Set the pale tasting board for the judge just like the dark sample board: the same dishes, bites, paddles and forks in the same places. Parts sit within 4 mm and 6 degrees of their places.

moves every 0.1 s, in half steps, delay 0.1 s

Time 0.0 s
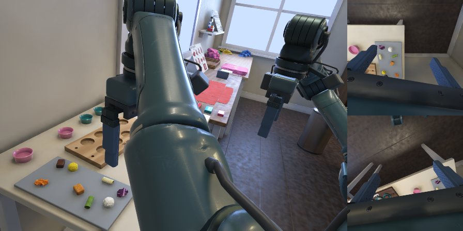C525 R566554366500600501445500417110e614534413 L492555332500600501444500417110e511535267

hold
B501499500
B503497501
B506494502
B509491503
B512487503
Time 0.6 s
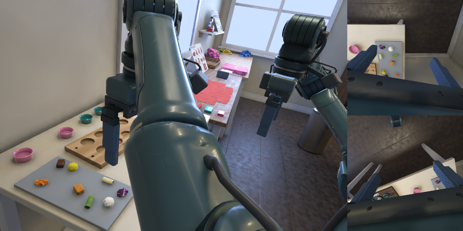C525 R565554368500600501445500416110e613534416 L491555334500600501444501417110e510535270

B515484504
B518481505
B521479507
B523476507
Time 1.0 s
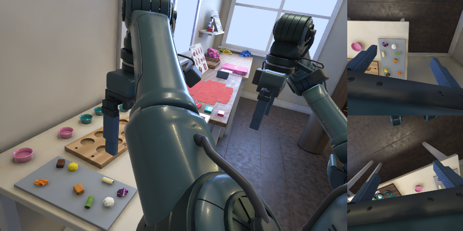C525 R563554375500600501446500416110e610534423 L490555340500600501445501416110e510535276

B525474508
B528471508
B530469509
B532467510
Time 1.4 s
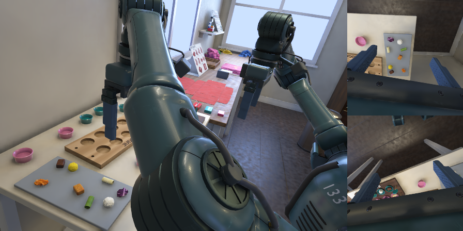C525 R558554390500600501448500414110e603534441 L486555353500600501447501415110e507535292

B534465510
B535464511
B537462511
B538461512
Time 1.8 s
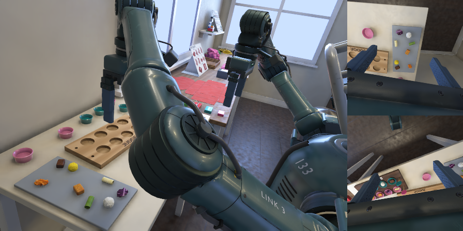C525 R553554406500600501450500413110e597534456 L481555367500600501449501414110e504535304

B539460511
B539460512
B540459512
B540459512
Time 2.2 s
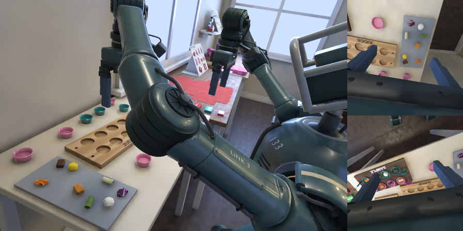C525 R544554429500600501454500411110e585534483 L473555388500600501453500412110e498535328

B540459512
B540459512
B539460512
B538461511
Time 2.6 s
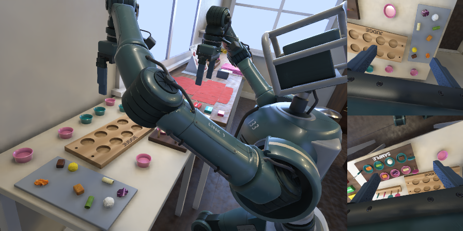C525 R536554447500600501457500410110e577534500 L467555404500600501455500410110e494535342

B537462511
B536463511
B535464511
B533466510
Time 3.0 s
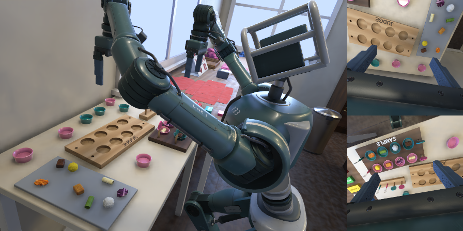C525 R526554469500600501460500408110e563534525 L458555422500600501459500409110e487535364

B531468509
B529470508
B527472508
B524475508
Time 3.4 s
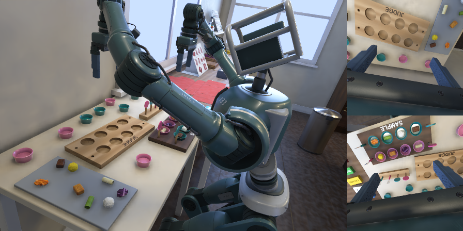C525 R518554484500600500462500407110e554534541 L452555436500600501461500408110e482535378

B522477507
B519480506
B516483505
B513486504
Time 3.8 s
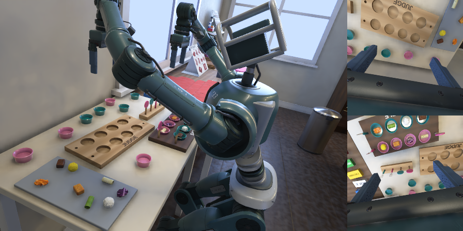C525 R512554495500600500464500407110e548534552 L447555446500600500463500407110e479535387

B511489503
B508492502
B505495501
hold
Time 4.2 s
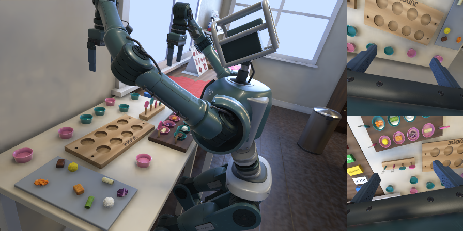C525 R509554500500600500465500406110e545534556 L444555450500600500464500407110e477535391

hold
hold
hold
hold
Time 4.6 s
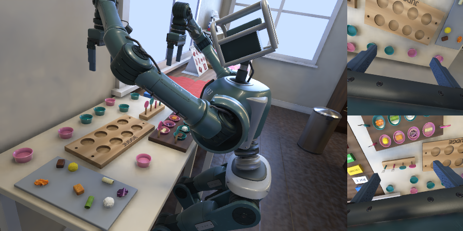C525 R509554500500600501465500406110e545534556 L444555450500600501464500407110e477535391

R489500514500502500464e510496504
R477500533e521490508
R459500559500506500500e531486510
R443502580500508500500e534480507
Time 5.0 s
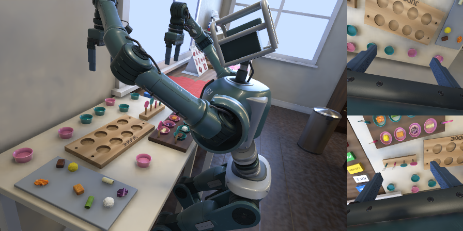C525 R505554506500600500463500407090e549532557 L444555450500600501464500407110e477535391

R430502593500510500500e531476500
R425504602500512500500e524470491
R427512603502514501500e512472484
R427522603502514501500e492490486
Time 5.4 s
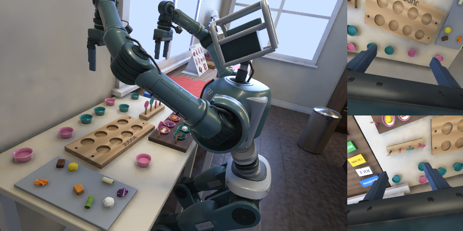C525 R492555524501600500456500410074e553528557 L444555450500600501464500407110e477535391

R429538599502514501500e475514494
R430556593502516501500e464530501
R436572588502516501500e462538505
R442584579502516501500e462542505
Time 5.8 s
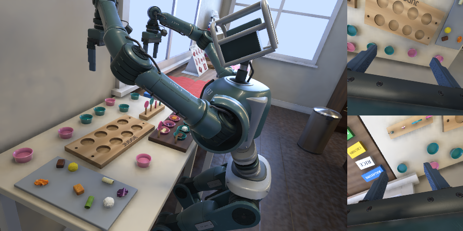C525 R477563544500600500447500415074e549530555 L444555450500600501464500407110e477535391

R446594572502514501500
R450600565502514501500
R456608560500514500500
R460612553500512500500
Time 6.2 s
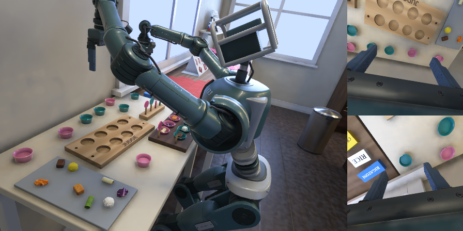C525 R465585560500600500437500422074e539542556 L444555450500600501464500407110e477535391

R467600541502510501500
R477582530502508501500
R486556519
R491534511
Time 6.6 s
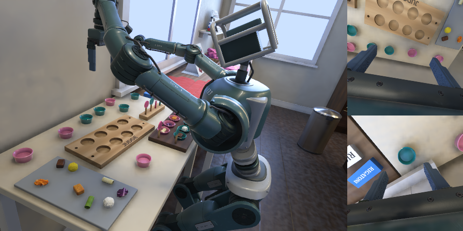C525 R460601567500600500433500426074e535550556 L444555450500600501464500407110e477535391

R495514504
hold
hold
R499508494
R499518490
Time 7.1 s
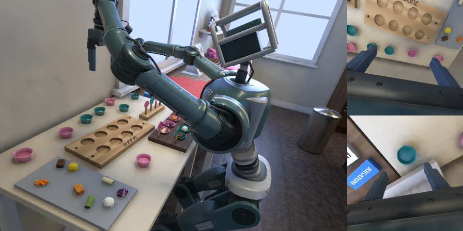C525 R459604568500600500433500426074e534553556 L444555450500600501464500407110e477535391

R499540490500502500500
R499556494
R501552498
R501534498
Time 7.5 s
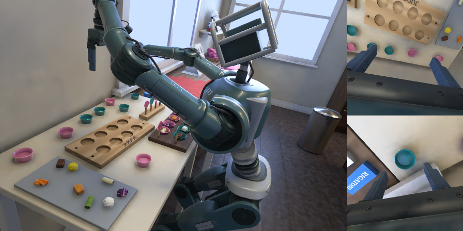C525 R459613566500600500432500426074e534556558 L444555450500600501464500407110e477535391

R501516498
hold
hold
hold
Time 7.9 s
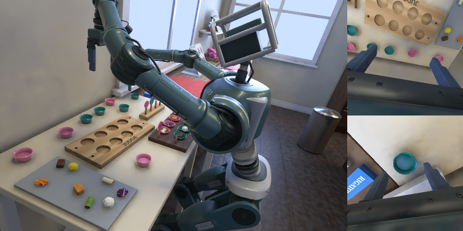C525 R459616566500600500432500426074e534557558 L444555450500600501464500407110e477535391

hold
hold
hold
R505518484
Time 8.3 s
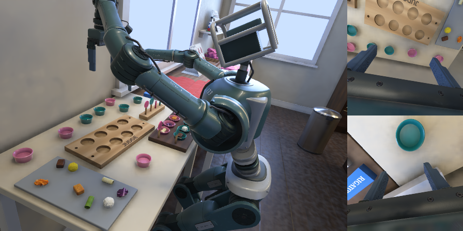C525 R459616566500600500432500426074e534557558 L444555450500600501464500407110e477535391

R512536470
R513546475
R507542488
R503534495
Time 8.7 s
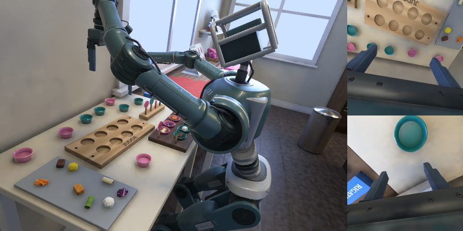C525 R461622562500600500432500426074e536558560 L444555450500600501464500407110e477535391

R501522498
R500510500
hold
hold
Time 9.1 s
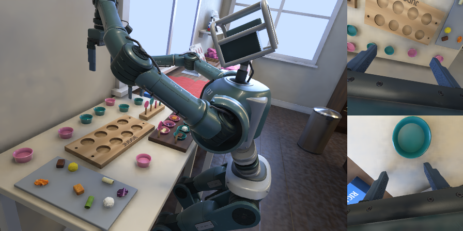C525 R462627561500600500432500426074e536561561 L444555450500600501464500407110e477535391

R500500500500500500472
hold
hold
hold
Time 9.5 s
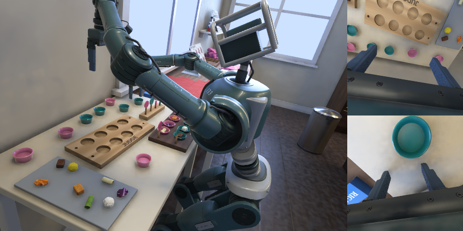C525 R461627561500600500432500426055e536561561 L444555450500600501464500407110e477535391

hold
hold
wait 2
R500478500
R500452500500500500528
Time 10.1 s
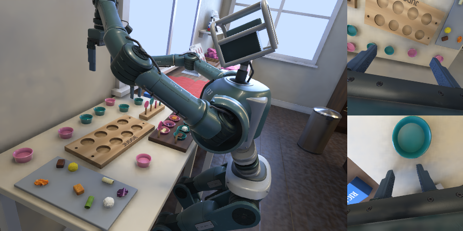C525 R461627561500600500432500426046e536561561 L444555450500600501464500407110e477535391

R498414499
R498388499
R498382499e502448482
R501394498e498452480
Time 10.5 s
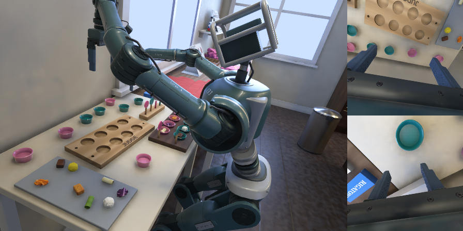C525 R461608561500600500432500426071e536552559 L444555450500600501464500407110e477535391

R500424500
R500456500
R500482500
hold
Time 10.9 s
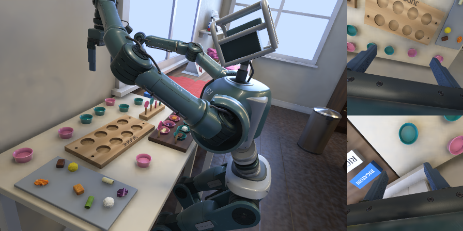C525 R461594561500600500432500426074e536547556 L444555450500600501464500407110e477535391

hold
hold
R506500487500504500500
R512502472499512502500
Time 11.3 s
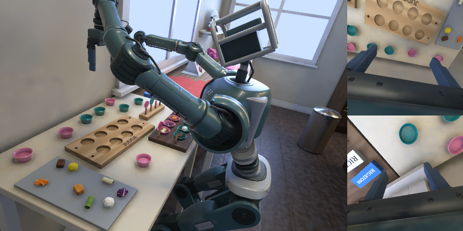C525 R462594560500600500432500427074e536547556 L444555450500600501464500407110e477535391

R518512459499522502500
R519528458500530500500
R518556459500542500500
R514578466500550500500
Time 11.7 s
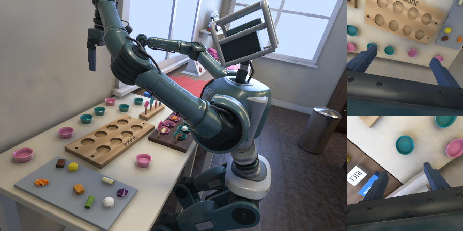C525 R466599552499600500418500443074e540546560 L444555450500600501464501407110e477535391

R511582474498548499500e504516509
R508568484500536500500
R504548490500524500500
R503530495500512500500
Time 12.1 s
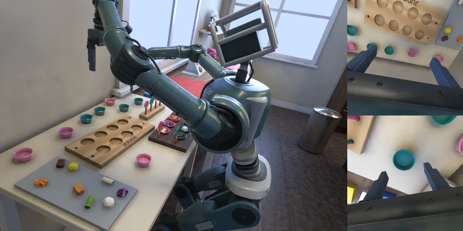C525 R468614548500600500405500468074e541550561 L444555450500600501464500407110e477535391

R501514498
hold
hold
R501518503
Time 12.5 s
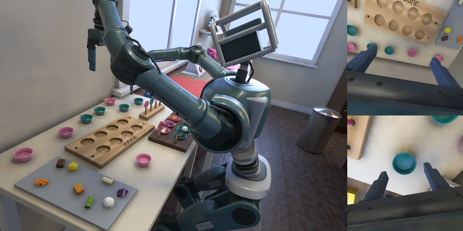C525 R468616548500600500405500469074e540550562 L444555450500600501464500407110e477535391

R502536501
R502548501
R500544500
R500534500
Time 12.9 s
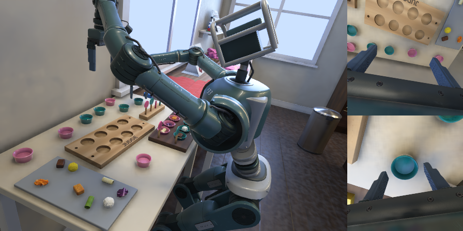C525 R468624548500600500405500469074e540554562 L444555450500600501464500407110e477535391

R500522500
hold
R500504500
hold
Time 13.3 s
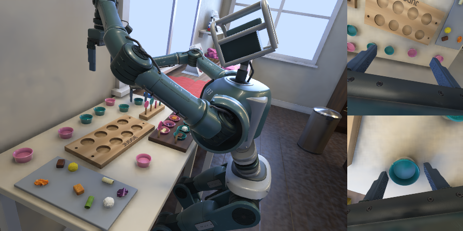C525 R468627548500600500405500469074e539555562 L444555450500600501464500407110e477535391

R500500500500502500472
hold
R500500500500500500500
hold
hold
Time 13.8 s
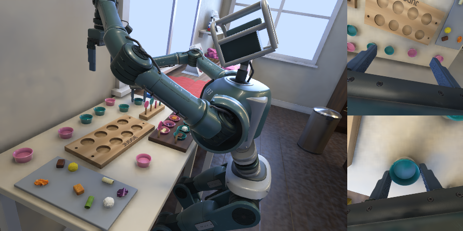C525 R468627548500600500405500470057e539555563 L444555450500600501464500407110e477535391

hold
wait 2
R501480498
R500454496
R501418484
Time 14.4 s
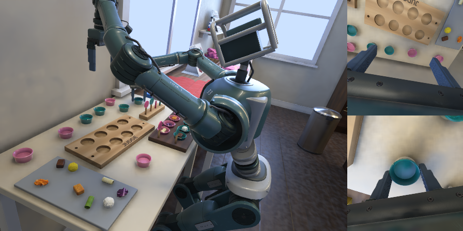C525 R468623548500600500405500470057e540554562 L444555450500600501464500407110e477535391

R503398464e507450485
R507398432e503442476
R510414400e494446468
R512442378498500499500e484458464
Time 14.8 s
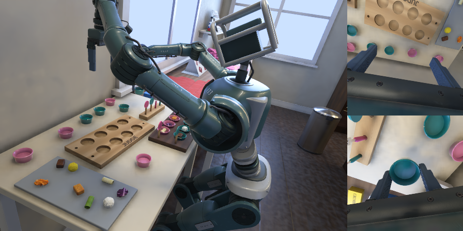C525 R469604535500600500405500470057e540543558 L444555450500600501464500407110e477535391

R512464366e477466457
R514484363e470474453
R515496361e465476446
R516506357
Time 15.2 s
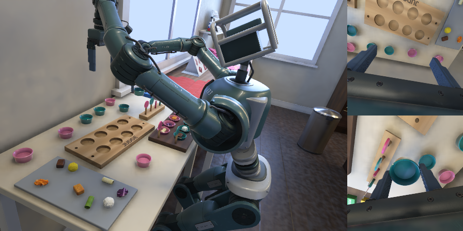C525 R473599507500600500405500470057e534537548 L444555450500600500464500407110e477535391

R515516361
R514530363
R515542370
R512550385e460508428
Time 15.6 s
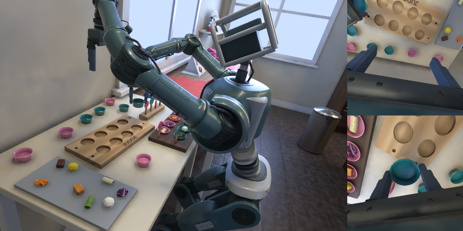C525 R475604482501600500405501470057e527536538 L444555450500600500464500407110e477535391

R509550409
R507540443499500502500
R503526469
R502512489
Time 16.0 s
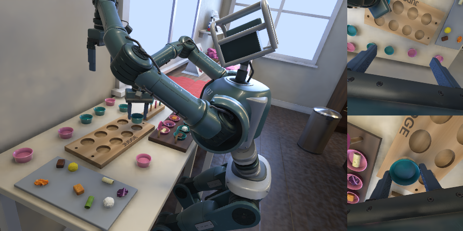C525 R477613466500600500405500470057e520538525 L444555450500600501464500407110e477535391

R499502497
hold
hold
hold
R499518516
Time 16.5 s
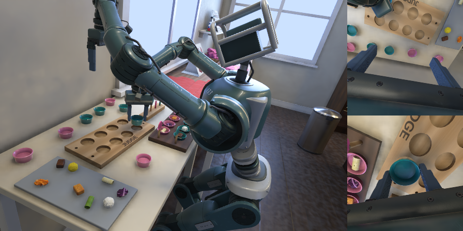C525 R477614465500600500405500470057e519539524 L444555450500600501464500407110e477535391

R500534531
R500544531
R500542519
R500534507
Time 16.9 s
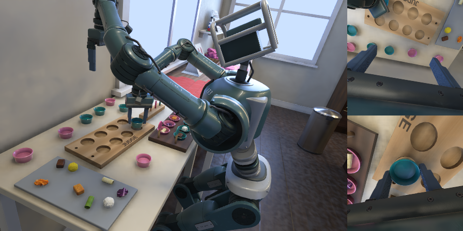C525 R477621470500600500405500470057e519541527 L444555450500600501464500407110e477535391

R501526503
R500514500
hold
hold
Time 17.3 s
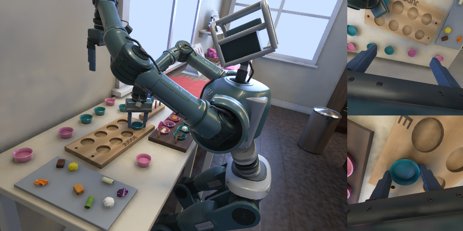C525 R477625470500600500405500470057e518544527 L444555450500600501464500407110e477535391

hold
R500500500500498500514
R500500500500498500509
R500500500500500500500
hold
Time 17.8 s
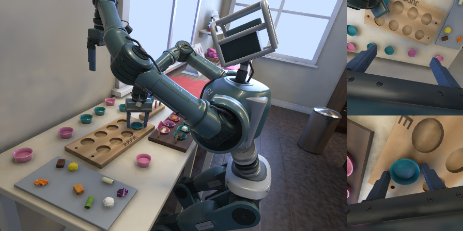C525 R477625470500600500405500469066e518544527 L444555450500600501464500407110e477535391

R500490500
R500474500
R491460511502498501508
R477460530503492502500
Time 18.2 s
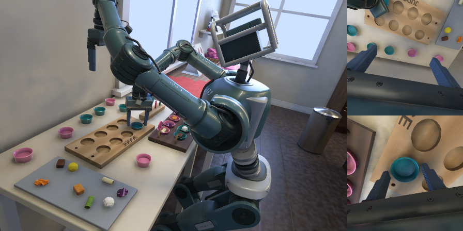C525 R477620471500600500405500469071e519542528 L444555450500600501464500407110e477535391

R458468556508486503500e509490512
R438480581514480504500e504500512
R423490598516476508500e500510514
R417500606518472509500e498518515
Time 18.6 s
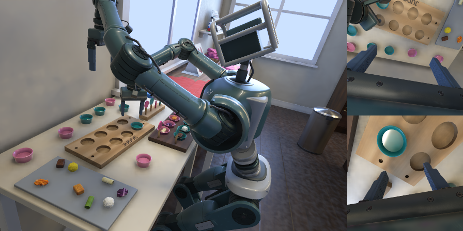C525 R465616486496600508410500457074e520542531 L444555450500600501464500407110e477534391

R419502608518470509500e497518512
R418500609519468512500
R416500608518468513500
R416502608518470513500
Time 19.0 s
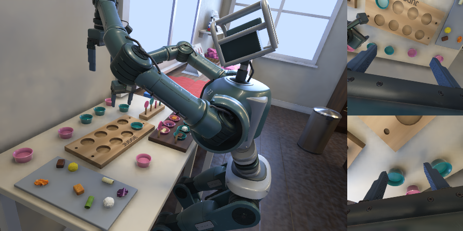C525 R448615508486597518422500438074e520546534 L444555450500600501464500407110e477534391

R423502598514474511500
R433502585510480511500
R450502565506486509500
R467500541504492505500
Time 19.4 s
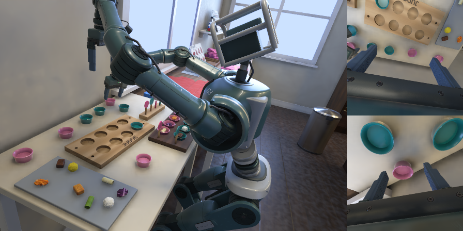C525 R434616526476595522432500427074e518553535 L444555450500600501464500407110e477534391

R483500520
R492500505
hold
hold
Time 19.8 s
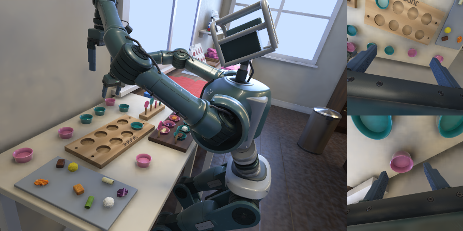C525 R432616528475594522433500426074e517554535 L444555450500600501464500407110e477534391

R500500500502500501500
hold
hold
R493518515
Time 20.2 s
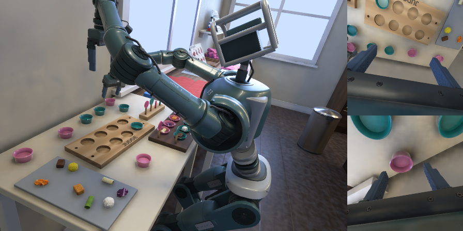C525 R432616528475594523433500426074e517554535 L444555450500600501464500407110e477534391

R489536529
R490546527
R495542516
R499532506
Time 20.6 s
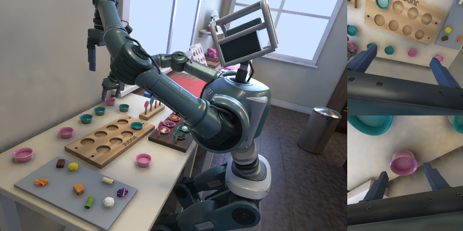C525 R430622533475594523433500426074e516558535 L444555450500600501464500407110e477534391

R499522502
R500510500
hold
hold
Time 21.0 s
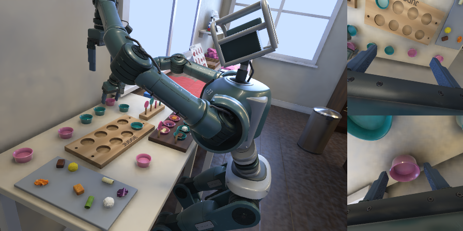C525 R430626533475594523433500426074e516561535 L444555450500600501464500407110e477534391

R500500500500500500472
hold
hold
hold
hold
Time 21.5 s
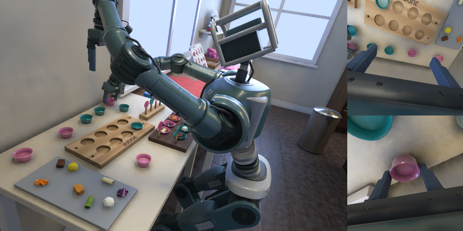C525 R430626533475594523433500426056e516561535 L444555450500600501464500407110e477534391

hold
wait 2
R501482498 L495500481
R503462492500504500500 L490500459e506498468
R512444472499510502500 L490500425e512496439
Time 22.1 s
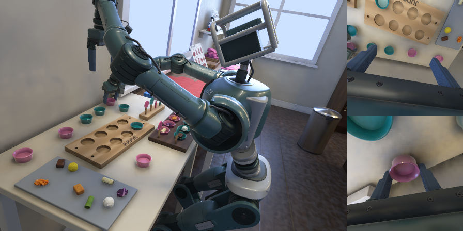C525 R430624533475594523433500426056e516559535 L444555448500600500464500407110e478535388

R529444445500516500500 L491502400e516500418
R546456418500524500500e509440482 L482518385e525496407
R555472396500530500500 L471540388498500499500e528502414
R561488387500534500500 L459566404e515522430
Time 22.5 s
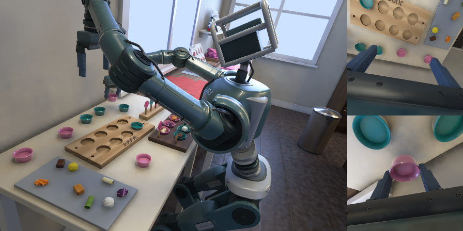C525 R435615523477594526425500434056e518551533 L441557430499600501464500407110e481534375

R563496384498536499500 L454588419e503542443
R564500382498534499500 L454606434
R562498388498532499500 L463608446
R556498398500528500500 L474600458
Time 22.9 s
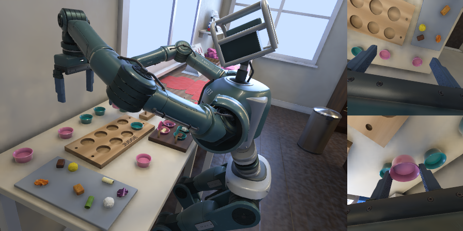C525 R450614496485594531410500456056e517542521 L431577412500600500464500407110e482544360

R546500418500520500500 L484586469
R530500444500512500500 L491560480
R518498467498506499500 L495536490
R508500486 L498514496
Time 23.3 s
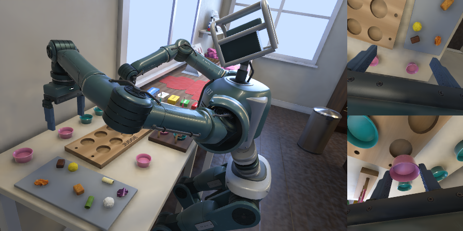C525 R459614481489594533405500468056e516541514 L428592406500600500464500407110e482551355

R502500497
L500500500
hold
R500504500
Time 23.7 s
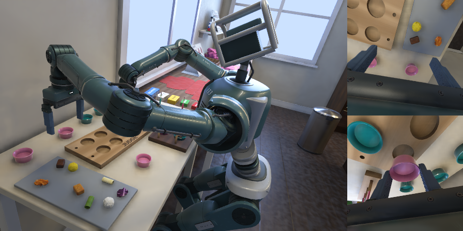C525 R459614480489594532405500469056e516541514 L428593405500600500464500407110e482551355

R499516502
R497532501
R497540501
R499538502
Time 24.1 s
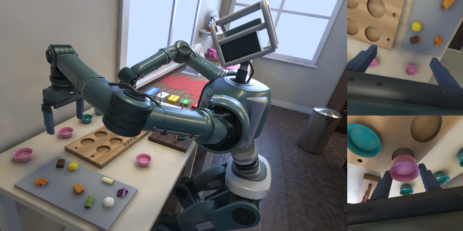C525 R459619480489594532405500469056e514544513 L428593405500600500464500407110e482551355

R500534500
R500526500
hold
R500504500
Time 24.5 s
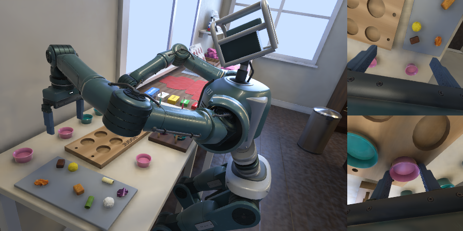C525 R459625481489594532405500469056e513547513 L428593405500600500464500407110e482551355

hold
hold
R500500500500500500515
R500500500500500500510
hold
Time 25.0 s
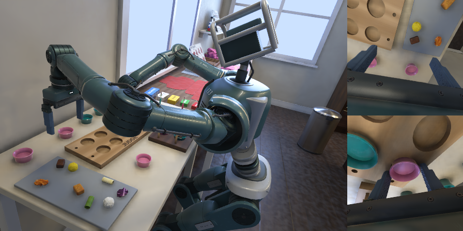C525 R459625481489594532405500469066e513547513 L428593405500600500464500407110e482551355

hold
R500490500
R500472500e508480498
R498460515496502500508
R494460541489502495500
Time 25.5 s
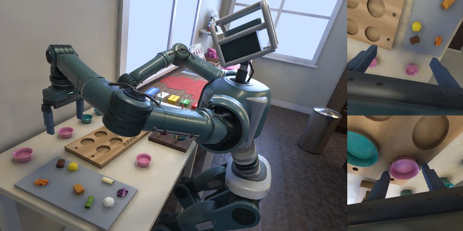C525 R459621481489594532405500469066e515544514 L428593405500600500464500407110e482551355

R488472577479500492500
R483486612467500489500
R483496622462500488500
R482500616467500489500
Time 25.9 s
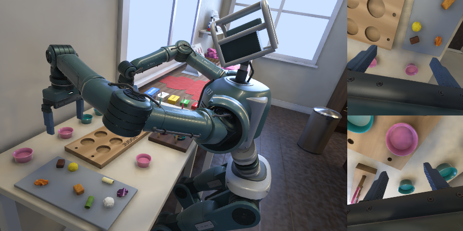C525 R457616494494598519405500469074e518544528 L428593405500600500464500407110e482551355

R488502584479500492500
R493502557489500495500
R496500528494500499500
hold
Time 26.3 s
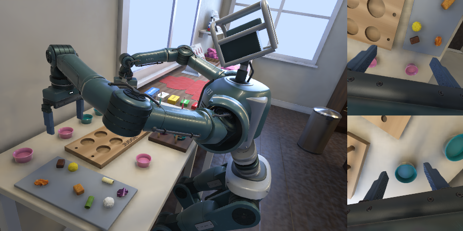C525 R454616513500600501405500469074e522551542 L428593405500600500464500407110e482551355

hold
R500500500
hold
R497510508
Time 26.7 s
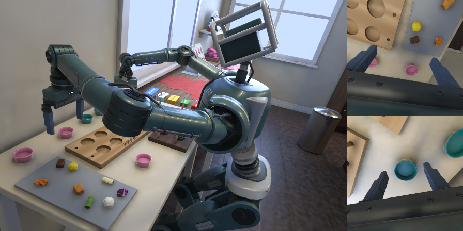C525 R454616514500600499405500469074e523551542 L428593405500600500464500407110e482551355

R495528523
R494542529
R496546521
R498538511
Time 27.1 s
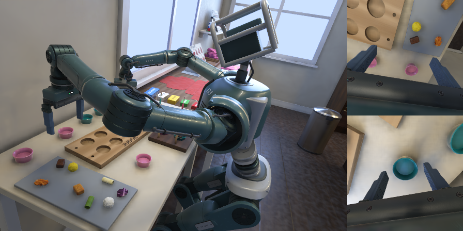C525 R453621518500600499405500469074e522554544 L428593405500600500464500407110e482551355

R500528504e497506498
R499516502
hold
hold
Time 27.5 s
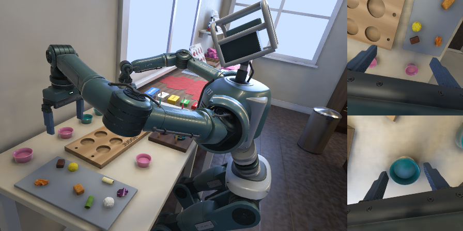C525 R452627519500600499405500469074e522556544 L428593405500600500464500407110e482551355

R500500500500500500472
hold
hold
hold
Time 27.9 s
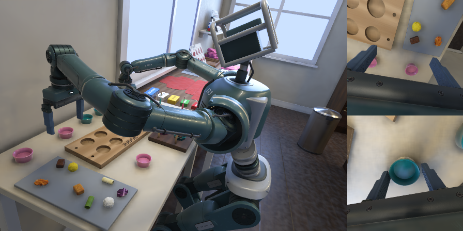C525 R452627519500600499405500469061e522556544 L428593405500600500464500407110e482551355

hold
hold
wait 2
R501480498
R504458490
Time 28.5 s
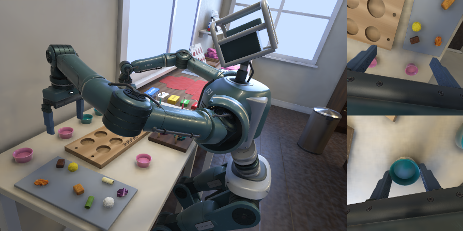C525 R452626519500600499405500469056e522556544 L428593405500600500464500407110e482551355

R509442463
R517444431
R523458394
R530476372
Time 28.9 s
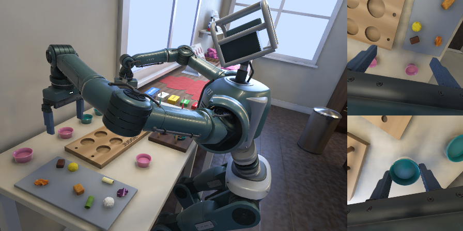C525 R456615506500600500405500469056e522549540 L428593405500600500464500407110e482551355

R533490363
R533494363e480478438
R533498363e479480428
R534498366
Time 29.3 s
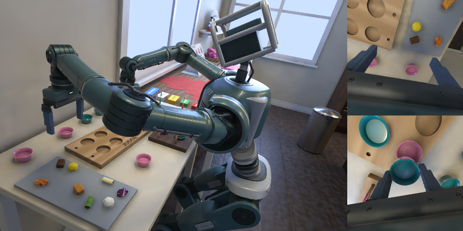C525 R463614478500600500405500469056e518545527 L428593405500600500464500407110e482551355

R531500378
R527500396
R518498429
R509498459
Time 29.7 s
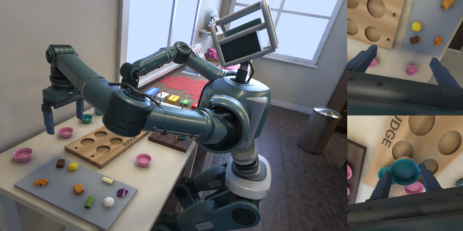C525 R468614458500600500405500469056e515544516 L428593405500600500464500407110e482551355

R503498483
hold
hold
hold
R500518500
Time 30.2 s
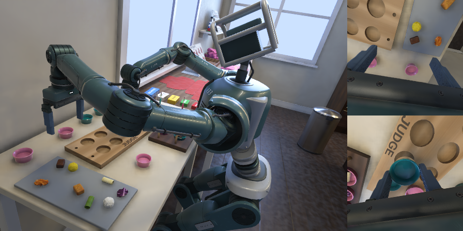C525 R469614455500600500405500469056e514544512 L428593405500600500464500407110e482551355

R501534498
R501542498
R501540498
R501534498
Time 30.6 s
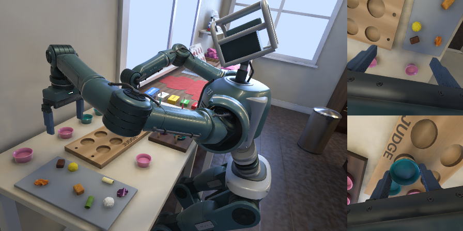C525 R469621454500600500405500469056e513548512 L428593405500600500464500407110e482551355

R502526501
R500514500
hold
R500500500
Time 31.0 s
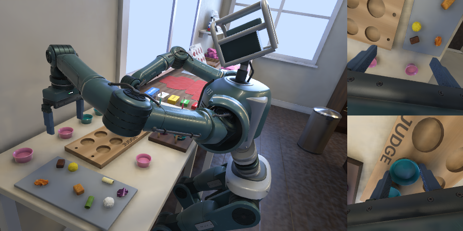C525 R469625454500600500405500469056e512549512 L428593405500600500464500407110e482551355

hold
R500500500500500500514
R500500500500500500510
hold
hold
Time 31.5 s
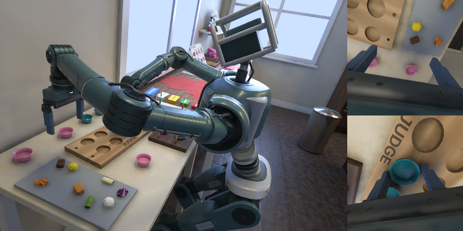C525 R469625454500600500405500469067e512549512 L428593405500600500464500407110e482551355

R500496500 L497500501500500500464
R500482500 L480500495501494503500
R501462503 L455500489503484507500
R504434512 L418506480504468517500e489494521
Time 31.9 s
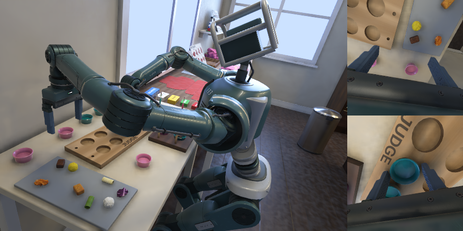C525 R469624454500600500405500469066e512549512 L426593405499600500465500406098e482551356

R509410527e526448526 L391514475504452524500
R518406554e537442551 L384538470502442532500
R529412582e545446575 L390568472499436535500
R537432603e552460594 L412586478497442531500
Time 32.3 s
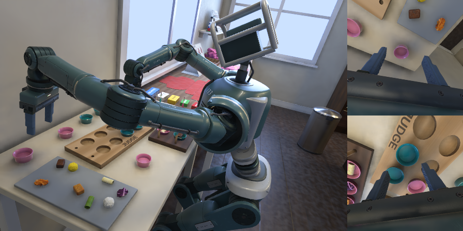C525 R472605462500600500405500469066e520537522 L404599400482598499501499400074e477553362

R541448615e561470599 L437586484496454526500
R544466619e565482599 L461564490496472518500
R546476623e571492598 L480538495498486511500
R547486626e575502596 L492518497500494504500
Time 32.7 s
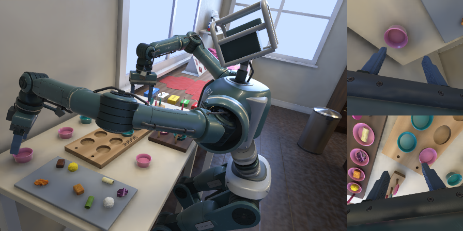C525 R481595485500600500405499469066e534532543 L392614397468594490529499404074e474558366

R546492627e579510589
R546496627e582516584
R547498626e585522576
R547502628e589528569
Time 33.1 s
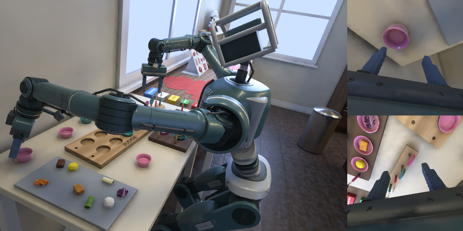C525 R490593511500600499405499469066e551535561 L391615397468594489531500405074e474558366

R547502628e590534560
R549502627e586536551
R547502626e584538543
R547502628503502499500e579540535
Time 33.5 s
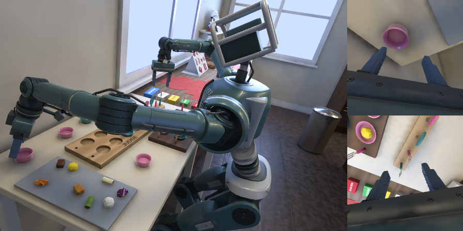C525 R500593537500600499405499469066e570543572 L391615397468594489531500405074e474558366

R549502627e575540528
R547500626
R546502623501500498500
R540502610
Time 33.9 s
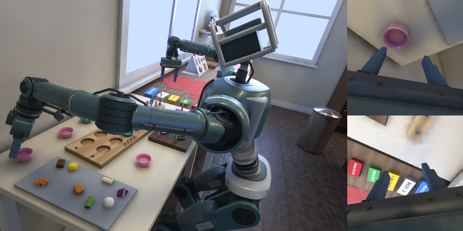C525 R510593563499600499405499469066e584552577 L391615397468594489531500405074e474558366

R535502592
R525500562
R513500536
R504500517
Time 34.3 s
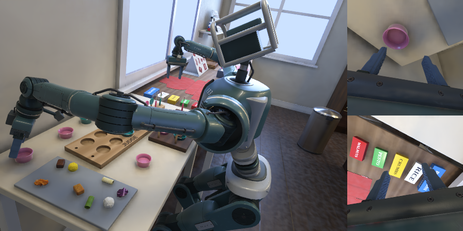C525 R516594578499600499405499469066e589555578 L391615397468594489531500405074e474558366

hold
hold
hold
L497516520
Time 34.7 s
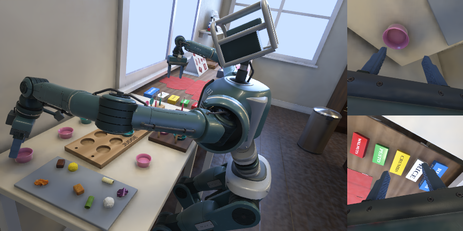C525 R516594580500600500405500469066e589556578 L391616397468594489531500405074e474558366

L494534536
L495542535
L497540520
L499530506
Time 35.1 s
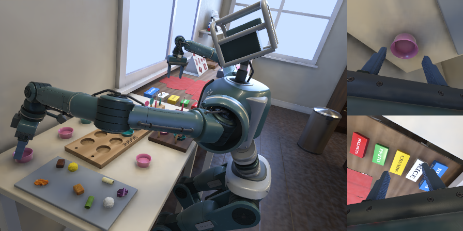C525 R516594581500600500405500469066e589556578 L390622403468594489531500405074e472560370

L499522502
L500510500
hold
hold
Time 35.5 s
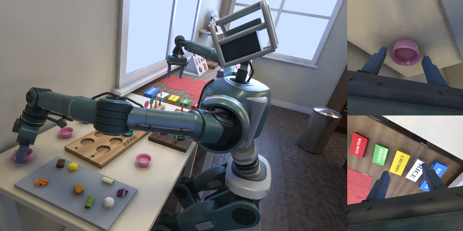C525 R516594580500600500405500469066e589556578 L390626403468594489531500405074e472562371

L500500500500500500472
hold
hold
hold
hold
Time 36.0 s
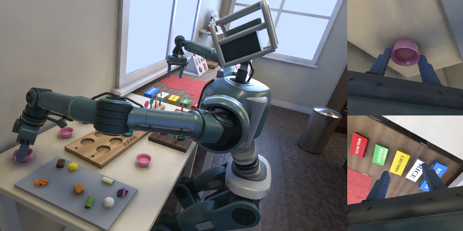C525 R516594580500600500405500469066e589556578 L390626403468594489531500405056e472562371

hold
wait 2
L502480501
L508458505
L532442520
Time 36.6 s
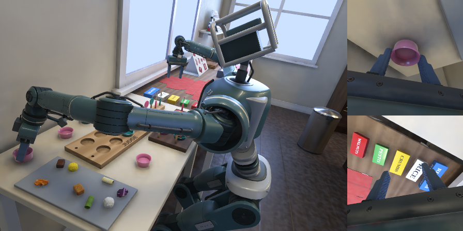C525 R516594580500600500405500469066e589556578 L391622403468594489531500405055e472561370

L558444539
L587460557
L608478569
L618492576
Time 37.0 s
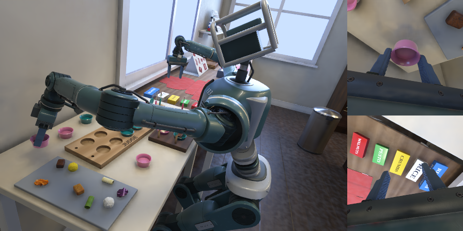C525 R516594580500600500405500469066e589556578 L407613414467594489531500405055e476554364

L618498576
L606500568e503480507
L589500558e499480516
L564500542e498486515
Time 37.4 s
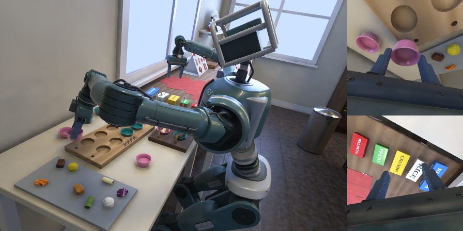C525 R516594580500600500405500469066e589556578 L427613426467594489531500405055e477551364

L537502523e498492511
L517500511
hold
hold
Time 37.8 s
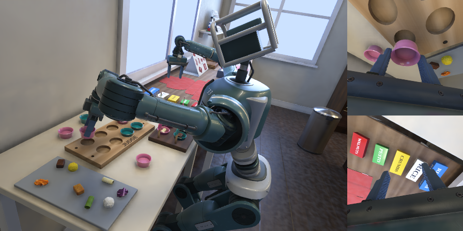C525 R516594580500600500405500469066e589556578 L434613431467594489531500405055e477549367

hold
L496518502
L495534504
L495542504
L496538502
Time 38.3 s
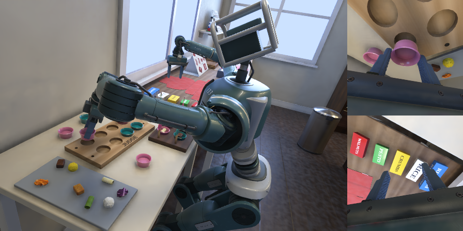C525 R516594580500600500405500469066e589556578 L434618431468594489531499405055e475551368

L499532502
L500526500
L500514500
hold
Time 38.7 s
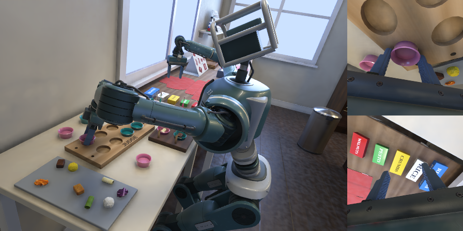C525 R516594580500600500405500469066e589556578 L433624432467594489531500405055e474554368

hold
L500502500500500500515
L500502500500500500511
hold
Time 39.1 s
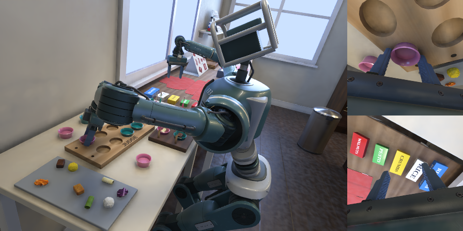C525 R516594580500600500405500469066e589556578 L433624432467594489531500405060e474554368

hold
L500496500
L500484500
L497470501501500498508
L482462506504500493500
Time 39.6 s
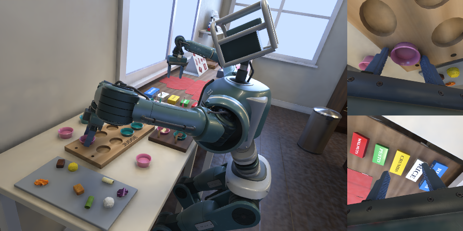C525 R516594580500600500405500469066e589556578 L433622432467594489531500405066e475553368

L465462511507500485500
L442476518508500476500
L422488522508500468500
L418496522508500468500
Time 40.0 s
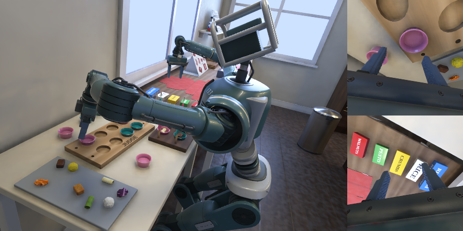C525 R516594580500600500405500469066e589556578 L427616434477597493531500405074e474553371

L424498521510500473500
L440498517507500481500
L460500511505500489500
L478500505
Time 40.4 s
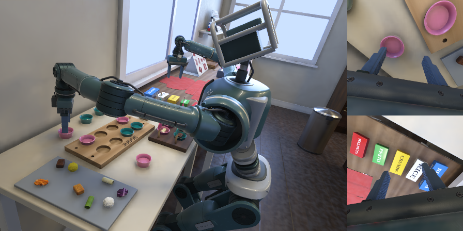C525 R516594580500600500405500469066e589556578 L411615439499600499530500405074e468559391

L490500501500498500500
hold
L500500500500500500500
hold
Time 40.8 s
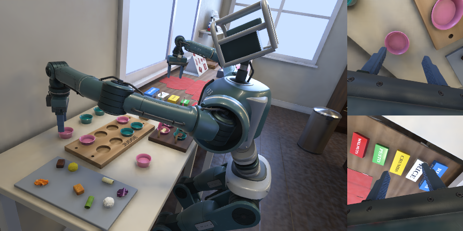C525 R516594580500600500405500469066e589556578 L409615439500600500531500405074e468560393

hold
L501518517
L502536534
L502548532
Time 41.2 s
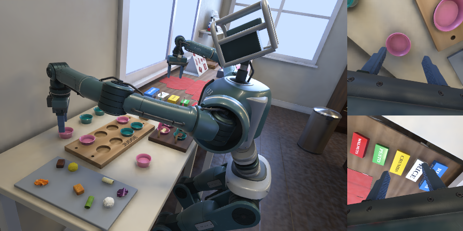C525 R516594580500600500405500469066e589556578 L409618441500600500531500405074e468560394

L501544517
L500534504
L499522502
L500510500
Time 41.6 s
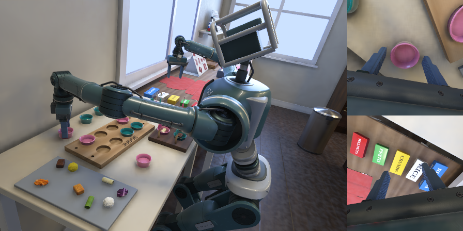C525 R516594580500600500405500469066e589556578 L409626445500600500531500405074e467565397

hold
hold
L500500500500500500472
hold
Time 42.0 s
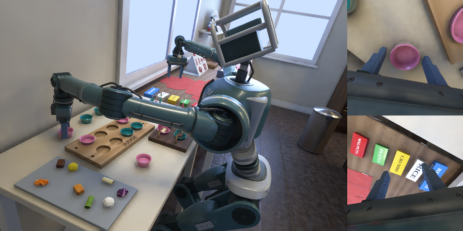C525 R516594580500600500405500469066e589556578 L409627444500600500531500405074e467565397

hold
hold
hold
hold
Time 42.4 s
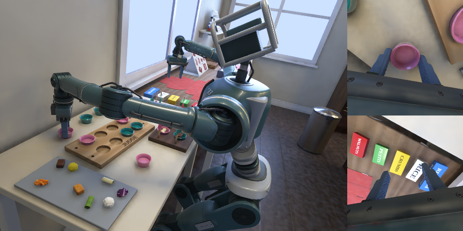C525 R516594580500600500405500469066e589556578 L409627445500600500531500405056e467565397

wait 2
L500480500
L506460501
L526442504e508460476
L552440507e510450457
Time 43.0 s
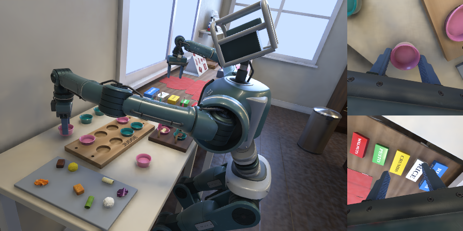C525 R516594580500600500405500469066e589556578 L411620445500600500531500405056e468561395

L586456509
L611476510
L616492511
L601498511
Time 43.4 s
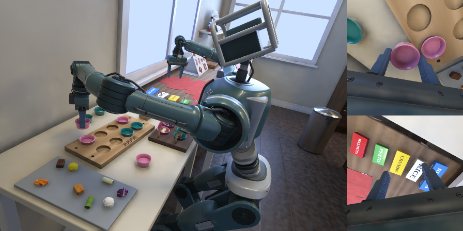C525 R516594580500600500405500469066e589556578 L428614446499600500531500405056e470555385

L575502509
L545500504
L520500503
L508500503
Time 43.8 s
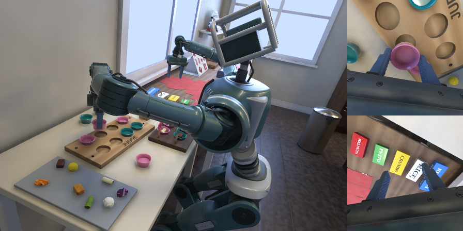C525 R516594580500600500405500469066e589556578 L442613448500600500531500405056e472552379

L502500501501500498500
hold
L500502500
L502516501
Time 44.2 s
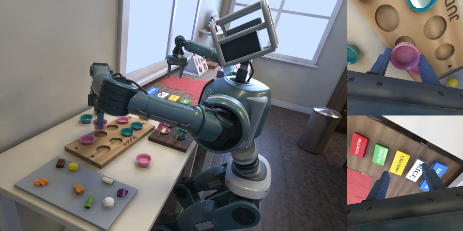C525 R516594580500600500405500469066e589556578 L442613448500600500531500405056e472553379

L503530502e499506502
L503540499e498506503
L503540499e497512501
L500534500
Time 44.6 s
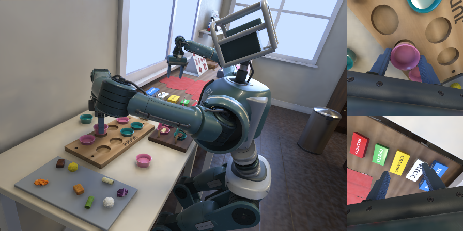C525 R516594580500600500405500469066e589556578 L443620448500600500531500405056e471554379

L500528500
L500514500
hold
hold
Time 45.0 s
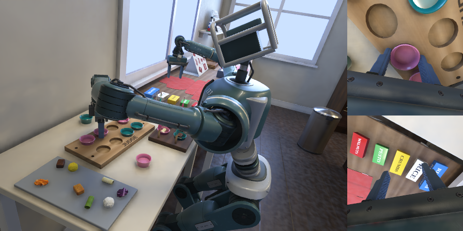C525 R516594580500600500405500469066e589556578 L443624448500600500531500405056e471556379

L500502500500500500514
L500502500500500500510
hold
hold
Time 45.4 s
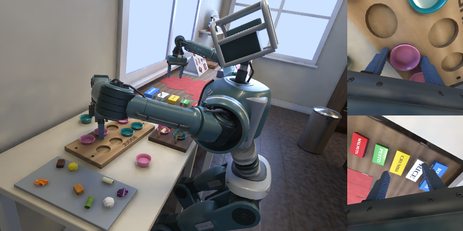C525 R516594580500600500405500469066e589556578 L443625448500600500531500405066e470556379

L500490500
L500474500499500502500
L489460510499500506508
L470458529497500512500
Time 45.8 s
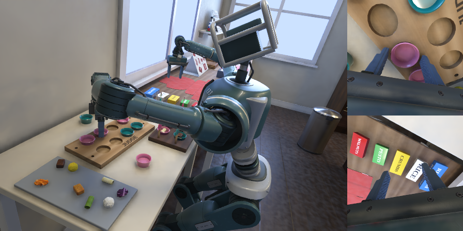C525 R516594580500600500405500469066e589556578 L442620449498600500531500405072e471554380

L444466552493500519500
L419480574488500530500
L408492584487500537500
L412498582490502536500
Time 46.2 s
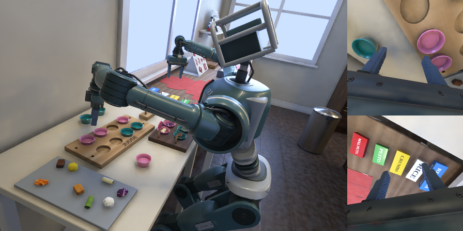C525 R516594580500600500405500469066e589556578 L428615462480598493531499405074e470552398

L430500563493502526500e507506591
L453500541497500517500
L475500522499500509500
L490502508
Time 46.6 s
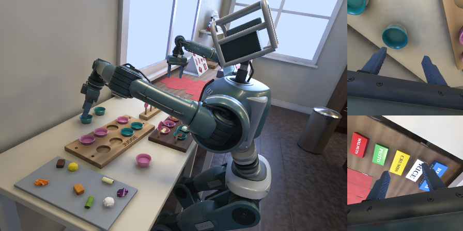C525 R516594581500600500405500469066e589556578 L417615472468594490531500405074e471554412

hold
hold
L500516519
L499534535
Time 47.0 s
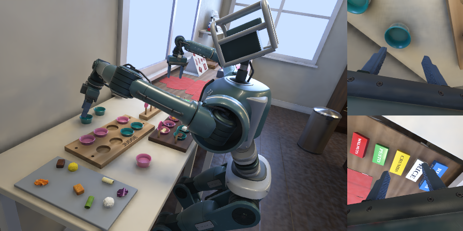C525 R516594580500600500405500469066e589556578 L417616473467594490531500405074e471555414

L501546533
L499542516
L500532504
L499522502
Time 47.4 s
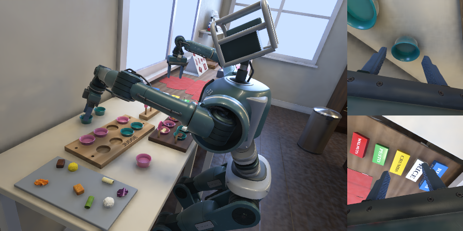C525 R516594580500600500405500469066e589556578 L417625478468594490531500405074e472560419

L500512500
hold
hold
L500500500500500500472
hold
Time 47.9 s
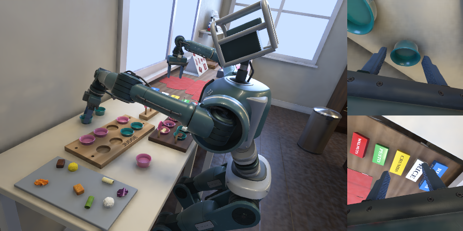C525 R516594580500600500405500469066e589556578 L417626478468594490531500405074e471561419

hold
hold
hold
hold
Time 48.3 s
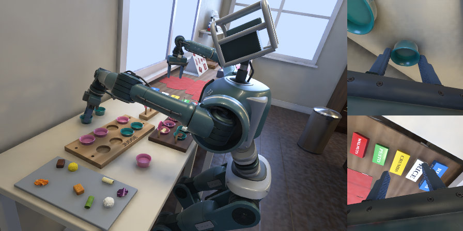C525 R516594580500600500405500469066e589556578 L417626478468594490531500405057e471561419

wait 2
L501482498
L505464496
L520448479
L542446463
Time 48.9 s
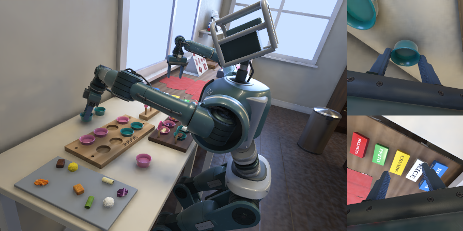C525 R516594581500600500405500469066e589556578 L419620476467594490531500405056e471557416

L566456440
L584472425
L593486414
L597494412e515466401
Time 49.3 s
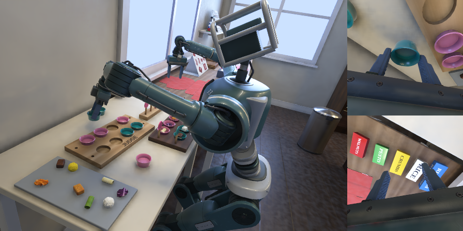C525 R516594580500600500405500469066e589556578 L434613462466594490530501405056e471547396

L598500410e519472406
L596502414e522482412
L584500425e520490426
L569500439e519494439
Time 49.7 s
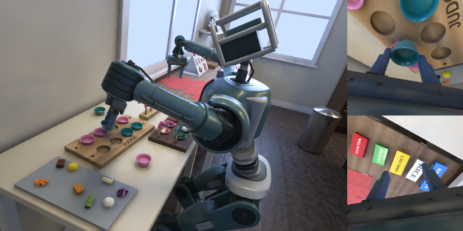C525 R516594580500600500405500469066e589556578 L453613445466594490530501405056e476543377

L547500459
L526502476
L511502490
L504500498499500497500
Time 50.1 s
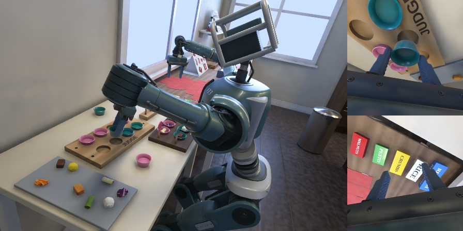C525 R516594580500600500405500469066e589556578 L460613439467594490531500405056e477542372

hold
hold
L501516498
L499532497
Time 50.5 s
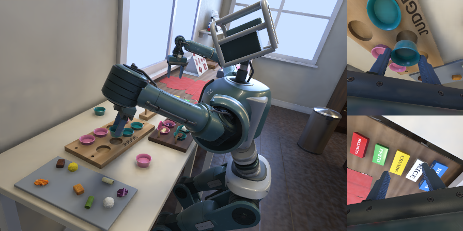C525 R516594580500600500405500469066e589556578 L460614439468594490531500405056e477543372

L499540497
L500538500
L500534500
L500526500
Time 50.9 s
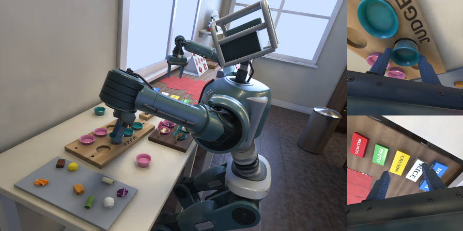C525 R516594580500600500405500469066e589556578 L460622438468594490531500405056e475547373

L500514500
hold
hold
L500500500500500500514
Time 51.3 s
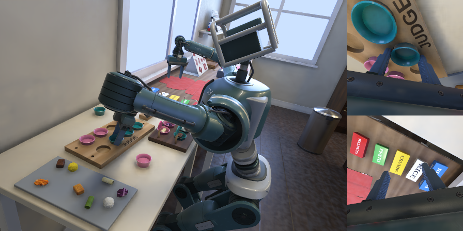C525 R516594580500600500405500469066e589556578 L460624438468594490531500405056e475547373

L500500500500500500510
hold
hold
L500498500
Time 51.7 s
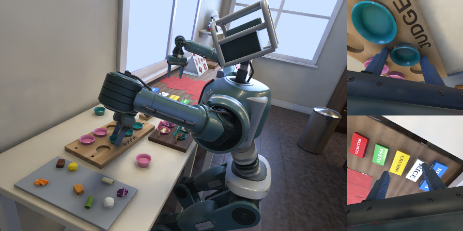C525 R516594580500600500405500469066e589556578 L460624438468594490531500405066e475547373

L500484500
L503468499501500498508
L516460486504504490500
L534464467505508480500e527494441
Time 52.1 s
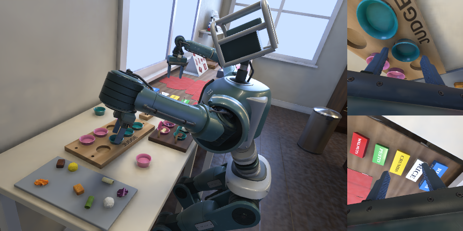C525 R516594581500600500405500469066e589556578 L461619437470595491530500404075e477546370

L561474444509514463500e539512411
L582486429513518449500e550536390
L594494417515522438500e557556385
L593498414511524436500e557558404
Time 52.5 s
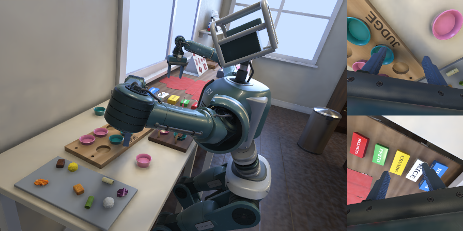C525 R516594580500600500405500469066e589556578 L476615423501600500518500402074e486552349

L584500425508520446500e549548432
L571500438503516457500
L549500455501510472500
L529502473500504486500
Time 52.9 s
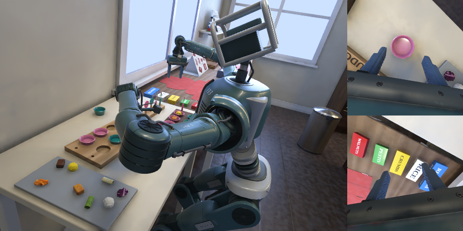C525 R516594580500600500405499469066e589556578 L489615411530595502506501400074e494559338

L512502489500502493500
hold
L500500500498500499500
hold
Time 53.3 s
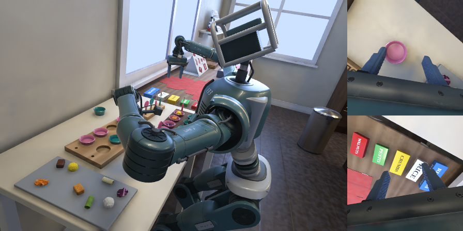C525 R516594580500600500405500469066e589556578 L492615409534594502505500400074e496561336

hold
L499520516
L500540531
L499550528
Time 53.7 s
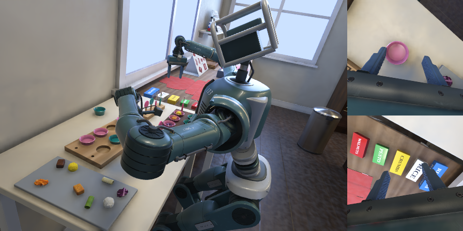C525 R516594580500600500405500469066e589556578 L492619412534594502505500400074e493561339

L500546514
L500534504
L500522500
L500510500
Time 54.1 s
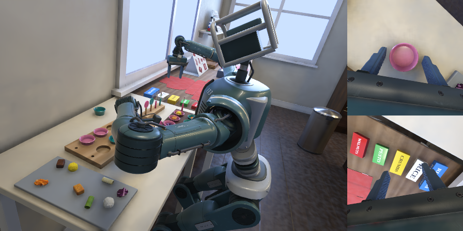C525 R516594580500600500405500469066e589556578 L492626414534594502505500400074e491562341

hold
L500500500
L500500500500500500472
hold
hold
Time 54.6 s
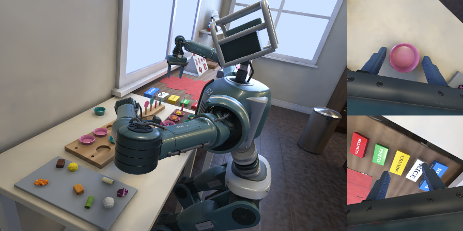C525 R516594580500600500405500469066e589556578 L492627414534594502505500400073e491562341

hold
hold
hold
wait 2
L499480502
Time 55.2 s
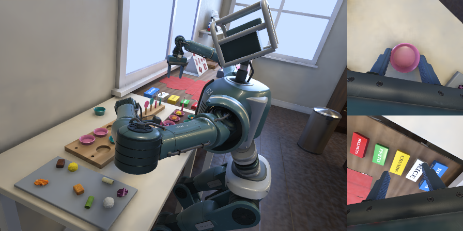C525 R516594580500600500405500469066e589556578 L492627414534594502505500400055e491562341

L493460507500498500500e501480503
L476444527500494500500e485466524
L457442551500492500500e467458550
L435456578500488500500
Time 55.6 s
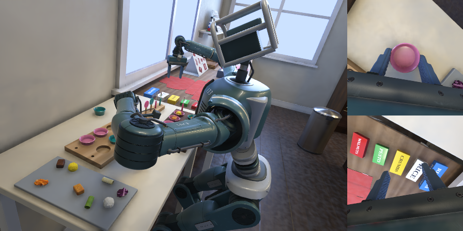C525 R516593580500600500405500469066e589556578 L489618417534594503508500400055e488557345

L421474597499484502500
L416488605500482500500
L412496608502482501500e450484608
L412500608502482501500e458490610
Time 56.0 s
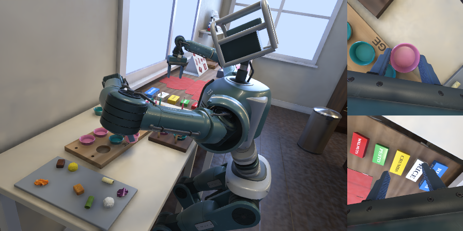C525 R516594580500600500405500469066e589556578 L473613437535594506518499402055e476551366

L413502606501484503500e464498612
L422502595501486503500e472508602
L434502579501490503500e482510590
L454502551501494503500
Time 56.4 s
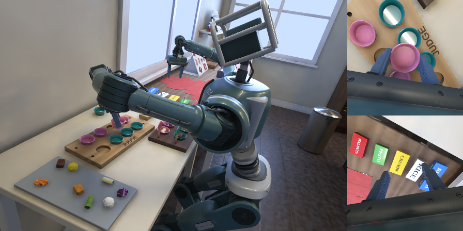C525 R516594581500600500405500469066e589556578 L457613458534594509529499404055e470552388

L471500531
L487500513
L496502502500498500500
L500502500
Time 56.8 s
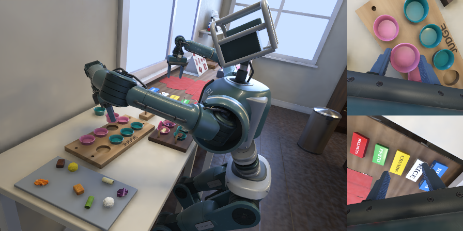C525 R516594580500600500405500469066e589556578 L452613464533594510530500405055e470553393

hold
L500502500
L503516499
L504532500
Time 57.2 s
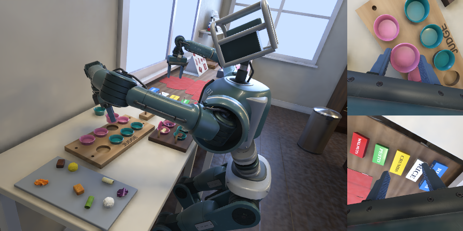C525 R516594580500600500405500469066e589556578 L451613464533594511531500405055e470553393

L504542500
L502540501
L500534500
L500526500
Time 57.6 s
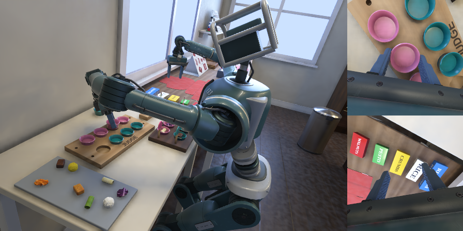C525 R516594580500600500405500469066e589556578 L452622465533594510531500405055e468557393

hold
hold
hold
L500500500
L500500500500500500514
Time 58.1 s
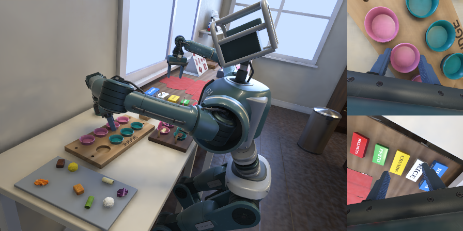C525 R516594580500600500405500469066e589556578 L452624465533594510531500405055e468558393

L500500500500500500511
hold
hold
L500498500
L500484500
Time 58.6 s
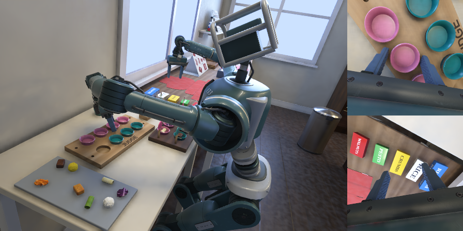C525 R516594580500600500405500469066e589556578 L452624465533594510531500405066e468558393

L498468503499502502508
L485460517498504511500
L471464536495508520500e508468547
L449474560488514538500e513466581
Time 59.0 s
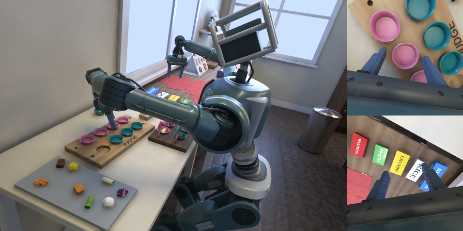C525 R516594580500600500405500469066e589556578 L451619466530595510530500405074e469556394

L432486580486520553500e519472606
L422494591488524561500e525482612
L422498591490524562500
L431498582492520554500
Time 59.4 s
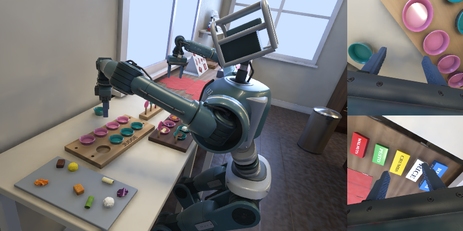C525 R516594581500600500405500469066e589556578 L439615481499600500517500402074e473550414

L442498570495516542500
L459500547499510528500
L476502527499506516500
L488502511
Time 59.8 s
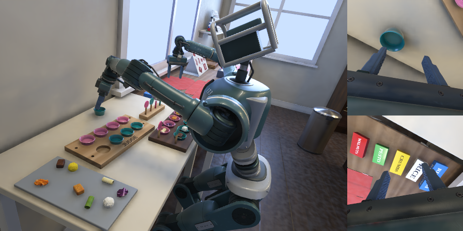C525 R516594581500600500405500469066e589556578 L427615496468595498506500400074e478553431

hold
hold
L500500500
L501502503
L500518519
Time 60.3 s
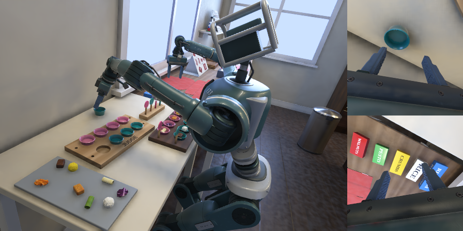C525 R516594580500600500405500469066e589556578 L426615497466594498505500400074e478553431

L499536532
L500546531
L499544516
L499534506
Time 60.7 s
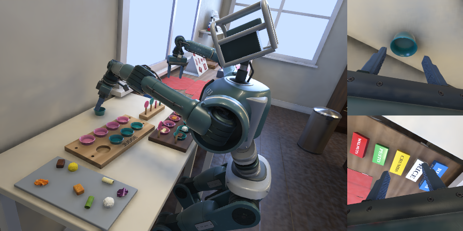C525 R516594581500600500405500469066e589556578 L426621501466594498505500400074e480559437

L499522502
hold
hold
L500500500
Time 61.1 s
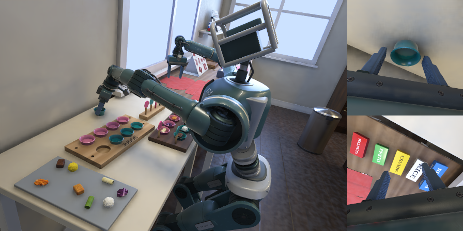C525 R516594580500600500405500469066e589556578 L425626502466594498505500400074e480563438

L500500500502502501472
hold
L500498500500500500500
hold
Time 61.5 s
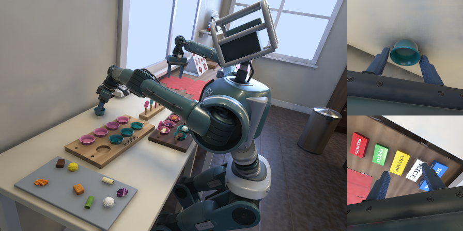C525 R516594580500600500405500469066e589556578 L425626502466594499505501400059e480562438

hold
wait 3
L500484500
L501464494500498500500
L508448472500494500500
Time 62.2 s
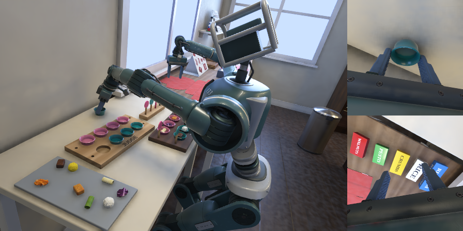C525 R516594580500600500405500469066e589556578 L426626502466594498505500400056e480562438

L518444448500488500500
L527454415500484500500
L536470393500480500500e483422398
L540486379499476497500
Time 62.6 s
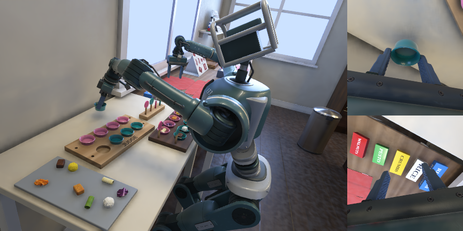C525 R516594581500600500405500469066e589556578 L430614489465594496513500401056e476546421

L544494376499474497500
L542500375499474497500
L542500375499474497500
L544502376498474499500e505488393
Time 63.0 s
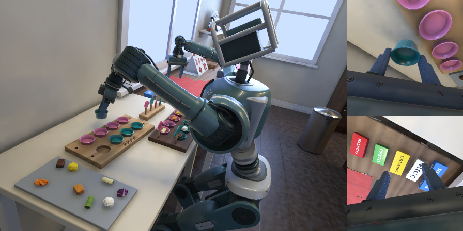C525 R516594580500600500405500469066e589556578 L437613468466594491528501404056e476538404

L544502376498474499500e508500389
L543502378498476499500e509516383
L540500379498478499500e517520386
L537502396498482499500e518530396
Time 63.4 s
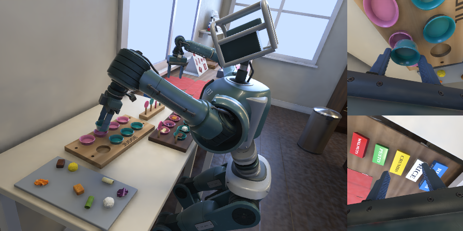C525 R516594580500600500405500469066e589556578 L447613439469594485546501411056e479538375

L528500416498486499500e519530413
L519502443498490499500e516518444
L511500467e512508470
L505500484
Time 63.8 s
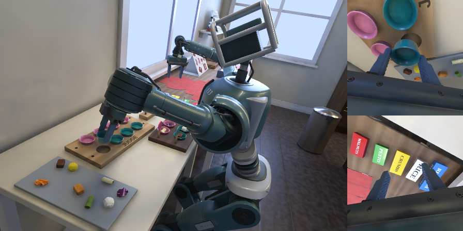C525 R516594580500600500405500469066e589556578 L451613425471594482553501415056e481542363

hold
hold
hold
L498516499
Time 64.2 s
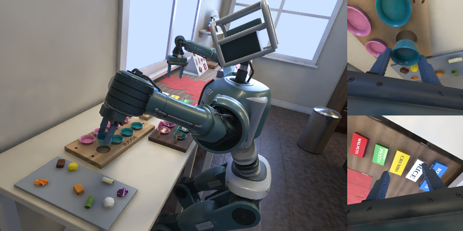C525 R516594580500600500405500469066e589556578 L452613423471594481554500416056e482543361

L497532498
L497542498e487526502
L497540498e487534494
L499534497
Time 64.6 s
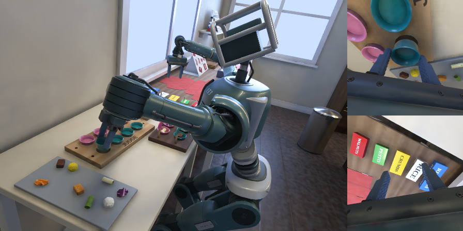C525 R516594580500600500405500469066e589556578 L451619422471594481554500416056e481545362

L501526498
L502514501
hold
hold
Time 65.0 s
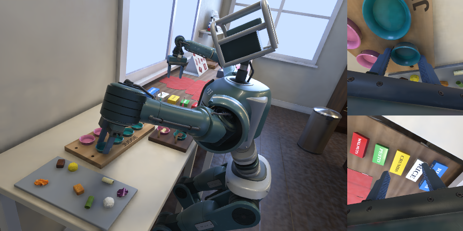C525 R516594580500600500405500469066e589556578 L451624422471594481554500416056e479549362

hold
L500500500500500500514
L500500500500500500510
hold
hold
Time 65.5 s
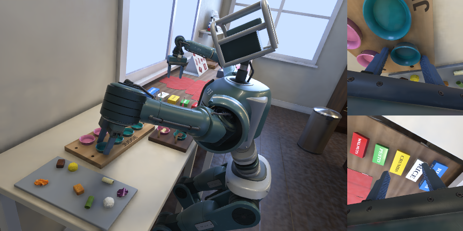C525 R516594580500600500405500469066e589556578 L451624422471594481554500416066e479549362

L500490500
L498474499501500498500
L490462486503500495475
L477462465506500490500
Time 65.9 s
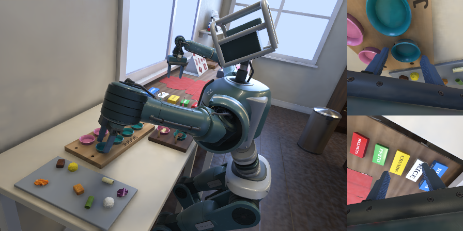C525 R516594581500600500405500469066e589556578 L451621422472594482554500416062e480549361

L460472435512500481500
L442486408520500472500
L433494395522498469500
L438500403518500471500
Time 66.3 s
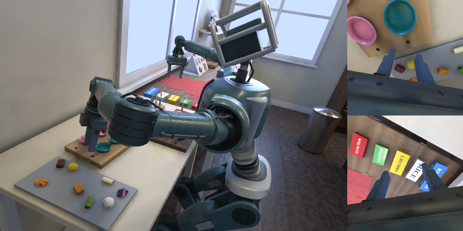C525 R516594580500600500405500469066e589556578 L440615404489599494554500416041e488555346

L454500427513500480500e508512486
L470500453507500488500
L484500476
L494500491
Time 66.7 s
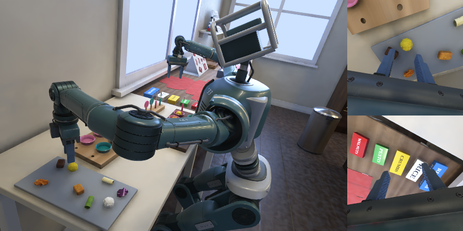C525 R516594580500600500405500469066e589556578 L432615393500600501554500416041e489557343

hold
L500500500
hold
L505510503
L514526508
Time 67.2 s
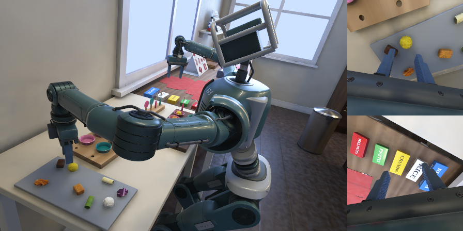C525 R516594580500600500405500469066e589556578 L432615393500600500554500416041e489557343

L517540511
L512546507
L505540503
L502528501
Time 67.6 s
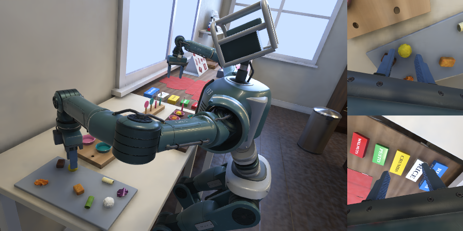C525 R516594580500600500405500469066e589556578 L435622394500600500554500416041e489559343

L500514500
L500506500
hold
hold
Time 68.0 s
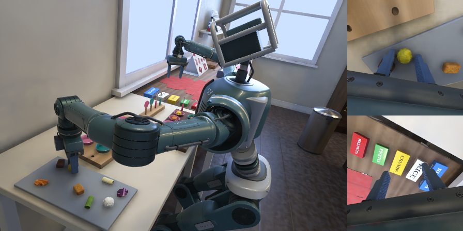C525 R516594580500600500405500469066e589556578 L435626394500600500554500416041e489560343

L500500500500500500496
hold
L500500500500500500496
L500498500500500500496
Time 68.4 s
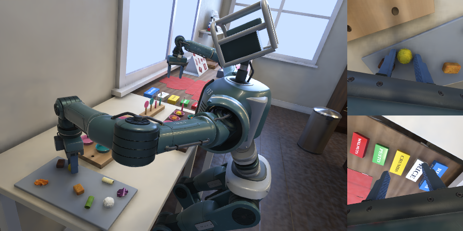C525 R516594580500600500405500469066e589556578 L435627394500600500554500416036e489560343

L500498500500500500496
L500500500500500500496
L500500500500500500496
L500500500500500500496
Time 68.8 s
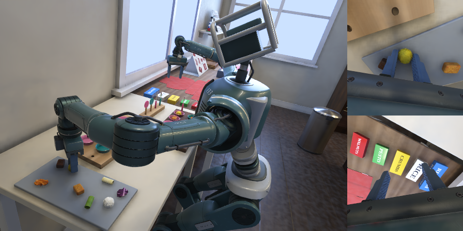C525 R516594580500600500405500469066e589556578 L435626394500600500554500416028e489560343

L500500500500500500496
hold
L500500500500500500496
hold
L500500500500500500505
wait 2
L499482502
L501464506500496500500
L508448529500488500500
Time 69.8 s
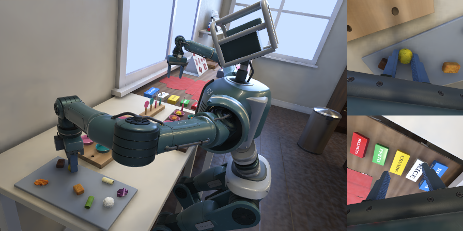C525 R516594580500600500405500469066e589556578 L435624395500600500554500416027e489559343

L516448554500480500500e487468525
L522458589500472500500
L529472612500462500500
L535488625500456500500
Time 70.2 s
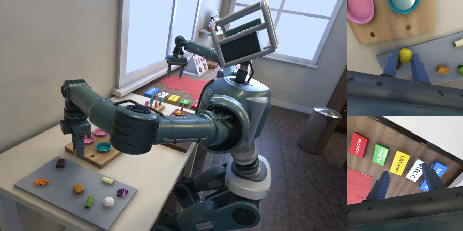C525 R516594580500600500405500469066e589556578 L439615408500600500568500426027e484553351

L536494628500452500500e460464583
L536500628500450500500e462466592
L533498629502448501500e467470599
L533500629502448501500e472476605
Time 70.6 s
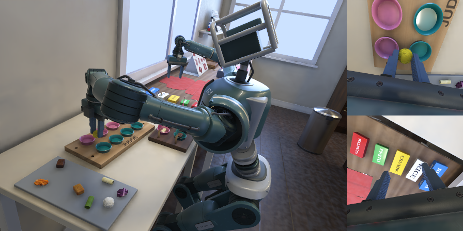C525 R516593580500600500405500469066e589556578 L447614435500600499589500453027e476546370

L533500629502450501500e479480609
L533500629502452501500e486484614
L533500624502456501500
L531498613502464501500
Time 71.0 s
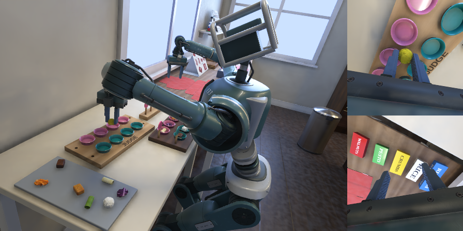C525 R516594580500600500405500469066e589556578 L453614458500600499599500483027e474543388

L526500591500474500500
L516500562500484500500
L508500536502492501500
L502500515
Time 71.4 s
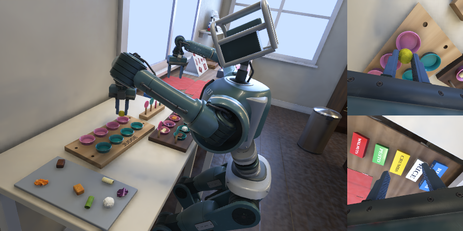C525 R516594581500600500405500469066e589556578 L459614478500600499600500503027e474543406

hold
L500500500
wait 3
L502512501
L505524503
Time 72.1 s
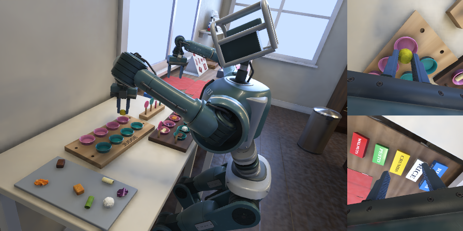C525 R516594580500600500405500469066e589556578 L459614480500600500600500504027e474543408

L505532503
L503528502
L500524500
L500518500
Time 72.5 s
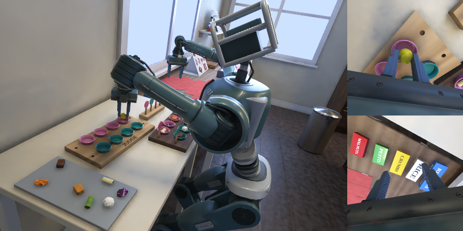C525 R516594580500600500405500469066e589556578 L460620480500600500600500504027e473546409

L500510500
L500504500500500500514
L500500500500500500505
hold
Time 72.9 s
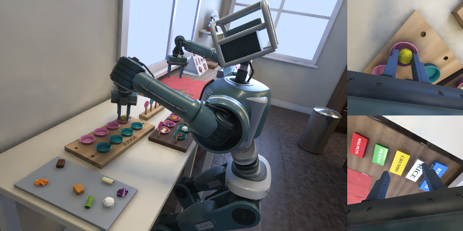C525 R516594580500600500405500469066e589556578 L460622480500600500600500504033e473546409

hold
L500500500
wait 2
L498484499
L497468493500498500500e507480493
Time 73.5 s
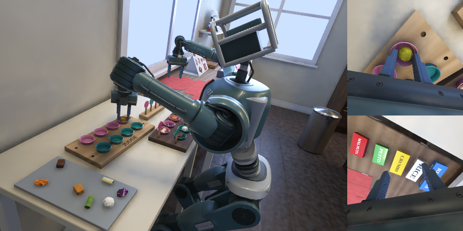C525 R516594580500600500405500469066e589556578 L460621480500600500600500504032e473546409

L487464468e505476470
L476472436500496500500
L463484404500494500500
L455494383498492499500
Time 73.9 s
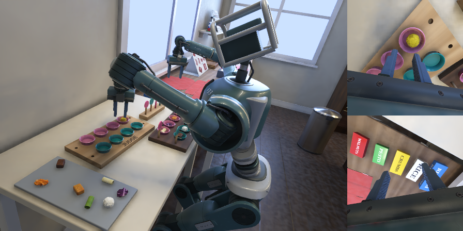C525 R516594581500600500405500469066e589556578 L456615471499600500600500507032e473543402

L452500376499490497500
L450502372499488497500e513506395
L450500372500488500500e520508399
L451498371499490502500e524510409
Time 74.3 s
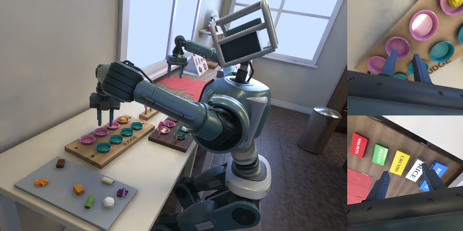C525 R516594580500600500405500469066e589556578 L444614442500600501599500515032e476544375

L451502371498490499500e525524410
L450500372498490499500e524538416
L451502373498490499500
L452500376500490500500
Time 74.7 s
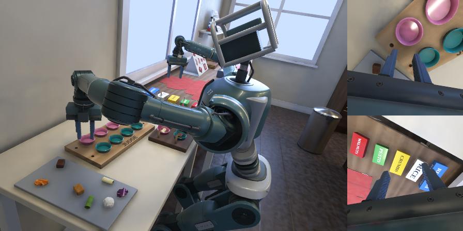C525 R516594580500600500405500469066e589556578 L434615416500600500598500522032e481550358

L455500390499492502500
L462500406499494502500
L474500436
L485500463498498499500
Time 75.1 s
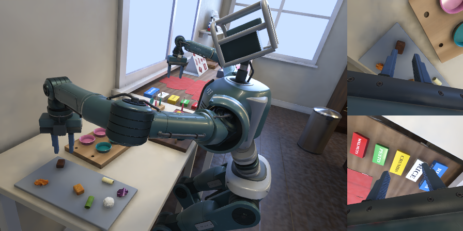C525 R516594580500600500405500469066e589556578 L426615396500600501596500526032e485554349

L493500484
hold
hold
hold
L499518513500508500500
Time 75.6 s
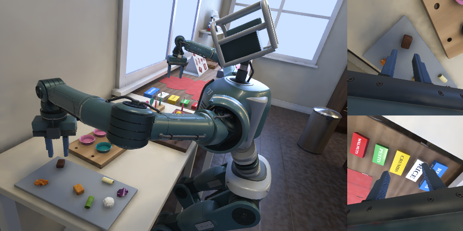C525 R516594580500600500405500469066e589556578 L425615394500600500596500527032e485555349

L495536523502516501500
L496546518500516500500
L498542511
L500532504
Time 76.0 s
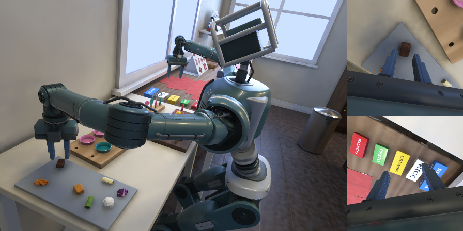C525 R516594580500600500405500469066e589556578 L424622397500600500598500518032e483557351

L501522503
hold
hold
hold
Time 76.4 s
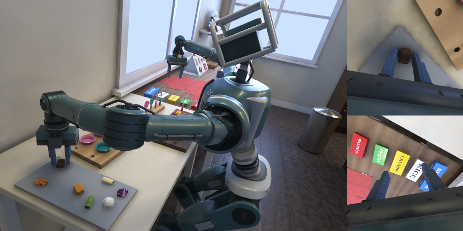C525 R516594580500600500405500469066e589556578 L424625398500600500598500518032e482558352

L501500498500502500496
hold
L500500500500500500496
hold
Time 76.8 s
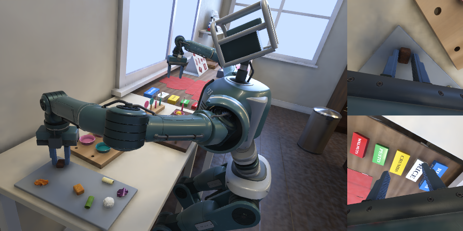C525 R516594580500600500405500469066e589556578 L424625398500600500598500518025e483558351

L500500500500500500496
hold
L500500500500500500496
hold
L498500499500500500496
L500500500500500500505
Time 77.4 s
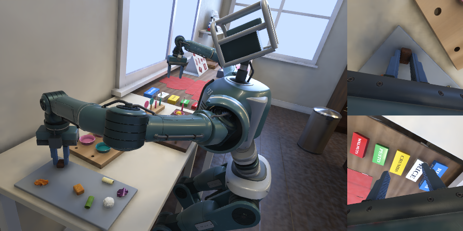C525 R516594580500600500405500469066e589556578 L424625398500600500598500518021e482558352

L500500500
hold
hold
L500486500
L503468502500504500500
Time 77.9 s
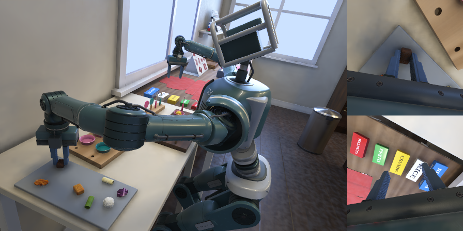C525 R516594580500600500405500469066e589556578 L424625398500600500598500518021e482558352

L513452513500512500500
L528450527500524500500
L550458548500540500500
L571472568500550500500
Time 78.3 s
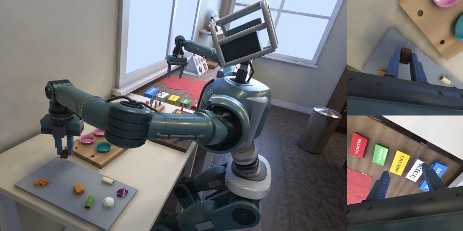C525 R516594580500600500405500469066e589556578 L430615403500600500600500501021e484555350

L584486578501556498500e500482507
L585496579501558498500
L574500567501548498500
L558502555501534498500
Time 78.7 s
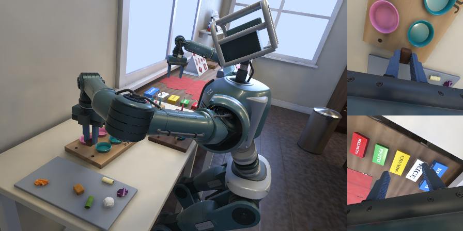C525 R516594580500600500405500469066e589556578 L445613417499600500594501466021e484552352

L539500536501520498500
L524500522501510498500
hold
L502502504
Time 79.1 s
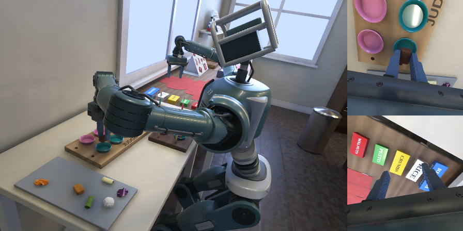C525 R516594580500600500405500469066e589556578 L453613423500600500589500454021e482551354

hold
L500500500
L498502499
L498512499
L499522497
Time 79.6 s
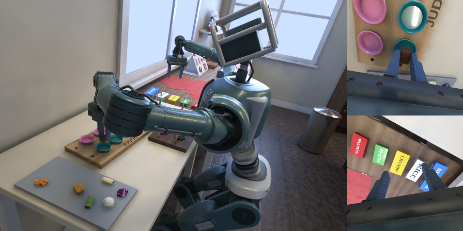C525 R516594580500600500405500469066e589556578 L453614424500600500589500454021e482552355

L499528497
L499528497
L498526499
L498520499e499500502
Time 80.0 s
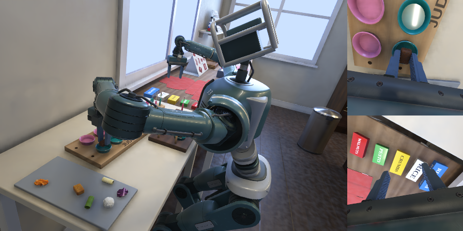C525 R516594580500600500405500469066e589556578 L452619423500600500589500454021e481554355

hold
L500502500499500502514
L502500501499500502504
L502500501500500500500
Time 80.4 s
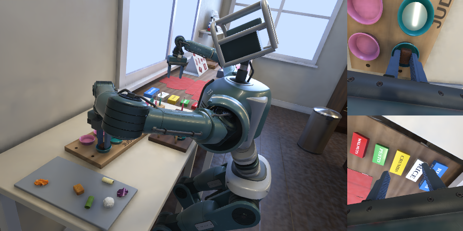C525 R516594580500600500405500469066e589556578 L452621423500600500589500454028e481553355

hold
hold
hold
hold
L498478499
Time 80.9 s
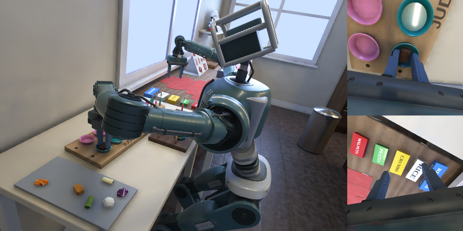C525 R516594580500600500405500469066e589556578 L452621423500600500589500454025e481553355

L498456496500496500500
L494440482500490500500
L491440461500484500500
L486460439500482500500
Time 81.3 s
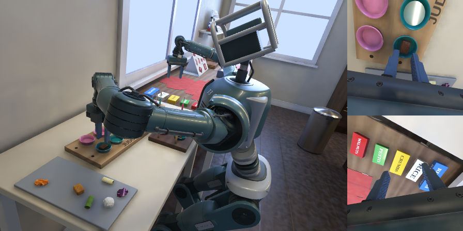C525 R516594581500600500405500469066e589556578 L451611419500600500592500460025e484551352

L483482426500482500500
L485498437500486500500
L490500459500492500500
L496500483
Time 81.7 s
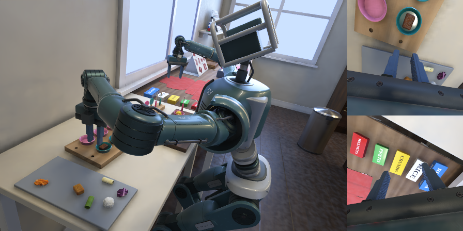C525 R516594580500600500405500469066e589556578 L449608408500600501595501469025e489554345

L499500494
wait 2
B499500501
B496500510
B491499527
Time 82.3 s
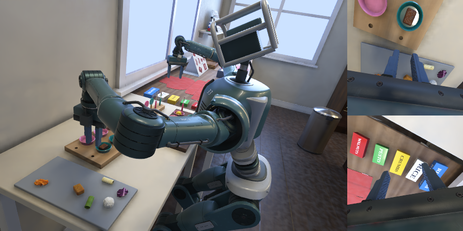C525 R516594580500600500405500469066e589556578 L448609406500600500595500470025e492555342

B486498546
B482497558
B480497561
B482497555
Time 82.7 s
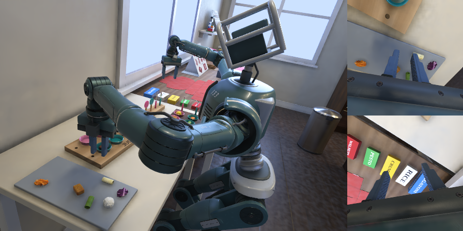C525 R504594570500600500410500456066e575556577 L461609388500600500599500483025e515555329

B486497543
B492498526
hold
hold
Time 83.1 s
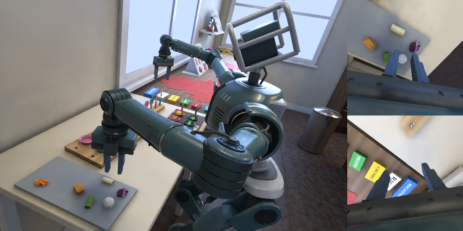C525 R496593560500600500415500447066e568556576 L473608375499600501600501494025e529555324

hold
hold
hold
hold
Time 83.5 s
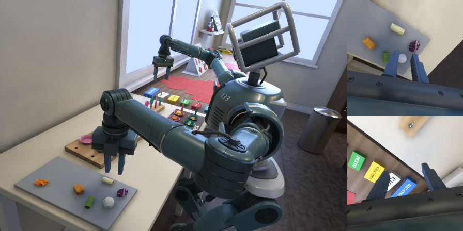C525 R496594560500600500415500447066e568556576 L473608375500600500600500493025e528555324

L501500479500496500516
L501504456500492500500
L501518437500488500500
L501534434500486500500
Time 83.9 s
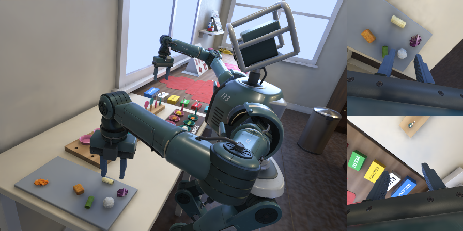C525 R496594560500600500415500447066e568556576 L473610367500600500600500498041e532558321

L502536452500488500500
L502528473500492500500
L502516489
hold
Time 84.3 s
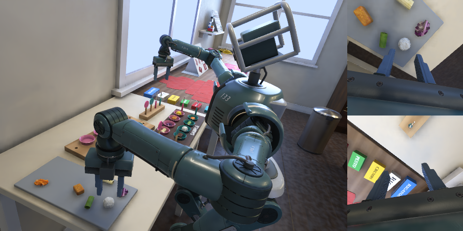C525 R496594560500600500415500447066e568556576 L473616360500600501600500505041e536562318

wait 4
L499500502
hold
L497500501
hold
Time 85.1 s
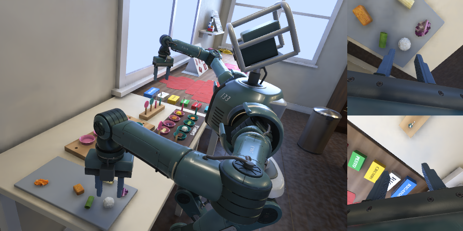C525 R496594560500600500415500447066e568556576 L473616360500600500600500504041e536561319

hold
L499516509
L498534515
L497544512
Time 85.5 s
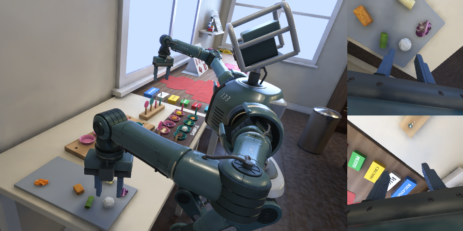C525 R496594560500600500415500447066e568556576 L472617361500600501600500505041e535561319

L499542506
L501532503
L499522502
L500510500
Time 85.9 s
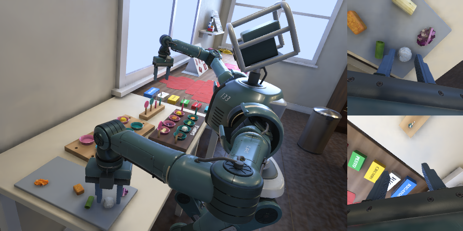C525 R496594560500600500415500447066e568556576 L472626363500600501600500505041e533563319

hold
hold
hold
L500500500500500500496
hold
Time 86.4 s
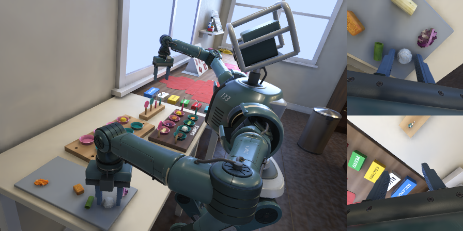C525 R496594560500600500415500447066e568556576 L472626363500600501600500505041e533563319

L500500500500500500496
L500500500500500500496
L500500500500500500496
L500500500500500500496
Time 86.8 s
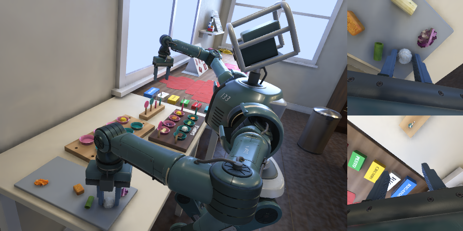C525 R496594560500600500415500447066e568556576 L472626363500600501600500505033e534563319

L500500500500500500496
L500500500500500500496
L500500500500500500496
hold
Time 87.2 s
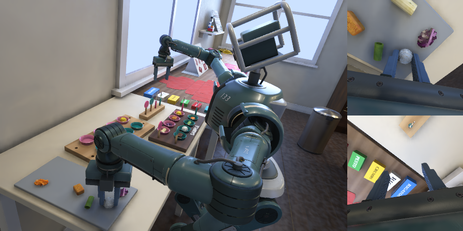C525 R496594560500600500415500447066e568556576 L472626363500600501600500505027e534563319

L500500500500500500496
hold
L500500500500500500505
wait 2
L499482502e498488503
L499462506
L494446529500496500500
L489448559498492499500
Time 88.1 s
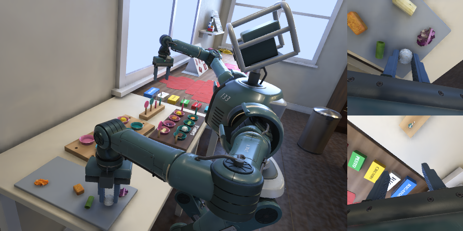C525 R496594560500600500415500447066e568556576 L472623363499600501600500504027e534561320

L483456595498490499500
L480472619500488500500e429454562
L478488630500486500500
L476494633502486501500
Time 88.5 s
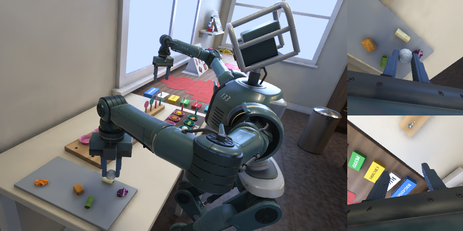C525 R496594560500600500415500447066e568556576 L469614381500600500599500511027e523554328

L478500634502486501500
L478500634502486501500e433478600
L477500632501486503500e441480607
L476500629501486503500e447490608
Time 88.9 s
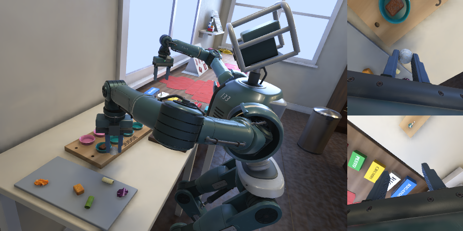C525 R496594560500600500415500447066e568556576 L464613413500600500597500523027e504547353

L479500617502490501500e458496601
L483500600502492501500
L488500565
L493500538500498500500
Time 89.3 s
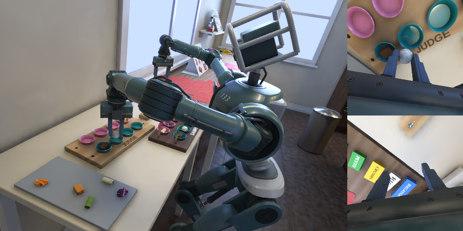C525 R496594560500600500415500447066e568556576 L461613436500600500596500530027e497547372

L495498516
hold
L500500500
hold
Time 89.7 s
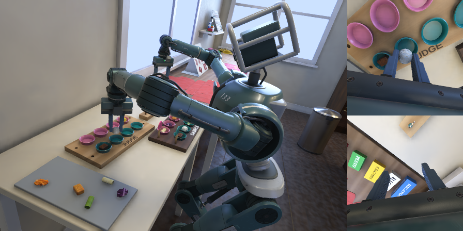C525 R496594560500600500415500447066e568556576 L460613439500600500595500530027e497547374

hold
hold
hold
L499500497
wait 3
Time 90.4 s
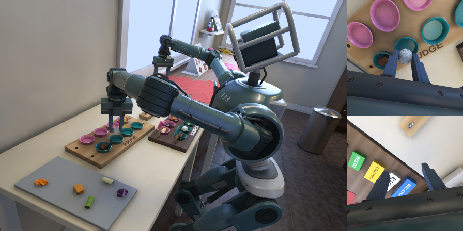C525 R496594560500600500415500447066e568556576 L460613438500600500595500530027e497547374

L503512502
L506524506
L506532506
L502530504
L502526501
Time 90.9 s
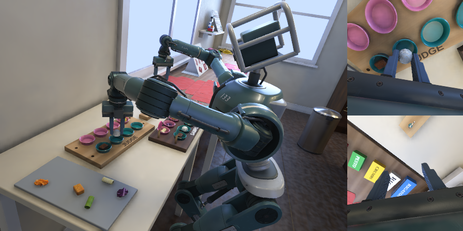C525 R496594560500600500415500447066e568556576 L461618439500600500595500530027e496549374

L500520500
hold
L500502500500500500514
L500500500500500500505
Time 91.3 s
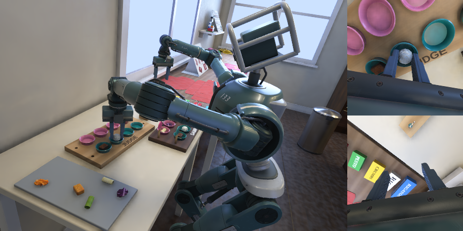C525 R496594560500600500415500447066e568556576 L461621439500600500595500530027e496551374

hold
hold
hold
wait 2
L501484498500498500500
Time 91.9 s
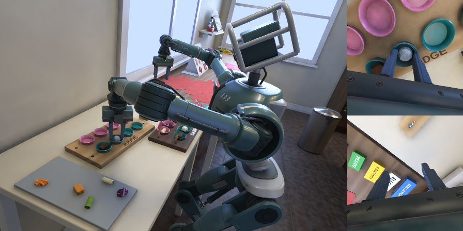C525 R496594560500600500415500447066e568556576 L461621439500600500595500530032e496551374

L501470494500496500496
L504466474502488501500
L508476446500478500500
L513486411500460500500
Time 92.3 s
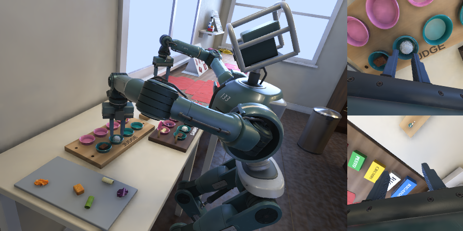C525 R496594560500600500415500447066e568556576 L462616436500600501593500536028e497548372

L517494388500446500500e541482408
L519498378500436500500
L519500375500432500500
L520502373499432497500
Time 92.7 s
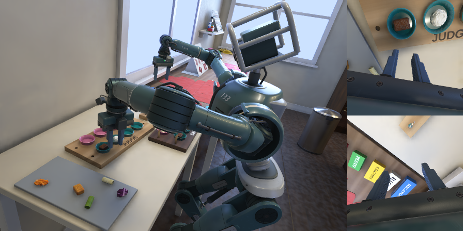C525 R496594560500600500415500447066e568556576 L465615410499600501568500573028e508546348

L519502375499436497500
L518502391498448499500
L514502412500462500500
L508504441498476499500
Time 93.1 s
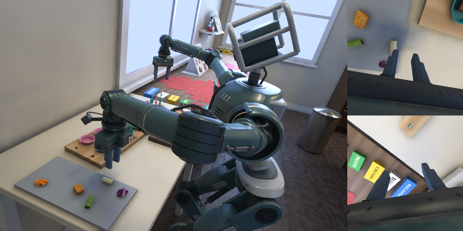C525 R496594560500600500415500447066e568556576 L468615389499600501538499592028e517548335

L504508467498488499500e515520479
L501506487
hold
hold
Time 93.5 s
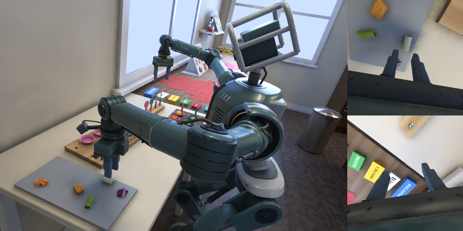C525 R496594560500600500415500447066e568556576 L469616382500600500530500595028e522552329

hold
hold
L491518506
L484536511500502500500
L485546509
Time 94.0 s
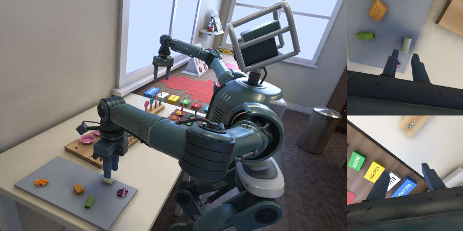C525 R496594560500600500415500447066e568556576 L468619383500600500530500595028e521552330

L492542505
L499534502
L500522500
L500510500
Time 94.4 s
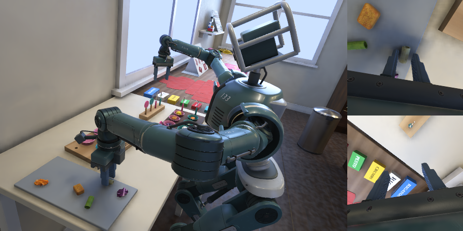C525 R496594560500600500415500447066e568556576 L466627384500600500531500595028e518555332

hold
hold
L500500500500500500496
hold
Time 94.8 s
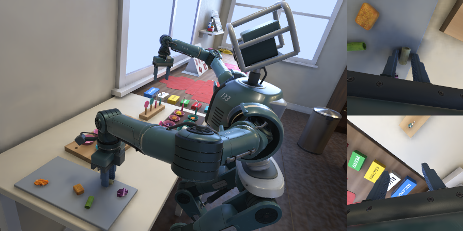C525 R496594560500600500415500447066e568556576 L466627384500600500531500595026e518555332

L500500500500500500496
hold
L500500500500500500496
hold
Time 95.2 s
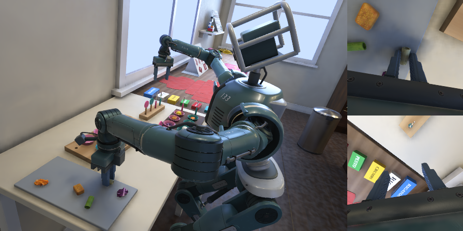C525 R496594560500600500415500447066e568556576 L466627384500600500531500595016e518555332

L500500500500500500496
hold
L500500500500500500496
L500500500500500500505
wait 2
L500482500500504500500
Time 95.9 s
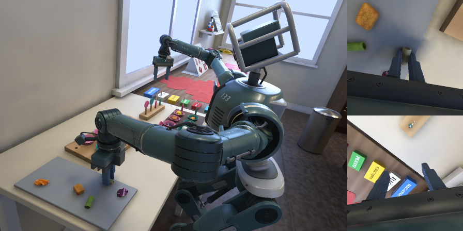C525 R496594560500600500415500447066e568556576 L466627384500600500531500595015e518555332

L497464505500508500500
L485452521500524500500
L473454540500542500500
L462466557500558500500e459478550
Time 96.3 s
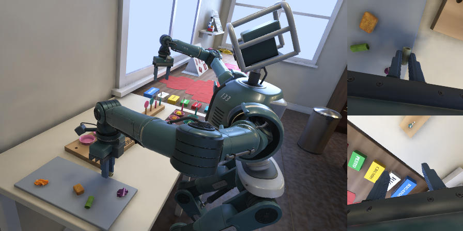C525 R496594560500600500415500447066e568556576 L465620387500600500542500591015e518554333

L457478565500568500500e453484560
L453488568500572500500e451494564
L455494564500572500500e455502561
L458498564502572501500e460504560
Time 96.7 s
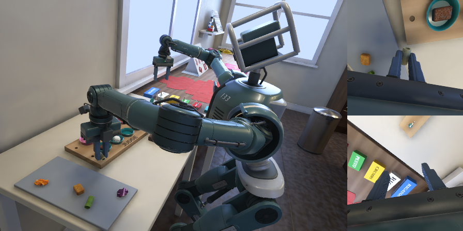C525 R496593560500600500415500447066e568556576 L455616402501600500583500555015e506551348

L458500564502572501500
L459500562501572503500
L457500562499572502500
L454500566499572502500
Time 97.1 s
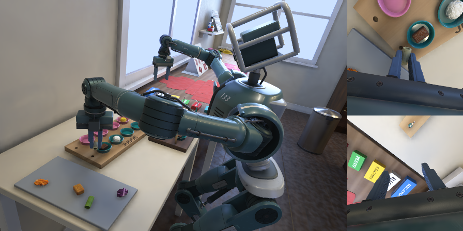C525 R496594560500600500415500447066e568556576 L446616415500600500600500507015e498553361

L454500570500570500500
L456500567500562500500
L461498558500552500500
L470498545502536501500
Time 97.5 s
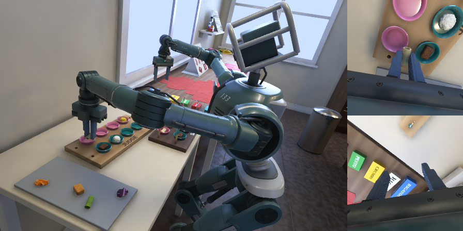C525 R496594560500600500415500447066e568556576 L437615429501600500593499463015e493557378

L480500528501520503500
L492500514501508503500
hold
L500500500
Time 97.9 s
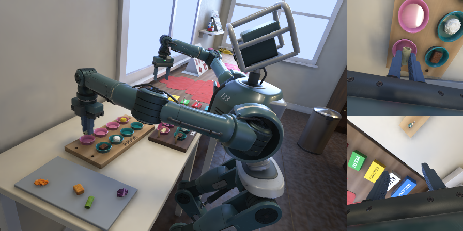C525 R496594560500600500415500447066e568556576 L435615433499600500589501454015e492558383

hold
L499502497
L498512496
L498524496498500499500
L498532496
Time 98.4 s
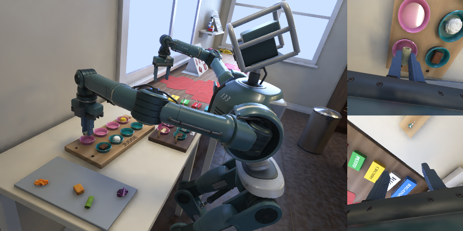C525 R496594560500600500415500447066e568556576 L435617432499600500589501454015e492559383

L498530499500502500500
L498526499
L500520500
hold
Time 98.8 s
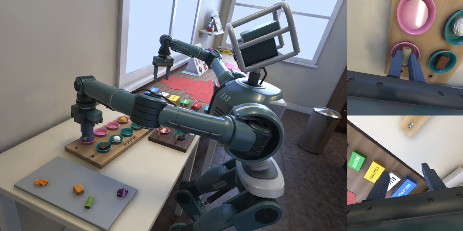C525 R496594560500600500415500447066e568556576 L434623432500600500589500454015e492562383

L500504500500500500515
L500500500500500500504
hold
hold
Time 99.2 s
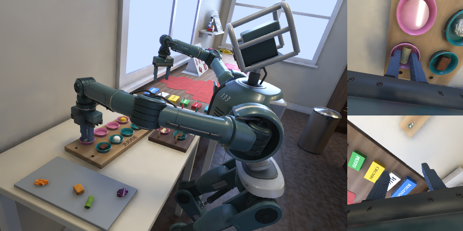C525 R496594560500600500415500447066e568556576 L434624432500600500589500454019e492562383

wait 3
L501482498500496500500
L501464491500492500515
L509456463500480500500
L517462431500466500500e514466431
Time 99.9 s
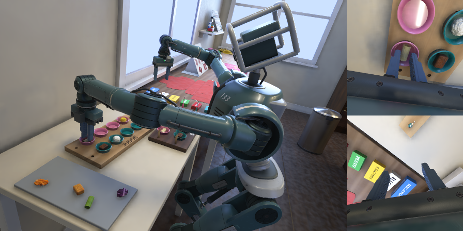C525 R496594560500600500415500447066e568556576 L435620431500600500590500456025e492561383

L526474398500448500500e526466401
L532488381501434498500e535476390
L533498375501426498500
L533500375500424500500
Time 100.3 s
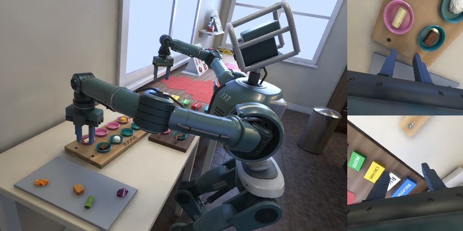C525 R496594560500600500415500447066e568556576 L440615409500600500600500496034e499554358

L533500375500424500500
L533500375499426497500
L531502382499436497500
L526500401498452499500
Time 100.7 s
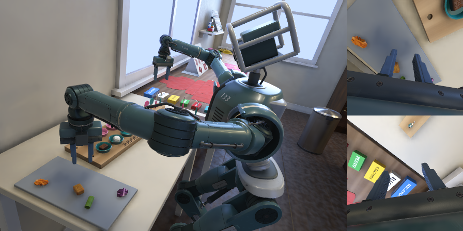C525 R496594560500600500415500447066e568556576 L446614383500600500588500547034e511554340

L519500432498470499500e535498463
L508500460500484500500
L503500483500494500500
hold
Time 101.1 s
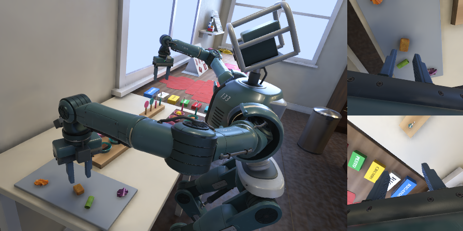C525 R496594560500600500415500447066e568556576 L450615370500600501577500564034e516555334

hold
hold
hold
L494518506500496500500
L490536513500490500500
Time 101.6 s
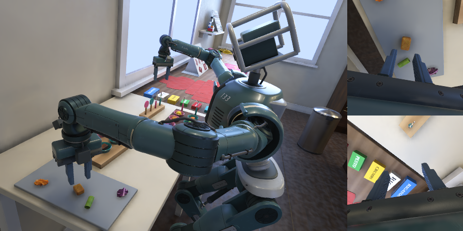C525 R496594560500600500415500447066e568556576 L450615370500600500577500564034e515555334

L491546511
L495544504500496500500
L499534502
L499522502
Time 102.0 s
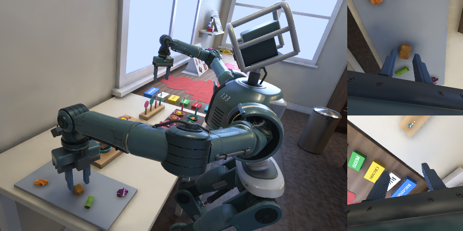C525 R496594560500600500415500447066e568556576 L448623372500600500574500567034e513557336

L499510502
hold
hold
L501500498500500500496
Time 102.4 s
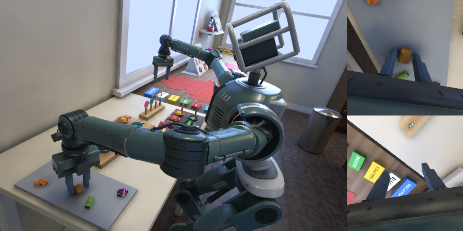C525 R496594560500600500415500447066e568556576 L448626372500600500574500568034e513558336

hold
L500500500500500500496
L500498500500500500496
hold
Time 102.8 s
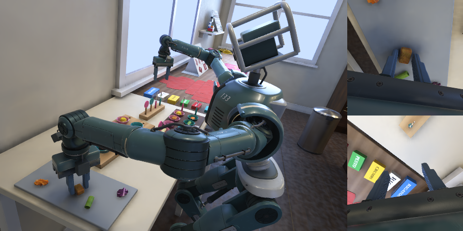C525 R496594560500600500415500447066e568556576 L448626372500600500574500568028e513558336

L500500500500500500496
L500500500500500500496
L500500500500500500496
L500500500500500500496
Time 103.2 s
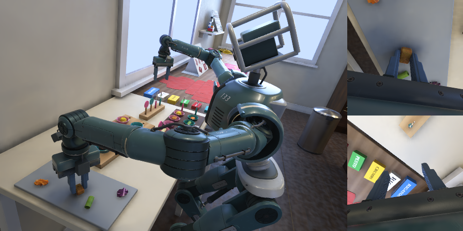C525 R496594560500600500415500447066e568556576 L448626372500600500574500568022e513558336

hold
L500500500500500500496
L500500500500500500505
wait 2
L499482502
L500462507500504500500
L501450533500514500500
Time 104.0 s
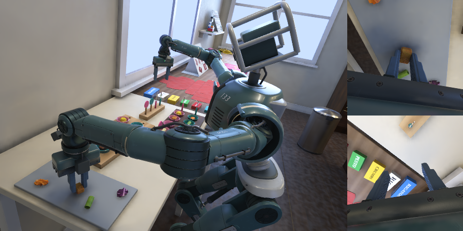C525 R496594560500600500415500447066e568556576 L448623372500600500574500567021e513558336

L500450564500524500500
L501462597500534500500e469472547
L502478621500544500500
L504490637500552500500
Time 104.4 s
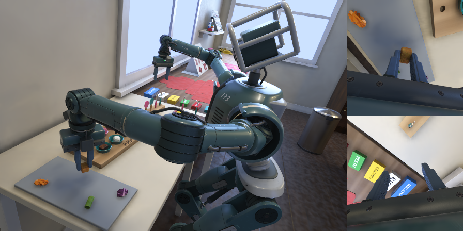C525 R496593560500600500415500447066e568556576 L449614391500600500588500548021e508552345

L504498637500556500500
L503500639500558500500
L503500636500558500500
L502500638502560501500e466500601
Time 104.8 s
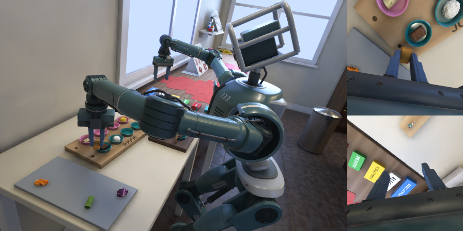C525 R496594560500600500415500447066e568556576 L450614419500600499600500508021e498552363

L503500636502558501500e472502605
L503500636502554501500e477508613
L504500634500550500500e487510616
L503498620500540500500e495516607
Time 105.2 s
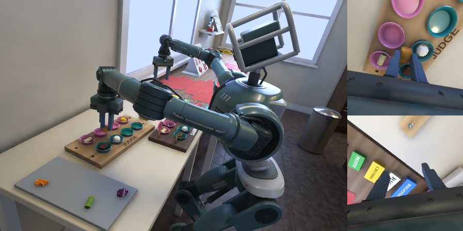C525 R496594560500600500415500447066e568556576 L451614448500600500595500469021e493553386

L502498600502530501500e500516594
L500500568502518501500
L501500540500510500500
L501500517500504500500
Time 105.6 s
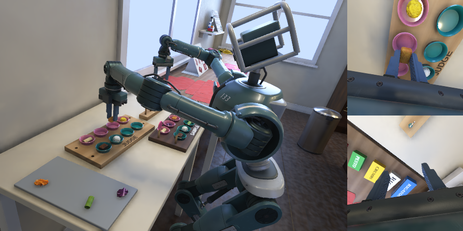C525 R496594560500600500415500447066e568556576 L451614463500600500589500455021e494556402

hold
hold
hold
L498512499
L500524500
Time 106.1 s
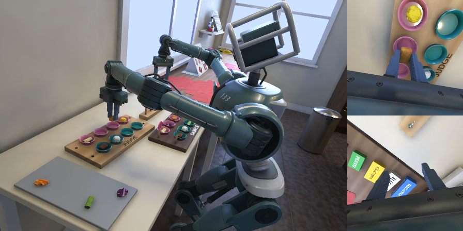C525 R496594560500600500415500447066e568556576 L451614464500600500589500454021e494556402

L500530500500502500500
L500530500
L500526500
L500518500
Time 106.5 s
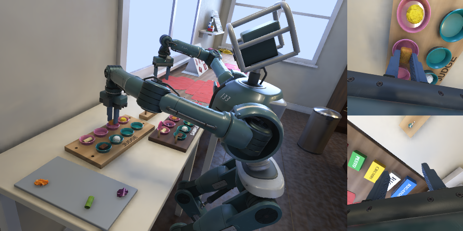C525 R496594560500600500415500447066e568556576 L451620464500600500588500453021e493560402

L500510500
L500504500500500500514
L500500500500500500504
L500500500
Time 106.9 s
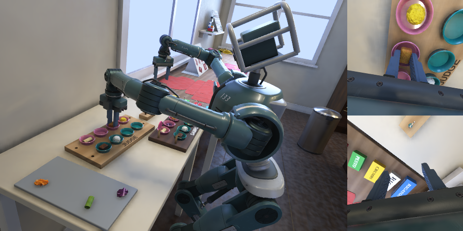C525 R496594560500600500415500447066e568556576 L451622464500600500588500453026e493560402

hold
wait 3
L501484498
L500470493500498500503
L501466468500496500500
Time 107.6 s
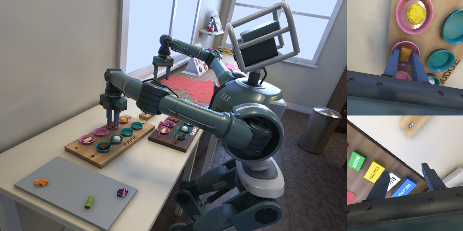C525 R496594560500600500415500447066e568556576 L451620464500600500589500453027e493559401

L505474435500494500500
L507486401500490500500
L509494379500486500500
L511500365501482498500
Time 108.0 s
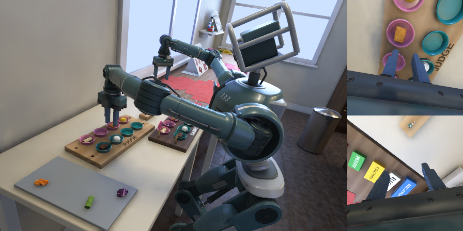C525 R496594560500600500415500447066e568556576 L452615452499600500590500457028e493555389

L512500364501482498500e527486378
L513502362498480499500
L513500362498480499500
L512502364499480497500
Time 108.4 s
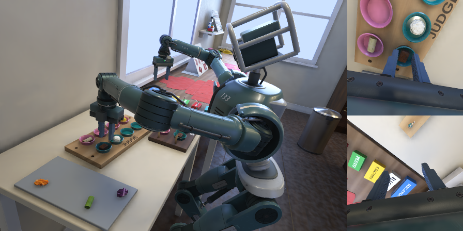C525 R496594560500600500415499447066e568556576 L454615421499600500596501471028e500553357

L510500363499480497500
L511500365498480499500
L512500364500480500500e563508417
L512500364500482500500
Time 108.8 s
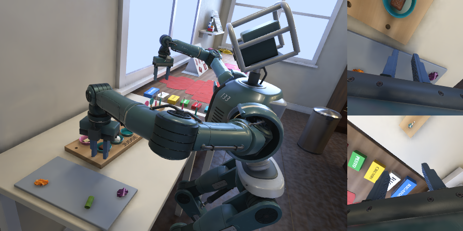C525 R496594560500600500415500447066e568556576 L456615392500600500599500485028e512555337

L511500368498484499500
L510502381498486499500
L507502401500490500500
L503504434500494500500
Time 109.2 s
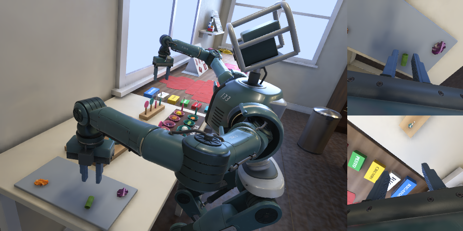C525 R496594560500600500415500447066e568556576 L458615368500600500600500495028e522558328

L502506463
L502506485498498499500
hold
hold
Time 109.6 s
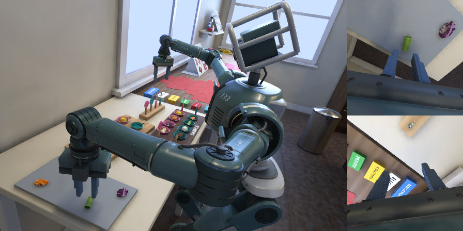C525 R496594560500600500415500447066e568556576 L459616359500600500600500499028e526560324

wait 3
L499500502
hold
L499500502
hold
hold
L502518508
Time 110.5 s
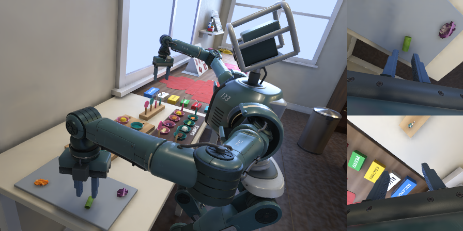C525 R496594560500600500415500447066e568556576 L459616359500600500600500499028e526560325

L503536518
L502546515
L502542508e492502505
L501534503e496502502
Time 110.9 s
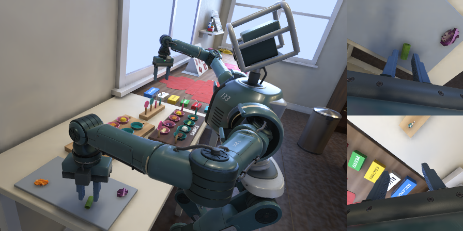C525 R496594560500600500415500447066e568556576 L459623362500600500600500499028e525562325

L499520502
L500510500
hold
hold
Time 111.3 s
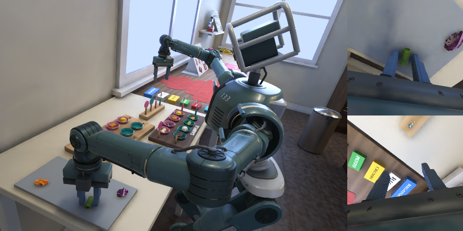C525 R496594560500600500415500447066e568556576 L459627362500600500600500499028e524562325

L500500500500500500496
hold
L500500500500500500496
L500500500500500500496
L500500500500500500496
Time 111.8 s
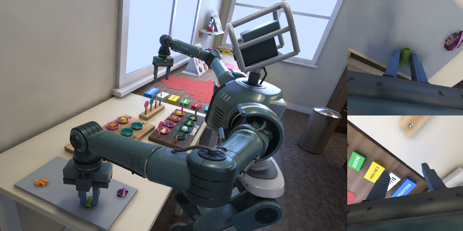C525 R496594560500600500415500447066e568556576 L459627362500600500600500499020e524562325

L500500500500500500496
L500500500500500500496
L500500500500500500496
hold
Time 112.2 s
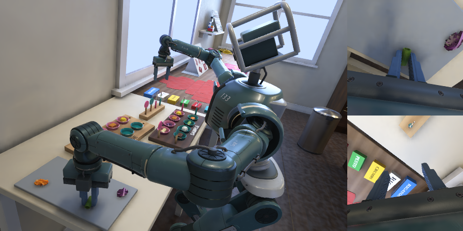C525 R496594560500600500415500447066e568556576 L459627362500600500600500499015e524562325

L500500500500500500496
L500500500500500500505
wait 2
L500482500
L500460507500502500500
L503444533500506500500
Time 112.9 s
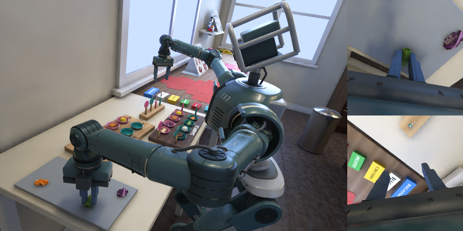C525 R496594560500600500415500447066e568556576 L459623362500600500600500498015e524561325

L507442565500510500500
L509452600500514500500
L512470625500516500500e453466549
L513486638500520500500
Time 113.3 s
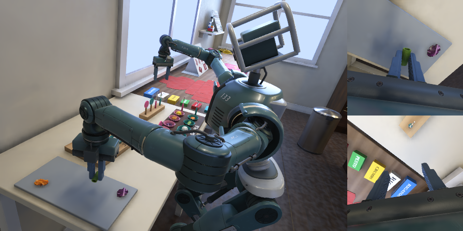C525 R496594560500600500415500447066e568556576 L461614381500600500599500489015e518556332

L513494638500520500500
L513500638501522498500
L512500639501522498500e443482587
L514500641502522501500e447480597
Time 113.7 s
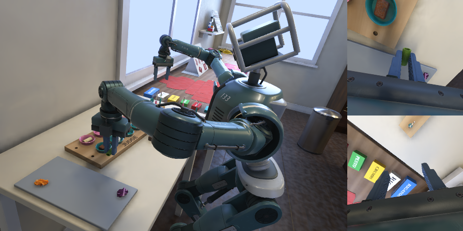C525 R496594560500600500415500447066e568556576 L464613410501600499597499474015e506551348

L514498641502522501500
L512500639502522501500
L513502638500520500500
L512504625502516501500
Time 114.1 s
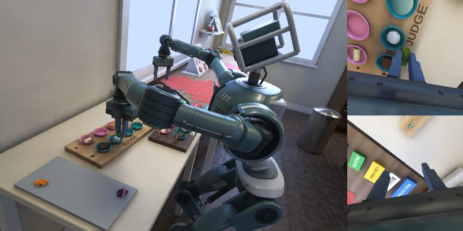C525 R496594560500600500415500447066e568556576 L467613439500600499591499459015e497550371

L509506602502512501500
L506510567
L503512537502504501500
L500510514
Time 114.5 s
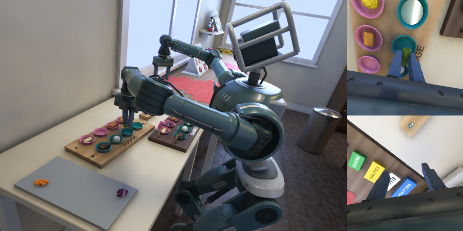C525 R496594560500600500415500447066e568556576 L469615454500600500589500454015e494551383

hold
hold
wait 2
L498512499
L498524499
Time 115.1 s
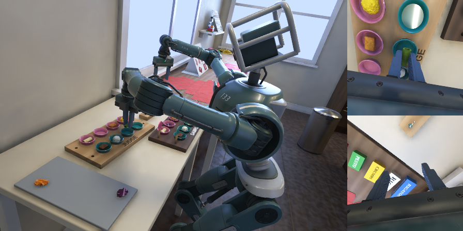C525 R496594560500600500415500447066e568556576 L469616455500600501589500453015e494552384

L500530500498498499500e499506506
L500528500
L500524500
L500520500
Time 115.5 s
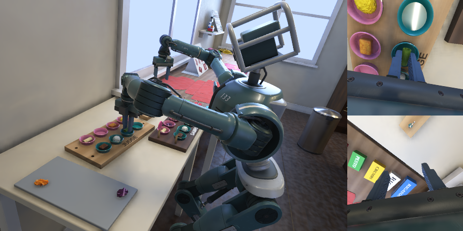C525 R496594560500600500415500447066e568556576 L469622455500600500589499454015e493554385

hold
L500502500500500500515
L500500500500500500504
hold
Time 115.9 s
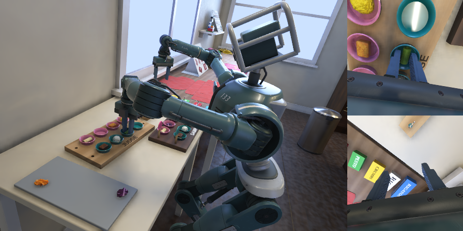C525 R496594560500600500415500447066e568556576 L469624455500600500589499454022e493555386

hold
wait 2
L500486500
L500472493500500500520
L504466472
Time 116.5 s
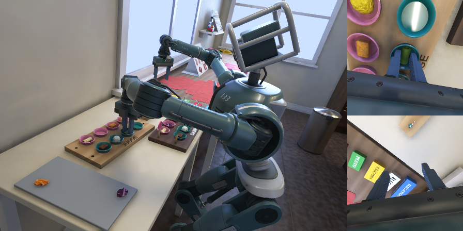C525 R496594560500600500415500447066e568556576 L469622455500600500589500454019e493554385

L508474446
L511484415500498500500
L512492390
L514498375500496500500
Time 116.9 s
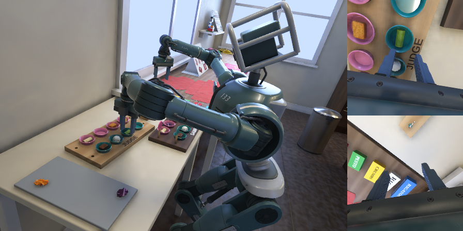C525 R496594560500600500415500447066e568556576 L470617445500600500589500455039e495551375

L516500371e544502384
L516502371501496498500e554500390
L516502371e562510393
L516502371498496499500e567518400
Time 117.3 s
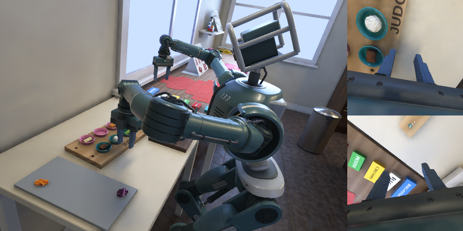C525 R496594560500600500415500447066e568556576 L473617419499600501590501457039e504551350

L515500373e571524408
L515500373498498499500e579526415
L516500376499498497500e584526422
L514500391
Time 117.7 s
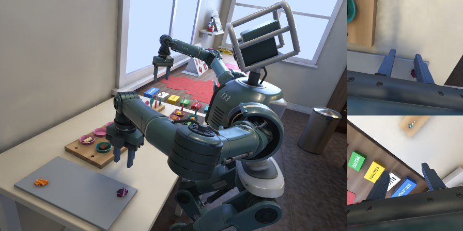C525 R496594560500600500415500447066e568556576 L476617389500600501591501459039e524557327

L511502410498498499500
L506502440
L503500464
hold
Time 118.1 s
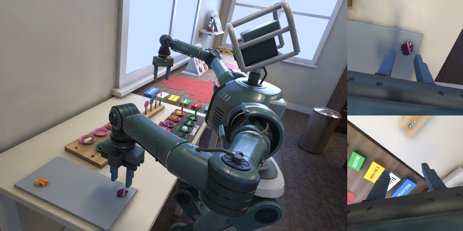C525 R496594560500600500415500447066e568556576 L478617372500600500592500460039e533562320

L500500496
L498500499
hold
L499502502
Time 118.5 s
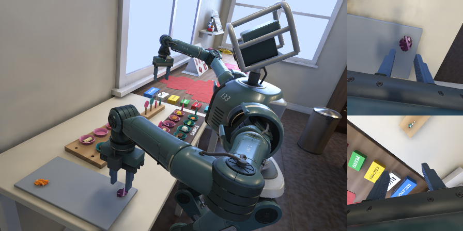C525 R496594560500600500415500447066e568556576 L478617371500600500592500460039e533562320

L504518509500506500500
L508534514500510500500
L507544511500510500500
L503542507
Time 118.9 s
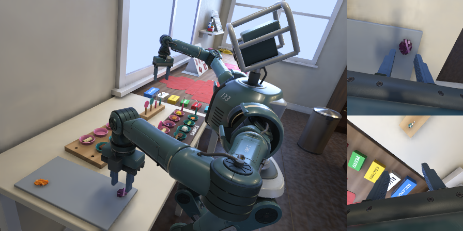C525 R496594560500600500415500447066e568556576 L479622373500600500590500456039e532563320

L501534503
L500522500500502500500
L500510500
hold
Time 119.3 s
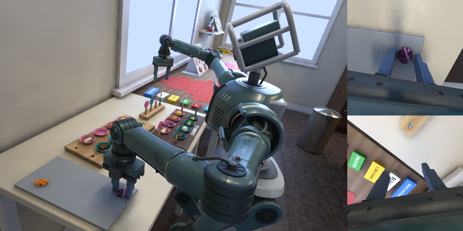C525 R496594560500600500415500447066e568556576 L479628374500600500589500454039e532564320

hold
L500504500500500500496
hold
L500504500501500498496
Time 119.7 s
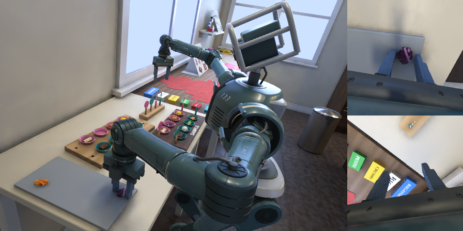C525 R496594560500600500415500447066e568556576 L479628374499600500589501454035e532564320

L501504498501500498496
hold
L503504499498500499496
hold
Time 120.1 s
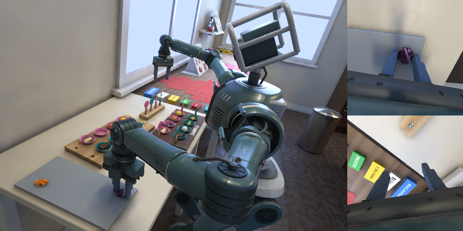C525 R496594560500600500415500447066e568556576 L479628374499600501589501454027e532564320

L501504498498498499496
hold
L503504499501500498496
L503504499501500498505
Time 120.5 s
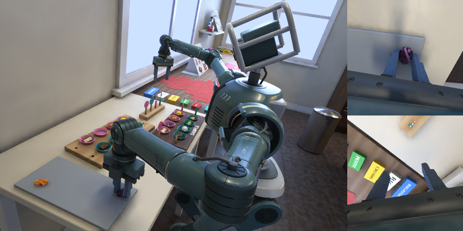C525 R496594560500600500415500447066e568556576 L479628374499600500589501454026e532564320

hold
hold
L501486498498496499500
L499468502498490499500
L490450520500470500500
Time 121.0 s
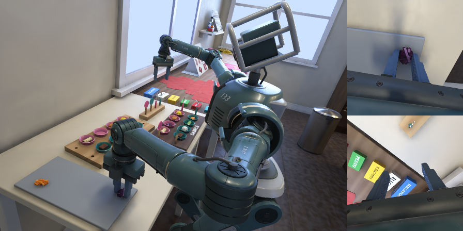C525 R496594560500600500415500447066e568556576 L479626373500600500590500456026e532564320

L482446536500450500500e472466523
L473454551500436500500e457460535
L470468559500430500500
L468480563500426500500
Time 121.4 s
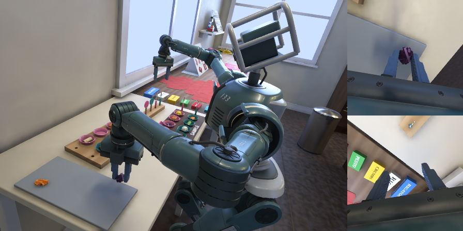C525 R496594560500600500415500447066e568556576 L475616382500600500600500491026e524557327

L468488563499426502500
L470494559499428502500
L471496558500426500500e462474547
L472498556502426501500
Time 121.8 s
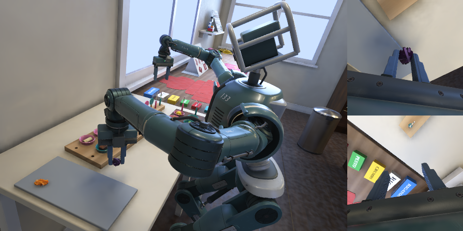C525 R496594560500600500415500447066e568556576 L469614395500600499591500542026e514552337

L471498555501426503500
L473500554499426502500
L473500554500426500500
L475500552500426500500
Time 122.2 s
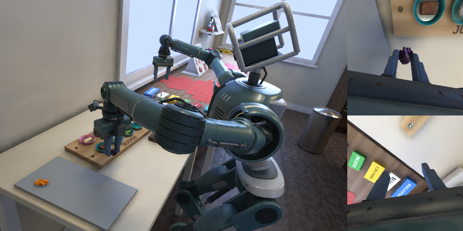C525 R496594560500600500415500447066e568556576 L463614406500600500556500583026e507549347

L473500551500428500500
L472500553499426502500e476484558
L472500556499426502500
L472498556499426502500
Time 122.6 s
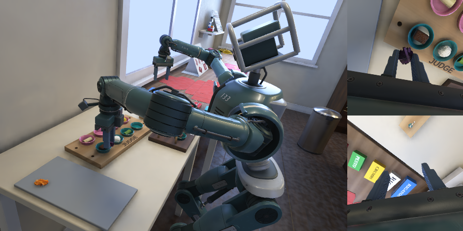C525 R496594560500600500415500447066e568556576 L459614416501600500514500599026e503547356

L472500556501426503500
L470500556501426503500
L469500561500426500500
L466500566500426500500
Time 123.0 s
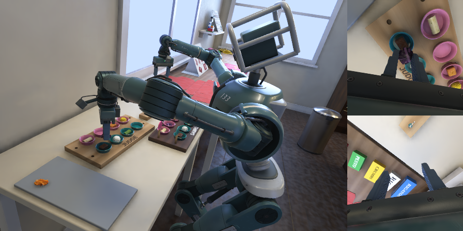C525 R496594560500600500415500447066e568556576 L452613429500600500455500589026e497546373

L467500569499428502500
L469500565501436503500
L470500559501448503500
L478500543502464501500
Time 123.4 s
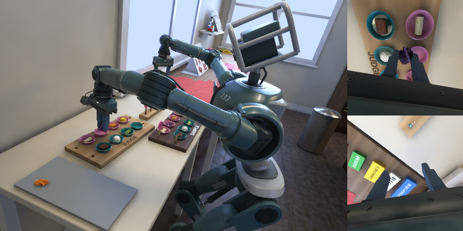C525 R496594560500600500415500447066e568556576 L446614443500600500418500558026e495549389

L485498528500478500500
L494500513500490500500
hold
hold
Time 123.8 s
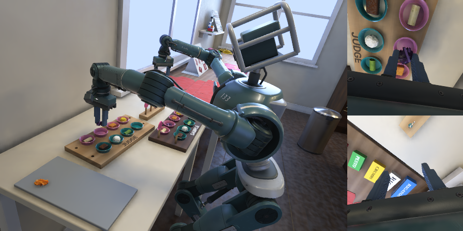C525 R496594560500600500415500447066e568556576 L443614448500600500411500546026e495550394

hold
hold
L499512502
L498524503500502500500
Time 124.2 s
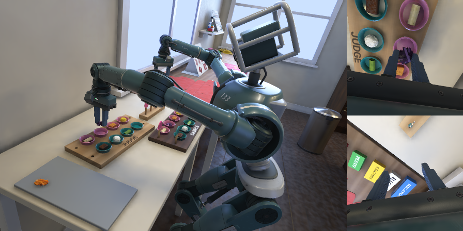C525 R496594560500600500415500447066e568556576 L443614448500600500411500546026e495550394

L500532504500504500500
L501530503
L500526500
L498518499
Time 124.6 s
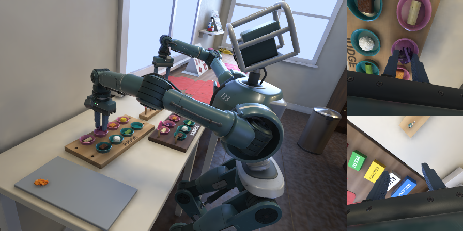C525 R496594560500600500415500447066e568556576 L443620449500600500412500547026e494553395

L500510500
L500504500500500500515
L500502500500500500507
hold
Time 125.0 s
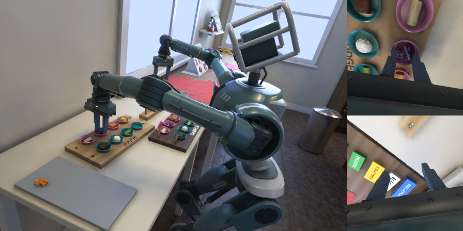C525 R496594560500600500415500447066e568556576 L443622449500600500412500547033e494554395

hold
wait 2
L500482500
L500464496500502500500
L501448475500506500500
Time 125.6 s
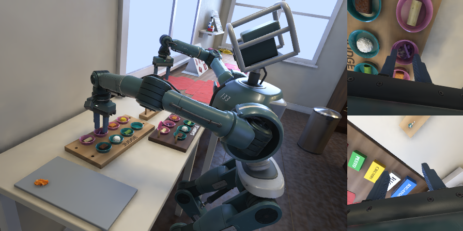C525 R496594560500600500415500447066e568556576 L443619449500600500412500547033e494554395

L506446449500512500500e511460452
L507456417500518500500e514460424
L508470392500522500500e518468403
L509486379501526498500
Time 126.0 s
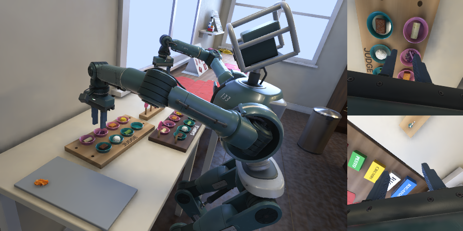C525 R496594560500600500415500447066e568556576 L444610436499600500417500556033e496546385

L511494375499528497500
L511500375498528499500
L510500377498528499500
L509500376501526498500
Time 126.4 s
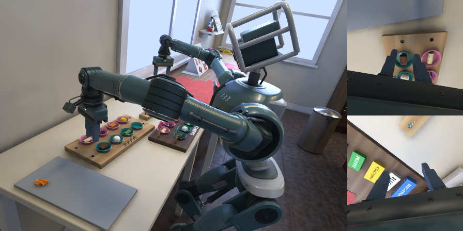C525 R496594560500600500415500447066e568556576 L446608407499600500432500573033e503545358

L510500377501524498500
L510502393500520500500
L508500415498516499500
L503500446
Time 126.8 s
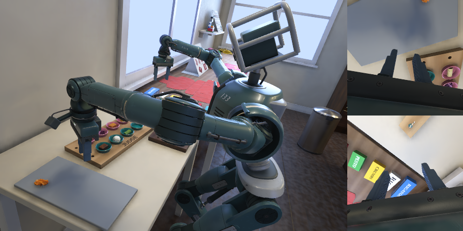C525 R496594560500600500415500447066e568556576 L448608385500600500443499582033e510548343

L501500468498504499500
L501500487e505496496
Le503494499
L500500500
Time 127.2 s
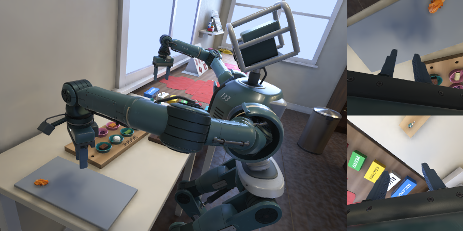C525 R496594560500600500415500447066e568556576 L448608381500600500445500583033e512548342

hold
B501500499
B503500489
B508499472
B513498454
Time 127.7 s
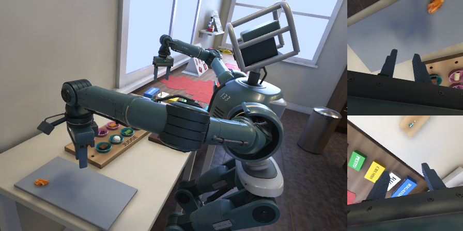C525 R498593562500600500414500449066e571556577 L446608383500600500446500584033e507547345

B516497442
B517497438
B516497442
B513498454
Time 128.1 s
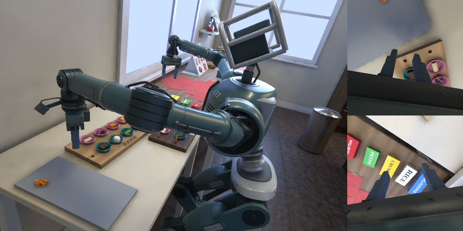C525 R512594578500600500407499463066e588556580 L432608410500600500461500592033e485547362

B508499472
L501500498502500501500
hold
hold
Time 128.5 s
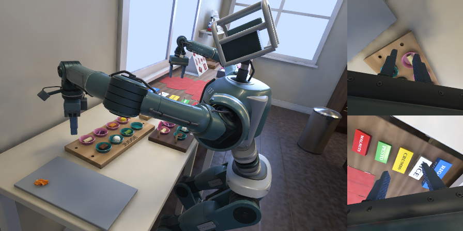C525 R519594583499600500405499470066e592556580 L427609422500600500467500595033e479547367

hold
hold
L498500477500504500500
L495500452500508500500
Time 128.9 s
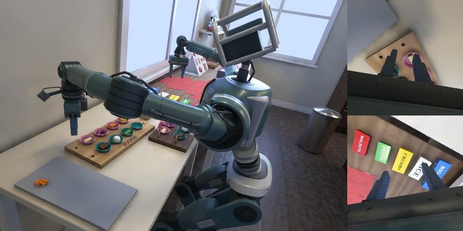C525 R519594583500600500405500470066e592556580 L427608421500600500467500595033e479547367

L492500415500514500500
L489502389500522500500
L487508369500530500500
L486518367500532500500
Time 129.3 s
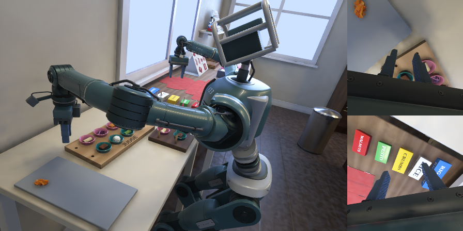C525 R519594583500600500405500470066e592556580 L425609402500600500480499598033e485552354

L488530379498528499500
L490540402498522499500
L492534436500514500500
L496524465
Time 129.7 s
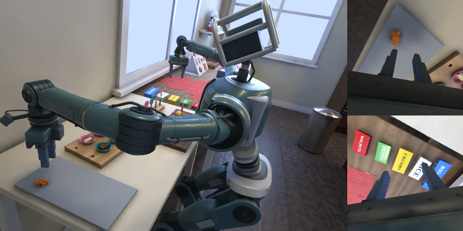C525 R519594583500600500405500470066e592556580 L422615379500600500498500600033e490558346

L498512487500502500500
hold
hold
hold
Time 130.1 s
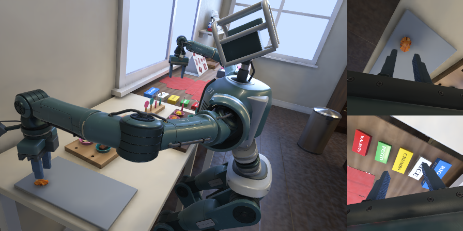C525 R519594583500600500405500470066e592556580 L422617376500600501500499600033e491559345

hold
hold
L500498500
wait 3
L494518499500496500500
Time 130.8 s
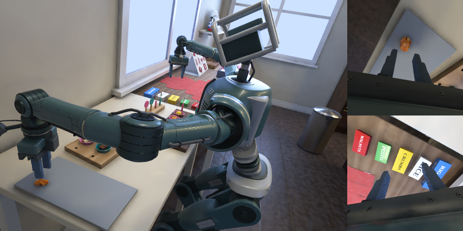C525 R519594583500600500405500470066e592556580 L422617376500600501500499600033e491559345

L488536500500492500500
L488546500500492500500
L494544499
L498534499499498502500
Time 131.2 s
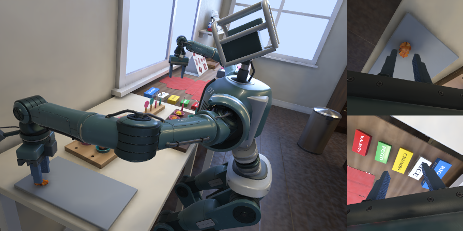C525 R519594583500600500405500470066e592556580 L420623376500600501495499600033e489560347

L500522500
hold
L500504500
hold
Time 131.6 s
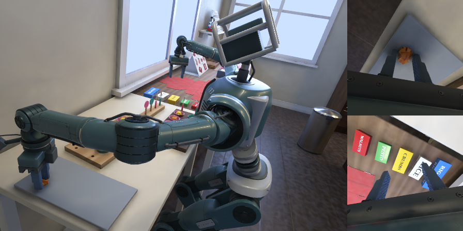C525 R519594583500600500405500470066e592556580 L420628376499600500495500600033e489562347

L500504500500500500496
hold
hold
L501504498498500499496
hold
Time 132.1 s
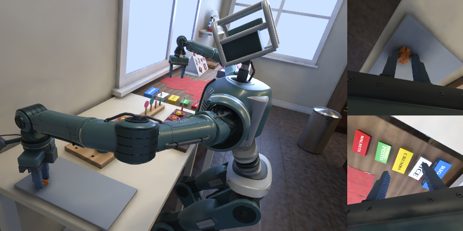C525 R519594583500600500405500470066e592556580 L420628376499600500495500600025e489562347

L500504500500500500496
hold
L501504498500500500496
hold
L501504498499500497496
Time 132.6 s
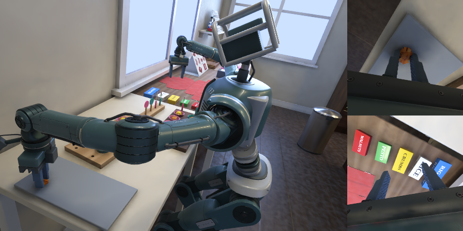C525 R519594583500600500405500470066e592556580 L420628376499600500495500600023e489562347

hold
hold
L500486500500502500500
L502466504500506500500
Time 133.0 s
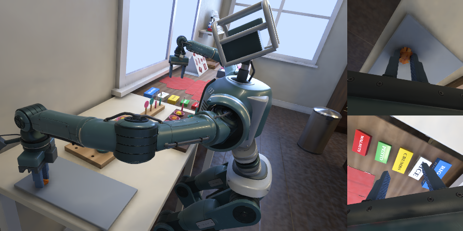C525 R519594583500600500405500470066e592556580 L420627376500600500495500600023e488562347

L513446525500518500500
L529440548500532500500
L546450578500546500500
L560466601500558500500
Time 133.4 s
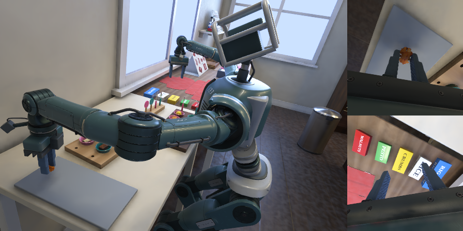C525 R519594583500600500405500470066e592556580 L424617383499600500511500599023e490559346

L565482611501568498500
L567492612501572498500e486480522
L566498609501572498500
L564500606501572498500
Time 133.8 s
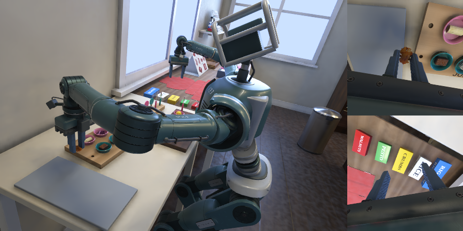C525 R519594583500600500405500470066e592556580 L438614405499600499556501583023e488556349

L561500603501574498500
L561502603501574498500
L559500602501572498500e470480556
L562500605501574498500e469478565
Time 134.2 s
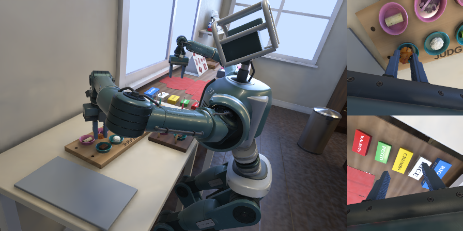C525 R519594583500600500405500470066e592556580 L452614429500600499593500537023e481552361

L563498607503574499500e469482577
L566500609503572499500e470486583
L567500612501568498500
L565500611500564500500
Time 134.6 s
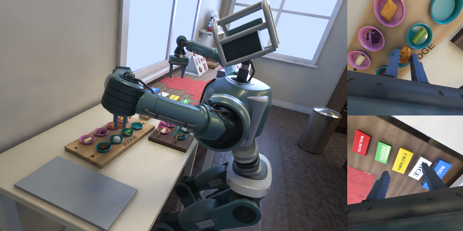C525 R519593583500600500405500470066e592555580 L466613452500600500599500485023e475548378

L558500600500554500500
L550500583502540501500
L535500557503524499500
L519500533501514498500
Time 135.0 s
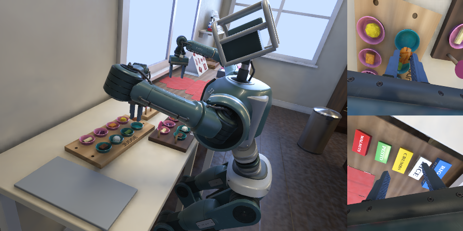C525 R519594583500600500405500470066e592556580 L476614468500600500590500457023e472548392

L508500514
hold
L500500500
hold
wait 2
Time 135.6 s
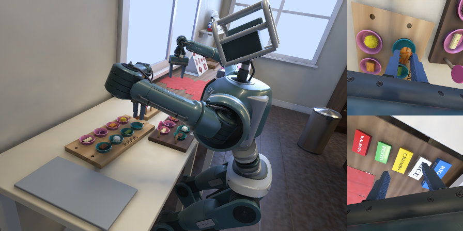C525 R519594583500600500405500470066e592556580 L478614471500600500589500454023e472548397

L498500499
Le503492499
hold
L500500500
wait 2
L498512496
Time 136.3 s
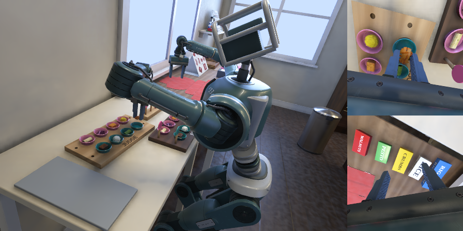C525 R519594583500600500405500470066e592556580 L478614471500600500589500454023e473547397

L497524493
L497530493
L498530496501498503500
L498524499
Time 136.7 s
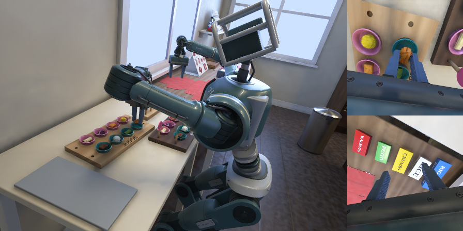C525 R519594583500600500405500470066e592556580 L477618470500600500589500454023e472549396

L500518500500500500500
L500510500
L500504500500500500514
L500500500500500500507
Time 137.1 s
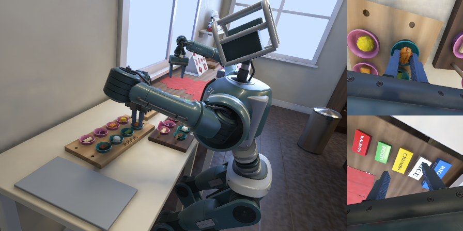C525 R519594583500600500405500470066e592556580 L477622470500600500589500455026e471551397

L500500500
hold
hold
hold
L499478502
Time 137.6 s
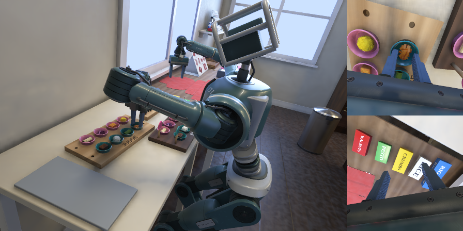C525 R519594583500600500405500470066e592556580 L477622470500600500589500454030e471551397

L501454506
L506430525
L512420550500498500500
L522432586
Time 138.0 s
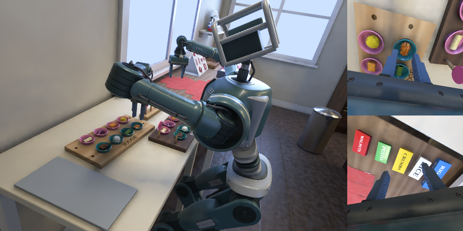C525 R519594583500600500405500470066e592556580 L478611473500600500589500454030e472548398

L530456615e524478614
L533480633e534490632
L533492636501498503500
L531500625
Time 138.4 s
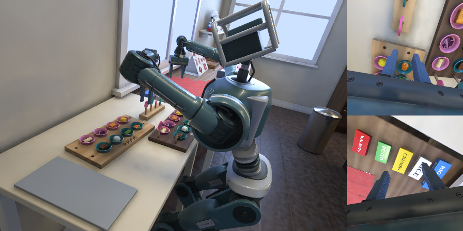C525 R519594583500600500405500470066e592556580 L484603497500600500589499455030e477543419

L526502606502498501500
L518502573
L510502544
L503502518
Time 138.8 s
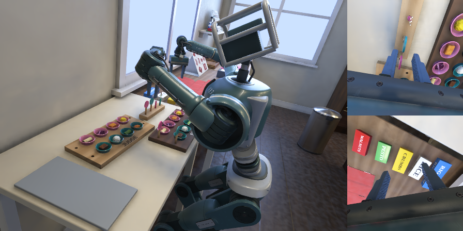C525 R519594583500600500405500470066e592556580 L489603517500600499590500457030e487547442

hold
hold
hold
L499518502
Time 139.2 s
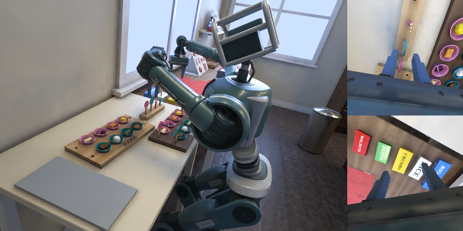C525 R519594583500600500405500470066e592556580 L489603517500600500590500456030e487547442

L500540504
L500554504
L501556503
L500552500
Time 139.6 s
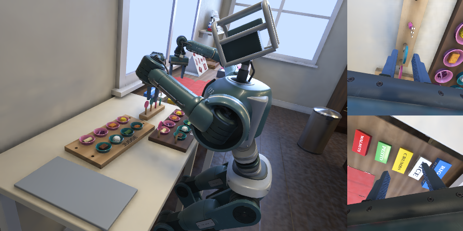C525 R519594583500600500405500470066e592556580 L489612518500600500590500456030e486551443

L500550500
L498536499
L500522500
L500510500
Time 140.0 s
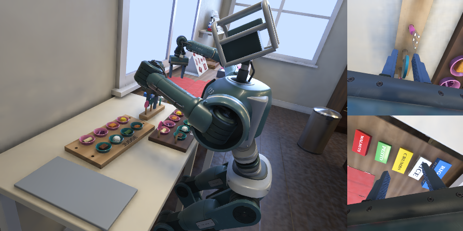C525 R519594583500600500405500470066e592556580 L489620518500600500590500457030e485555443

hold
hold
L500500500500500500470
hold
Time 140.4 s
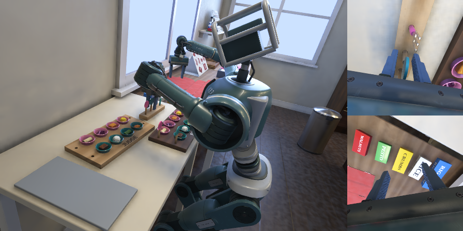C525 R519594583500600500405500470066e592556580 L489621518500600500590500457027e485556444

hold
hold
hold
hold
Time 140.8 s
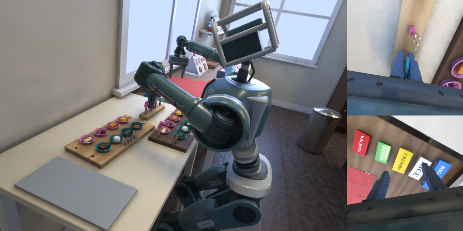C525 R519594583500600500405500470066e592556580 L489621518500600500590500457008e485556444

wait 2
L500486500
L500470500
L500456500
L500448500
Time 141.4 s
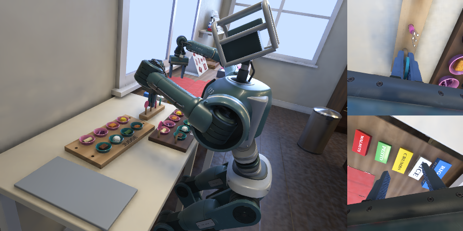C525 R519594583500600500405500470066e592556580 L489617518500600500590500457008e486554443

L500430500
L500414500
L498422499
L498440492
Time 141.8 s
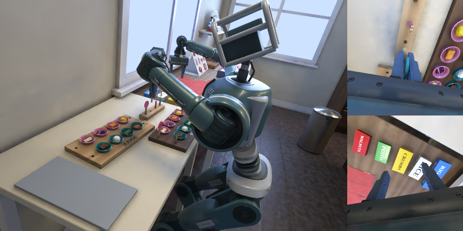C525 R519594583500600500405500470066e592556580 L489600518500600500590500457008e488546442

L487460468
L475472438e472470438
L463480409
L457486391
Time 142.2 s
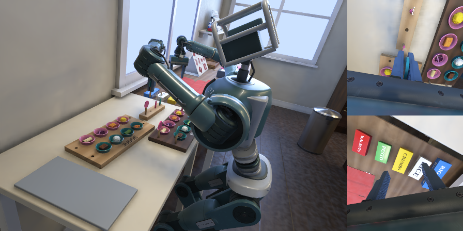C525 R519594583500600500405500470066e592556580 L485593507499600501590501456008e483541431

L454492380
L453494379498502499500
L451496378
L452498376
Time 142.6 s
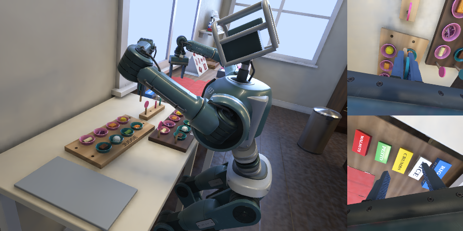C525 R519594583500600500405500470066e592556580 L474592482499600501590501456008e476540406

L454500377e496508385
L453500379498502499500e504510387
L451502378e510518389
L451502378e517522393
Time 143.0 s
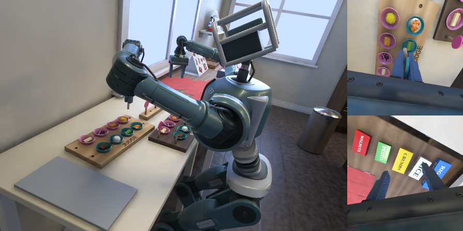C525 R519594583500600500405499470066e592556580 L464592456500600501589501455008e476543382

L453506379e523526399
L454510380e527530406
L453520382e532534411
L454530384500502500500
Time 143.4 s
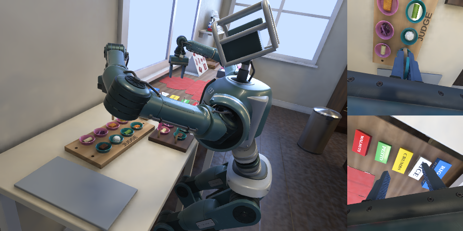C525 R519594583500600500405500470066e592556580 L454594432499600500589501455008e482549362

L459548392
L465564408
L475576438498500499500
L486576465
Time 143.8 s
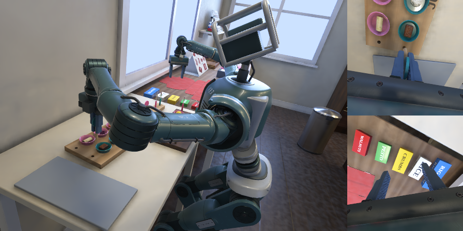C525 R519594583500600500405500470066e592556580 L447604414500600501589501454008e487556351

L496558488
L499534497
L500514500
L499504502
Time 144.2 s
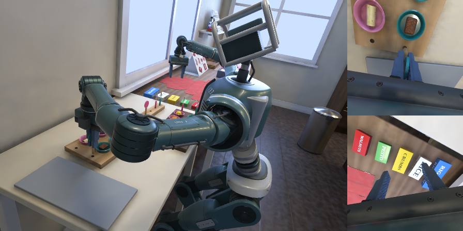C525 R519594583500600500405500470066e592556580 L446615411500600500589500454008e488561348

hold
hold
L498506499
L498510499
L499512497
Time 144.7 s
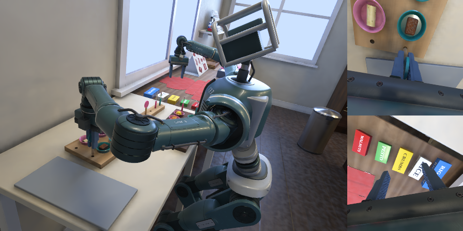C525 R519594583500600500405500470066e592556580 L446616411500600500589500454008e487562348

L499512497
L500514500
L500514500
L500512500e499498502
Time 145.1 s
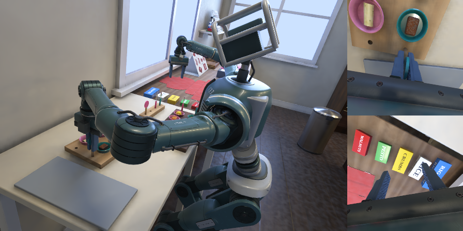C525 R519594583500600500405500470066e592556580 L446619411500600500589500454008e487563348

L500510500e500498500
Le499498502
hold
L500500500
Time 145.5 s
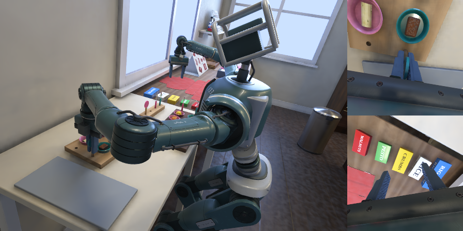C525 R519594583500600500405500470066e592556580 L446620411500600500589500454008e487562348

hold
L500500500500500500516
hold
hold
hold
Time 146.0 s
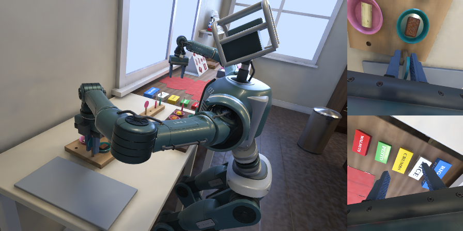C525 R519594583500600500405500470066e592556580 L446620411500600500589500454024e487562348

L500498500
L500482500
L500460500
L499434502
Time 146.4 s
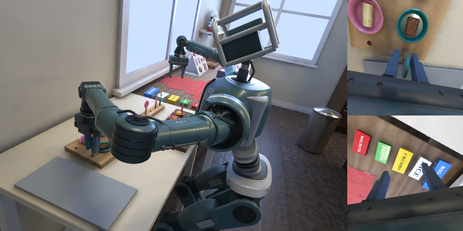C525 R519594583500600500405500470066e592556580 L446618411500600500589500454024e487562348

L499420502
L501430503
L505452510500500500506
L514472535e489476521
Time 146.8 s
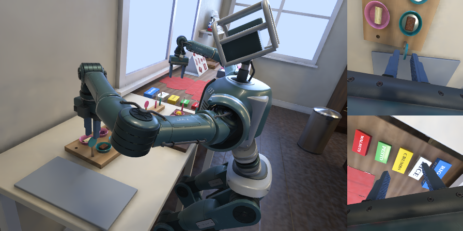C525 R519594583500600500405500470066e592556580 L446603412500600500589500454028e488558349

L524480564
L535488595
L543492614
L547496621e462468584
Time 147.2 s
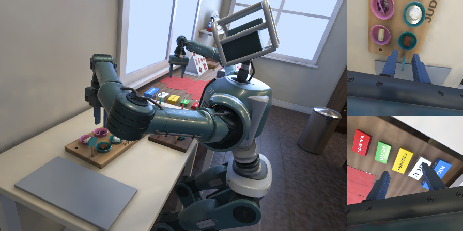C525 R519594583500600500405500470066e592556580 L453599429500600500589500454030e481552360

L548496624500498500500
L547498621
L548500624
L548500624e483480612
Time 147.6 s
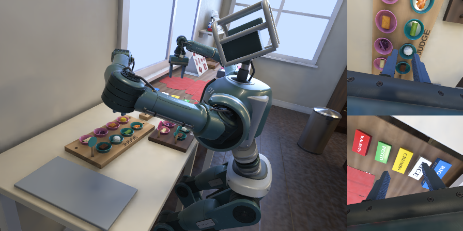C525 R519594583500600500405500470066e592556580 L462599452500600499589500455030e476547375

L546500623502498501500e491480612
L546500623e499484615
L548500624e506492619
L544500622e516496618
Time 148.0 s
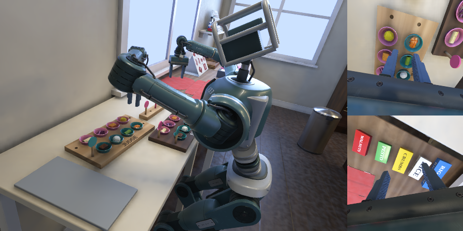C525 R519594583500600500405500470066e592556580 L473599480500600500590500456030e474543405

L544500619
L541508605502500501500
L533516584
L518520554
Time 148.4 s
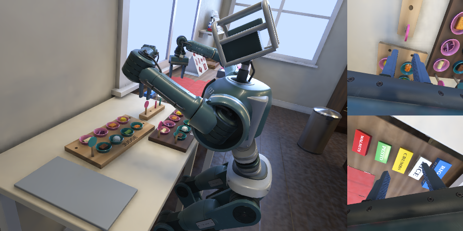C525 R519594583500600500405500470066e592556580 L482601502500600500590500456030e480545427

L510516530
L503510511
hold
hold
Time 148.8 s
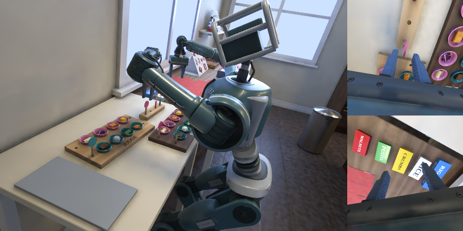C525 R519594583500600500405500470066e592556580 L484603506500600500590500456030e481546431

hold
L500518500
L502540501
L502554501
L501556503500498500500
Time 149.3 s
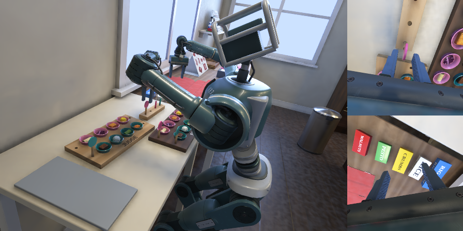C525 R519594583500600500405500470066e592556580 L484608506500600500590500456030e480548431

L500554500
L500550500500500500500
L500534500
L500522500
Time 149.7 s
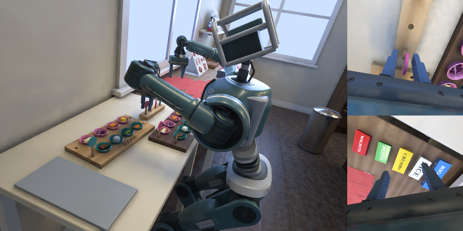C525 R519594583500600500405500470066e592556580 L484620506500600500590500457030e479554432

L500510500
hold
hold
L500500500500500500470
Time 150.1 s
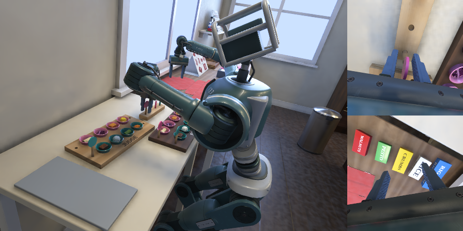C525 R519594583500600500405500470066e592556580 L484621506500600500590500456030e478555432

hold
hold
hold
hold
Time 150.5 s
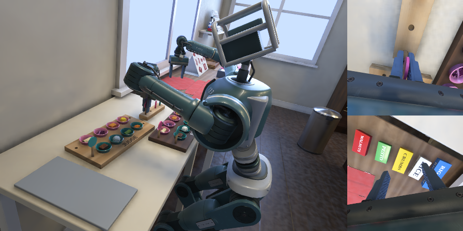C525 R519594583500600500405500470066e592556580 L484621506500600500590500456008e478555432

hold
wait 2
L502484501
L500468500
L496458495
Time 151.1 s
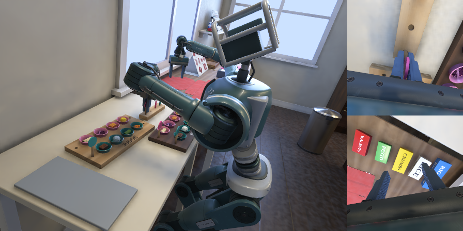C525 R519594583500600500405500470066e592556580 L484620506500600500590500456008e479554432

L489456484
L472462454
L451470423e478476422
L436482399
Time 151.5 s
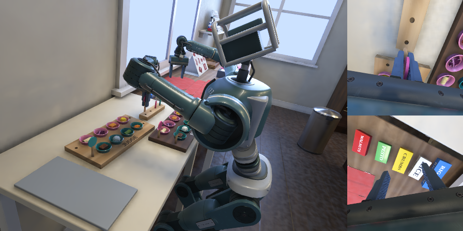C525 R519594583500600500405500470066e592556580 L480611500499600500590501456008e476549422

L430492386
L426498381498502499500
L426500381
L426500384
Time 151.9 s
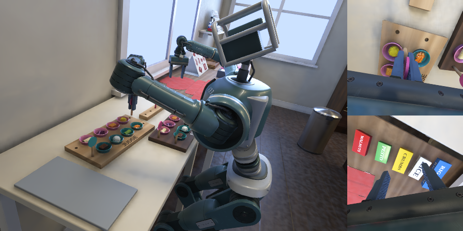C525 R519594583500600500405500470066e592556580 L467609480500600501590501456008e472548405

L427502382e506508400
L426500381498502499500e511508406
L426500384e515514411
L425500383e517518419
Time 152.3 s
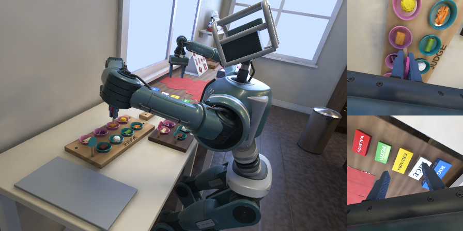C525 R519594583500600500405500470066e592556580 L449609453500600500589500455008e474552379

L425502383e520514430
L429502387
L436504399500502500500
L451512423
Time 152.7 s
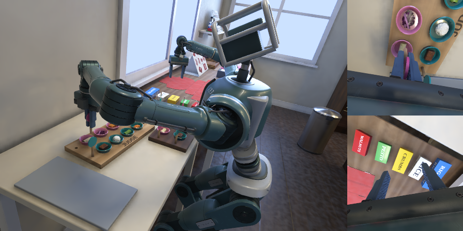C525 R519594583500600500405500470066e592556580 L434609429500600500589500455008e477555366

L468520452
L487526480
L496526495
L500516500
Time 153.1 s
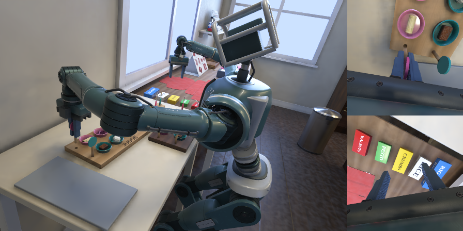C525 R519594583500600500405500470066e592556580 L428613420500600500589500454008e478557364

hold
hold
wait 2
L502506501
L502512501
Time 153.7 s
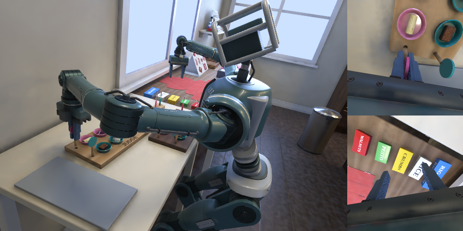C525 R519594583500600500405500470066e592556580 L428615420500600500589500454008e478558363

L500514500
L500512500
L500512500
L500514500
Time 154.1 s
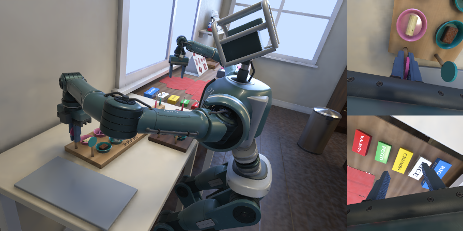C525 R519594583500600500405500470066e592556580 L428617420500600500589500454008e478559363

L500514500
L500512500
hold
L500502500
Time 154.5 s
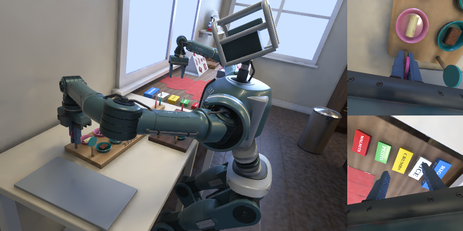C525 R519594583500600500405500470066e592556580 L428620420500600500589500454008e478560363

hold
hold
L500500500500500500516
hold
hold
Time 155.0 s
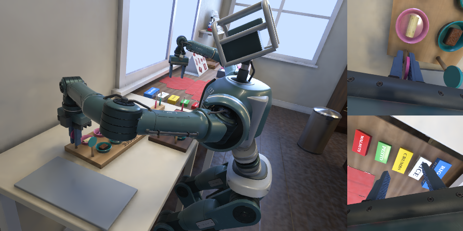C525 R519594583500600500405500470066e592556580 L428620420500600500589500454020e478560363

hold
R495500490500504500464 L500490500
R486500470500510500500 L500472500
R474498439500526500500 L500444500
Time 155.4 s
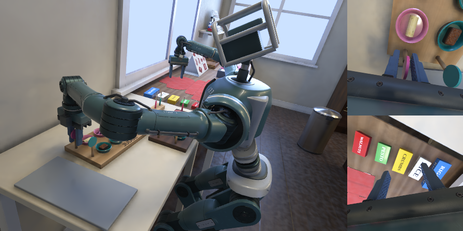C525 R518594582500600500404500472059e592556580 L428619420500600500589500454024e478560363

R458498408500544500500 L500418500e506464506
R447500385500560500500 L499406494
R444506374499570502500e434452480 L497408486
R447516380499568502500 L492428460
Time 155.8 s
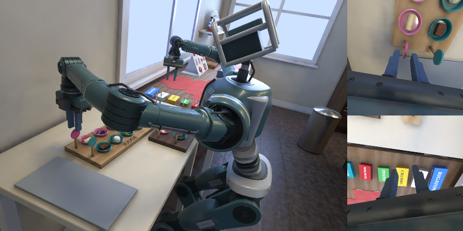C525 R510594562500600500400500505030e584551579 L428602419500600500589500454024e479554364

R454528396499558502500 L487454426
R466534422499542502500 L484478405
R479526454499524502500 L483492407
R491516480499510502500 L487498426
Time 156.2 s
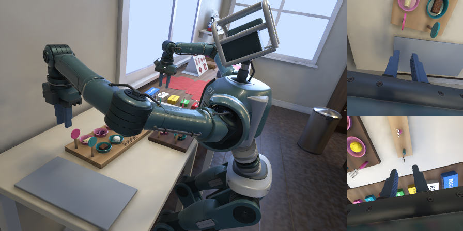C525 R501600542500600500409500542030e569544574 L425593402500600501589500454024e483553356

R497508493 L491502450
L497502475
hold
hold
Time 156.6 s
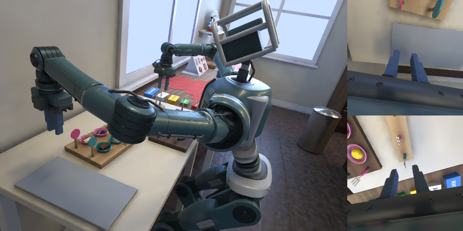C525 R501601541499600500410499543030e569544574 L424594395500600500589500454024e485554354

hold
R497522498
R495546497
R498562496
R498564496e487514502
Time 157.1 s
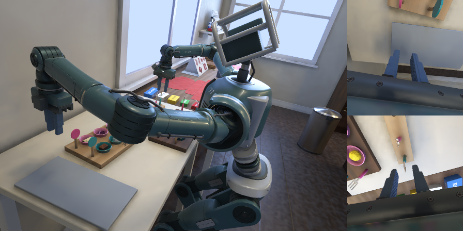C525 R500607541499600500410499543030e567547575 L424594395500600500589500454024e485554354

R499562497500498500500
R498556499 L498500499
R500540500
R500524500
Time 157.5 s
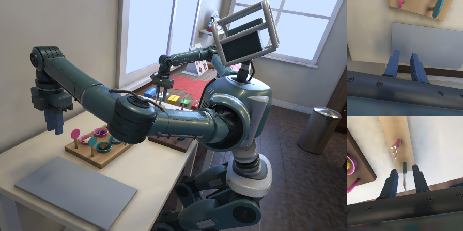C525 R500619540500600500410500543030e565550575 L423594395500600500589500454024e485554354

R500510500
hold
hold
R500500500500500500470
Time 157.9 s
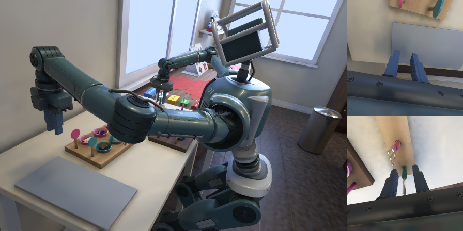C525 R500621540499600500410500543030e565550575 L423594395500600500589500454024e485554354

hold
hold
hold
hold
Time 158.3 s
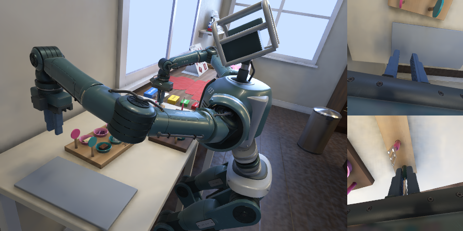C525 R500621540499600500410500543008e565550575 L423594395500600500589500454024e485554354

hold
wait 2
R500484500
R500468500
R500452500
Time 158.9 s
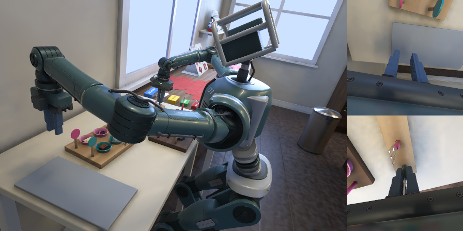C525 R500618540499600500410500543008e565549575 L423594395500600500589500454024e485554354

R499438497
R497412489e504462486
R493390477500502500500
R486384451
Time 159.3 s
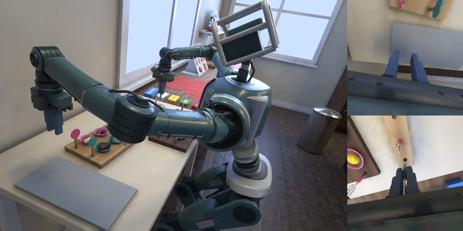C525 R499601538499600500410499543008e566542573 L423594395500600500589500454024e485554354

R477394427
R468422400e442444443
R463452381498502499500e432450432
R459480369e424460425
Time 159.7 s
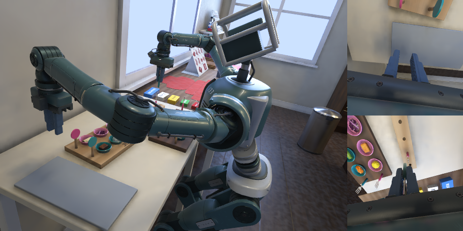C525 R493584519500600500410500544008e555531562 L423594395500600500589500454024e485554354

R458500366
R463526371499502502500
R464550379
R471582402
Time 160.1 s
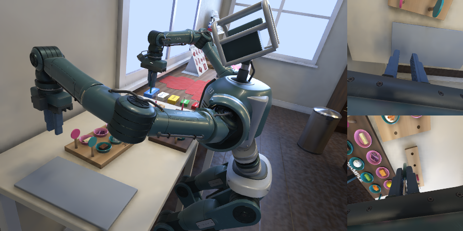C525 R487586495500600500411500545008e543528549 L423594395500600500589500454024e485554354

R476606429e442530452
R486616458
R493604481
R498576496
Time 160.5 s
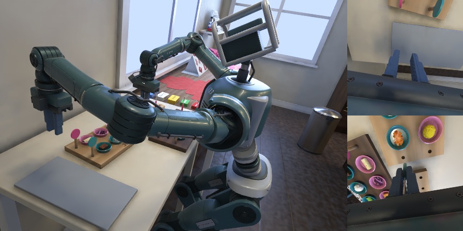C525 R482609482500600500411500545008e528536538 L423594395500600500589500454024e485554354

R500544500
R502518501
hold
hold
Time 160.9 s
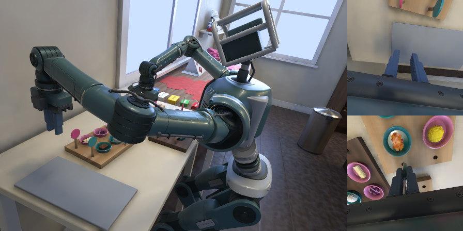C525 R482615482499600500411500545008e527538538 L423594395500600500589500454024e485554354

hold
R503502502
R508504503
R508508503500502500500
R504510500
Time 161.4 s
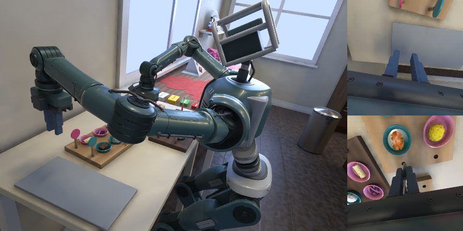C525 R483615482499600500411500545008e527538539 L423594395500600500589500454024e485554354

R500510500
R500510500
R500512500
R500514500
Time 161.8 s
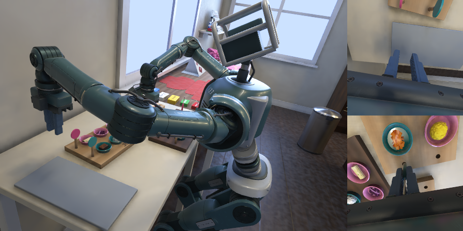C525 R484618482500600500411500546008e527539539 L423594395500600500589500454024e485554354

R498514499
R498512499
hold
R499502502
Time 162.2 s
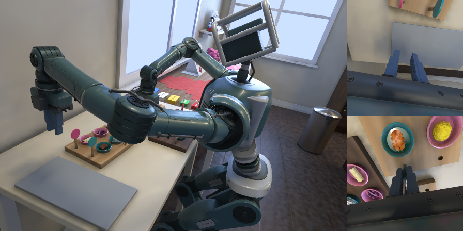C525 R484620482500600500411500546008e526540539 L423594395500600500589500454024e485554354

hold
hold
R499502502500500500516
hold
R500500500
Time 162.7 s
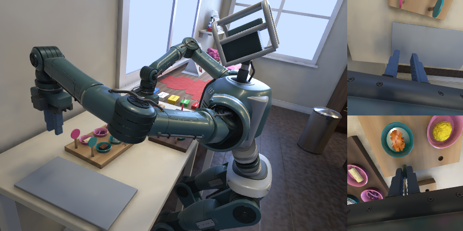C525 R483621482500600499411500546018e526540539 L423594395500600500589500454024e485554354

hold
R501488498
R500470500
R500444500
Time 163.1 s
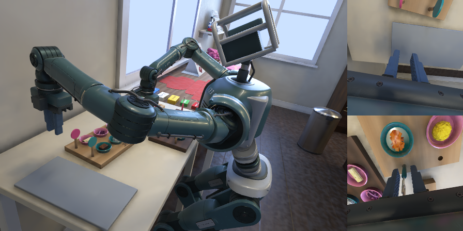C525 R484620482500600499411500546024e526540539 L423594395500600500589500454024e485554354

R500420500e521462497
R502414501
R501428503
R505450522501500498506
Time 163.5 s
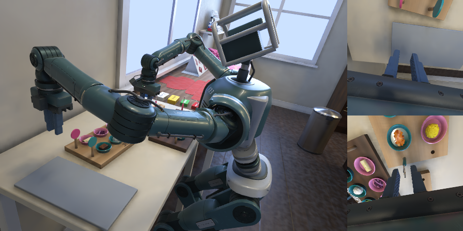C525 R484605482499600500411500546024e530533539 L423594395500600500589500454024e485554354

R511468551
R520482585500498500500
R526492613
R531496628e571512582
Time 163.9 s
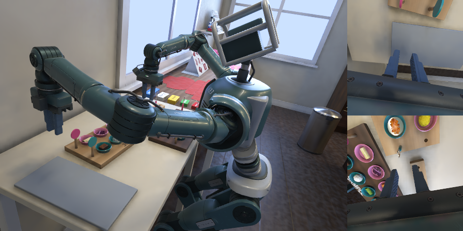C525 R486597495500600499411500545030e540532551 L423594395500600500589500454024e485554354

R530498629503498499500e576514575
R529504619e570520565
R526514603501498498500e561524554
R519520575e543522536
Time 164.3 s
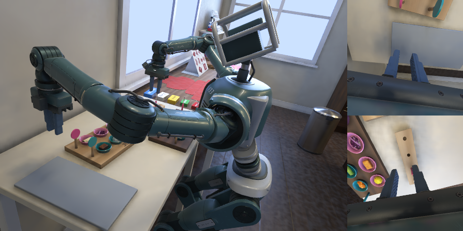C525 R493598520499600500410500544030e555536565 L423594395500600500589500454024e485554354

R511518547
R505512522
hold
R500502500
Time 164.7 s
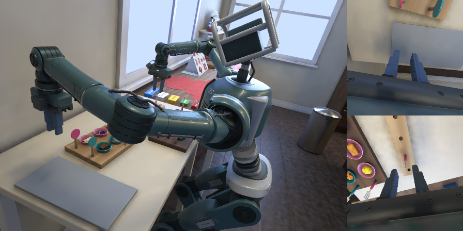C525 R495601529500600500410500544030e559539568 L423594395500600500589500454024e485554354

hold
hold
R500524500
R497546501500498500500
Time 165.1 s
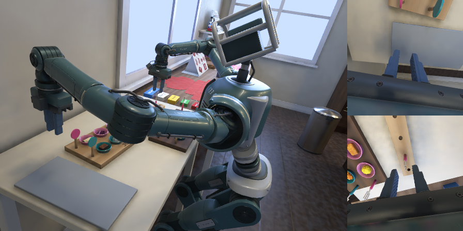C525 R495601529500600500410500544030e559539568 L423594395500600500589500454024e485554354

R499562502
R498564499
R501564498
R500558500e487516502
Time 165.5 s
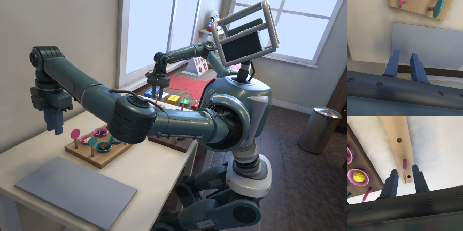C525 R494615529500600500410500543030e556545569 L423594395500600500589500454024e485554354

R500540500
R500524500
R500510500
hold
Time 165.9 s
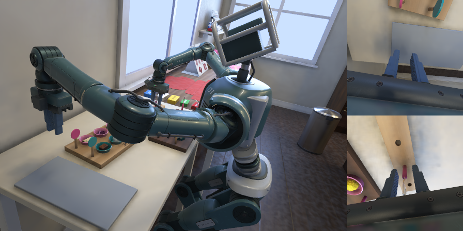C525 R494621529500600500410500543030e554546569 L423594395500600500589500454024e485554354

hold
R500500500500498500470
hold
hold
hold
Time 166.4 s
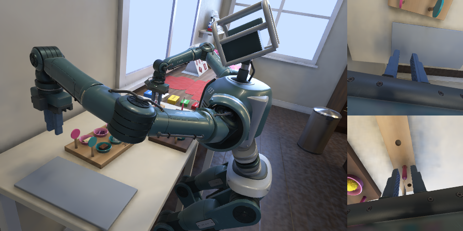C525 R494621529500600500409500542015e554546569 L423594395500600500589500454024e485554354

hold
hold
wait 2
R500486500
R500472500
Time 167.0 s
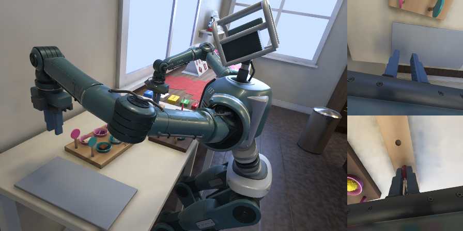C525 R494621529500600500409500542008e554546569 L423594395500600500589500454024e485554354

R499464497
R494466491500502500500
R479470473
R462478451
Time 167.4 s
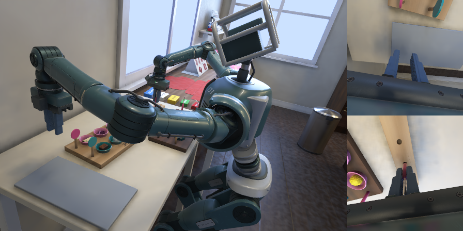C525 R494614528500600500410500543008e554543568 L423594395500600500589500454024e485554354

R444488427500502500500e431482445
R431494410
R425498404500502500500
R426500402499502502500
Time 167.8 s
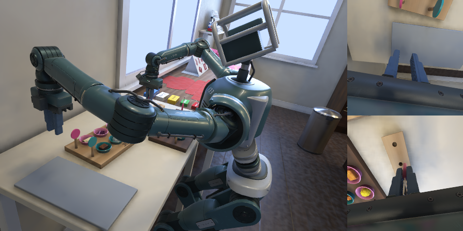C525 R482612512501600500410500544008e537541554 L423594395500600500589500454024e485554354

R432500408499504502500
R439502420
R457506445
R473512464
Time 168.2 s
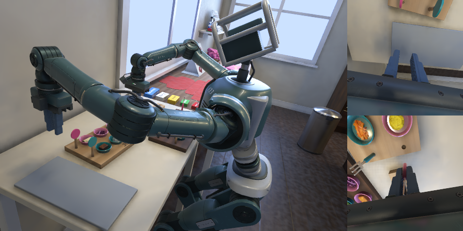C525 R469612496501600500411500546008e527543542 L423594395500600500589500454024e485554354

R488516485
R495518497
R499512502
hold
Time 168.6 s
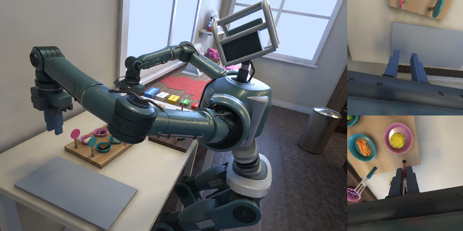C525 R466615491500600500411500546008e523546538 L423594395500600500589500454024e485554354

hold
R501506498
R502510497
R502512497
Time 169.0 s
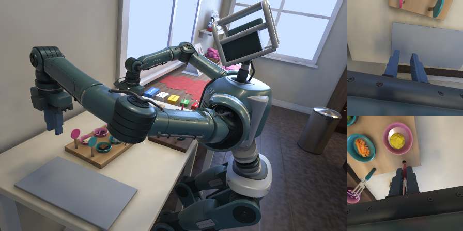C525 R466616491500600500411500546008e523546538 L423594395500600500589500454024e485554354

R501512498e498500496
R500514500e498500496
R500514500
R500514500
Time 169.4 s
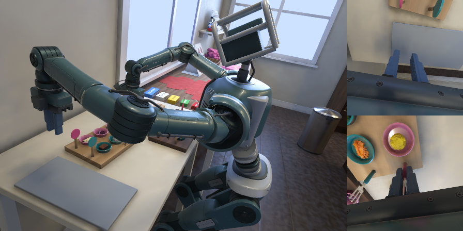C525 R466619491500600500411500546008e522546537 L423594395500600500589500454024e485554354

R500512500
hold
hold
hold
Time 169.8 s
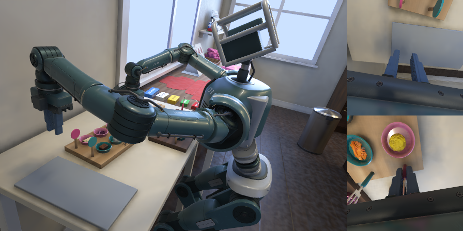C525 R466621491500600500411500546008e522547537 L423594395500600500589500454024e485554354

R499498502500500500516
hold
R500500500
hold
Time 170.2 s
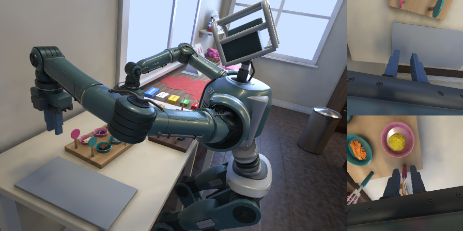C525 R466620491500600500411500546024e522547537 L423594395500600500589500454024e485554354

R500490500
R500470500
R498442499
R500418500
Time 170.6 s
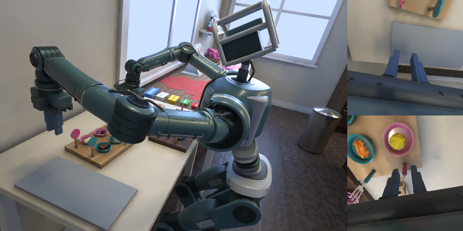C525 R466615491500600500411500546024e523545537 L423594395500600500589500454024e485554354

R498400503
R495396508
R482410522500500500540
R463438541500500500540
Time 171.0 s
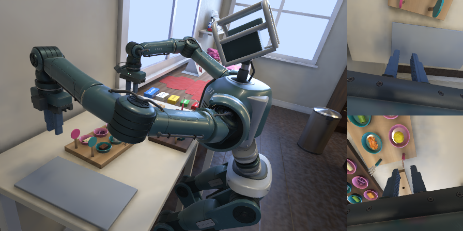C525 R464594493499600500411499546025e526538536 L423594395500600500589500454024e485554354

R448466557501500498540
R443488566501502498536
R450500558
R467504541500500500500
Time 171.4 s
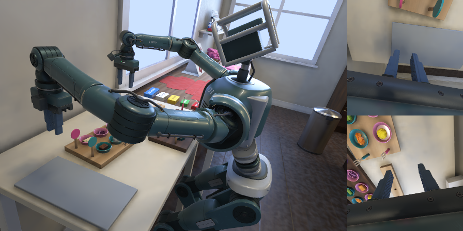C525 R454589504500600500411500546057e524540534 L423594395500600500589500454024e485554354

R483502520
R493500507
hold
hold
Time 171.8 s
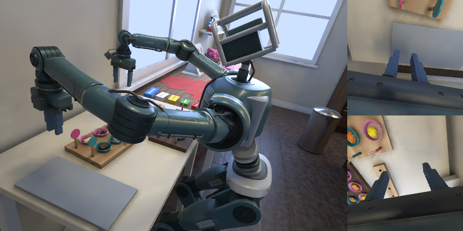C525 R451590508500600500411500546070e522543532 L423594395500600500589500454024e485554354

hold
L504490493500500500540
L511480483500500500540
L524478461500500500540
L537486441500500500533
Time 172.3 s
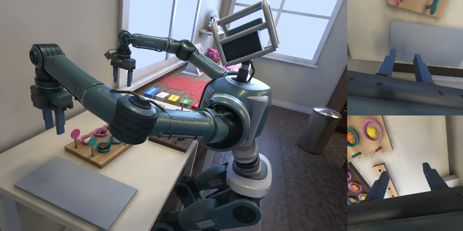C525 R451590508500600500411500546070e522543532 L425591392500600500589500454041e486554353

L542496432
L538498439
L526500458
L516500475
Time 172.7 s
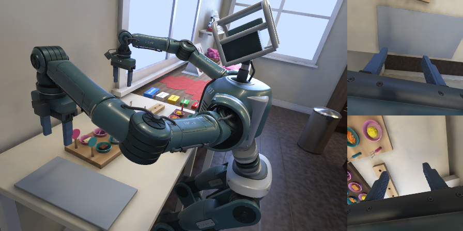C525 R451590508500600500411500546070e522543532 L433590379500600500589500454070e495558341

L507500488
hold
L500500500
hold
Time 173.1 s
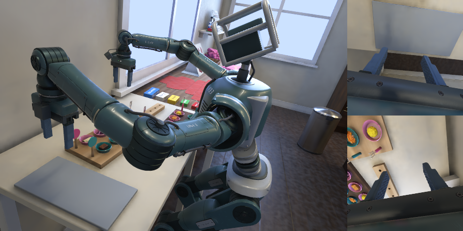C525 R451590508500600500411500546070e522543532 L434590377500600500589500454070e496558340

hold
hold
hold
hold
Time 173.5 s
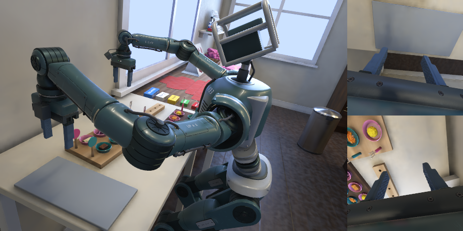C525 R451590508500600500411500546070e522543532 L434590377500600500589500454070e496558341

hold
hold
hold
hold
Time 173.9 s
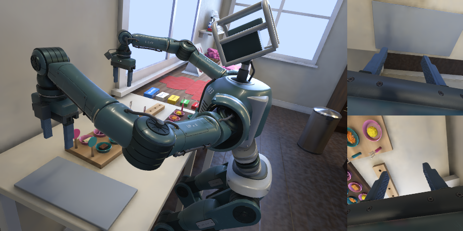C525 R451590508500600500411500546070e522543532 L434590377500600500589500454070e496558341

done
